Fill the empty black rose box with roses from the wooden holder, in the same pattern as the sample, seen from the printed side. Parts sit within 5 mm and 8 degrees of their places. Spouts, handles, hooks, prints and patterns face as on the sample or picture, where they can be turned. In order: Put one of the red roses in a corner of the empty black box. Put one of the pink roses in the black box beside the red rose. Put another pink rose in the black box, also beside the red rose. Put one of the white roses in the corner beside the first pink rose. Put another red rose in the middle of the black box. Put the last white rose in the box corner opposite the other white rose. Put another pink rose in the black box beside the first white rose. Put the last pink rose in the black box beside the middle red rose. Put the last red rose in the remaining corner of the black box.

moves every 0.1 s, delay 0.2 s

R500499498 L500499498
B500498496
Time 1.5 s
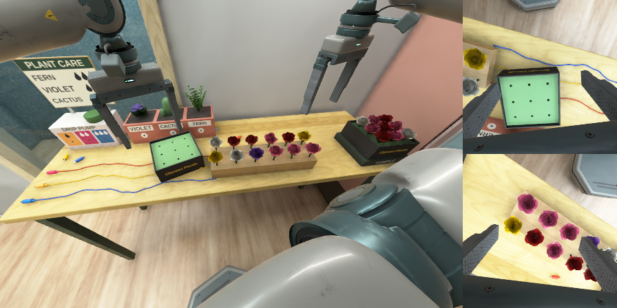C546 R568559359500600500415500448128e635509310 L447569334500600500415500447128e383515280 E468546

B498494484
L501499499 B496489469
B495484455
B493479444
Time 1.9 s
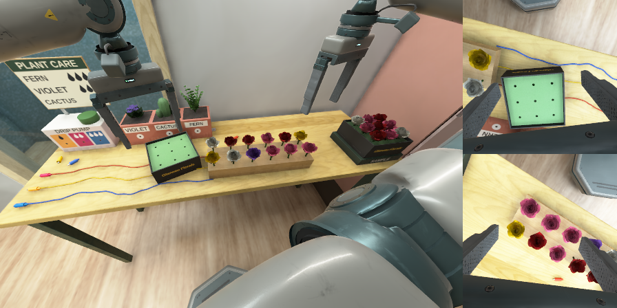C546 R569559359500600500415500448128e637510310 L447569334500600500415500447128e384515280 E468546

B492476435
B491475430
B491475429
B491475431
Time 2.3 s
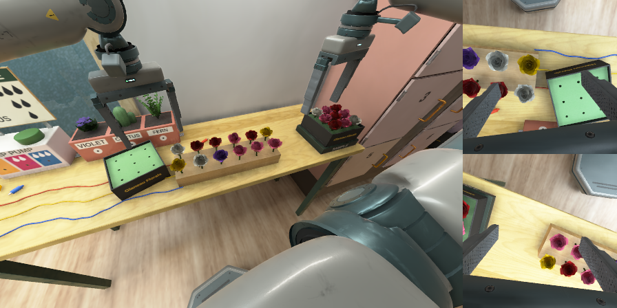C546 R568559358500600500415500448128e636510310 L447569334500600500415500448128e383515279 E468546

B492477436
B493480445
B494485457
B496490471
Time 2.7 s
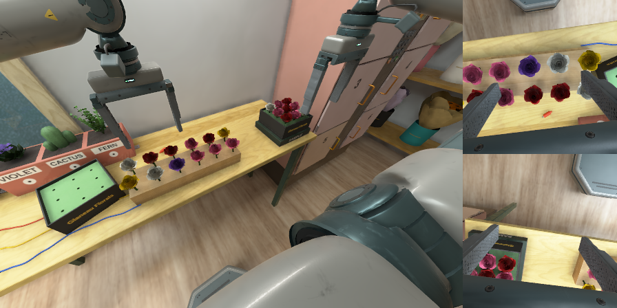C546 R568559358500600500415499448128e635509310 L447569333500600500415499448128e382515279 E468546

B499495487
hold
hold
hold
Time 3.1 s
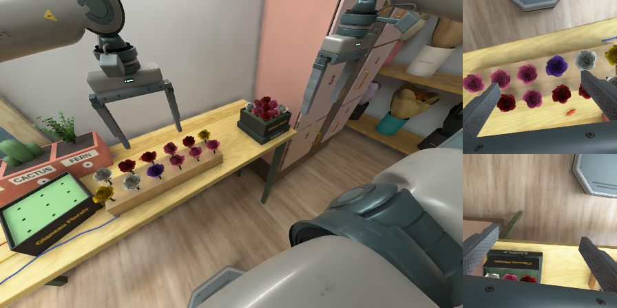C546 R567559358500600500415500448128e635509310 L446569334500600500415500447128e382515279 E468546

hold
hold
hold
hold
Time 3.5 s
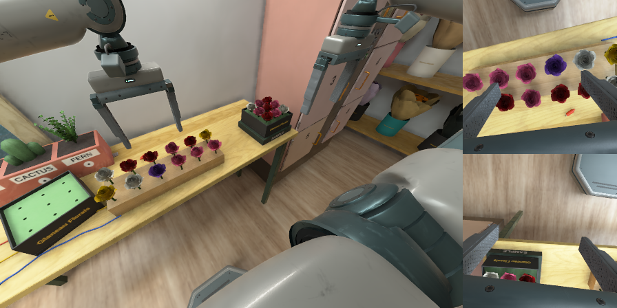C546 R568559359500600500415500448128e636510310 L447569334500600500415500448128e383515280 E468546

hold
E505499
E525497
E557494
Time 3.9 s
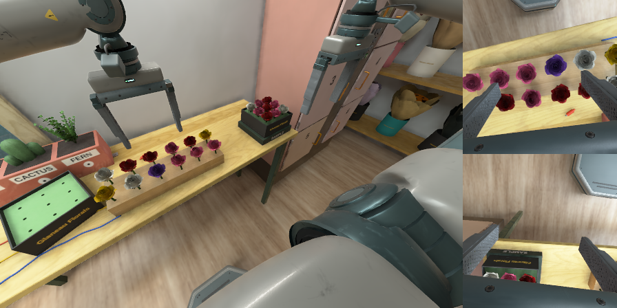C546 R569559358500600500414500448128e636509309 L447569334500600500415500448128e383515280 E468546

E590491
E614489
E623487
E616488
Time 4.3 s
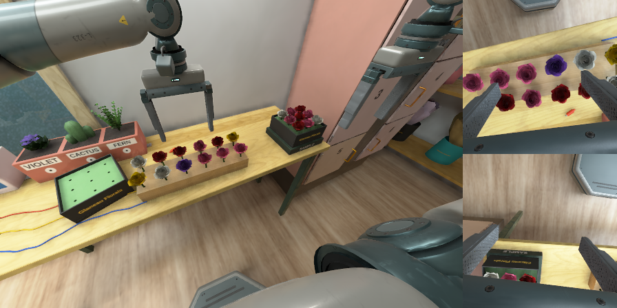C544 R606560330500600500403500478128e654510262 L483570345500600500403500477128e405516314 E487544

E592490
E557494
hold
L499499499
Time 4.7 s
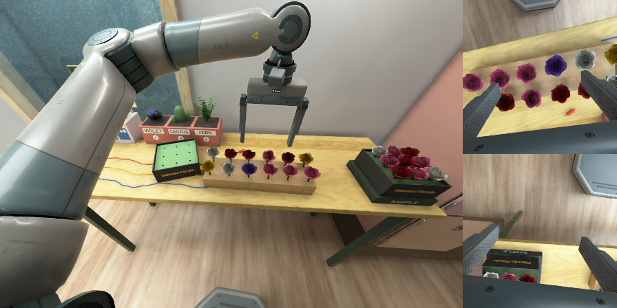C541 R638561276500600500402500520128e654511194 L533571341500600500402500520128e449517345 E511541

hold
hold
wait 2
L494504505502502499460
L488511512503505498460
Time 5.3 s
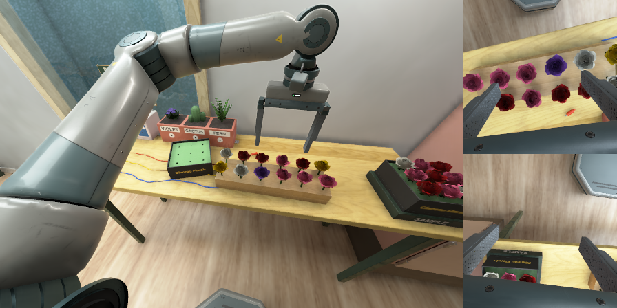C541 R640561271500600500403500524128e653511189 L537571339500600500403500524128e453517347 E514541

L478521524506510497460
L470530534508514496478
L464537541510517495500
L462540544511518495500
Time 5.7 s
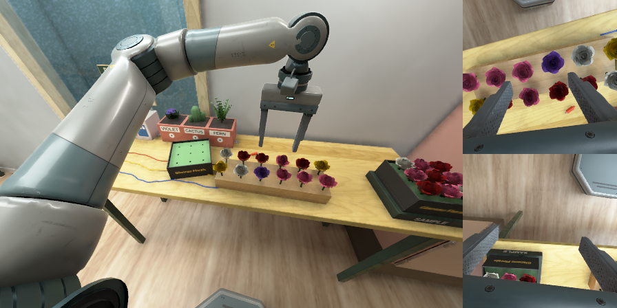C541 R640561271500600500403500524128e652511189 L533575344502600504405501530066e446522349 E514541

L462541545512518495500
L463539543511518495500
L469532536510515496500
L476523527507512497500
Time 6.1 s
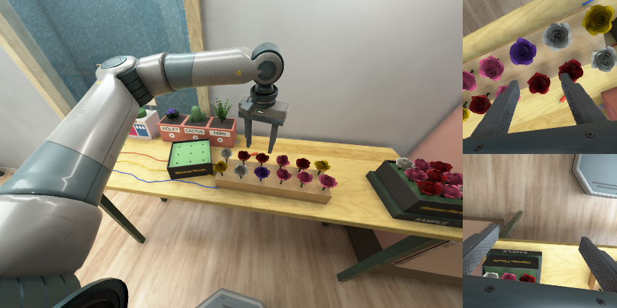C541 R640561271500600500403500524128e653511188 L522588358510598514412501548066e429533351 E514541

L486514516505507498500
hold
L497502502
hold
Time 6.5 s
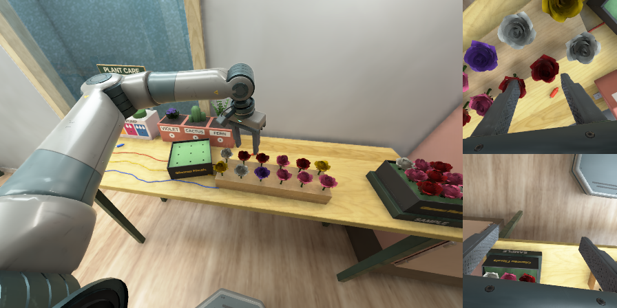C541 R640561271500600500403500524128e653512188 L515596367515597520419500559066e420538350 E514541

hold
hold
hold
hold
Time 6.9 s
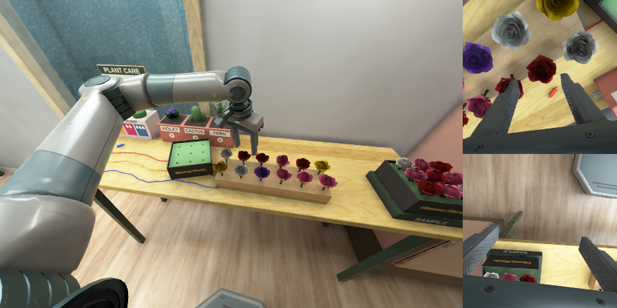C541 R640561271500600500403500524128e653511189 L514596367515597521420500559066e419539350 E514541

L499498499
L498498498
hold
hold
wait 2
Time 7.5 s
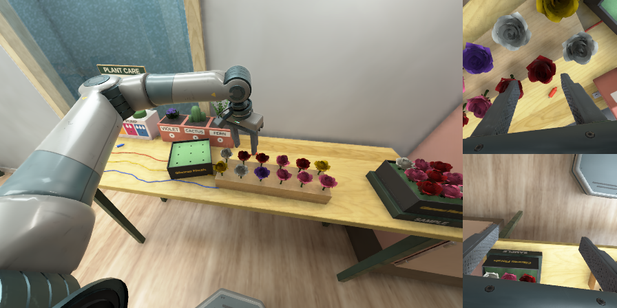C541 R640561271500600500403500524128e653511189 L514596367515597521419500559066e419538350 E514541

L497505500e500501500
L496512500e497504500
L495520500
L496526500500500500497
L497526500
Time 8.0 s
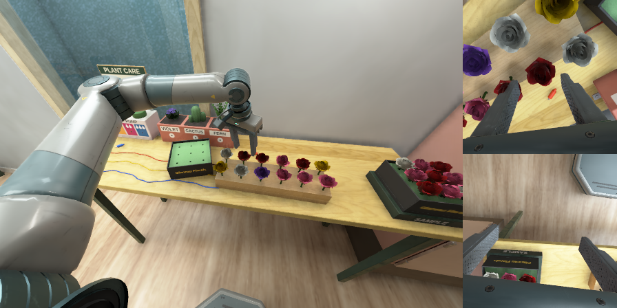C541 R640561271500600500403500524128e653512189 L513599367515597521419500559066e418539350 E514541

L498523499500500500497
L499514499
L499507499500500499497
hold
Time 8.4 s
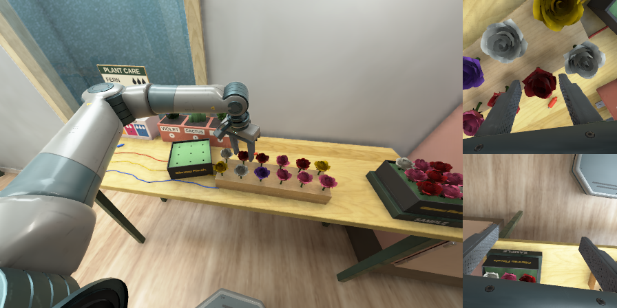C541 R640561271500600500403500524128e653512188 L513607367515597521419500559060e418544350 E514541

L499500499500500500497
hold
L499499499500500500497
hold
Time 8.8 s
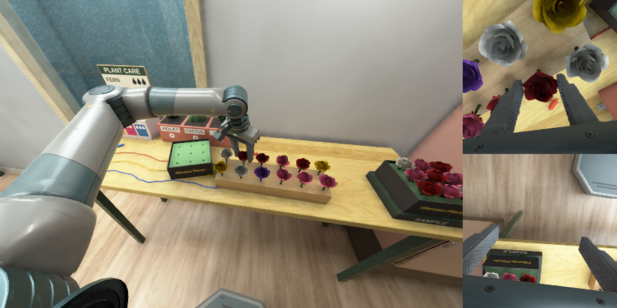C541 R640561271500600500403500524128e653512189 L513607367515597521419500559054e418544351 E514541

L499499499500500500497
hold
L499499500500500500497
hold
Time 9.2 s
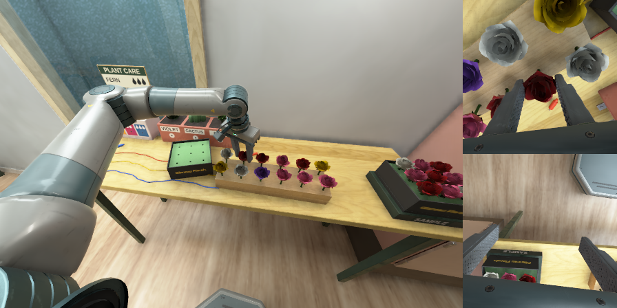C541 R640561271500600500403500524128e653512189 L513607367515597521419500559048e418544351 E514541

hold
hold
hold
L499499499500500500497
L499499499500500500496
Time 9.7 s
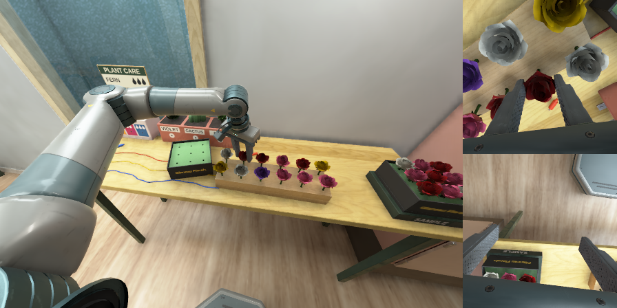C541 R640561271500600500403500524128e653512189 L513607368515597520419500559045e418544351 E514541

hold
hold
L498491499
L498481499
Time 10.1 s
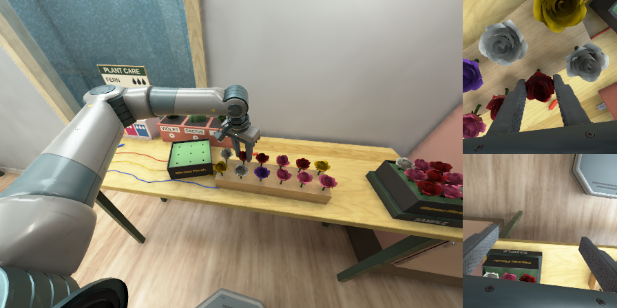C541 R640561271500600500403500524128e653512189 L513607368515597520419500559042e418544351 E514541

L499466499
L498455500
L493444503
L486440508
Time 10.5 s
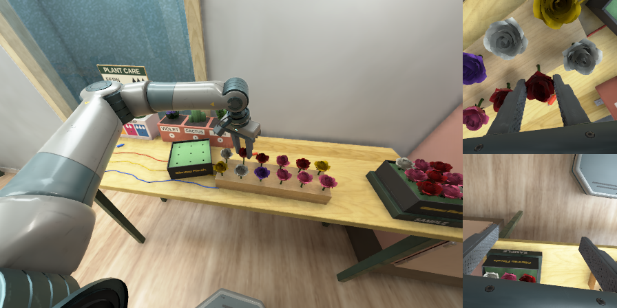C541 R640561271500600500403500524128e653512188 L513599368515597520419500559042e418540350 E514541

L472446517
L459458526
L449474534e463494487
L443486538e459501486
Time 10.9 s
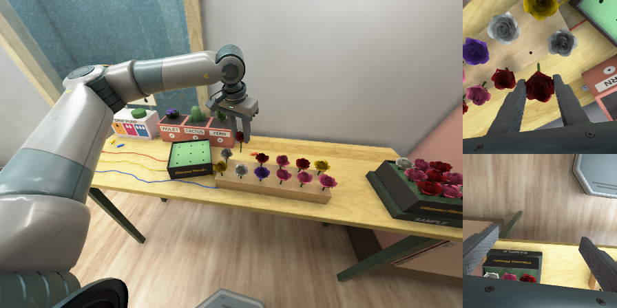C541 R640561271500600500403500524128e653512189 L506582372515597520419500559042e413532348 E514541

L441495540e460506486
L440498540501500500500e463507486
L440500539
L440503539
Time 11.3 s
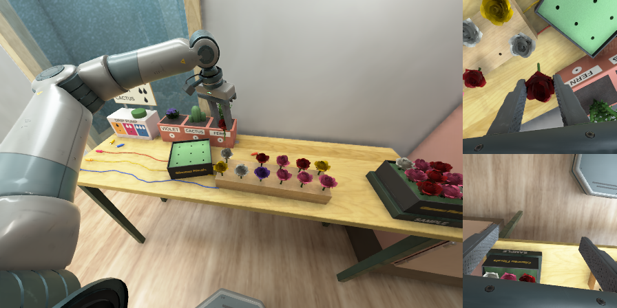C541 R640561271500600500403500524128e653512189 L489579385516597520420501559042e400533343 E514541

L445514536
L453526531
L467532521
L480530512
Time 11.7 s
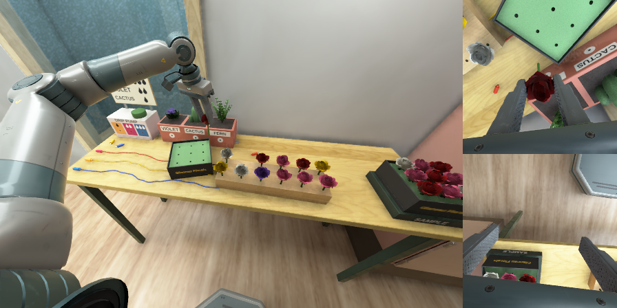C541 R640561271500600500403500524128e653512189 L471582397516597520420501560042e391537339 E514541

L491520505
hold
L499503499
hold
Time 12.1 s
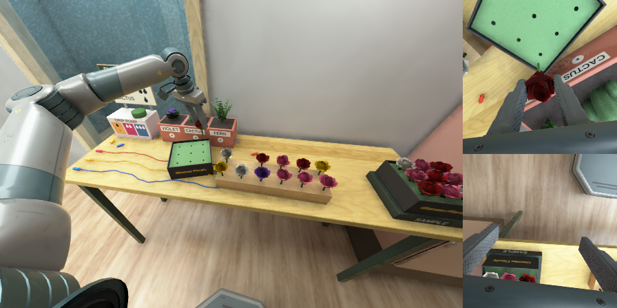C541 R640561271500600500403500524128e653512188 L466590400515597521420500559042e388541338 E514541

hold
hold
L498504500
L496509500
L495514500
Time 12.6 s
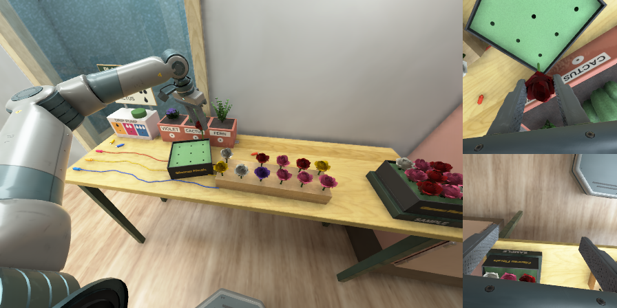C541 R640561271500600500403500524128e653512188 L467590400515597521419500559042e388542338 E514541

L494515500
L496516499
L497515499
L499518499
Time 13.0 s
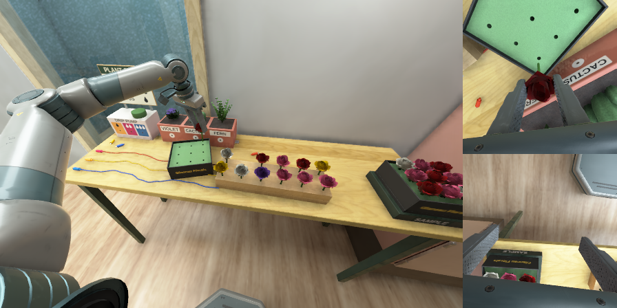C541 R640561271500600500403500524128e653512189 L465595400515597521419500559042e386544337 E514541

L499521499
L499525499
L499526499
L499525499
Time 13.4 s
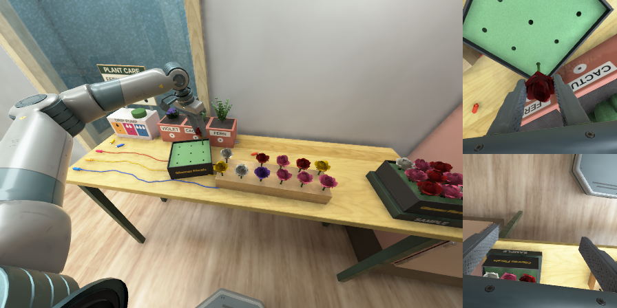C541 R640561271500600500403500524128e653512189 L465601400515597521420500559042e386547337 E514541

L499521499
L499513499
hold
hold
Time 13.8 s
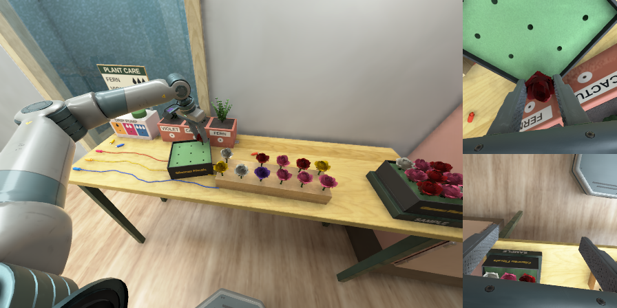C541 R640561271500600500403500524128e653512188 L465609400515597521420500559042e385551337 E514541

L500500499
hold
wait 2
L499499499500500500516
hold
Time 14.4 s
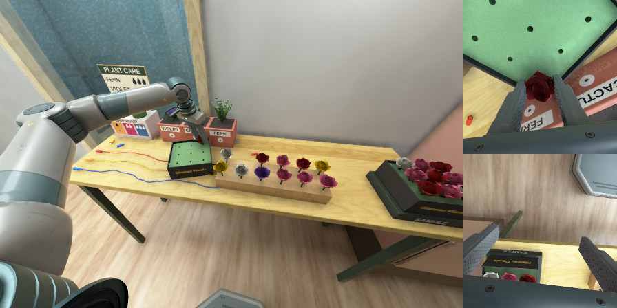C541 R640561271500600500403500524128e653512189 L465610400515597521419500559042e385551337 E514541

hold
hold
hold
hold
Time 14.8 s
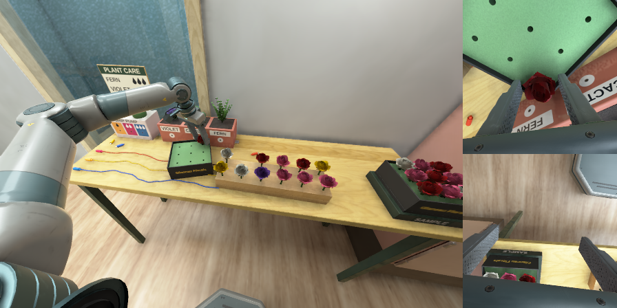C541 R640561271500600500403500524128e653512189 L465610400515597521420500559058e385551337 E514541

L499491499e502493501
L500480499
L502463498
L508451495500500500508
L523452488
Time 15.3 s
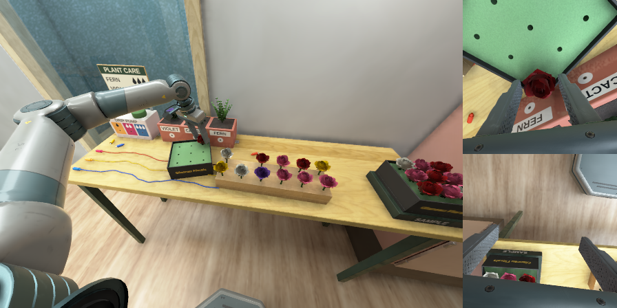C541 R640561271500600500403500524128e653512188 L465605400515597521419500559058e385548337 E514541

L538463481
L552479475
L559491472e535490517
L562499470e540492518
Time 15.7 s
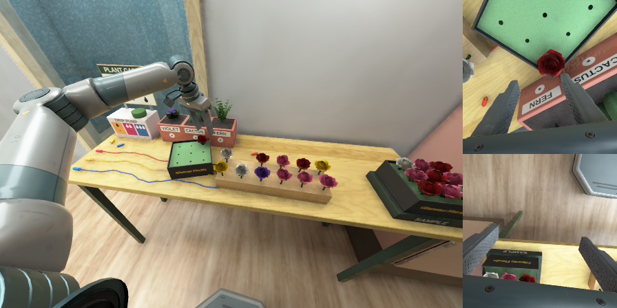C541 R640561271500600500403500524128e653511189 L475592396515597521419500559066e392542340 E514541

L563501470
L563502470
L563502469
L563503469
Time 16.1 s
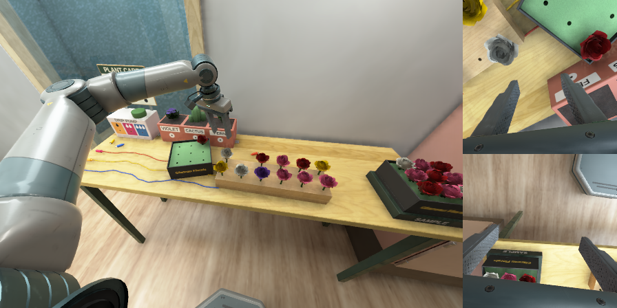C541 R640561271500600500403500524128e653511189 L495592386515597521419499559066e405539346 E514541

L563503469
L563502470
L563502470
L563502470e560496507
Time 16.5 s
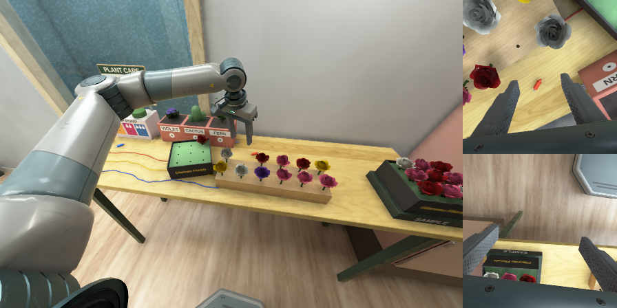C541 R640561271500600500403500524128e653511188 L516593377515597521419499559066e422538351 E514541

L563502469e560495504
L562502470e560495501
L559502471
L549502476
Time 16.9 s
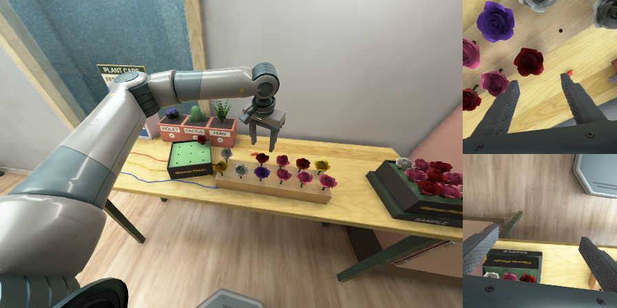C541 R640561271500600500403500524128e653511189 L536595368515597521419500559066e441536352 E514541

L536501481
L520500489
L509499494
hold
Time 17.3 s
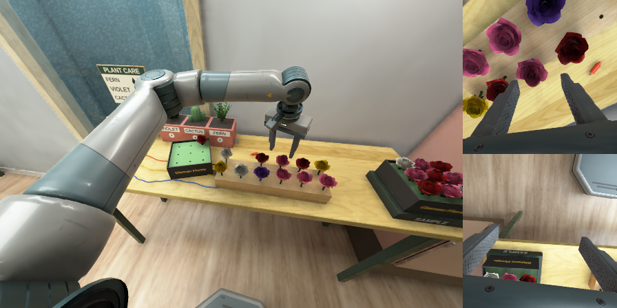C541 R640561271500600500403500524128e652511189 L550595361515597521419499559066e455536352 E514541

hold
hold
L500506498
L500512497
L500521496
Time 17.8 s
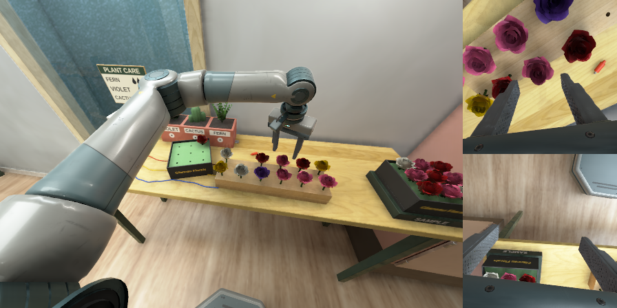C541 R640561271500600500403500524128e653511189 L551595361515597521419500559066e456536351 E514541

L499525497500500499497
L499526497
L499522498500500499497
L499514499
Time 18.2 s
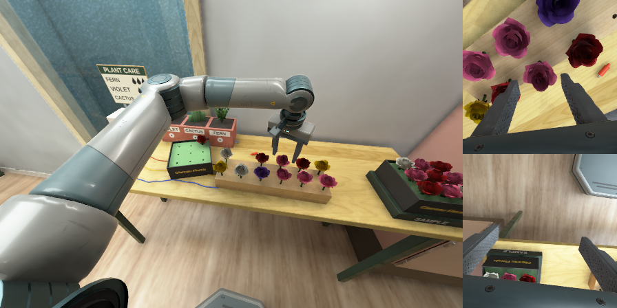C541 R640561271500600500403500524128e653511189 L551602360515597521419500559063e456540352 E514541

L499507499500500500497
hold
L499500499500500500497
hold
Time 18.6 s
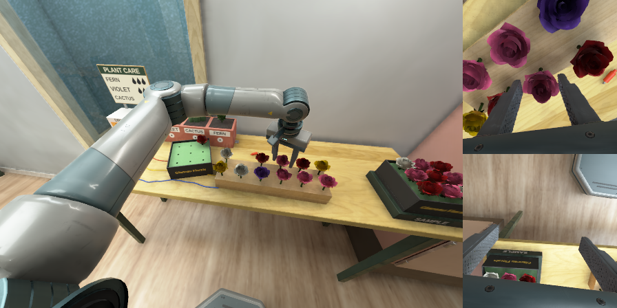C541 R640560271500600500403500524128e653511189 L551607360516597521419500559057e456543352 E514541

L499499499500500500497
hold
L499499499500500500497
hold
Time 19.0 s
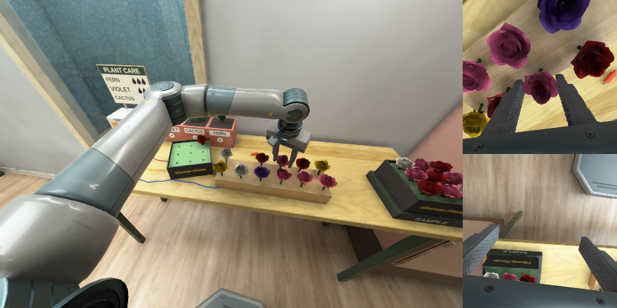C541 R640561271500600500403500524128e653511189 L551607360516597521419500559051e456543352 E514541

hold
L498499500500500500497
hold
hold
L499499499
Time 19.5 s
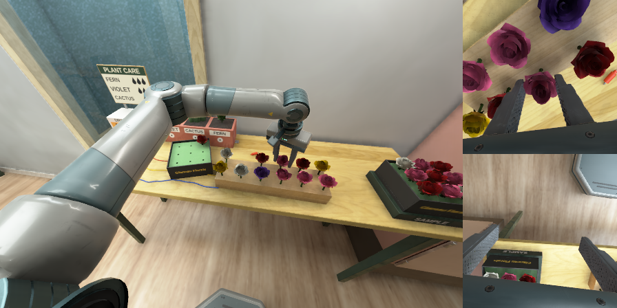C541 R640561271500600500403500524128e653511189 L551607360515597521419500559046e456543352 E514541

hold
L499499499501500500497
L499499499501500500496
hold
L499497499
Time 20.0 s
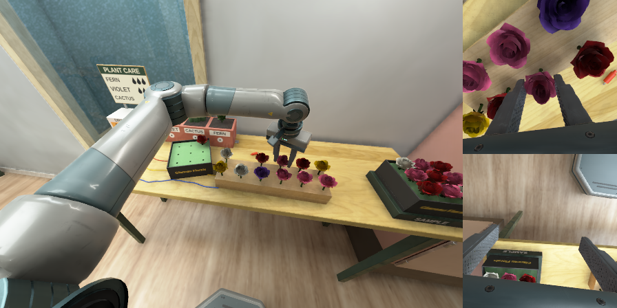C541 R640561271500600500403500524128e653511189 L551607360515597521419500559043e456543352 E514541

L499489499
L499479499
L498463499
L496450500
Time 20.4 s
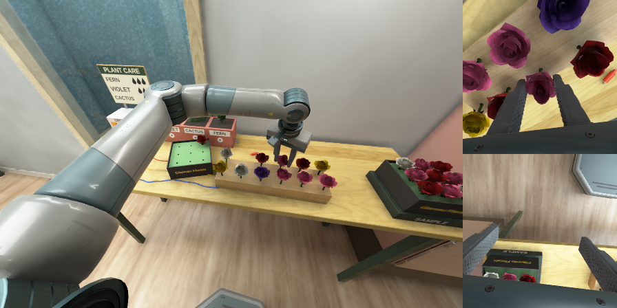C541 R640561271500600500403500524128e653511189 L551605360515596521419500559042e456541352 E514541

L489440502
L478438506
L460448511
L445463516
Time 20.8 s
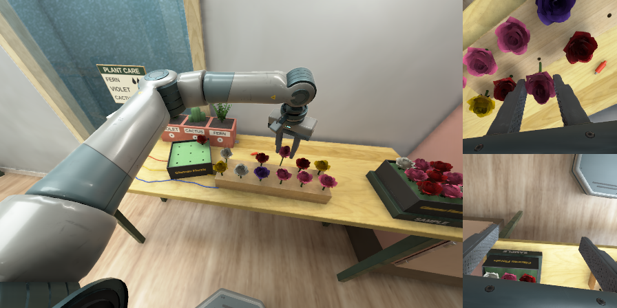C541 R640561271500600500403500524128e652511189 L550590360515596521419500559042e453531351 E514541

L434479520
L428490521
L426496522
L426499521
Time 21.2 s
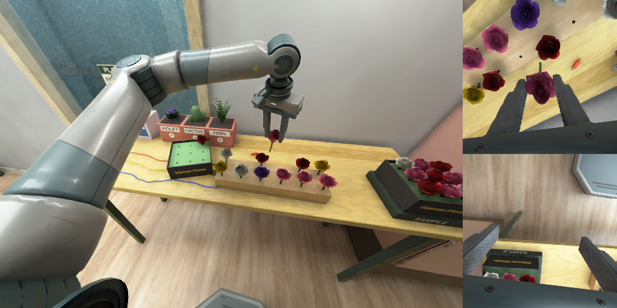C541 R640560271500600500403500524128e653511189 L533579366516596521419500559042e436528351 E514541

L426500521e434508489
L426500521e437508486
L426499522e439508483
L426500522e440509480
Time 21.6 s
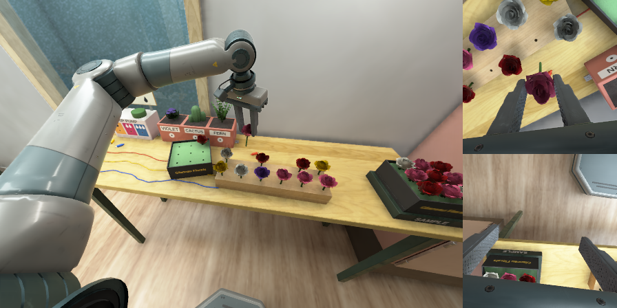C541 R640561271500600500403500524128e653512188 L510578373516596521420500559042e414531348 E514541

L425500522
L426502522
L431513520
L440524517
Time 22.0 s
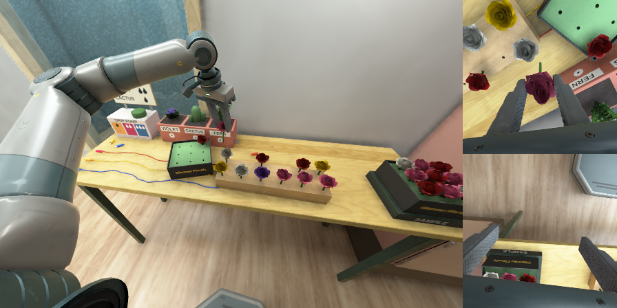C541 R640561271500600500403500524128e653512188 L487579380516596521420500559042e395534341 E514541

L457531512
L475531507
L488522502
hold
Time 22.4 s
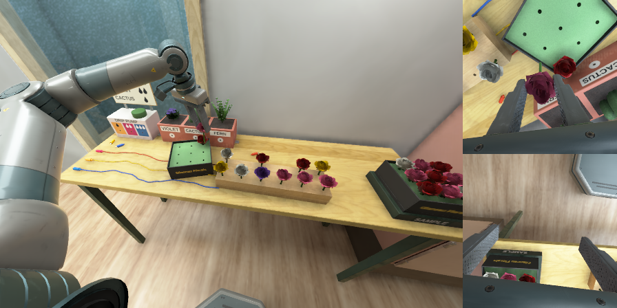C541 R640561271500600500403500524128e654512189 L469586386516596521419500559042e384541335 E514541

hold
hold
hold
hold
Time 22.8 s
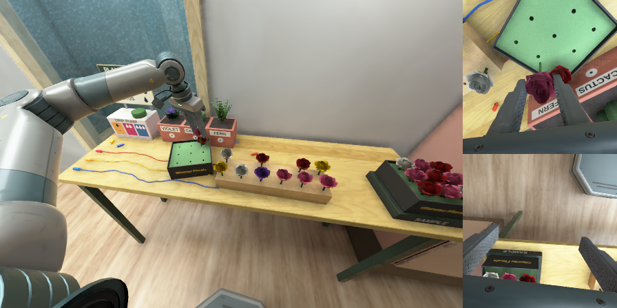C541 R640561271500600500403500524128e653512189 L467590386515596521419500559042e382543335 E514541

L500504499
L501509499500500499500
L501513499500500498500
L501515499
L500515499
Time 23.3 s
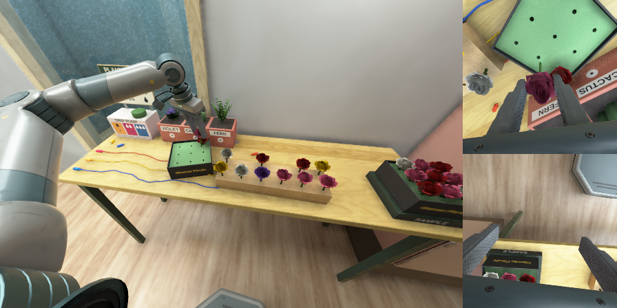C541 R640561271500600500403500524128e653512189 L468592386516596521419500559042e382544335 E514541

L500516499
L500518499
L500521499
L499524499
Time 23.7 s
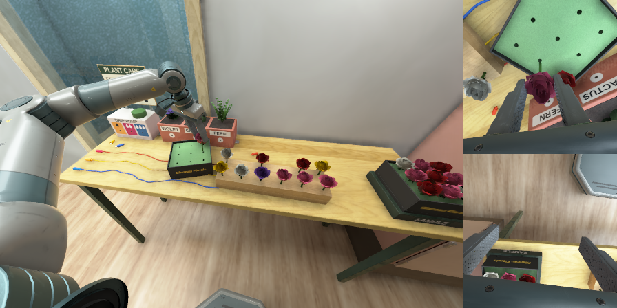C541 R640561271500600500403500524128e653512189 L468597386517596521419501559042e381547334 E514541

L499527499e498509499
L499525499e498508499
L499520499
L499513499
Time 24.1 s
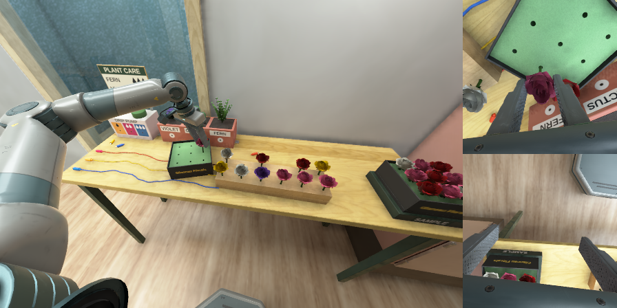C541 R640560271500600500403500524128e653511189 L468605386517596521419501559042e381550334 E514541

hold
hold
hold
hold
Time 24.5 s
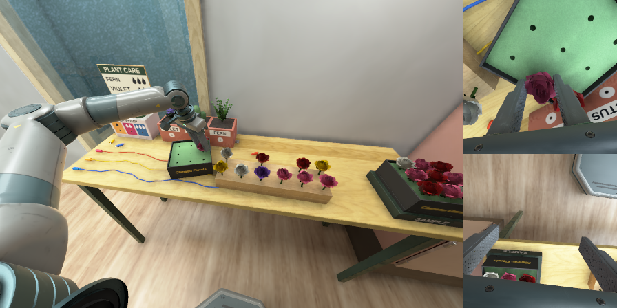C541 R640560271500600500403500524128e653511189 L468609386517596521419501559042e380551334 E514541

L499499500500500500516
hold
hold
hold
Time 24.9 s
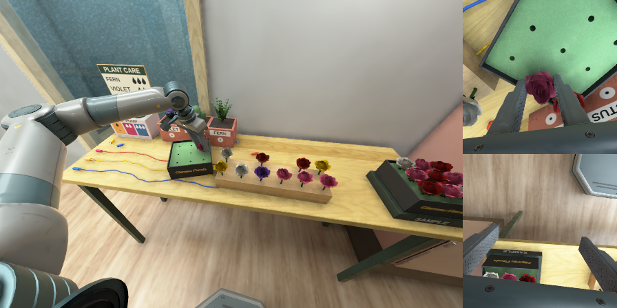C541 R640560271500600500403500524128e653511189 L468610386517596521419501559058e380551334 E514541

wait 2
L499489499
L500478498
L504460496
L511449492500500500508
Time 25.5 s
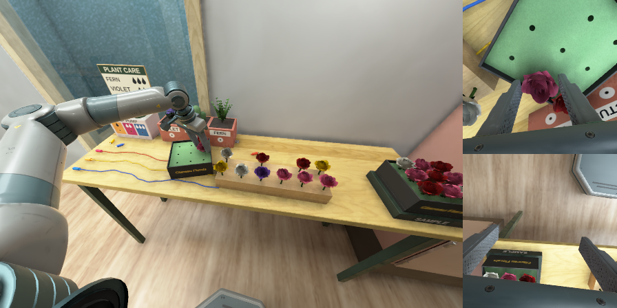C541 R640560271500600500403500524128e653511189 L468608386517596521419501559058e381550334 E514541

L528453484
L544467475
L557483468
L562494465e546489524
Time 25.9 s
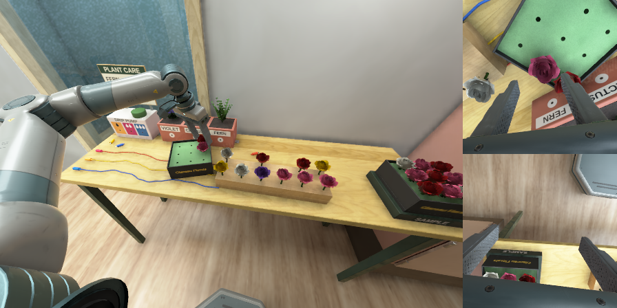C541 R640560271500600500403500524128e653511189 L473594383517596521419501559066e386543337 E514541

L564500463e551490524
L564502462e555491523
L565503461e560493522
L565503461500500500500e562493520
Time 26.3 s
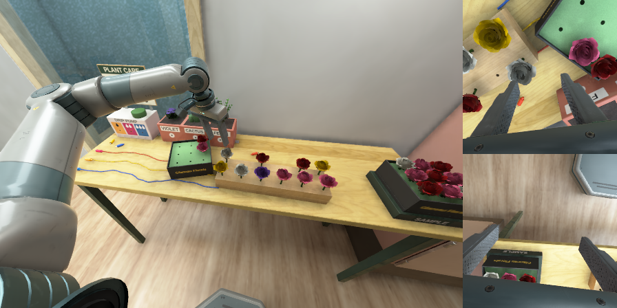C541 R640561271500600500403500524128e653511189 L493592373516596521419501559066e401540345 E514541

L565503462
L565503462
L565503462
L564503462
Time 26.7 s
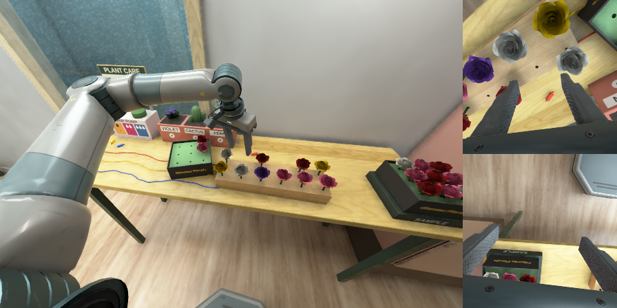C541 R640561271500600500403500524128e653512189 L514594361516596522419500559066e422538351 E514541

L564502462499501500500
L561502464
L552502470
L539501476500500500500
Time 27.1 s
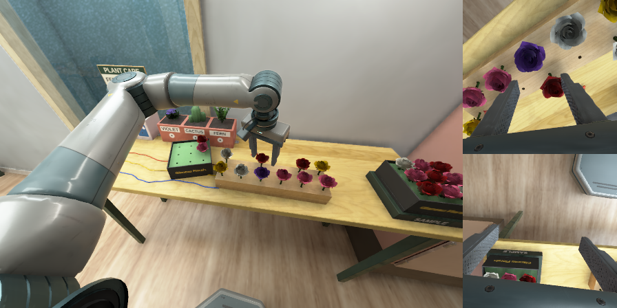C541 R640561271500600500403500524128e653511189 L535595349515597521419500559066e444537352 E514541

L523500485
hold
hold
hold
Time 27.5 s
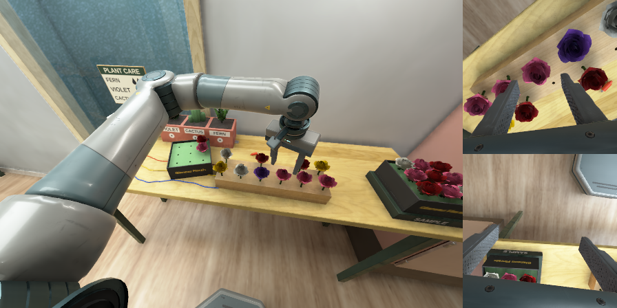C541 R640561271500600500403500524128e652511189 L547596342515597521419500559066e455536352 E514541

hold
hold
L499505499
L498512499
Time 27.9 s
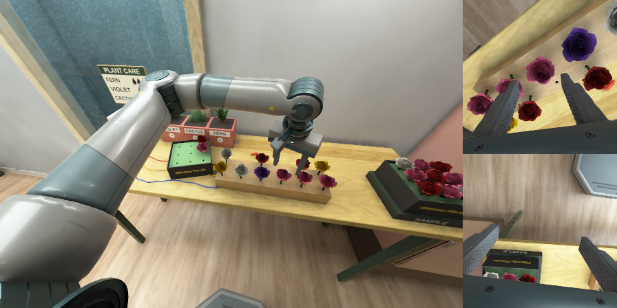C541 R640561271500600500403500524128e653511189 L548596342515597521419500559066e456536352 E514541

L498521500
L498526500500500499497
L498526500500500499496
L498522499
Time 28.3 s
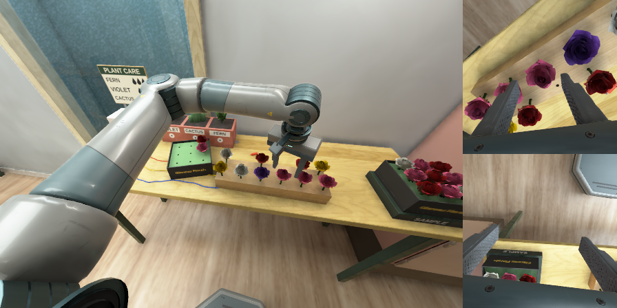C541 R640561271500600500403500524128e653511189 L547601342515597521419500559063e456540352 E514541

L498514499500500500497
hold
L499502499500500500497
L499500499
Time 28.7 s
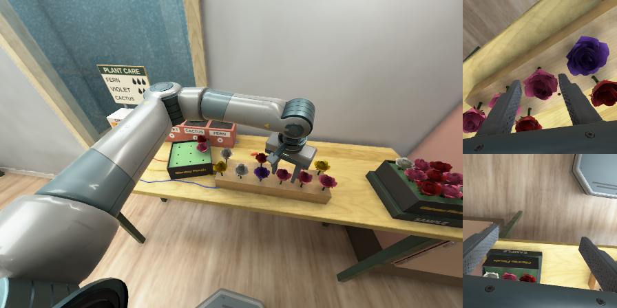C541 R640561271500600500403500524128e653511189 L547607342516597521419500559059e455543353 E514541

L499499499500500500497
hold
L499499499500500500497
hold
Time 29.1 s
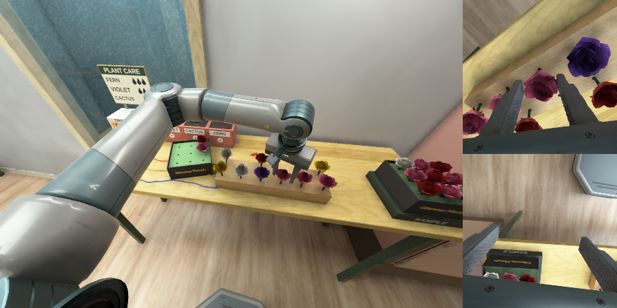C541 R640561271500600500403500524128e653511189 L547607342515597521419500559053e455544353 E514541

L499499499501500500497
hold
L499499499500500500497
hold
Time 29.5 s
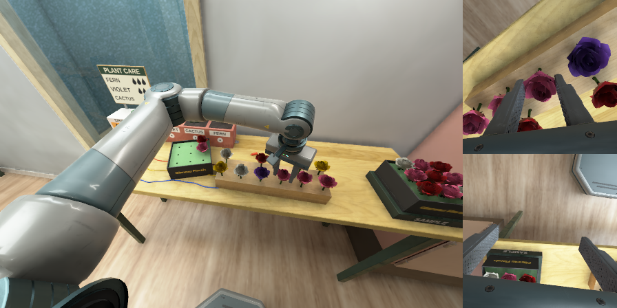C541 R640561271500600500403500524128e653511189 L547607342515597521419500559047e456543352 E514541

hold
hold
hold
L498499500500500500497
L498499500500500500496
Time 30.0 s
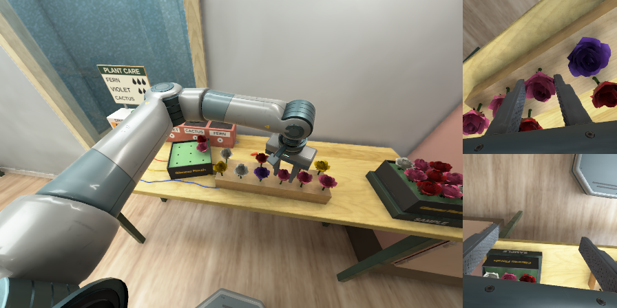C541 R640561271500600500403500524128e653511189 L547607342515597521419500559045e456543352 E514541

hold
L499499499
hold
hold
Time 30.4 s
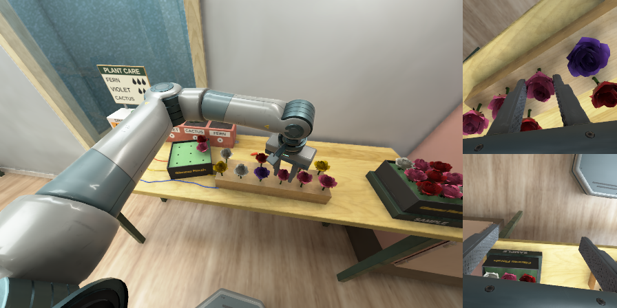C541 R640561271500600500403500524128e653511189 L547607342515597521419500559041e456543353 E514541

L499490499
L499479499
L499463499e500475497
L497450500
L490440504
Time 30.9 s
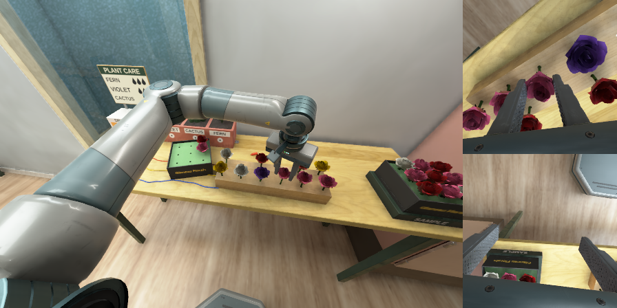C541 R640561271500600500403500524128e653511189 L547602342515597521419500559041e456540352 E514541

L480438510
L464448519
L450463527
L440479533
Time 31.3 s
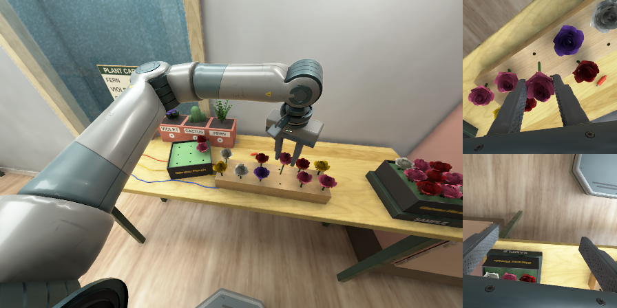C541 R640561271500600500403500524128e653511189 L542584345515597521419500559041e450529351 E514541

L435490536
L434496537
L434498537
L433499537e436510489
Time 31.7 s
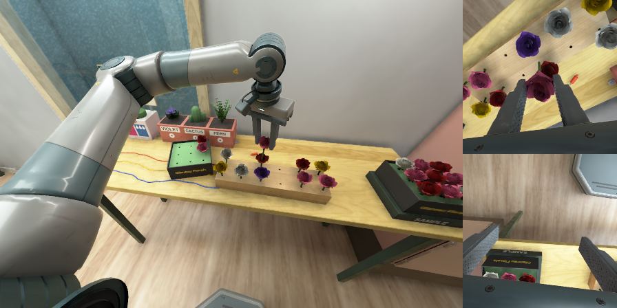C541 R640561271500600500403500524128e653512189 L523579356516597520420500559041e430530350 E514541

L433499537501500500500e438509486
L432499537
L433499538
L433500538
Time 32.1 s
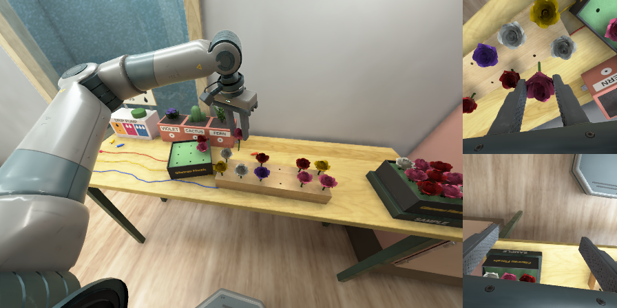C541 R640561271500600500403500524128e653511189 L502578368516597521420500559041e409532346 E514541

L433500538
L433500537
L433500537
L433500537e464507480
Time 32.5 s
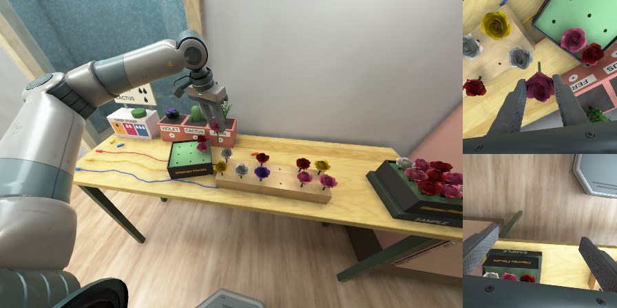C541 R640561271500600500403500524128e653512189 L482578381516596521420501559041e393537340 E514541

L433502537
L438512535
L446524530
L462532521
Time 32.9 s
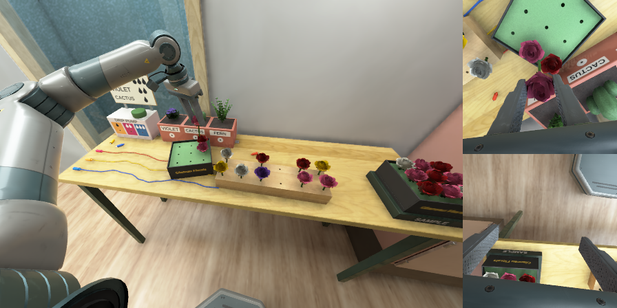C541 R640561271500600500403500524128e653512189 L461579393516597521420501560041e382540334 E514541

L477531512
L489521505
L496511501
hold
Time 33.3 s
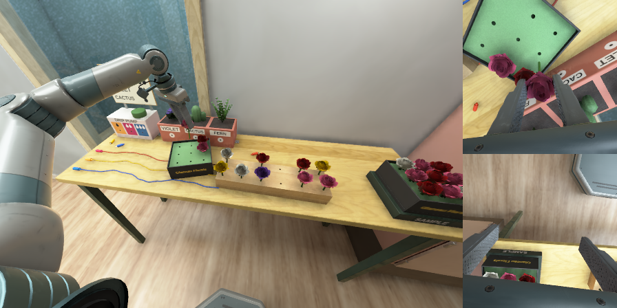C541 R640560271500600500403500524128e653511188 L452589398516597521420500559041e378545331 E514541

hold
hold
hold
hold
hold
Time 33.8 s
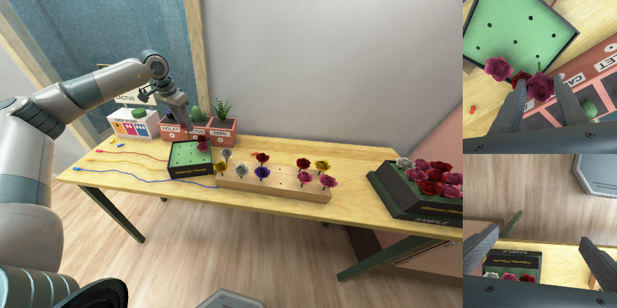C541 R640560271500600500403500524128e653511189 L451590398516596521420500559041e377545331 E514541

L500499499
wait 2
L501504499
L501509499
L502513499
L501514499
L501515499
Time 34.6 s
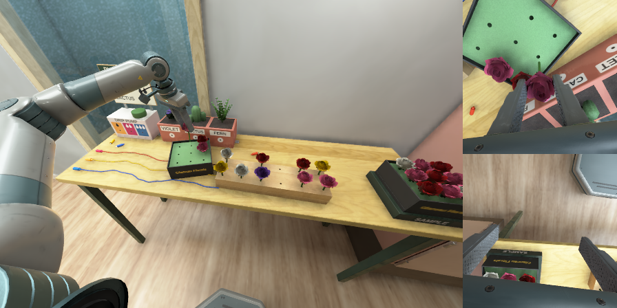C541 R640560271500600500403500524128e653511189 L452593398516597521419500559041e377546331 E514541

L500516499
L500518499
L500520499
L499524499
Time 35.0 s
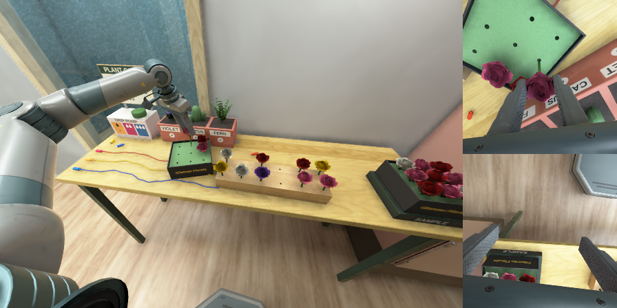C541 R640560271500600500403500524128e653511189 L452598398516596521419500559041e377549331 E514541

L499527499
L499525499e498508498
L499521498
L499513499
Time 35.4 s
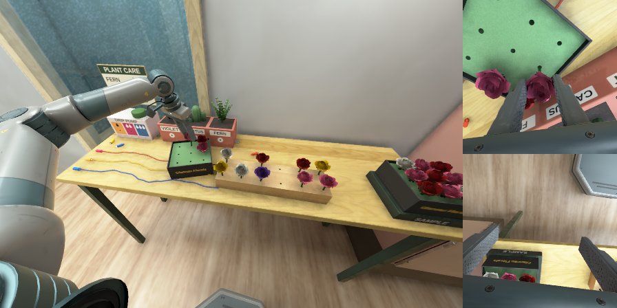C541 R640560271500600500403500524128e653511189 L452606398516597521419500559041e376552331 E514541

hold
L500502499
hold
hold
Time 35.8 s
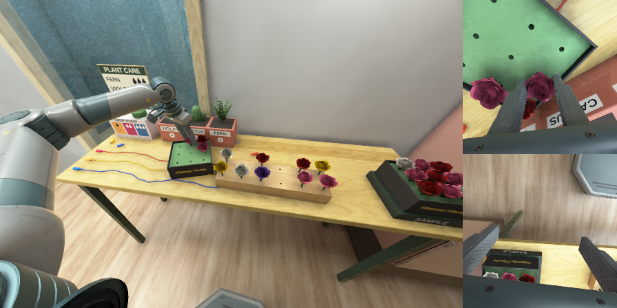C541 R640560271500600500403500524128e653511189 L452610398516596521419500559041e376553331 E514541

L500500499500500500517
hold
hold
hold
hold
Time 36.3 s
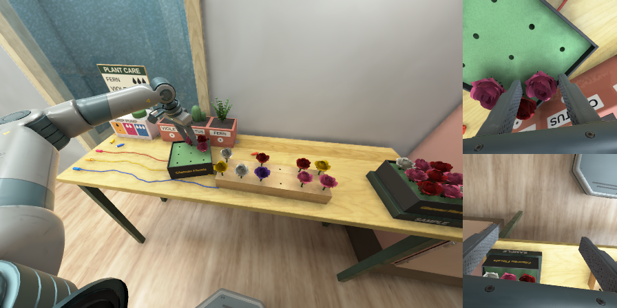C541 R640560271500600500403500524128e653511189 L452610398515597521419500559058e376553331 E514541

hold
L500490499
L500480499
L503462497
L509451493500500500508
L524454484
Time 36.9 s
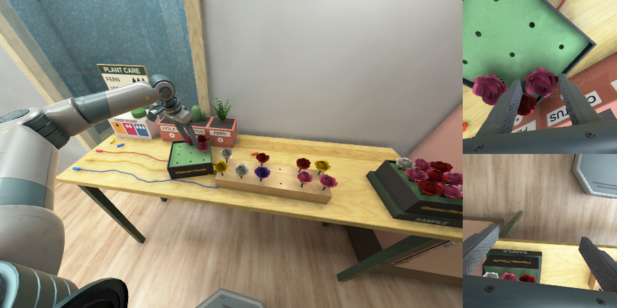C541 R640560271500600500403500524128e653511189 L452605398516596521419500559058e376551331 E514541

L539466474
L550483466
L556495462e526491517
L558502461
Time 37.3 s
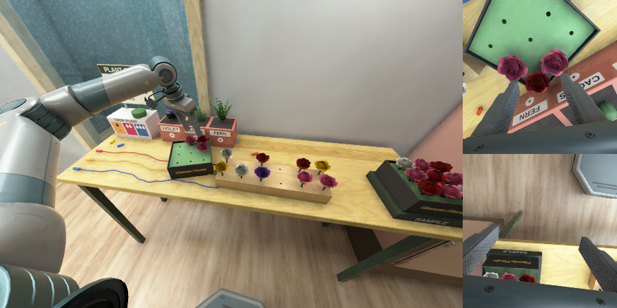C541 R640560271500600500403500524128e653511189 L463593392516596521419500559066e381546334 E514541

L559504460
L558506460
L556505461
L546505467
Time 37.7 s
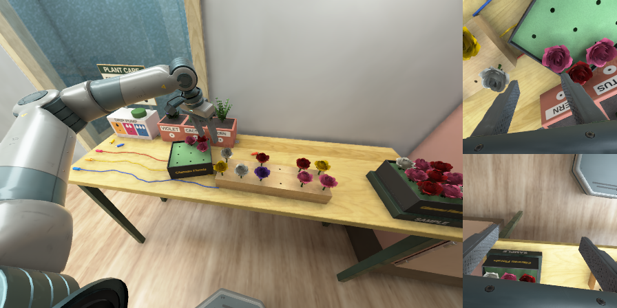C541 R640560271500600500403500524128e653511189 L481594379515596522419499559066e391544340 E514541

L535503475
L520502485
hold
hold
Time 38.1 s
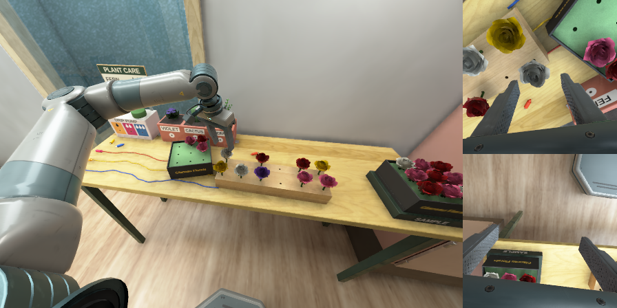C541 R640560271500600500403500524128e653511189 L494595371515597521419500559066e401543345 E514541

hold
hold
hold
L500505501
L500511502
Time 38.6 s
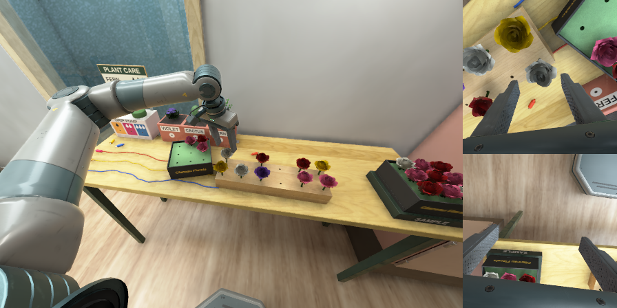C541 R640560271500600500403500524128e653511189 L495595370515597521419500559066e401544345 E514541

L500520502
L500525502500500500497
L499526501500500500496
L499523500
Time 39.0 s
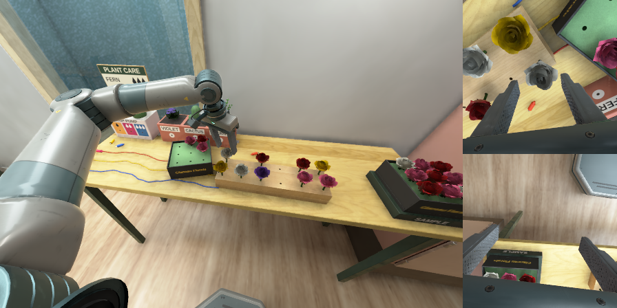C541 R640560271500600500403500524128e653511189 L496600371515597521419500559063e402547346 E514541

L499514500500500500497
L499507499
L499502499500500500497
hold
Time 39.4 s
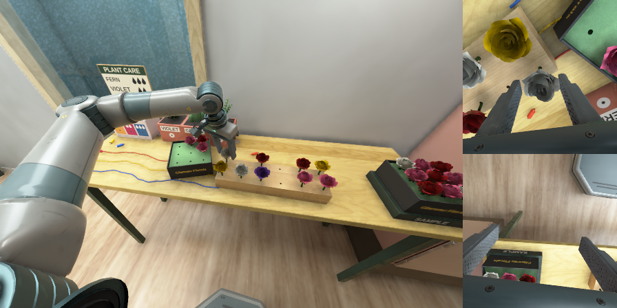C541 R640560271500600500403500524128e653511189 L496606371515597521419500559059e402550346 E514541

L499499499500500499497
hold
L498499500500500500497
hold
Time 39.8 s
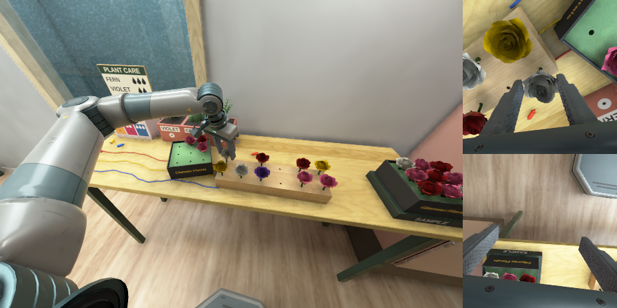C541 R640560271500600500403500524128e653511189 L496607371516597521419500559053e401550346 E514541

L499499499501500500497
L499499499
L499499499500500500497
L499499499500500500500
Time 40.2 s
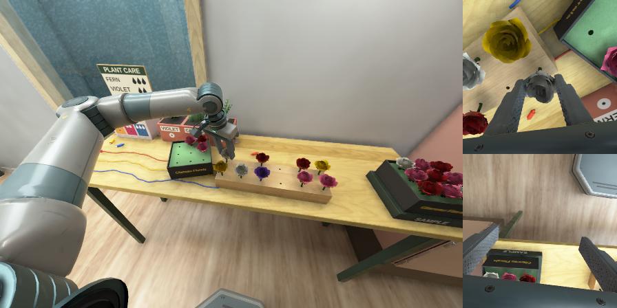C541 R640560271500600500403500524128e653511189 L496607371516597521419500559047e401550346 E514541

hold
hold
hold
L499499500500500500497
L499499500500500500496
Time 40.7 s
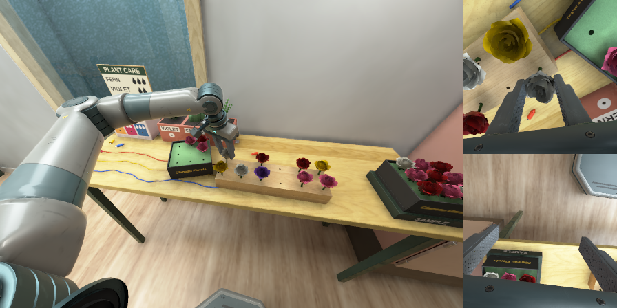C541 R640560271500600500403500524128e653511189 L496607371515597521419500559044e401550346 E514541

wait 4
L498500499
hold
hold
L498490500
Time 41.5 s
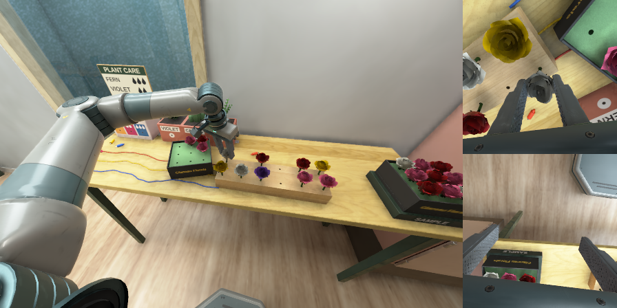C541 R640560271500600500403500524128e653511189 L496607371515597521419500559041e401550346 E514541

L498479500
L498463500e500477499
L497451499
L489440499
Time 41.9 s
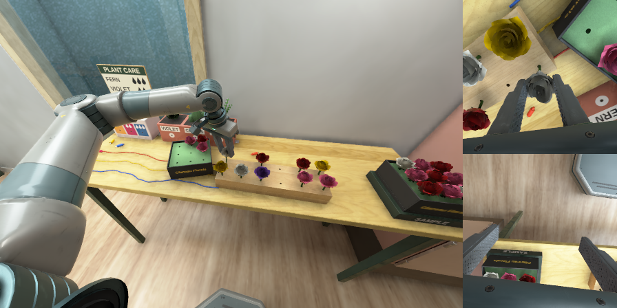C541 R640560271500600500403500524128e653511188 L495602371515597521419500559041e401547345 E514541

L479438500
L461448501501500499500
L445465503502500499500
L438492503502500499500
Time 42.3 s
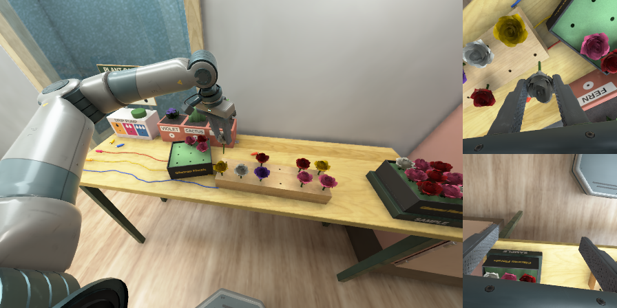C541 R640561271500600500403500524128e653512189 L490583372516596521419500559041e398538343 E514541

L441515503502500499500
L458529501
L476531500
L489522500
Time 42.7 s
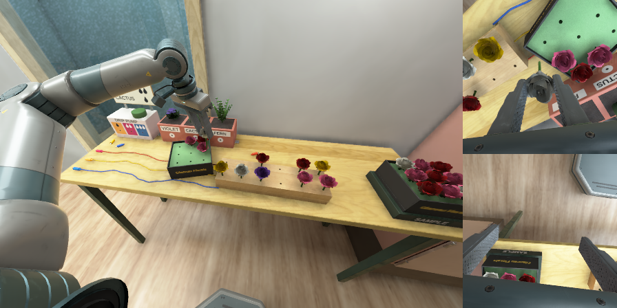C541 R640560271500600500403500524128e654512189 L473584373517596523419500559041e382541334 E514541

hold
hold
hold
hold
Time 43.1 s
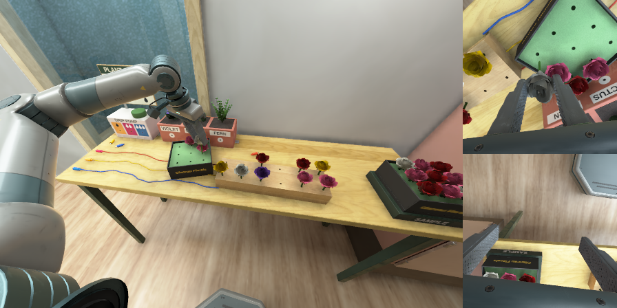C541 R640561271500600500403500524128e653511189 L470590373517596524420500559041e379545333 E514541

L500505498e500499500
L500509498
L500513497
L500515497
L500515498
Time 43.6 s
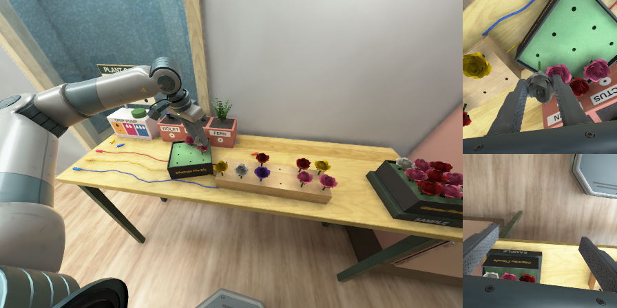C541 R640561271500600500403500524128e653512189 L470592373517596524419499559041e379545333 E514541

L499516499
L499518499
L499521499
L499525499
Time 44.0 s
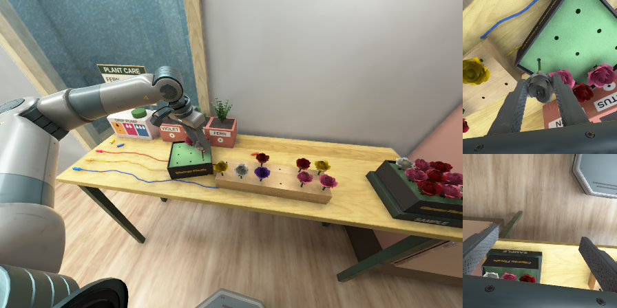C541 R640561271500600500403500524128e653512189 L470597373517596524419499559041e378547332 E514541

L499526499
L499525499
L499520499
L499513499
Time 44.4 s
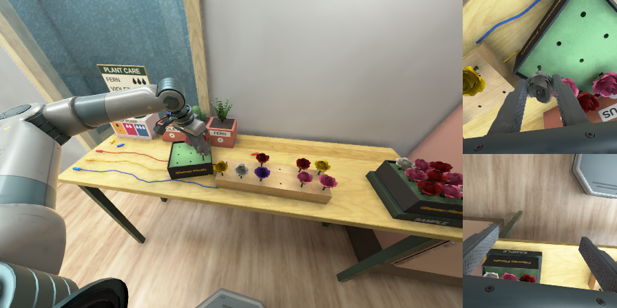C541 R640561271500600500403500524128e653512189 L470605373517596523420499559041e378552332 E514541

hold
hold
hold
hold
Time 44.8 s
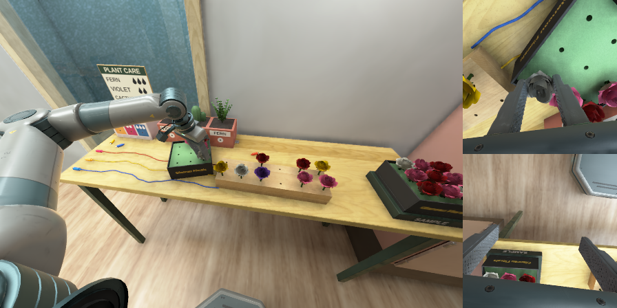C541 R640561271500600500403500524128e653512189 L470610373517596524420499559041e378553332 E514541

L499500499500500499517
hold
hold
hold
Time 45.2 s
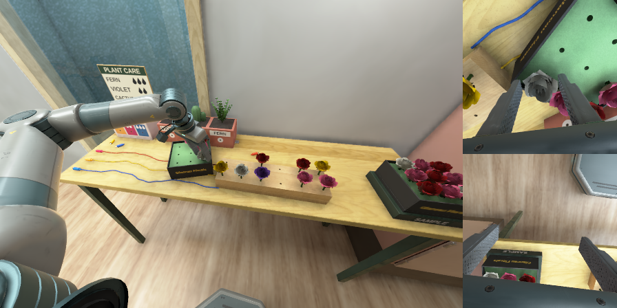C541 R640561271500600500403500524128e653512189 L470610373517596523419500559058e377554332 E514541

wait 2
L499490499
L500480499
L504462499
L511451498500500500508e514474509
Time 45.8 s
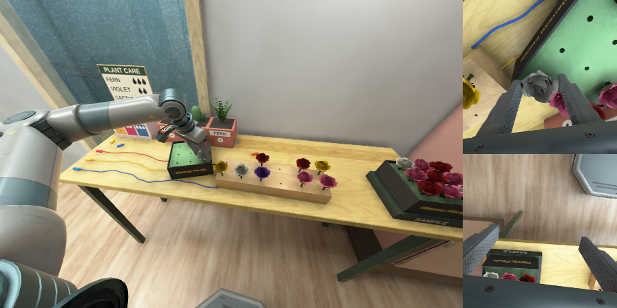C541 R640561271500600500403500524128e653512189 L470609372517596523419500559058e377553332 E514541

L527454495500500501500
L545466493
L559482490
L567494490499500501500
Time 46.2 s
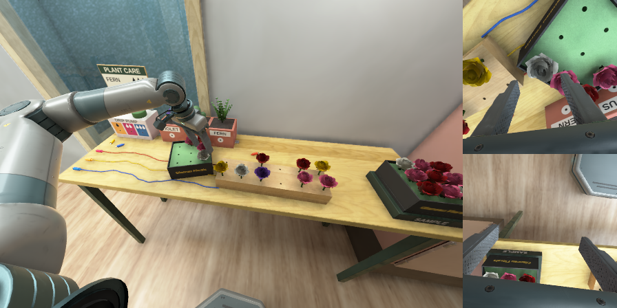C541 R640561271500600500403500524128e653511189 L475595372517596524419500559066e385545337 E514541

L570501489
L570503489499500500500e568494527
L570504488499500500500e568495523
L570504488e568494519
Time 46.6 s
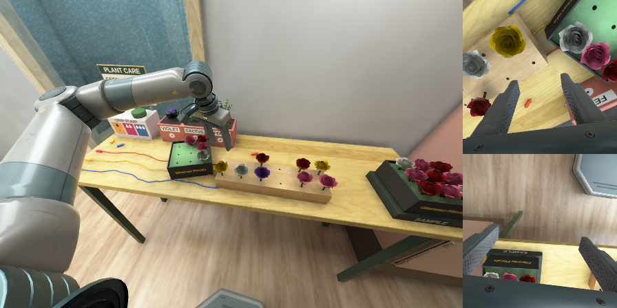C541 R640561271500600500403500524128e653511189 L496593369516596522419499559066e405543346 E514541

L569504489e570498516
L566504490500500500500e567500512
L555503491e557501508
L541503493e542500504
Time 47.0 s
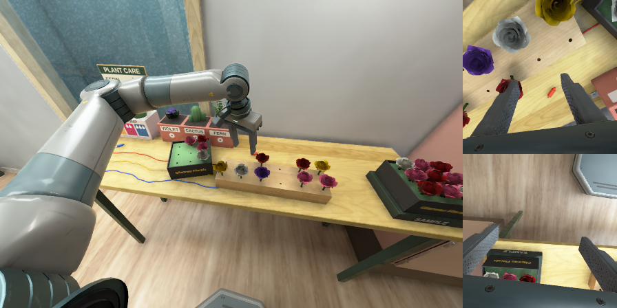C541 R640561271500600500403500524128e653512189 L518595366515596522419500559066e427541352 E514541

L524501495500500499500
hold
hold
hold
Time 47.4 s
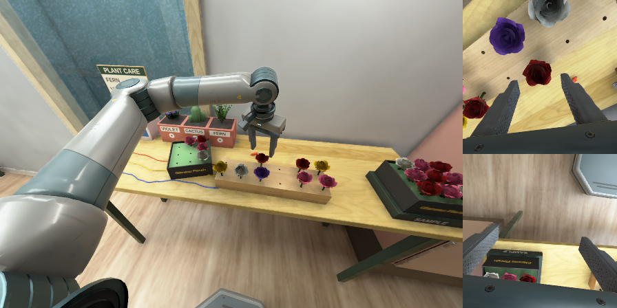C541 R640561271500600500403500524128e653511189 L531596364515597521419499559066e437541353 E514541

hold
hold
L499505500
L498511500
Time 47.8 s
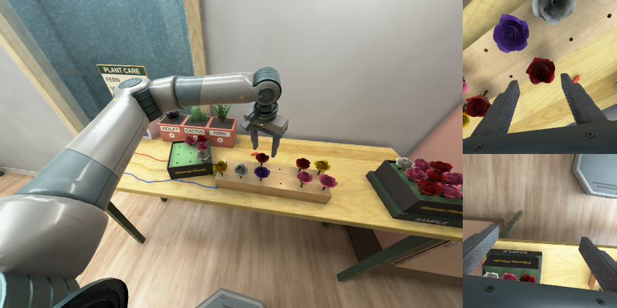C541 R640561271500600500403500524128e653511189 L532596364516596521419500559066e437541353 E514541

L497520500
L497525500500500500497
L497526500
L498522500500500500497
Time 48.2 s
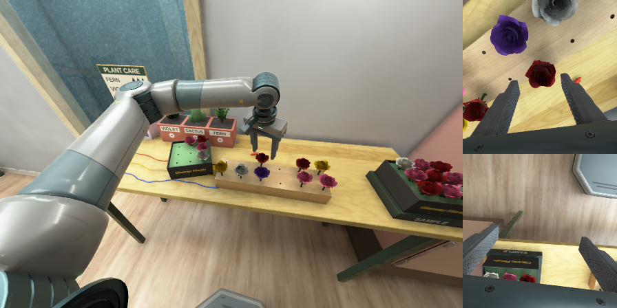C541 R640561271500600500403500524128e653511189 L532601364516596521419500559063e437544353 E514541

L498514500
L499507500500500500497
hold
L499500499500500500497
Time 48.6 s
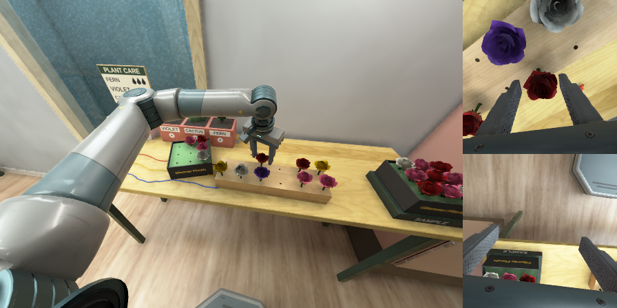C541 R640561271500600500403500524128e653511188 L532607364515597521419500559057e436547353 E514541

hold
L499499499500500500497
hold
L499499500500500500497
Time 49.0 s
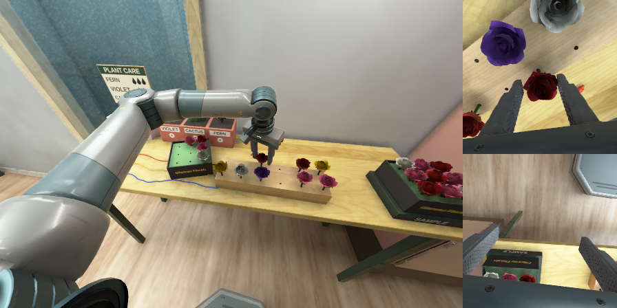C541 R640561271500600500403500524128e653511189 L532607364515597521419500559051e436548353 E514541

hold
L498499499500500500497
hold
hold
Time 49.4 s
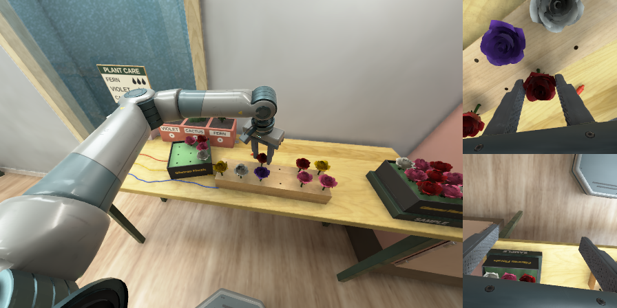C541 R640561271500600500403500524128e653511189 L532607364515597521419500559047e437548353 E514541

hold
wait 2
L499499499500500499497
L499499499500500499496
L499499500500500500509
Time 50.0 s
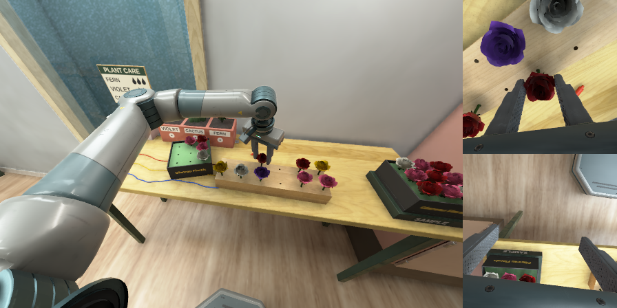C541 R640561271500600500403500524128e653511189 L531607364515597521419500559045e436548353 E514541

L499499500500500500497
hold
hold
hold
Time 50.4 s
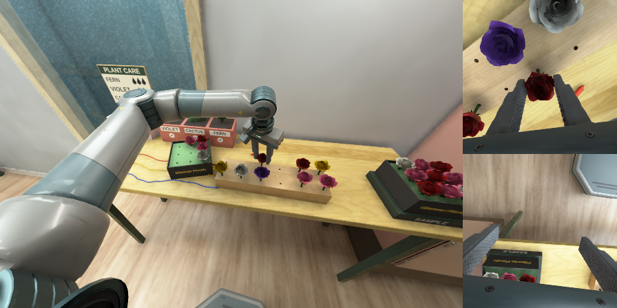C541 R640561271500600500403500524128e653511189 L532607364515597521419500559042e436548353 E514541

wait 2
L499491499
L499481499
L499466499
L498454499
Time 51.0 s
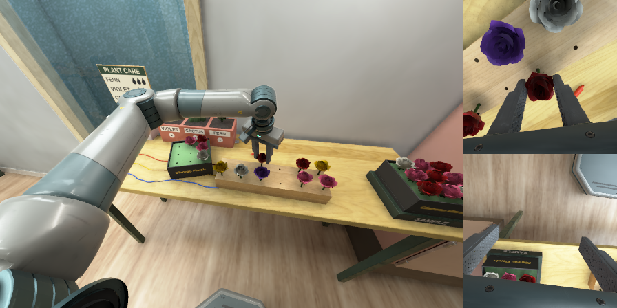C541 R640561271500600500403500524128e653511188 L532605364515597521419500559041e436547353 E514541

L491443500
L482439503
L466446507
L452459511
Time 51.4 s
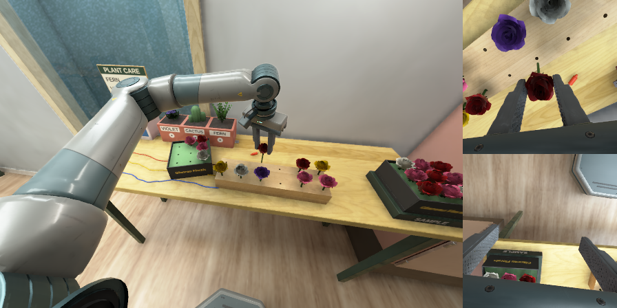C541 R640561271500600500403500524128e653511189 L530589365515597521419500559041e435537352 E514541

L439475514
L433487516501500501500
L429495517
L429498517
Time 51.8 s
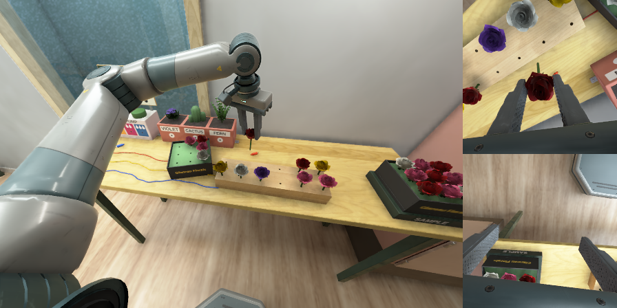C541 R640561271500600500403500524128e653511189 L513579369516597521419500559041e420534350 E514541

L429499517e439507480
L429499517
L428499517
L428500517
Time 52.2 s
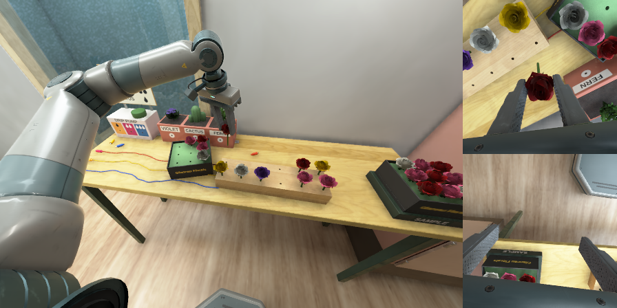C541 R640561271500600500403500524128e653512189 L491578375515596522420499559041e400536344 E514541

L428500517
L430503517501500501500
L435514516
L444526513e464515475
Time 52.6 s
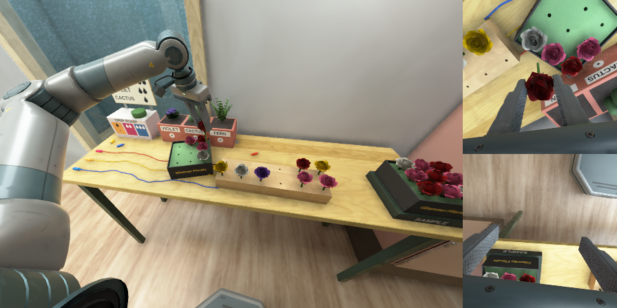C541 R640561271500600500403500524128e653512189 L468579381515596522420499559041e383539335 E514541

L461532509
L477530504
L490521501
hold
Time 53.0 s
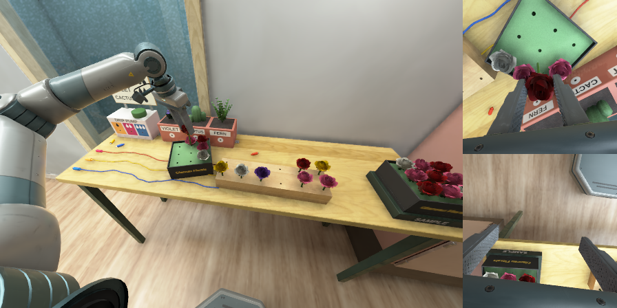C541 R640560271500600500403500524128e654511189 L454587384515596522420498559041e374544328 E514541

hold
hold
hold
L500504499
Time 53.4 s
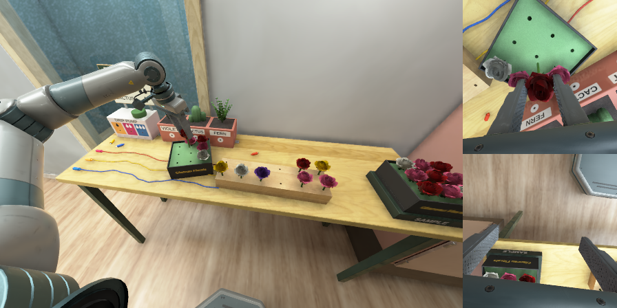C541 R640561271500600500403500524128e653511189 L453590384514596522420498559041e372546328 E514541

L500509499
L500514499
L500515499
L500515499
L500515499
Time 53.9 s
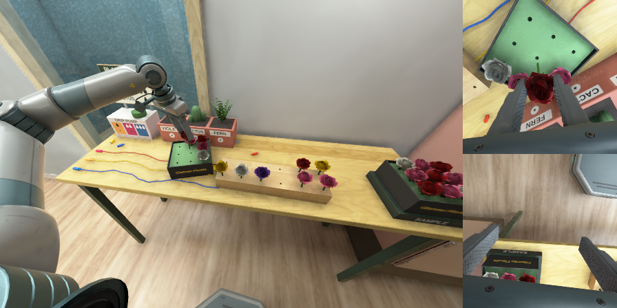C541 R640561271500600500403500524128e653511189 L453593384514596522420498559041e372547327 E514541

L500517499
L499520499
L499525499
L500527499
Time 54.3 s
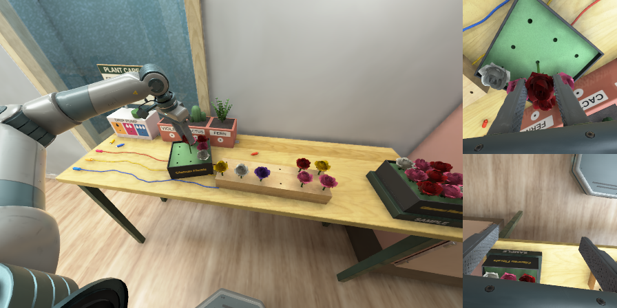C541 R640561271500600500403500524128e653511189 L454599385514596522420498559041e372550327 E514541

L500525499
L500521499
L499513499
hold
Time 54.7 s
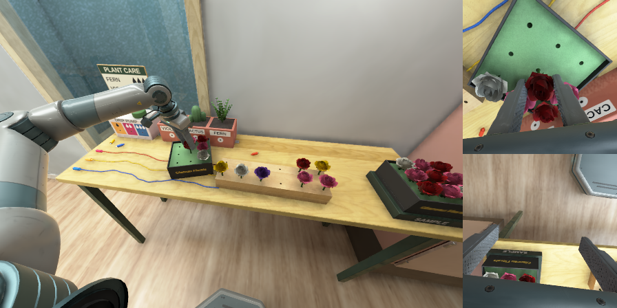C541 R640560271500600500403500524128e653511189 L454607384514596522420498559041e371553327 E514541

hold
L500500499
hold
hold
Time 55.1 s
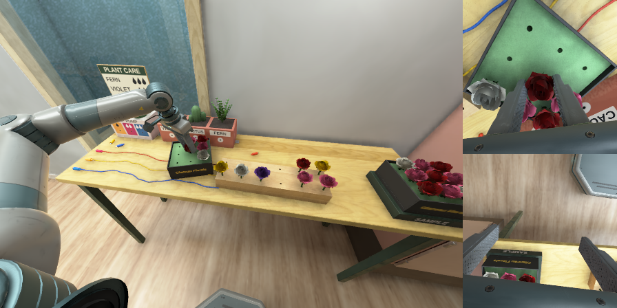C541 R640560271500600500403500524128e653511189 L454610384514596522420498559041e371554327 E514541

hold
hold
L500499499
hold
hold
L500499499500500500517
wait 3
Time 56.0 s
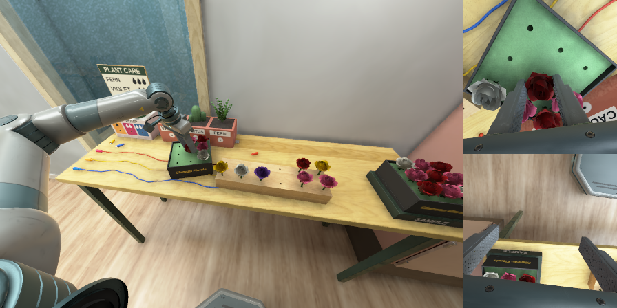C541 R640561271500600500403500524128e653511189 L454610384514596522420498559059e371554327 E514541

hold
hold
L499490499
L500478498
L504460496
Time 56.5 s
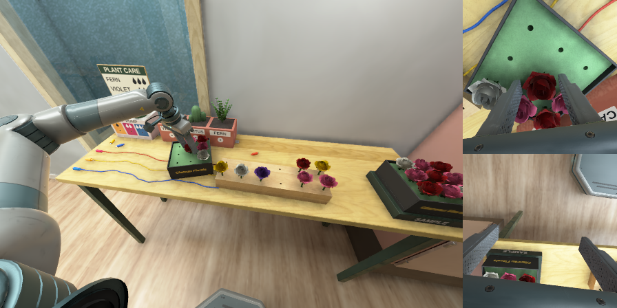C541 R640560271500600500403500524128e653511189 L454609384514596522420498559058e371554327 E514541

L511449492500500500508e510478508
L527454482e518477514
L542468472e525481519
L554485464e533487524
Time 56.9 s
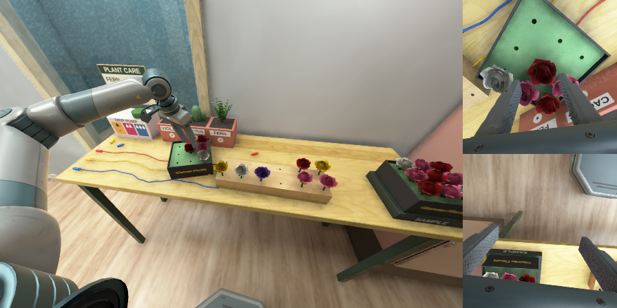C541 R640561271500600500403500524128e653512189 L457596382514596522420498559066e374548329 E514541

L560495461499500499500e537493526
L562501459e541494527
L562503458
L562504458
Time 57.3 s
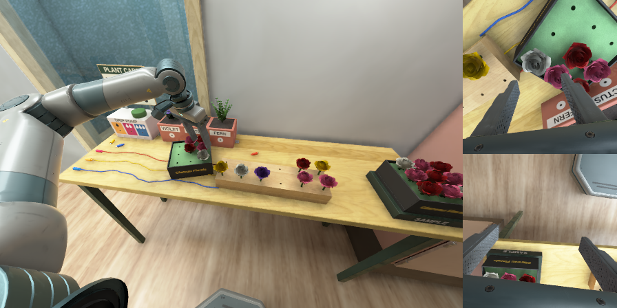C541 R640561271500600500403500524128e653511189 L475593371515596522419498559066e385545336 E514541

L562504458
L562504459499500499500
L560504460
L550504466
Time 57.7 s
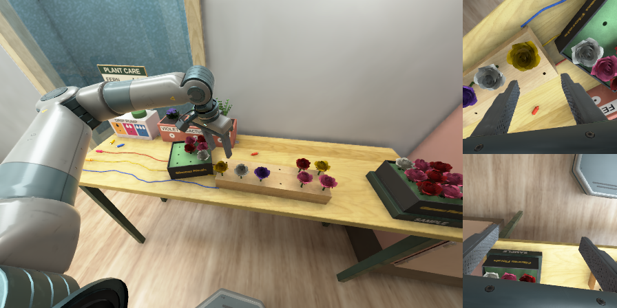C541 R640561271500600500403500524128e653512189 L495594358515596522419499559066e402543345 E514541

L537503474e540497512
L521501484e524496506
hold
hold
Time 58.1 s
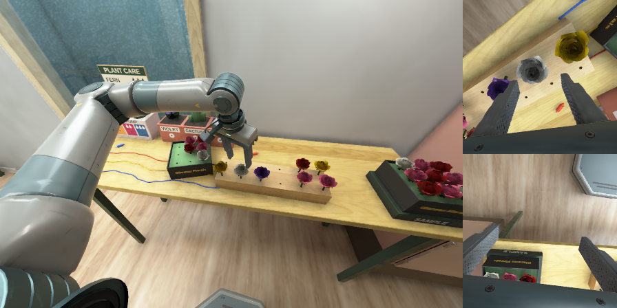C541 R640561271500600500403500524128e653511189 L509595349515597521419499559066e416542350 E514541

hold
hold
hold
L499505498
L498512497
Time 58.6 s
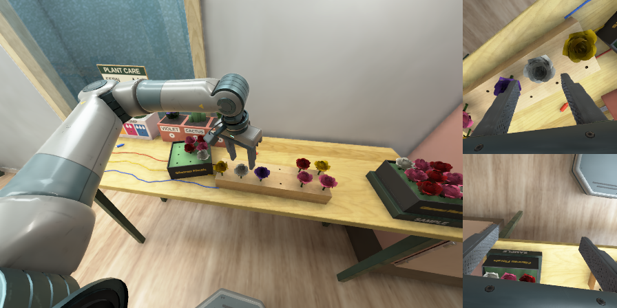C541 R640561271500600500403500524128e653511189 L510595348515597521419500559066e417541350 E514541

L497521497
L497526498500500500497
L498526498
L498522498500500500497
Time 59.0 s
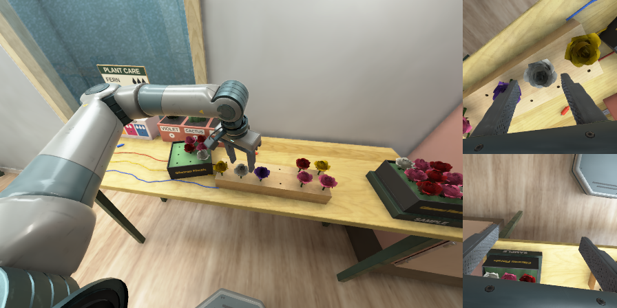C541 R640561271500600500403500524128e653511189 L510601348515597521419500559063e417545351 E514541

L499515498
L499507499500500500497
hold
L499500499500500500497
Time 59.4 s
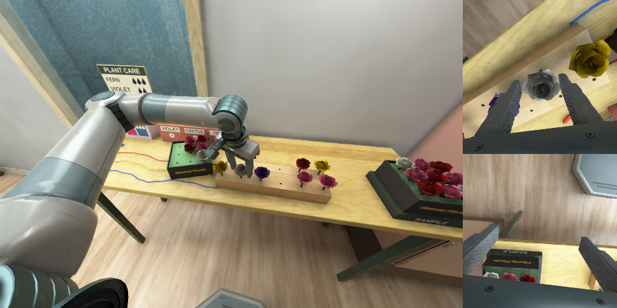C541 R640561271500600500403500524128e653512189 L510607347515597521419500559057e417549351 E514541

hold
L498499500500500499497
hold
L498499500500500500497
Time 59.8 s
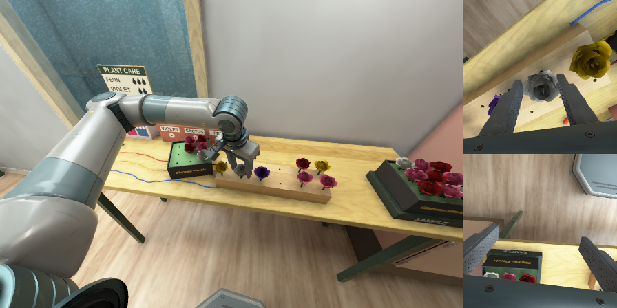C541 R640561271500600500403500524128e653512189 L510607347515597521419500559051e417549351 E514541

L499499499
L500499499500500500497
hold
L499499499
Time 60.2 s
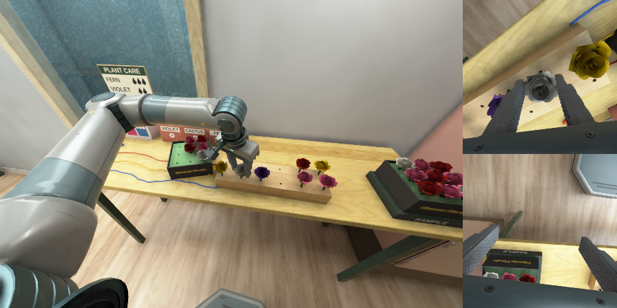C541 R640561271500600500403500524128e653512189 L510607347515597521419500559047e417549351 E514541

hold
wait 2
L498500499500500500497
L498500499500500500496
L498499499500500500509
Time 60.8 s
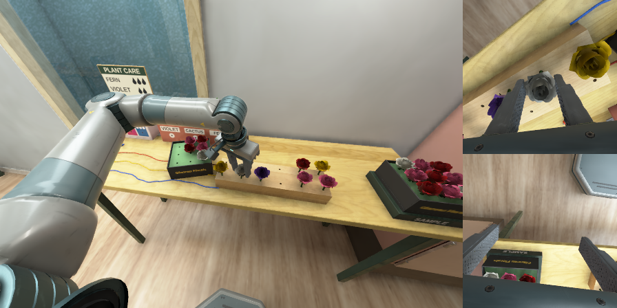C541 R640561271500600500403500524128e653511189 L510607347515597521419500559046e417549351 E514541

L498499499500500500497
hold
hold
L499499500500500500496
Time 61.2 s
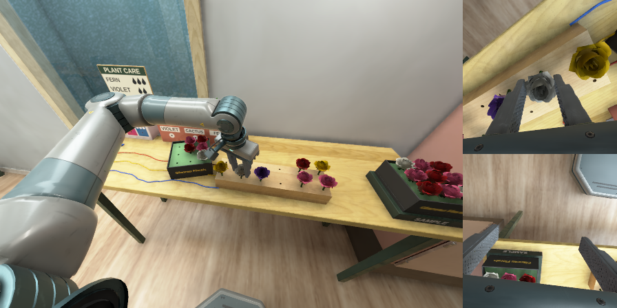C541 R640561271500600500403500524128e653511189 L510607347515597521419500559042e416549351 E514541

L499499500500500500509
L499499499500500500497
hold
hold
L499500499500500500496
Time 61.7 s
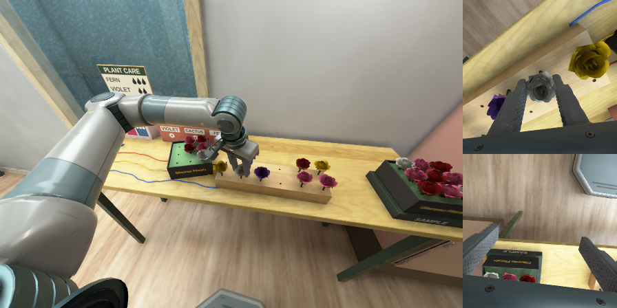C541 R640561271500600500403500524128e653511189 L510607347515597521419500559040e416549351 E514541

L499500499500500500509
L499499499500500500497
L499499500500500500509
L499494500500500500509
L499486499
L499472499
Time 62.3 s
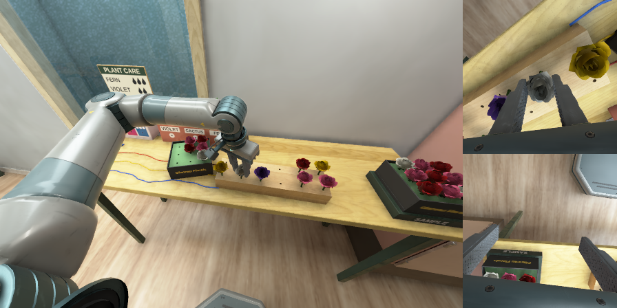C541 R640561271500600500403500524128e653512189 L510607347515597521419500559039e417549351 E514541

L498458499
L494445502
L487438507
L474442515e474467488
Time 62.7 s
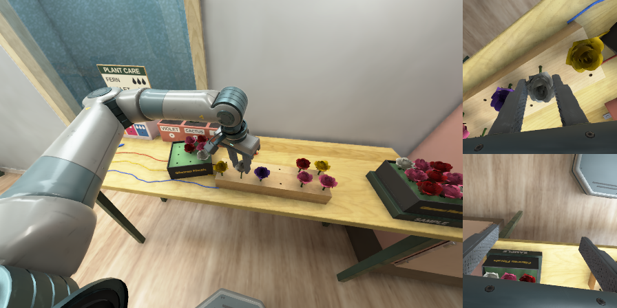C541 R640561271500600500403500524128e653512189 L509598347515597521419500559040e417542350 E514541

L460454525e461480485
L447470533e452494482
L440484538499500500500e447505480
L437494540499500501500e448511479
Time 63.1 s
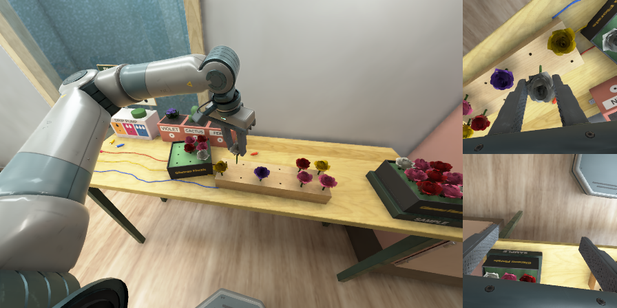C541 R640561271500600500403500524128e653511189 L501581353515597521419500559040e406534346 E514541

L436498540e450510477
L436499540
L435500540500500501500
L435500541
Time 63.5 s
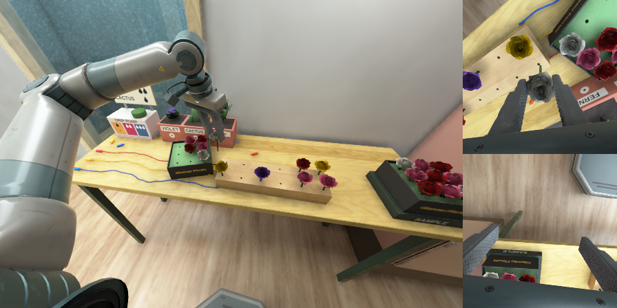C541 R640561271500600500403500524128e653512189 L482578366515597519420501559040e390537339 E514541

L435500541500500501500
L435500541
L435500541500500501500
L438507539
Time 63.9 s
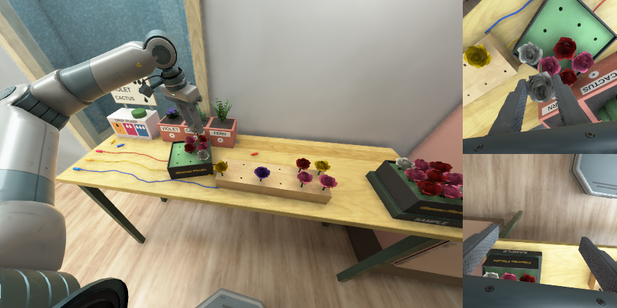C541 R640561271500600500403500524128e653512189 L462579379515597518420501560040e378541332 E514541

L443519535500499502500e483510487
L455529527e486511489
L471532517
L485526509
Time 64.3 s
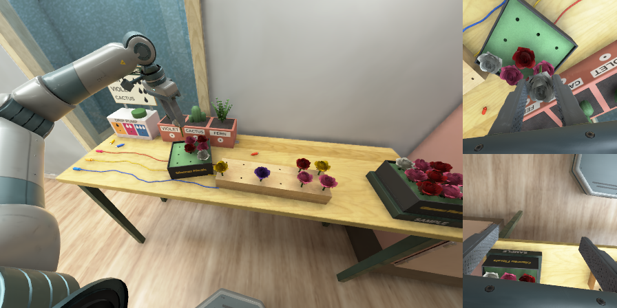C541 R640561271500600500403500524128e653512189 L443582392514597518420501560040e372544327 E514541

L494516503500500500500
hold
hold
hold
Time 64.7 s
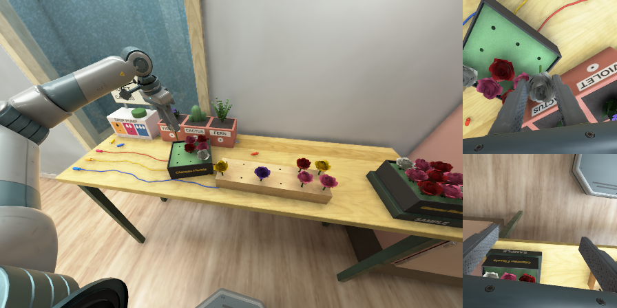C541 R640560271500600500403500524128e653511189 L437590395513598518419500559040e370547326 E514541

hold
hold
L500499499
L501499499
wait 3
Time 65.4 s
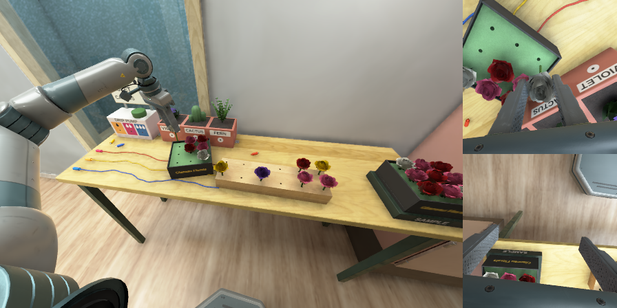C541 R640560271500600500403500524128e653511189 L437590395513598518419500559040e370547326 E514541

hold
L500504498
L500509498
L500513498499500500500
L500515498
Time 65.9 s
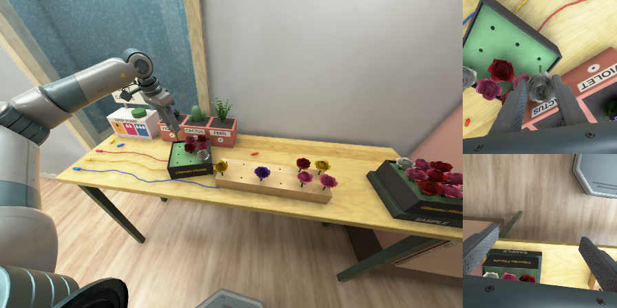C541 R640560271500600500403500524128e653511189 L438591395513598518419500559040e370547326 E514541

L500515498
L500515499
L500517499
L500521499
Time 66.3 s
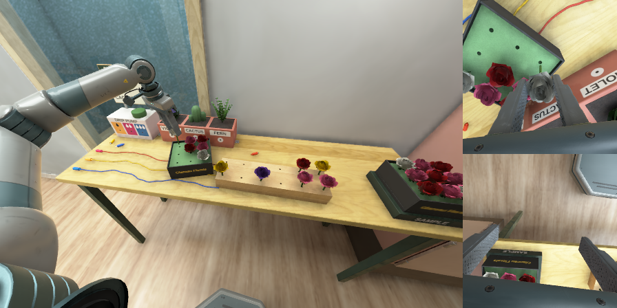C541 R640560271500600500403500524128e653511189 L438596395513598517419501559040e370549325 E514541

L500525499
L499527499
L499525499
L499521499
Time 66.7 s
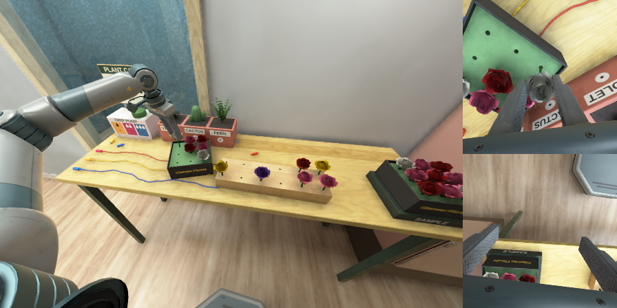C541 R640560271500600500403500524128e653511189 L438603395513598517419501559040e369552325 E514541

L500513499
hold
hold
L500500499
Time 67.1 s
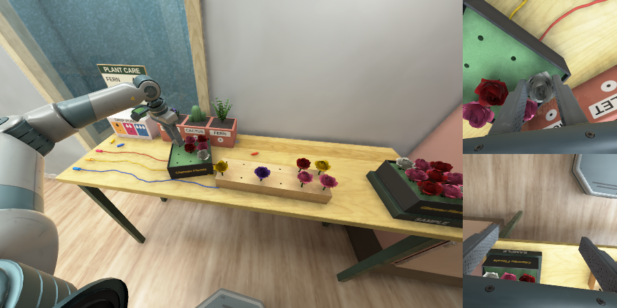C541 R640560271500600500403500524128e653511189 L438609395513598517419501559040e369555325 E514541

hold
hold
L500499499500500500518
hold
hold
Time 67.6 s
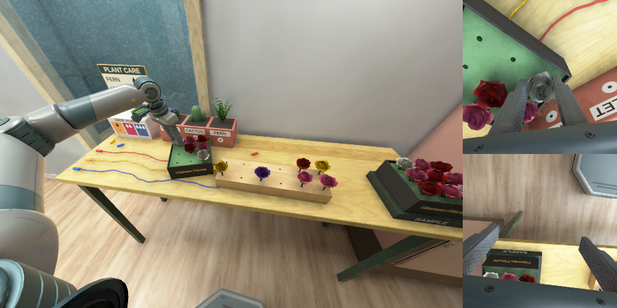C541 R640560271500600500403500524128e653511189 L438610395513598517419501559045e369555325 E514541

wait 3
L499490500
L500478499
L505460497
L513449493500500500508
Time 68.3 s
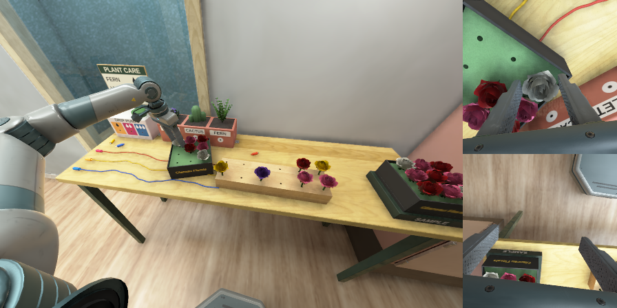C541 R640560271500600500403500524128e653511189 L438608395513598517419501559058e369554325 E514541

L530454485e514479512
L547466478500500499500
L560482473
L565493470
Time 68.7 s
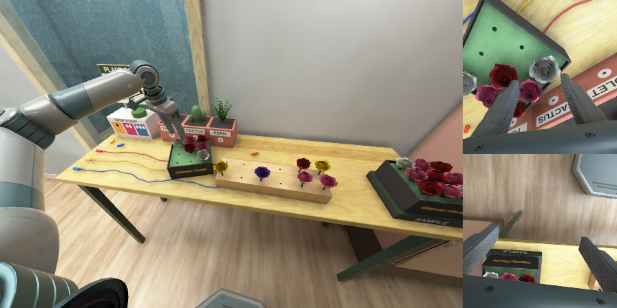C541 R640561271500600500403500524128e654512189 L444595393513598517419501559066e373548328 E514541

L568499469501500500500
L568501468
L569501468501500499500e542495526
L568501468e546495526
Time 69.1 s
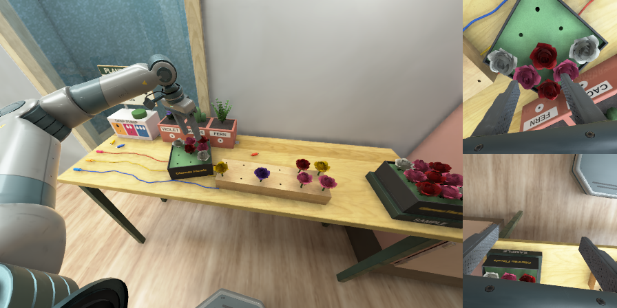C541 R640562271500600500403500524128e654512189 L464593384513598517419500559066e383548336 E514541

L568501468e548494525
L568501468500501499500e554495525
L569502468e558495524
L569502468501501499500e561496522
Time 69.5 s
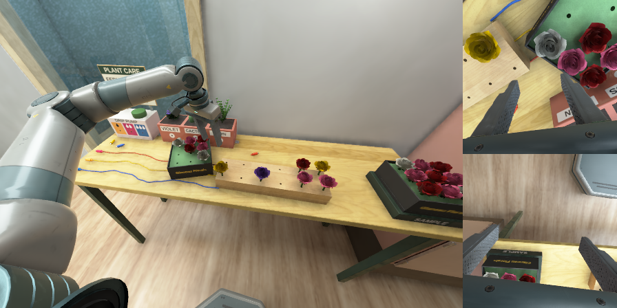C541 R640561271500600500403500524128e653512189 L486593374514597518419500559066e398545344 E514541

L568501468e563495519
L568501468e565495516
L568501468
L568501468501500499500
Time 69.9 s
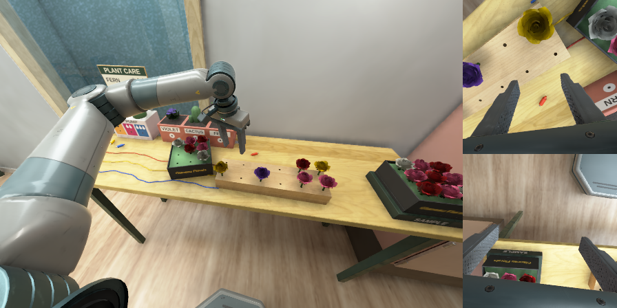C541 R640561271500600500403500524128e653512189 L509594364514597519420500560066e418543351 E514541

L568502468
L568501468
L568501468
L567501468501500498500
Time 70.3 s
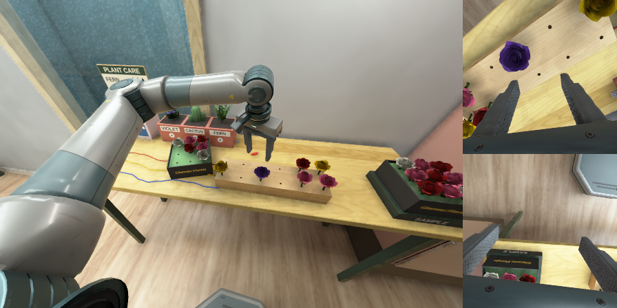C541 R640560271500600500403500524128e653511189 L531594354514597520420500559066e441541353 E514541

L567501468
L564501469
L554500474
L541500480
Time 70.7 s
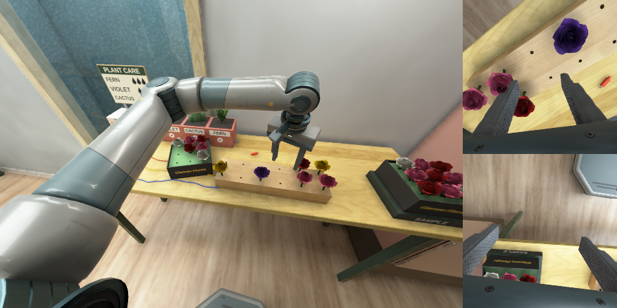C541 R640561271500600500403500524128e653511189 L552595344515597520419500559066e463540351 E514541

L524500488
hold
hold
hold
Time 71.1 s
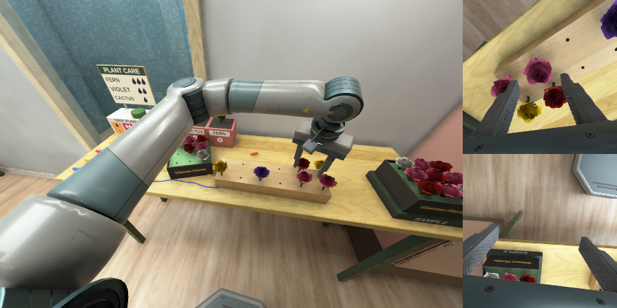C541 R640561271500600500403500524128e652511189 L565595338515597520420500559066e474539348 E514541

hold
hold
hold
hold
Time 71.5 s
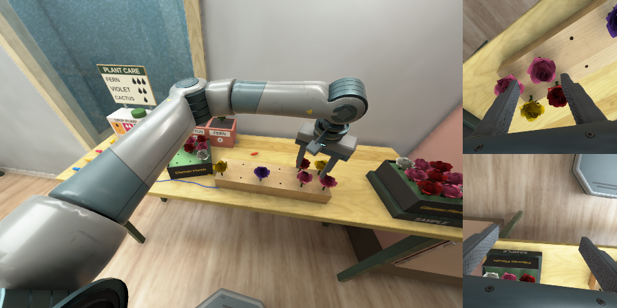C541 R640560271500600500403500524128e652511189 L566595338516597520420500559066e474539348 E514541

L498499499
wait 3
L497505500
L496511501
L496520501
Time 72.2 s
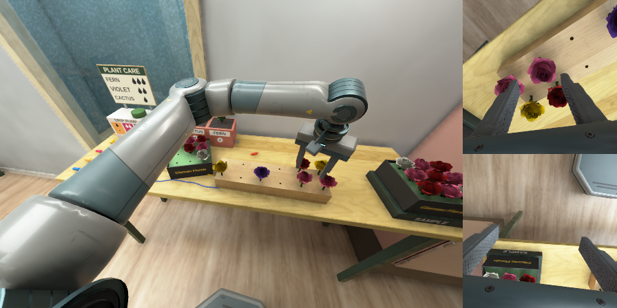C541 R640560271500600500403500524128e652511189 L566595338516597520420500559066e474539348 E514541

L496525500501500500497
L497526500
L498522499500500500497
L499514499
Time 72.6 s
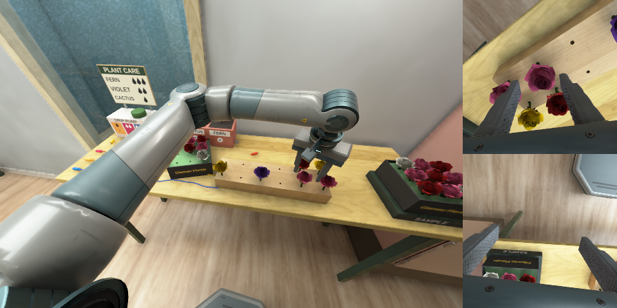C541 R640560271500600500403500524128e653511189 L565603338515597521420500559063e473544349 E514541

L499507499500500500497
hold
L499500499500500500497
hold
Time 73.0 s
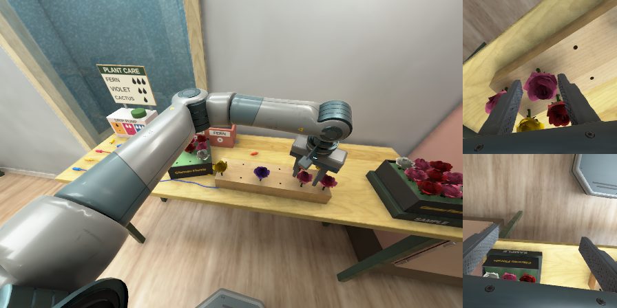C541 R640560271500600500403500524128e652511189 L565606338515597521420500559057e473546349 E514541

L498499499500500499497
hold
L498499500500500500497
L499499500500500500500
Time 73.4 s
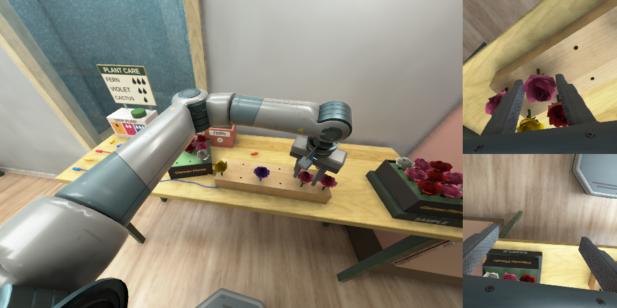C541 R640561271500600500403500524128e652511189 L565607338516597521420500559051e473546349 E514541

L499499499500500500497
hold
hold
hold
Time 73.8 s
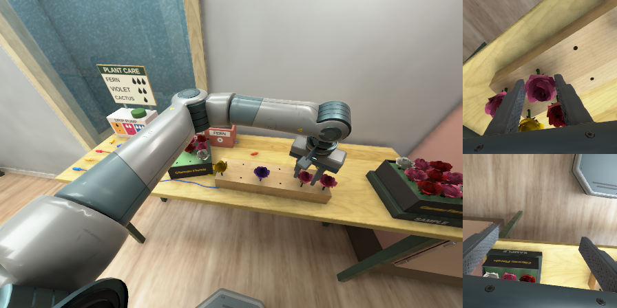C541 R640561271500600500403500524128e652511189 L565607338516597521420500559046e473546349 E514541

hold
hold
L499499500500500500497
L499499500500500500496
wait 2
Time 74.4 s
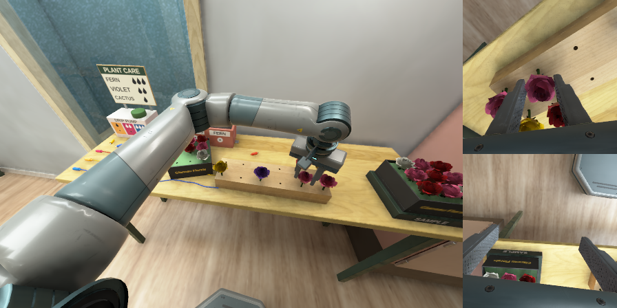C541 R640560271500600500403500524128e652511189 L565607338516597521420500559043e473546349 E514541

hold
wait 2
L499490499
L499480499
L499466499
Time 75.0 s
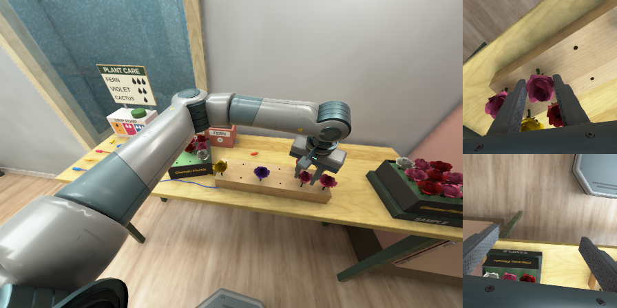C541 R640560271500600500403500524128e652511189 L565606338516597521420500559042e473546349 E514541

L497455499
L492444501
L484440503
L468446508
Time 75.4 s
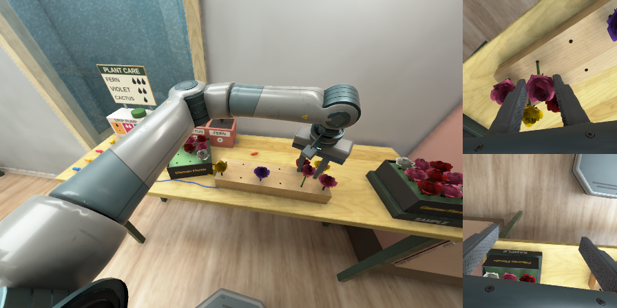C541 R640561271500600500403500524128e652511189 L564594338516597521420500559042e473538348 E514541

L453458512
L440474516
L433486518500500501500
L431494519
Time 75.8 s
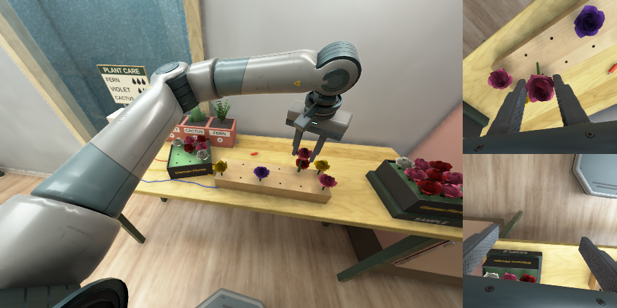C541 R640561271500600500403500524128e652511189 L552579342516596521420500559042e461530350 E514541

L430498519
L430499519501500501500
L430500519
L429499519
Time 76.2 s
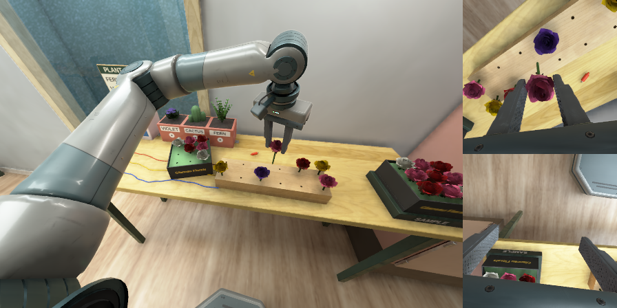C541 R640560271500600500403500524128e653511189 L531578348515596521420500560042e439532352 E514541

L429500519
L429500519
L430500518
L430499519500499501500
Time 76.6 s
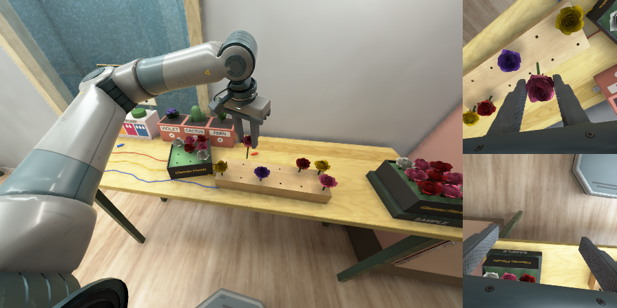C541 R640560271500600500403500524128e653511189 L509578355515596522420499560042e417535349 E514541

L430499519e436507476
L429499519
L429499519500500501500
L429500518
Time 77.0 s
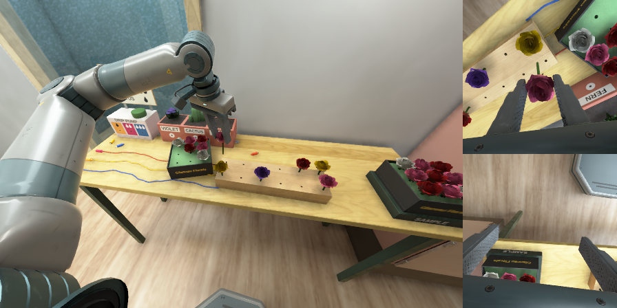C541 R640561271500600500403500524128e653512189 L487578361515596522419499559042e396538342 E514541

L431503519501500501500
L437515517
L446527515
L462532509
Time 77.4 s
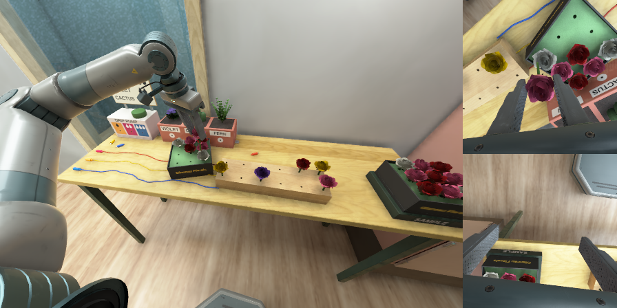C541 R640561271500600500403500524128e653512189 L465580368514596522420498559042e378543332 E514541

L478530505
L490520501500500501500
hold
hold
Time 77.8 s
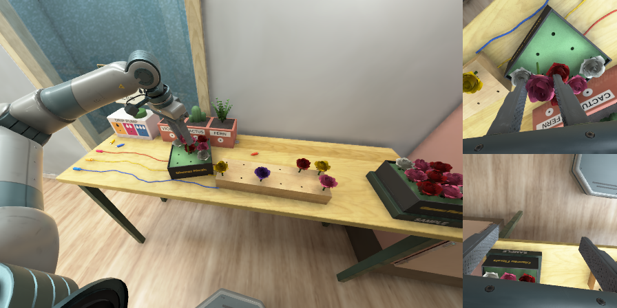C541 R640561271500600500403500524128e654512189 L456589370514596522419498559042e371549326 E514541

hold
hold
L500504500
L501509500
L501514500
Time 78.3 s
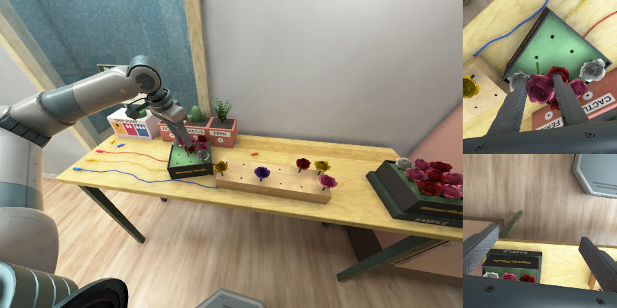C541 R640561271500600500403500524128e653512189 L455590370513597522420497559042e370549326 E514541

L501515500
L500515500
L499516499e498504498
L499518499
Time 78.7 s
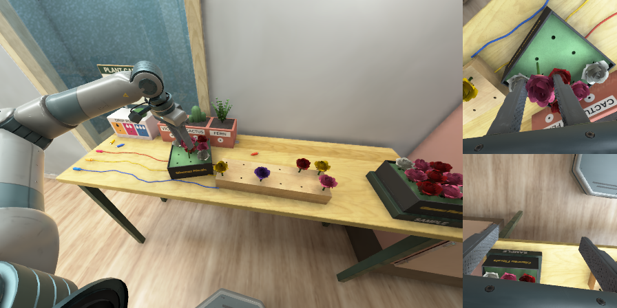C541 R640561271500600500403500524128e653512189 L456595371513597522420497559042e370551326 E514541

L499521499
L500524499
L500527499
L500525499
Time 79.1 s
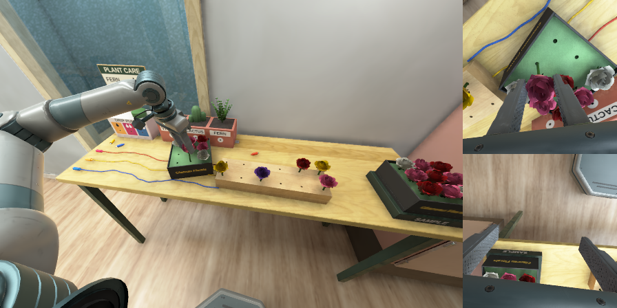C541 R640560271500600500403500524128e653511189 L456600371513597522419497559042e369553325 E514541

L500521499
L499513499
hold
hold
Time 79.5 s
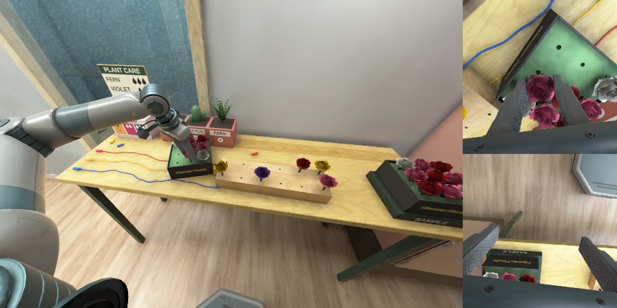C541 R640560271500600500403500524128e653511189 L456608371513597522420497559042e369556325 E514541

hold
hold
L500500500500500500516
hold
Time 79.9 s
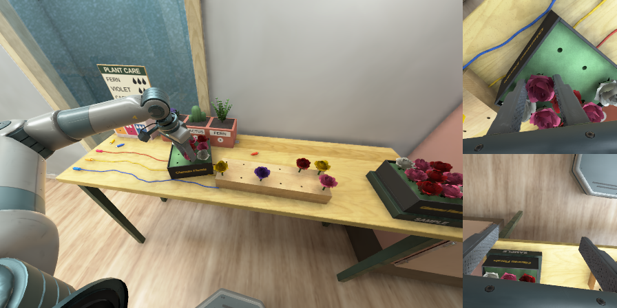C541 R640561271500600500403500524128e653511189 L456609371513597522420497559042e369557324 E514541

L500500499
hold
hold
L499499499
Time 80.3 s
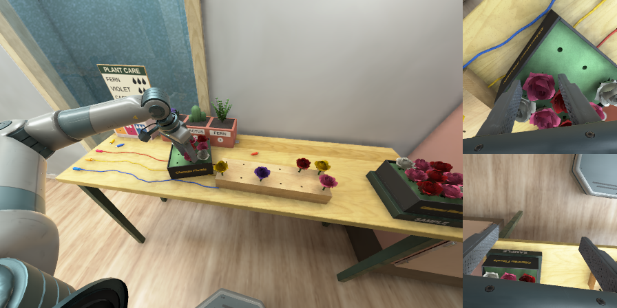C541 R640560271500600500403500524128e653511189 L456610371513597522420497559058e369557324 E514541

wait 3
L499490499
L500480499
L504462498
L511451496500500500508
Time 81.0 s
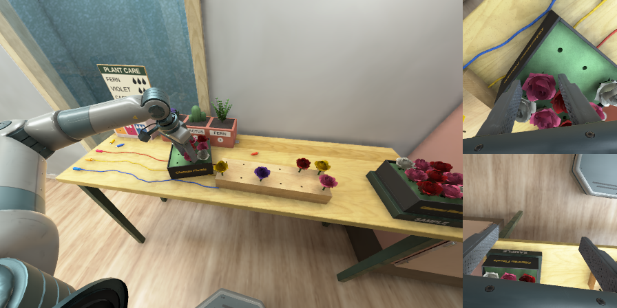C541 R640560271500600500403500524128e653511189 L456608371513597522419497559058e369556325 E514541

L528453491
L545465486e535481529
L559481482e546485535
L566492481e553490537
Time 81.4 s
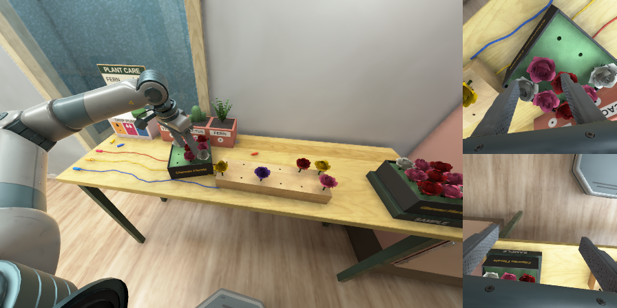C541 R640560271500600500403500524128e653511189 L461595369514596522419498559066e375550330 E514541

L569498480500500499500e559493536
L569500479e560494533
L569501479
L569501479
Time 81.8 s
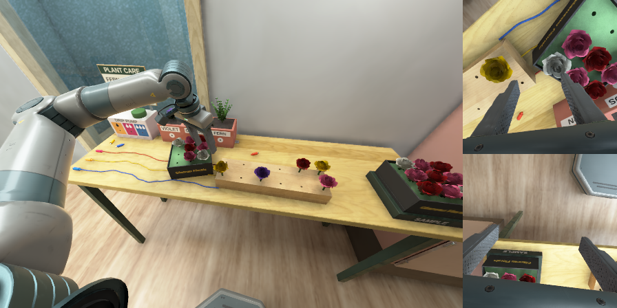C541 R640561271500600500403500524128e653511189 L482592364513597522419498559066e393547342 E514541

L569501479
L569502479
L569502479499500499500
L569502479
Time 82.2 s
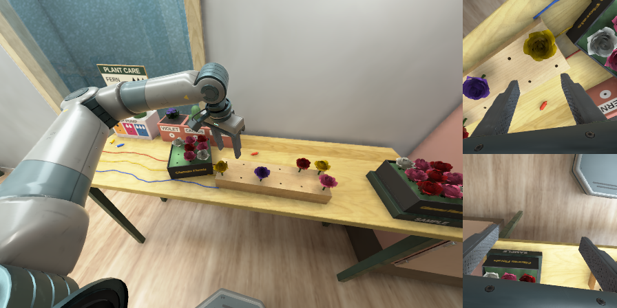C541 R640560271500600500403500524128e653511189 L504592357514596522419498559066e415545350 E514541

L569501479
L569501479
L569501479
L569502479
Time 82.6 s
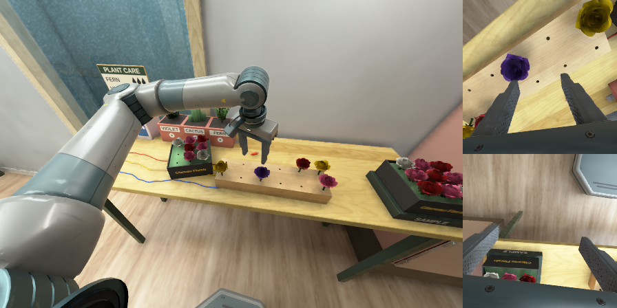C541 R640560271500600500403500524128e653511189 L526593351514597521419498559066e438544353 E514541

L569502480
L569501480
L569501480500501498500
L568501479
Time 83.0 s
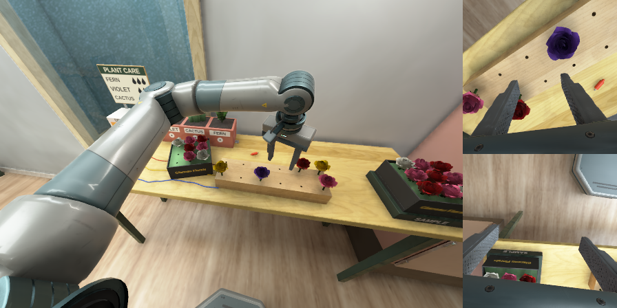C541 R640561271500600500403500524128e653511189 L549594345514597521419498559066e461543351 E514541

L567501479
L565501480
L554501484
L540500488
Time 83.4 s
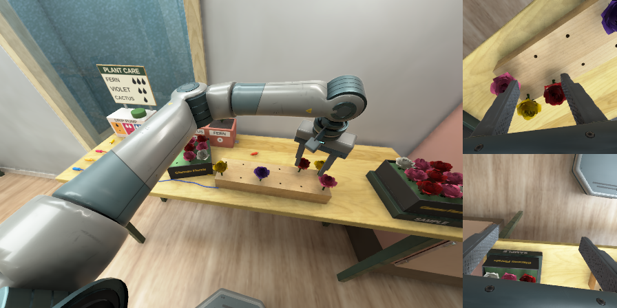C541 R640561271500600500403500524128e652511189 L571595338515597521420499559066e482542345 E514541

L523500493
L510499496
L503499498
hold
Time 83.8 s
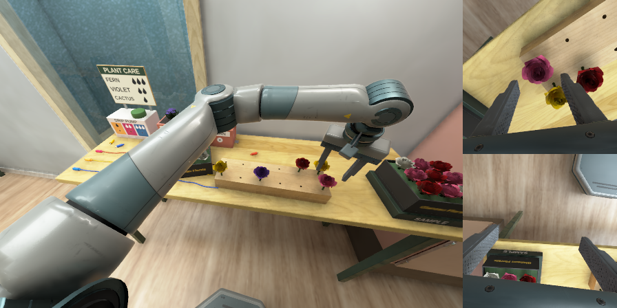C541 R639561271500600500403500524128e652511189 L584595335515597521420499560066e492541341 E514541

hold
hold
L497505498
L495511498
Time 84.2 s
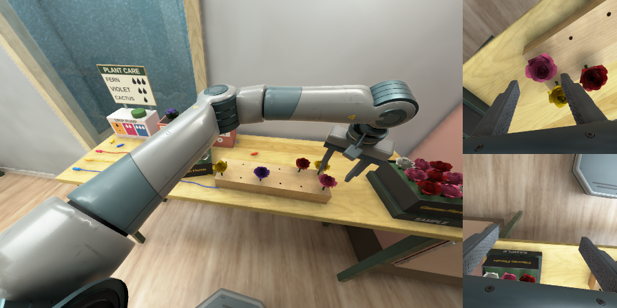C541 R639560271500600500403500524128e652511189 L584595335515597521420500560066e492541341 E514541

L494520498
L494525498500499500497
L496526498
L497522498500500500497
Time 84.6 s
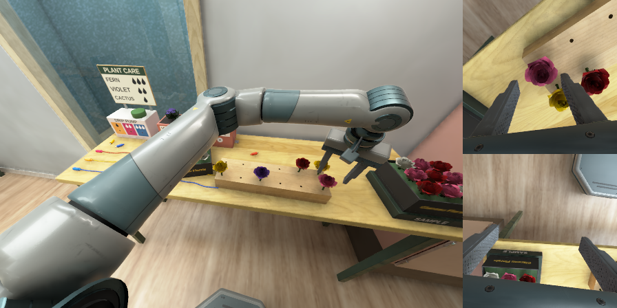C541 R639560271500600500403500524128e652511189 L583599334516596521420500560064e491544342 E514541

L498514499
L499507499500500500497
hold
L499500499500500500497
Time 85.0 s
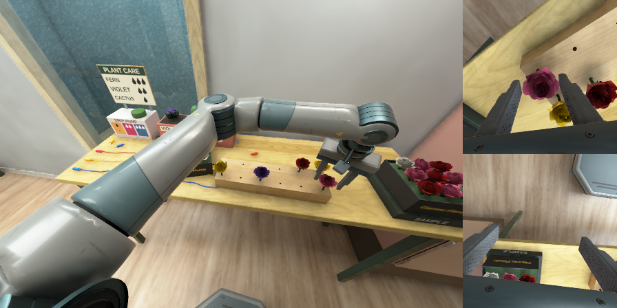C541 R640561271500600500403500524128e652511189 L583606334515597521419500559057e490548342 E514541

hold
L499499499500500499497
hold
L499499499500500500497
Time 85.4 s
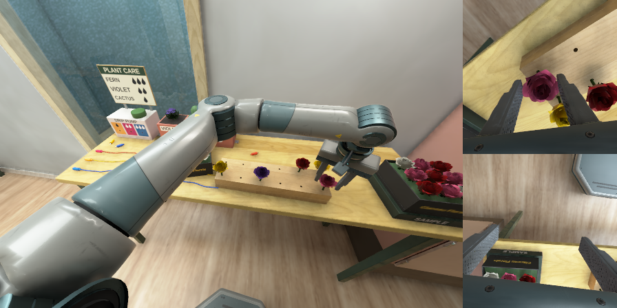C541 R640561271500600500403500524128e652511189 L583607334515597521419500559051e491548342 E514541

L498499499500500500500
L498499499500500500497
hold
hold
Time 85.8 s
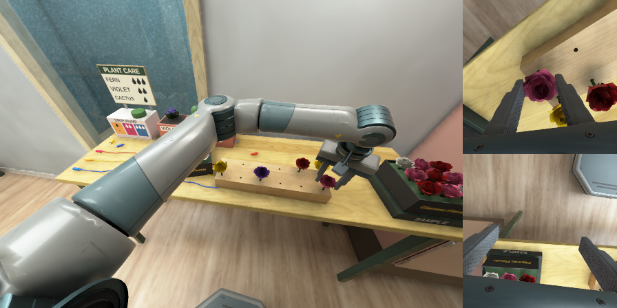C541 R640561271500600500403500524128e652511189 L583607334515597521419500559047e490548342 E514541

hold
hold
L499499499500500500497
L499499499500500500496
hold
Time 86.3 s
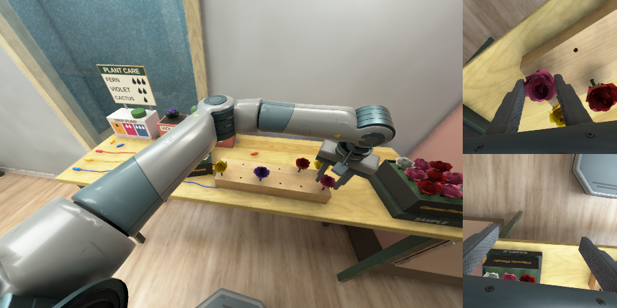C541 R639561271500600500403500524128e652511189 L583607334516596521419500559045e490548342 E514541

hold
L499490499
L499480499
L499465500
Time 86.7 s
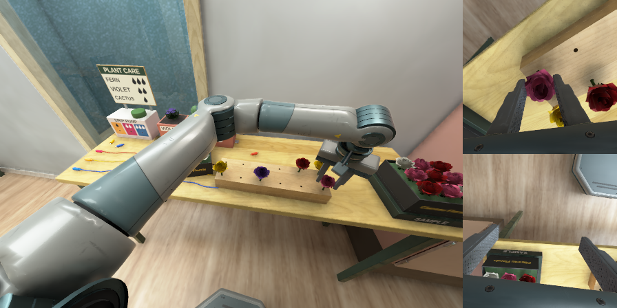C541 R640561271500600500403500524128e652511189 L583606334516597521419500559042e490548342 E514541

L497454500
L491443502
L482439505
L467446510
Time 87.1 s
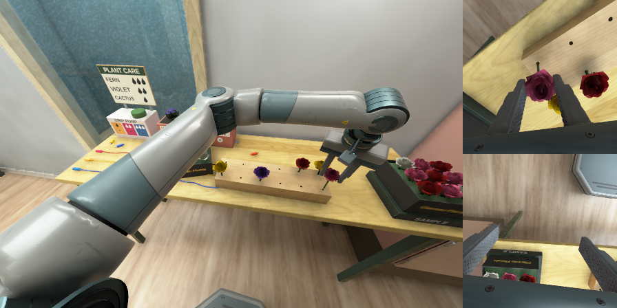C541 R639561271500600500403500524128e652511189 L582594334516597521419500559042e490540342 E514541

L452459514500500501500
L440475519e451493518
L433487521
L430495522499500501500
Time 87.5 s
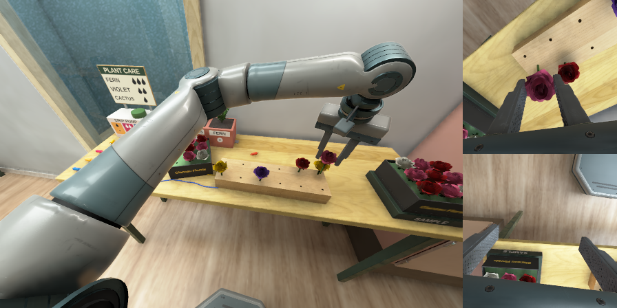C541 R639561271500600500403500524128e652511189 L570579338515596521419500559042e479532345 E514541

L429498522
L430499521499500502500e434497511
L429500521e432490506
L429500521e431492503
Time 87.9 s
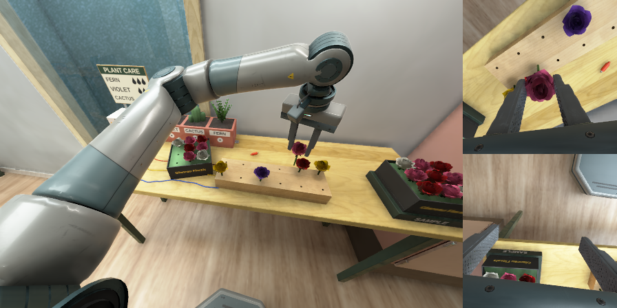C541 R640561271500600500403500524128e653511189 L548578346515597521420500559042e458533351 E514541

L429499522
L429499522
L429500522500500502500
L430500522
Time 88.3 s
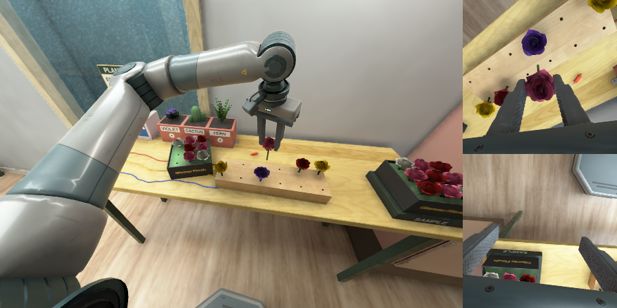C541 R640561271500600500403500524128e653512189 L526579353514597520420499559042e435532352 E514541

L430499521
L430499521
L429499522499499501500
L429500522
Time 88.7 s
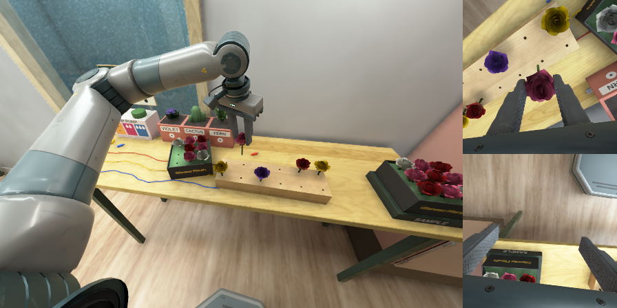C541 R640561271500600500403500524128e653512189 L504579360513597520420498560042e413536348 E514541

L429500522499500502500e443508477
L429499522e444507474
L429499521e447506472
L429499521
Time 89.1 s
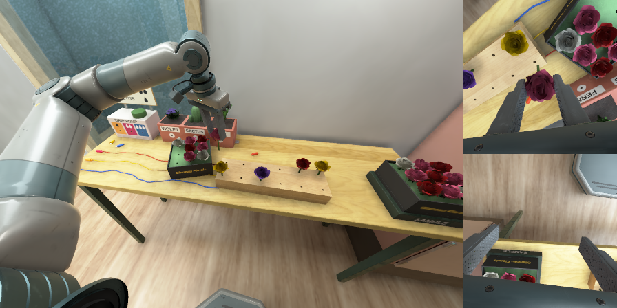C541 R640561271500600500403500524128e653512189 L482579368512597519420498560042e394539341 E514541

L429499522
L430500522500500502500
L431503522
L436514519
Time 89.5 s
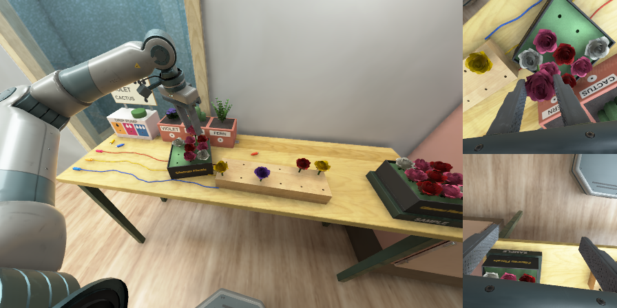C541 R640561271500600500403500524128e653512189 L460578375511598519420498560042e378541332 E514541

L445526517
L461531511
L477530506
L490520502
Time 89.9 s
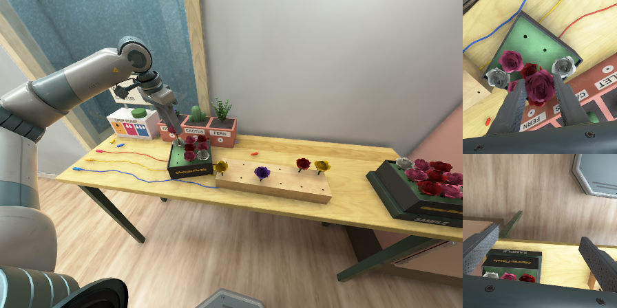C541 R640561271500600500403500524128e654512189 L442585381510598519420497560042e368546324 E514541

hold
hold
hold
hold
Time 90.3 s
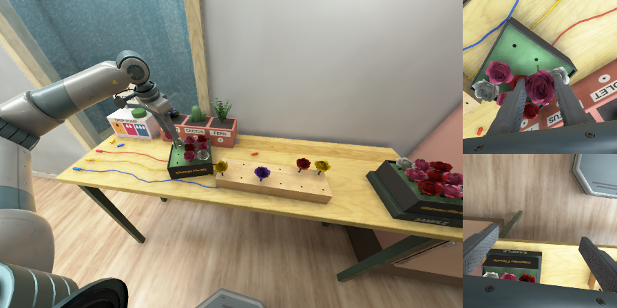C541 R640561271500600500403500524128e653511189 L439590382510598519420496560042e366549322 E514541

hold
hold
L501499499
hold
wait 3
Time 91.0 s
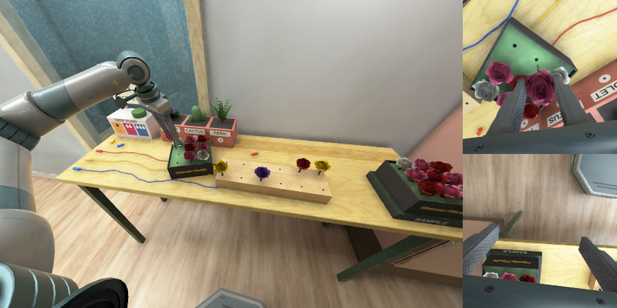C541 R640561271500600500403500524128e653511189 L440590382510598519420496560042e366549322 E514541

L500505499
L501510499e500501500
L501514499
L501515500
L500515500
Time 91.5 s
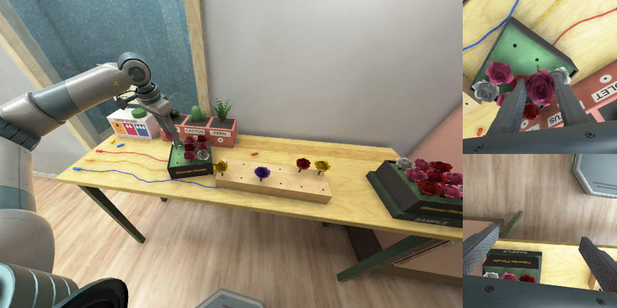C541 R640561271500600500403500524128e653512189 L440592382510598519420496560042e366549322 E514541

L500515499
L499517499
L500521499
L499525499
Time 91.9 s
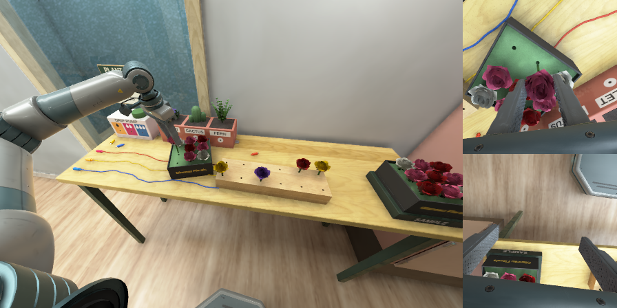C541 R640561271500600500403500524128e653512189 L440597382510598519420496560042e366551321 E514541

L499527499
L499525499
L499521499
L500513499
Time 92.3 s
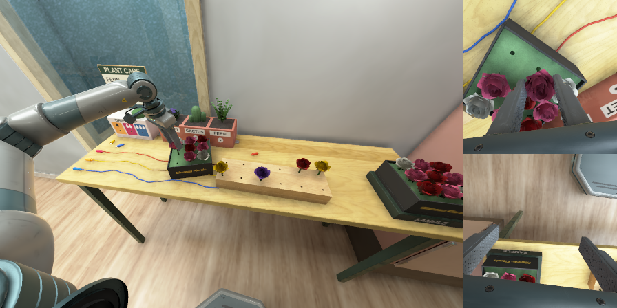C541 R640561271500600500403500524128e653512189 L440605382510598519420496560042e365554321 E514541

hold
hold
hold
hold
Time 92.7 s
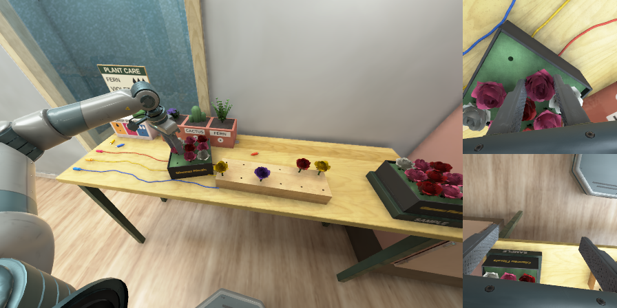C541 R640561271500600500403500524128e654512189 L440610382510598519420496560042e365556320 E514541

L499499499500500500516
hold
hold
hold
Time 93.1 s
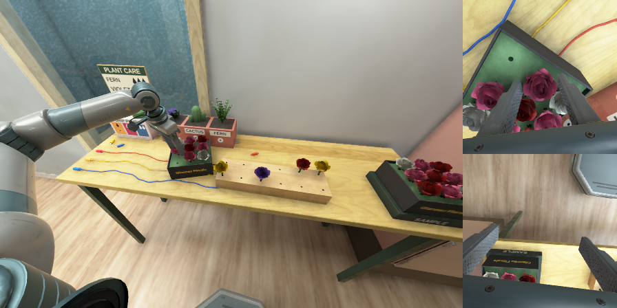C541 R640561271500600500403500524128e653512189 L440610382510598519420496560058e365556320 E514541

hold
hold
L500491499
L500480499
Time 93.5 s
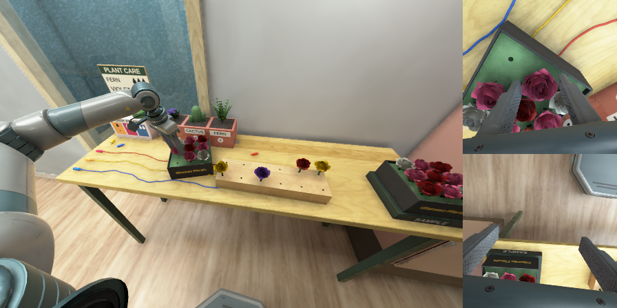C541 R640561271500600500403500524128e653512189 L440610382510598519420496560058e365556320 E514541

L504463499
L511451497500500500508
L528454494e520479519
L545464490500500499500
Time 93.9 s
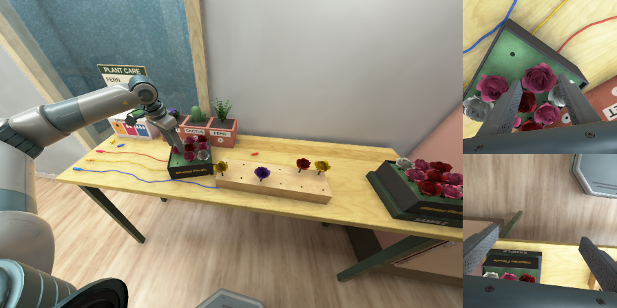C541 R640561271500600500403500524128e654512189 L441601382510598519420496560066e366553322 E514541

L559480488
L566491486
L569498486
L570501485501500499500
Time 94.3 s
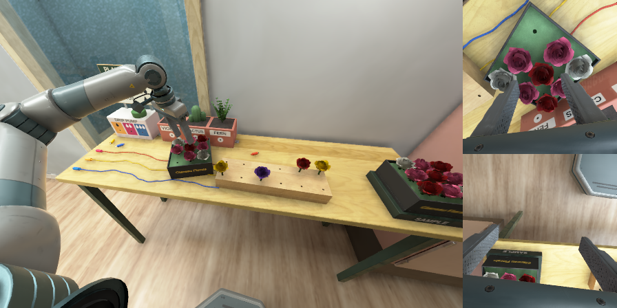C541 R640560271500600500403500524128e653511189 L457592379510598519420497559066e376547331 E514541

L570501485
L570501484
L570501485500500498500e557496528
L570502485e557495525
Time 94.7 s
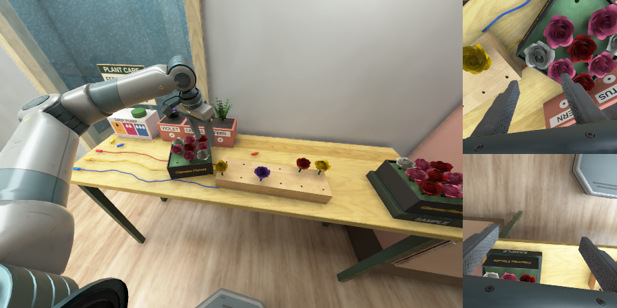C541 R640560271500600500403500524128e653511189 L480592374511597520420497559066e393547341 E514541

L569502485
L569502485
L570502485501500498500
L570501485
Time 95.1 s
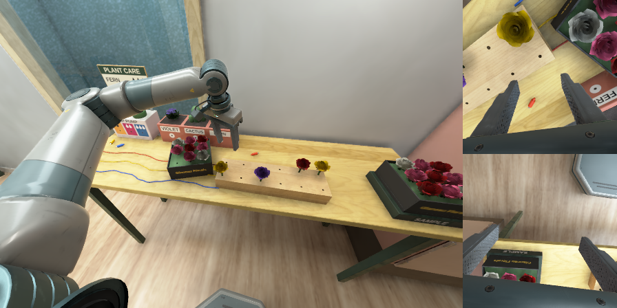C541 R640561271500600500403500524128e653512189 L502594370512597520419498559066e412545349 E514541

L569502485
L569502485
L569502485500500498500
L570501485
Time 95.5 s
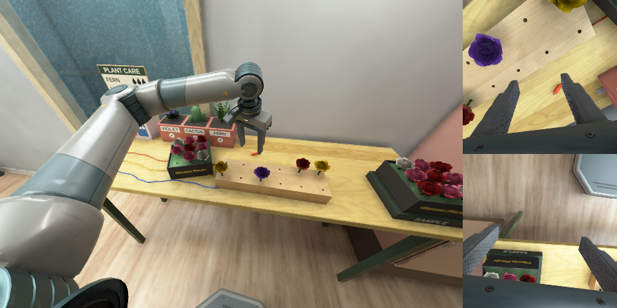C541 R640561271500600500403500524128e653512189 L525594365512597520419498559066e433545353 E514541

L569501485
L569501485501500498500
L568501485
L565501486
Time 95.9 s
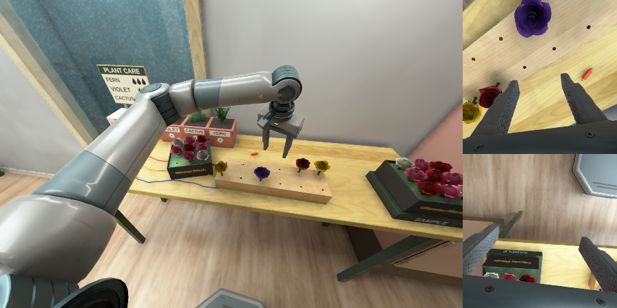C541 R640561271500600500403500524128e653511189 L548595361514597520419499559066e455544353 E514541

L554501488
L541500491
L524499494
hold
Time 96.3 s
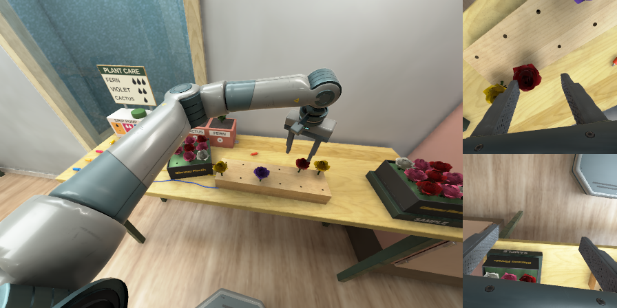C541 R640561271500600500403500524128e652511189 L566596357514597520419499559066e472543349 E514541

hold
hold
hold
hold
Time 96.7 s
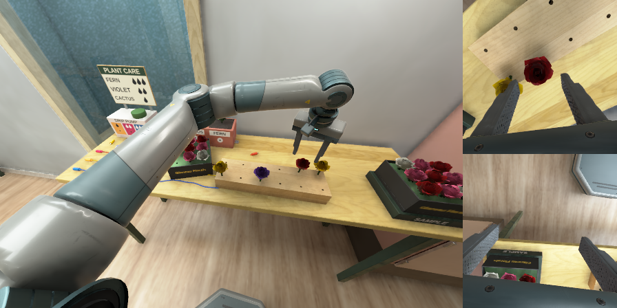C541 R640561271500600500403500524128e653511189 L569596356515597521419500559066e475543348 E514541

hold
L498499499500500499500
hold
L497499499
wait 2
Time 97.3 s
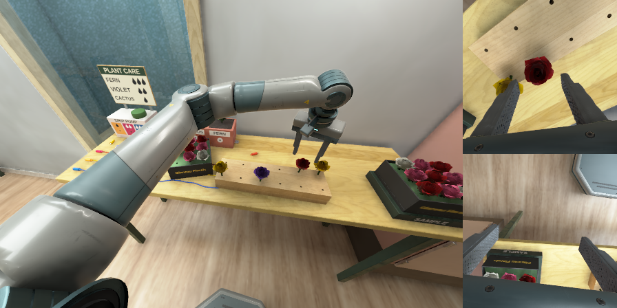C541 R640561271500600500403500524128e653511189 L569596356515597521419500559066e475543348 E514541

hold
L499505498
L499512498
L499520497
L499525497500500500497
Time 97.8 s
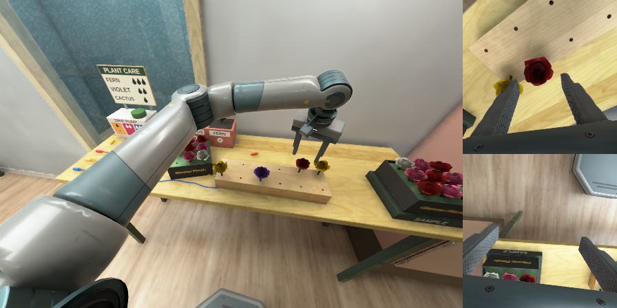C541 R640561271500600500403500524128e653511189 L569597356515597521419500559066e474544348 E514541

L499525498
L499522498500501500497
L499514499
L499507499500500500497
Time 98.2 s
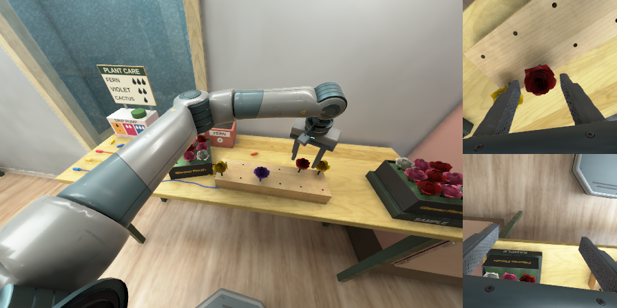C541 R640561271500600500403500524128e653511189 L569604356515597521419500559060e474549349 E514541

hold
L499500499500500500497
hold
L499499499500500500497
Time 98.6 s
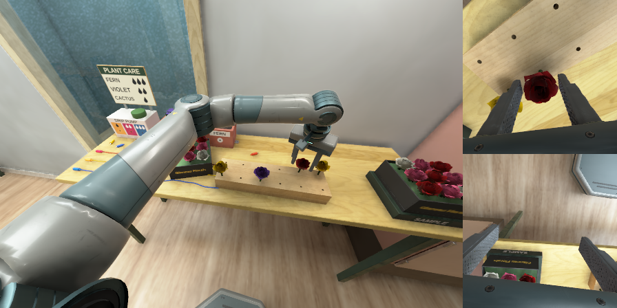C541 R640561271500600500403500524128e653511189 L569607356515597520419500559054e474550349 E514541

hold
L499499499501500500497
hold
L499499499500500500497
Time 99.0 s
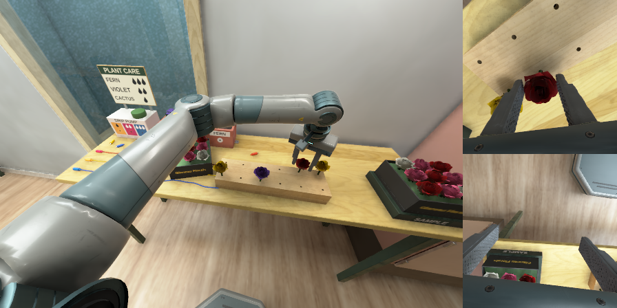C541 R640561271500600500403500524128e653511189 L569607356515597520419500559048e474550349 E514541

hold
hold
hold
hold
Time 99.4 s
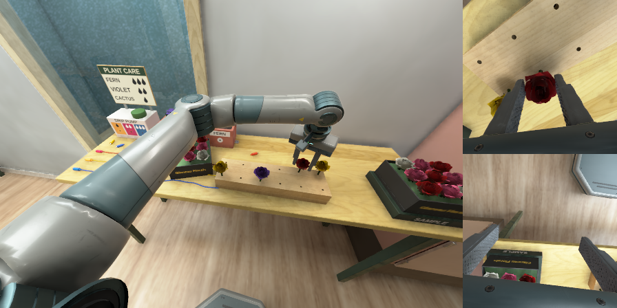C541 R640561271500600500403500524128e653511189 L569607356515597521419500559046e475550349 E514541

hold
L499499499500500499497
L499499499500500499496
L499499499500500499509
L499499499500500500497
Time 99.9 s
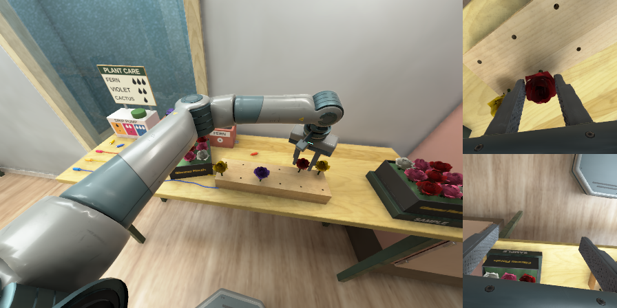C541 R640561271500600500403500524128e653511189 L569607356515597521419500559044e474550349 E514541

hold
hold
hold
hold
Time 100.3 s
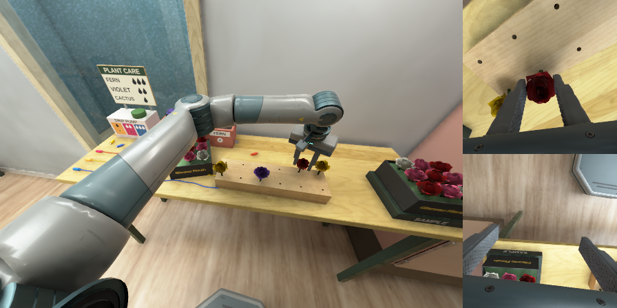C541 R640561271500600500403500524128e653511189 L569607356515597521419500559042e474550349 E514541

L498490500
L498480500
L498465500
L497454499
L491443499
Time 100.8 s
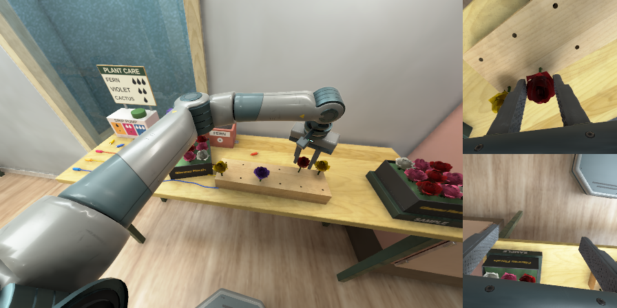C541 R640561271500600500403500524128e653511189 L569603356515597521419500559042e474547349 E514541

L482439500
L465446502
L449459504
L437475505
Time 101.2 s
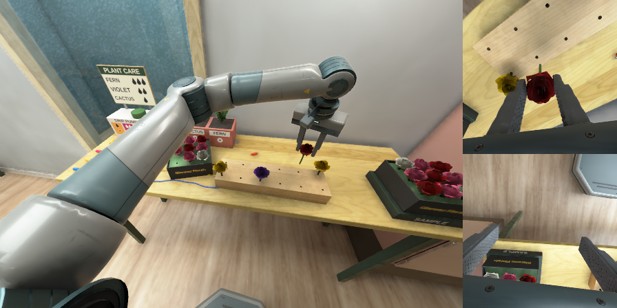C541 R640561271500600500403500524128e652511189 L564585356515597521419500559042e471536349 E514541

L430487506
L427495505
L427499505
L426500505
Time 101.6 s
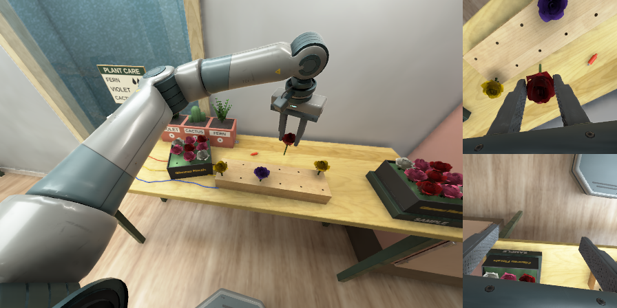C541 R640561271500600500403500524128e653511189 L544579358516597521419500559042e451534352 E514541

L426500505
L426500505
L426500505499500500500
L426500505
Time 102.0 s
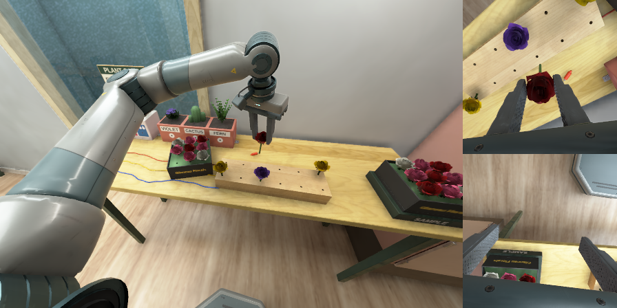C541 R640561271500600500403500524128e653512189 L521579360516597521419500559042e429536352 E514541

L426500505
L426500506499500501500
L426499506
L427499505
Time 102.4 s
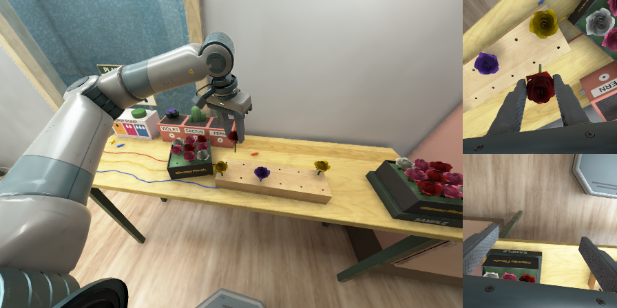C541 R640561271500600500403500524128e653512189 L498579362516597520420501559042e406540347 E514541

L426499505
L426499505
L426500505
L426501506
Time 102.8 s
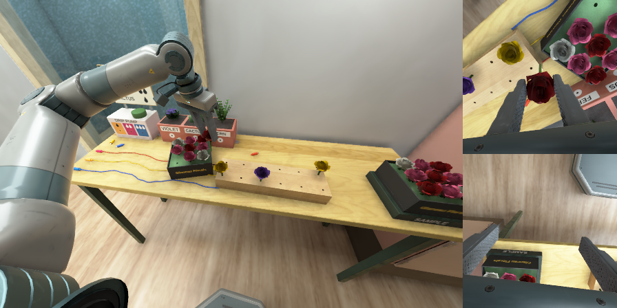C541 R640561271500600500403500524128e653512189 L475579364516597520420501560042e386543337 E514541

L428503505499500500500
L434514505e453510458
L443525504
L460531503
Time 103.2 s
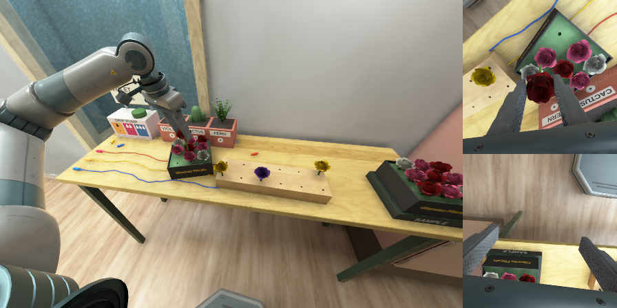C541 R640561271500600500403500524128e654512189 L452580367516597519420502560042e369547324 E514541

L477530501
L490521500
hold
hold
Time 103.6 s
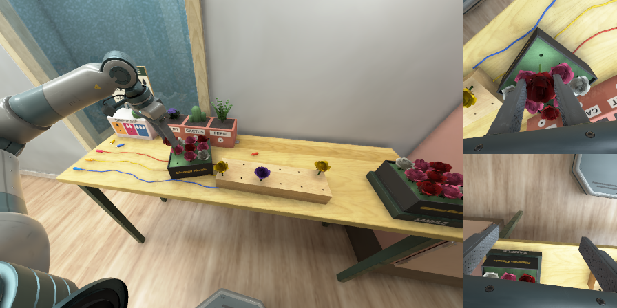C541 R640561271500600500403500524128e654512189 L442590368516597519420502560042e361551316 E514541

hold
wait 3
L500499499
L501499499
hold
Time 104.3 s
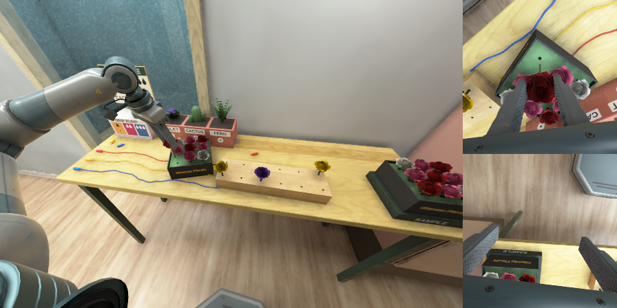C541 R640561271500600500403500524128e653512189 L442591368516597519420502560042e361551316 E514541

hold
hold
L499504499
L499509500
L499514500
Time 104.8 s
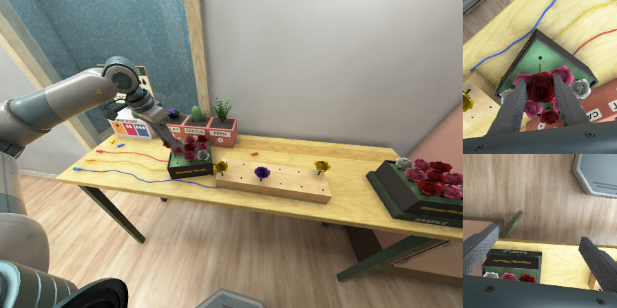C541 R640561271500600500403500524128e653512189 L442591368516597519420502560042e361551316 E514541

L499516500
L499516499
L500515499
L500517499
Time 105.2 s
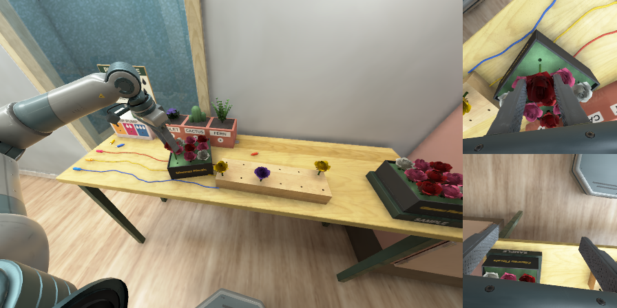C541 R640561271500600500403500524128e653512189 L442595368516597519420502560042e360553315 E514541

L500521499
L500525499
L500527499
L499525499
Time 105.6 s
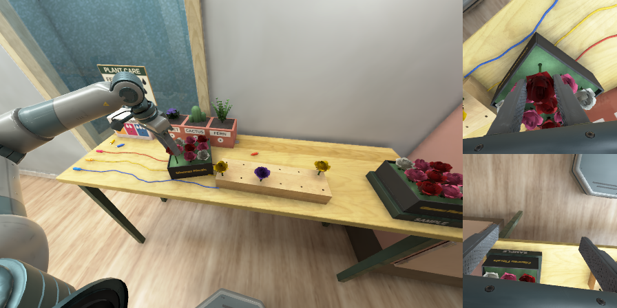C541 R640561271500600500403500524128e653512189 L442601368516597519420502559042e360555315 E514541

L499521499
L499513499
hold
hold
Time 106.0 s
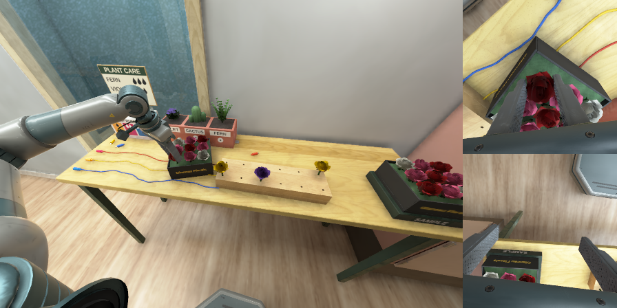C541 R640561271500600500403500524128e654512189 L442609368516597519420502560042e359558314 E514541

hold
hold
L500499500500500500516
hold
hold
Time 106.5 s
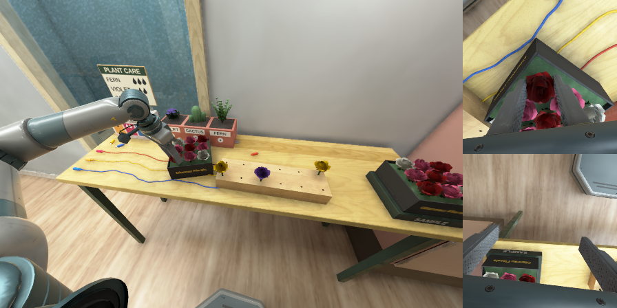C541 R640561271500600500403500524128e653512189 L442610368516597519420502560042e359558314 E514541

L499499499
hold
hold
hold
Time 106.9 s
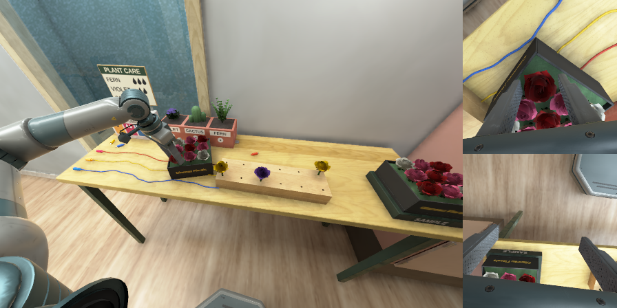C541 R640561271500600500403500524128e653512189 L442610368516597519420502560058e359558314 E514541

L500491499
L500480499
L501462499
Re500500501 L502448498e507480509
L509438496
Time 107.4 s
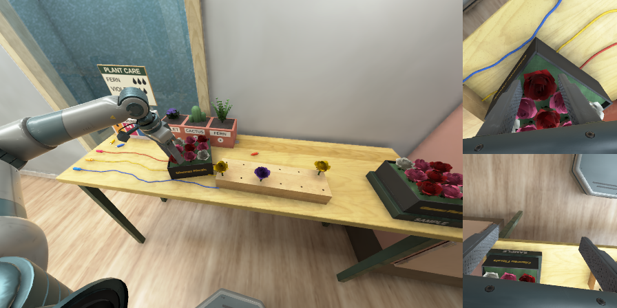C541 R640561271500600500403500524128e654512189 L442607368516597519420502560058e359557314 E514541

L518436492
L531441488
L539450485
L538462485
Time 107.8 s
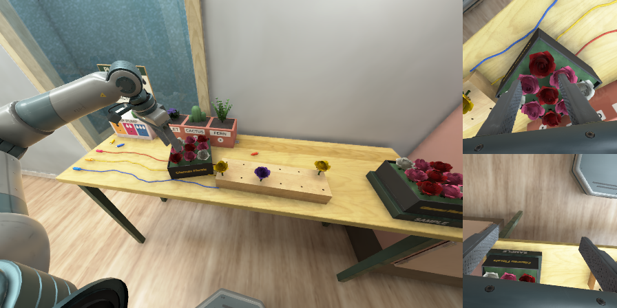C541 R640561271500600500403500524128e654512189 L446588367516597519420502560058e364549320 E514541

L531474487
L519485491
hold
hold
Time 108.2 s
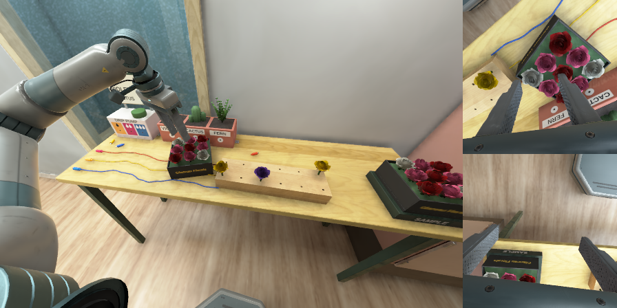C541 R640561271500600500403500524128e653511189 L457576363516597519420501559058e372544327 E514541

hold
L499499499
hold
hold
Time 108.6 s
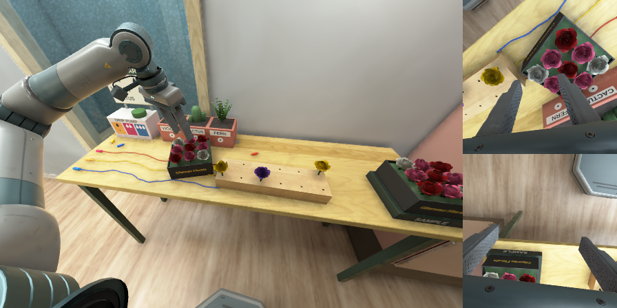C541 R640561271500600500403500524128e653512189 L459575362516597519420502560058e373543328 E514541

hold
hold
hold
hold
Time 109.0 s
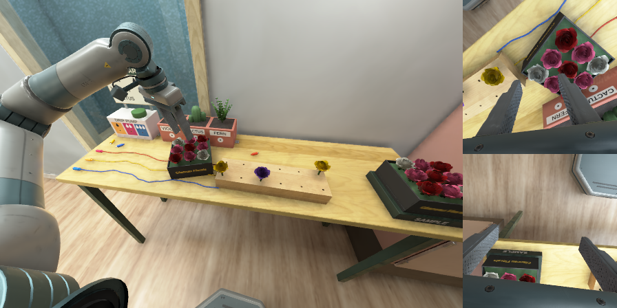C541 R640561271500600500403500524128e653512189 L459575362516597519420502560058e373543328 E514541

hold
hold
hold
hold
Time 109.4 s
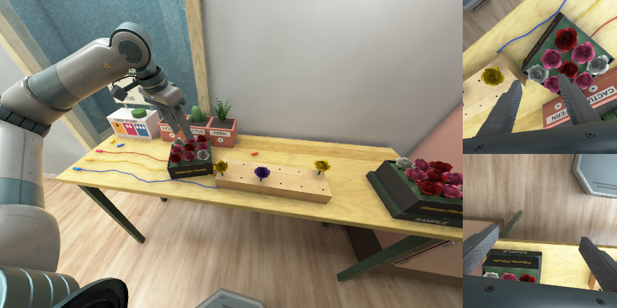C541 R640561271500600500403500524128e653512189 L459575362516597519420502560058e373543328 E514541

done
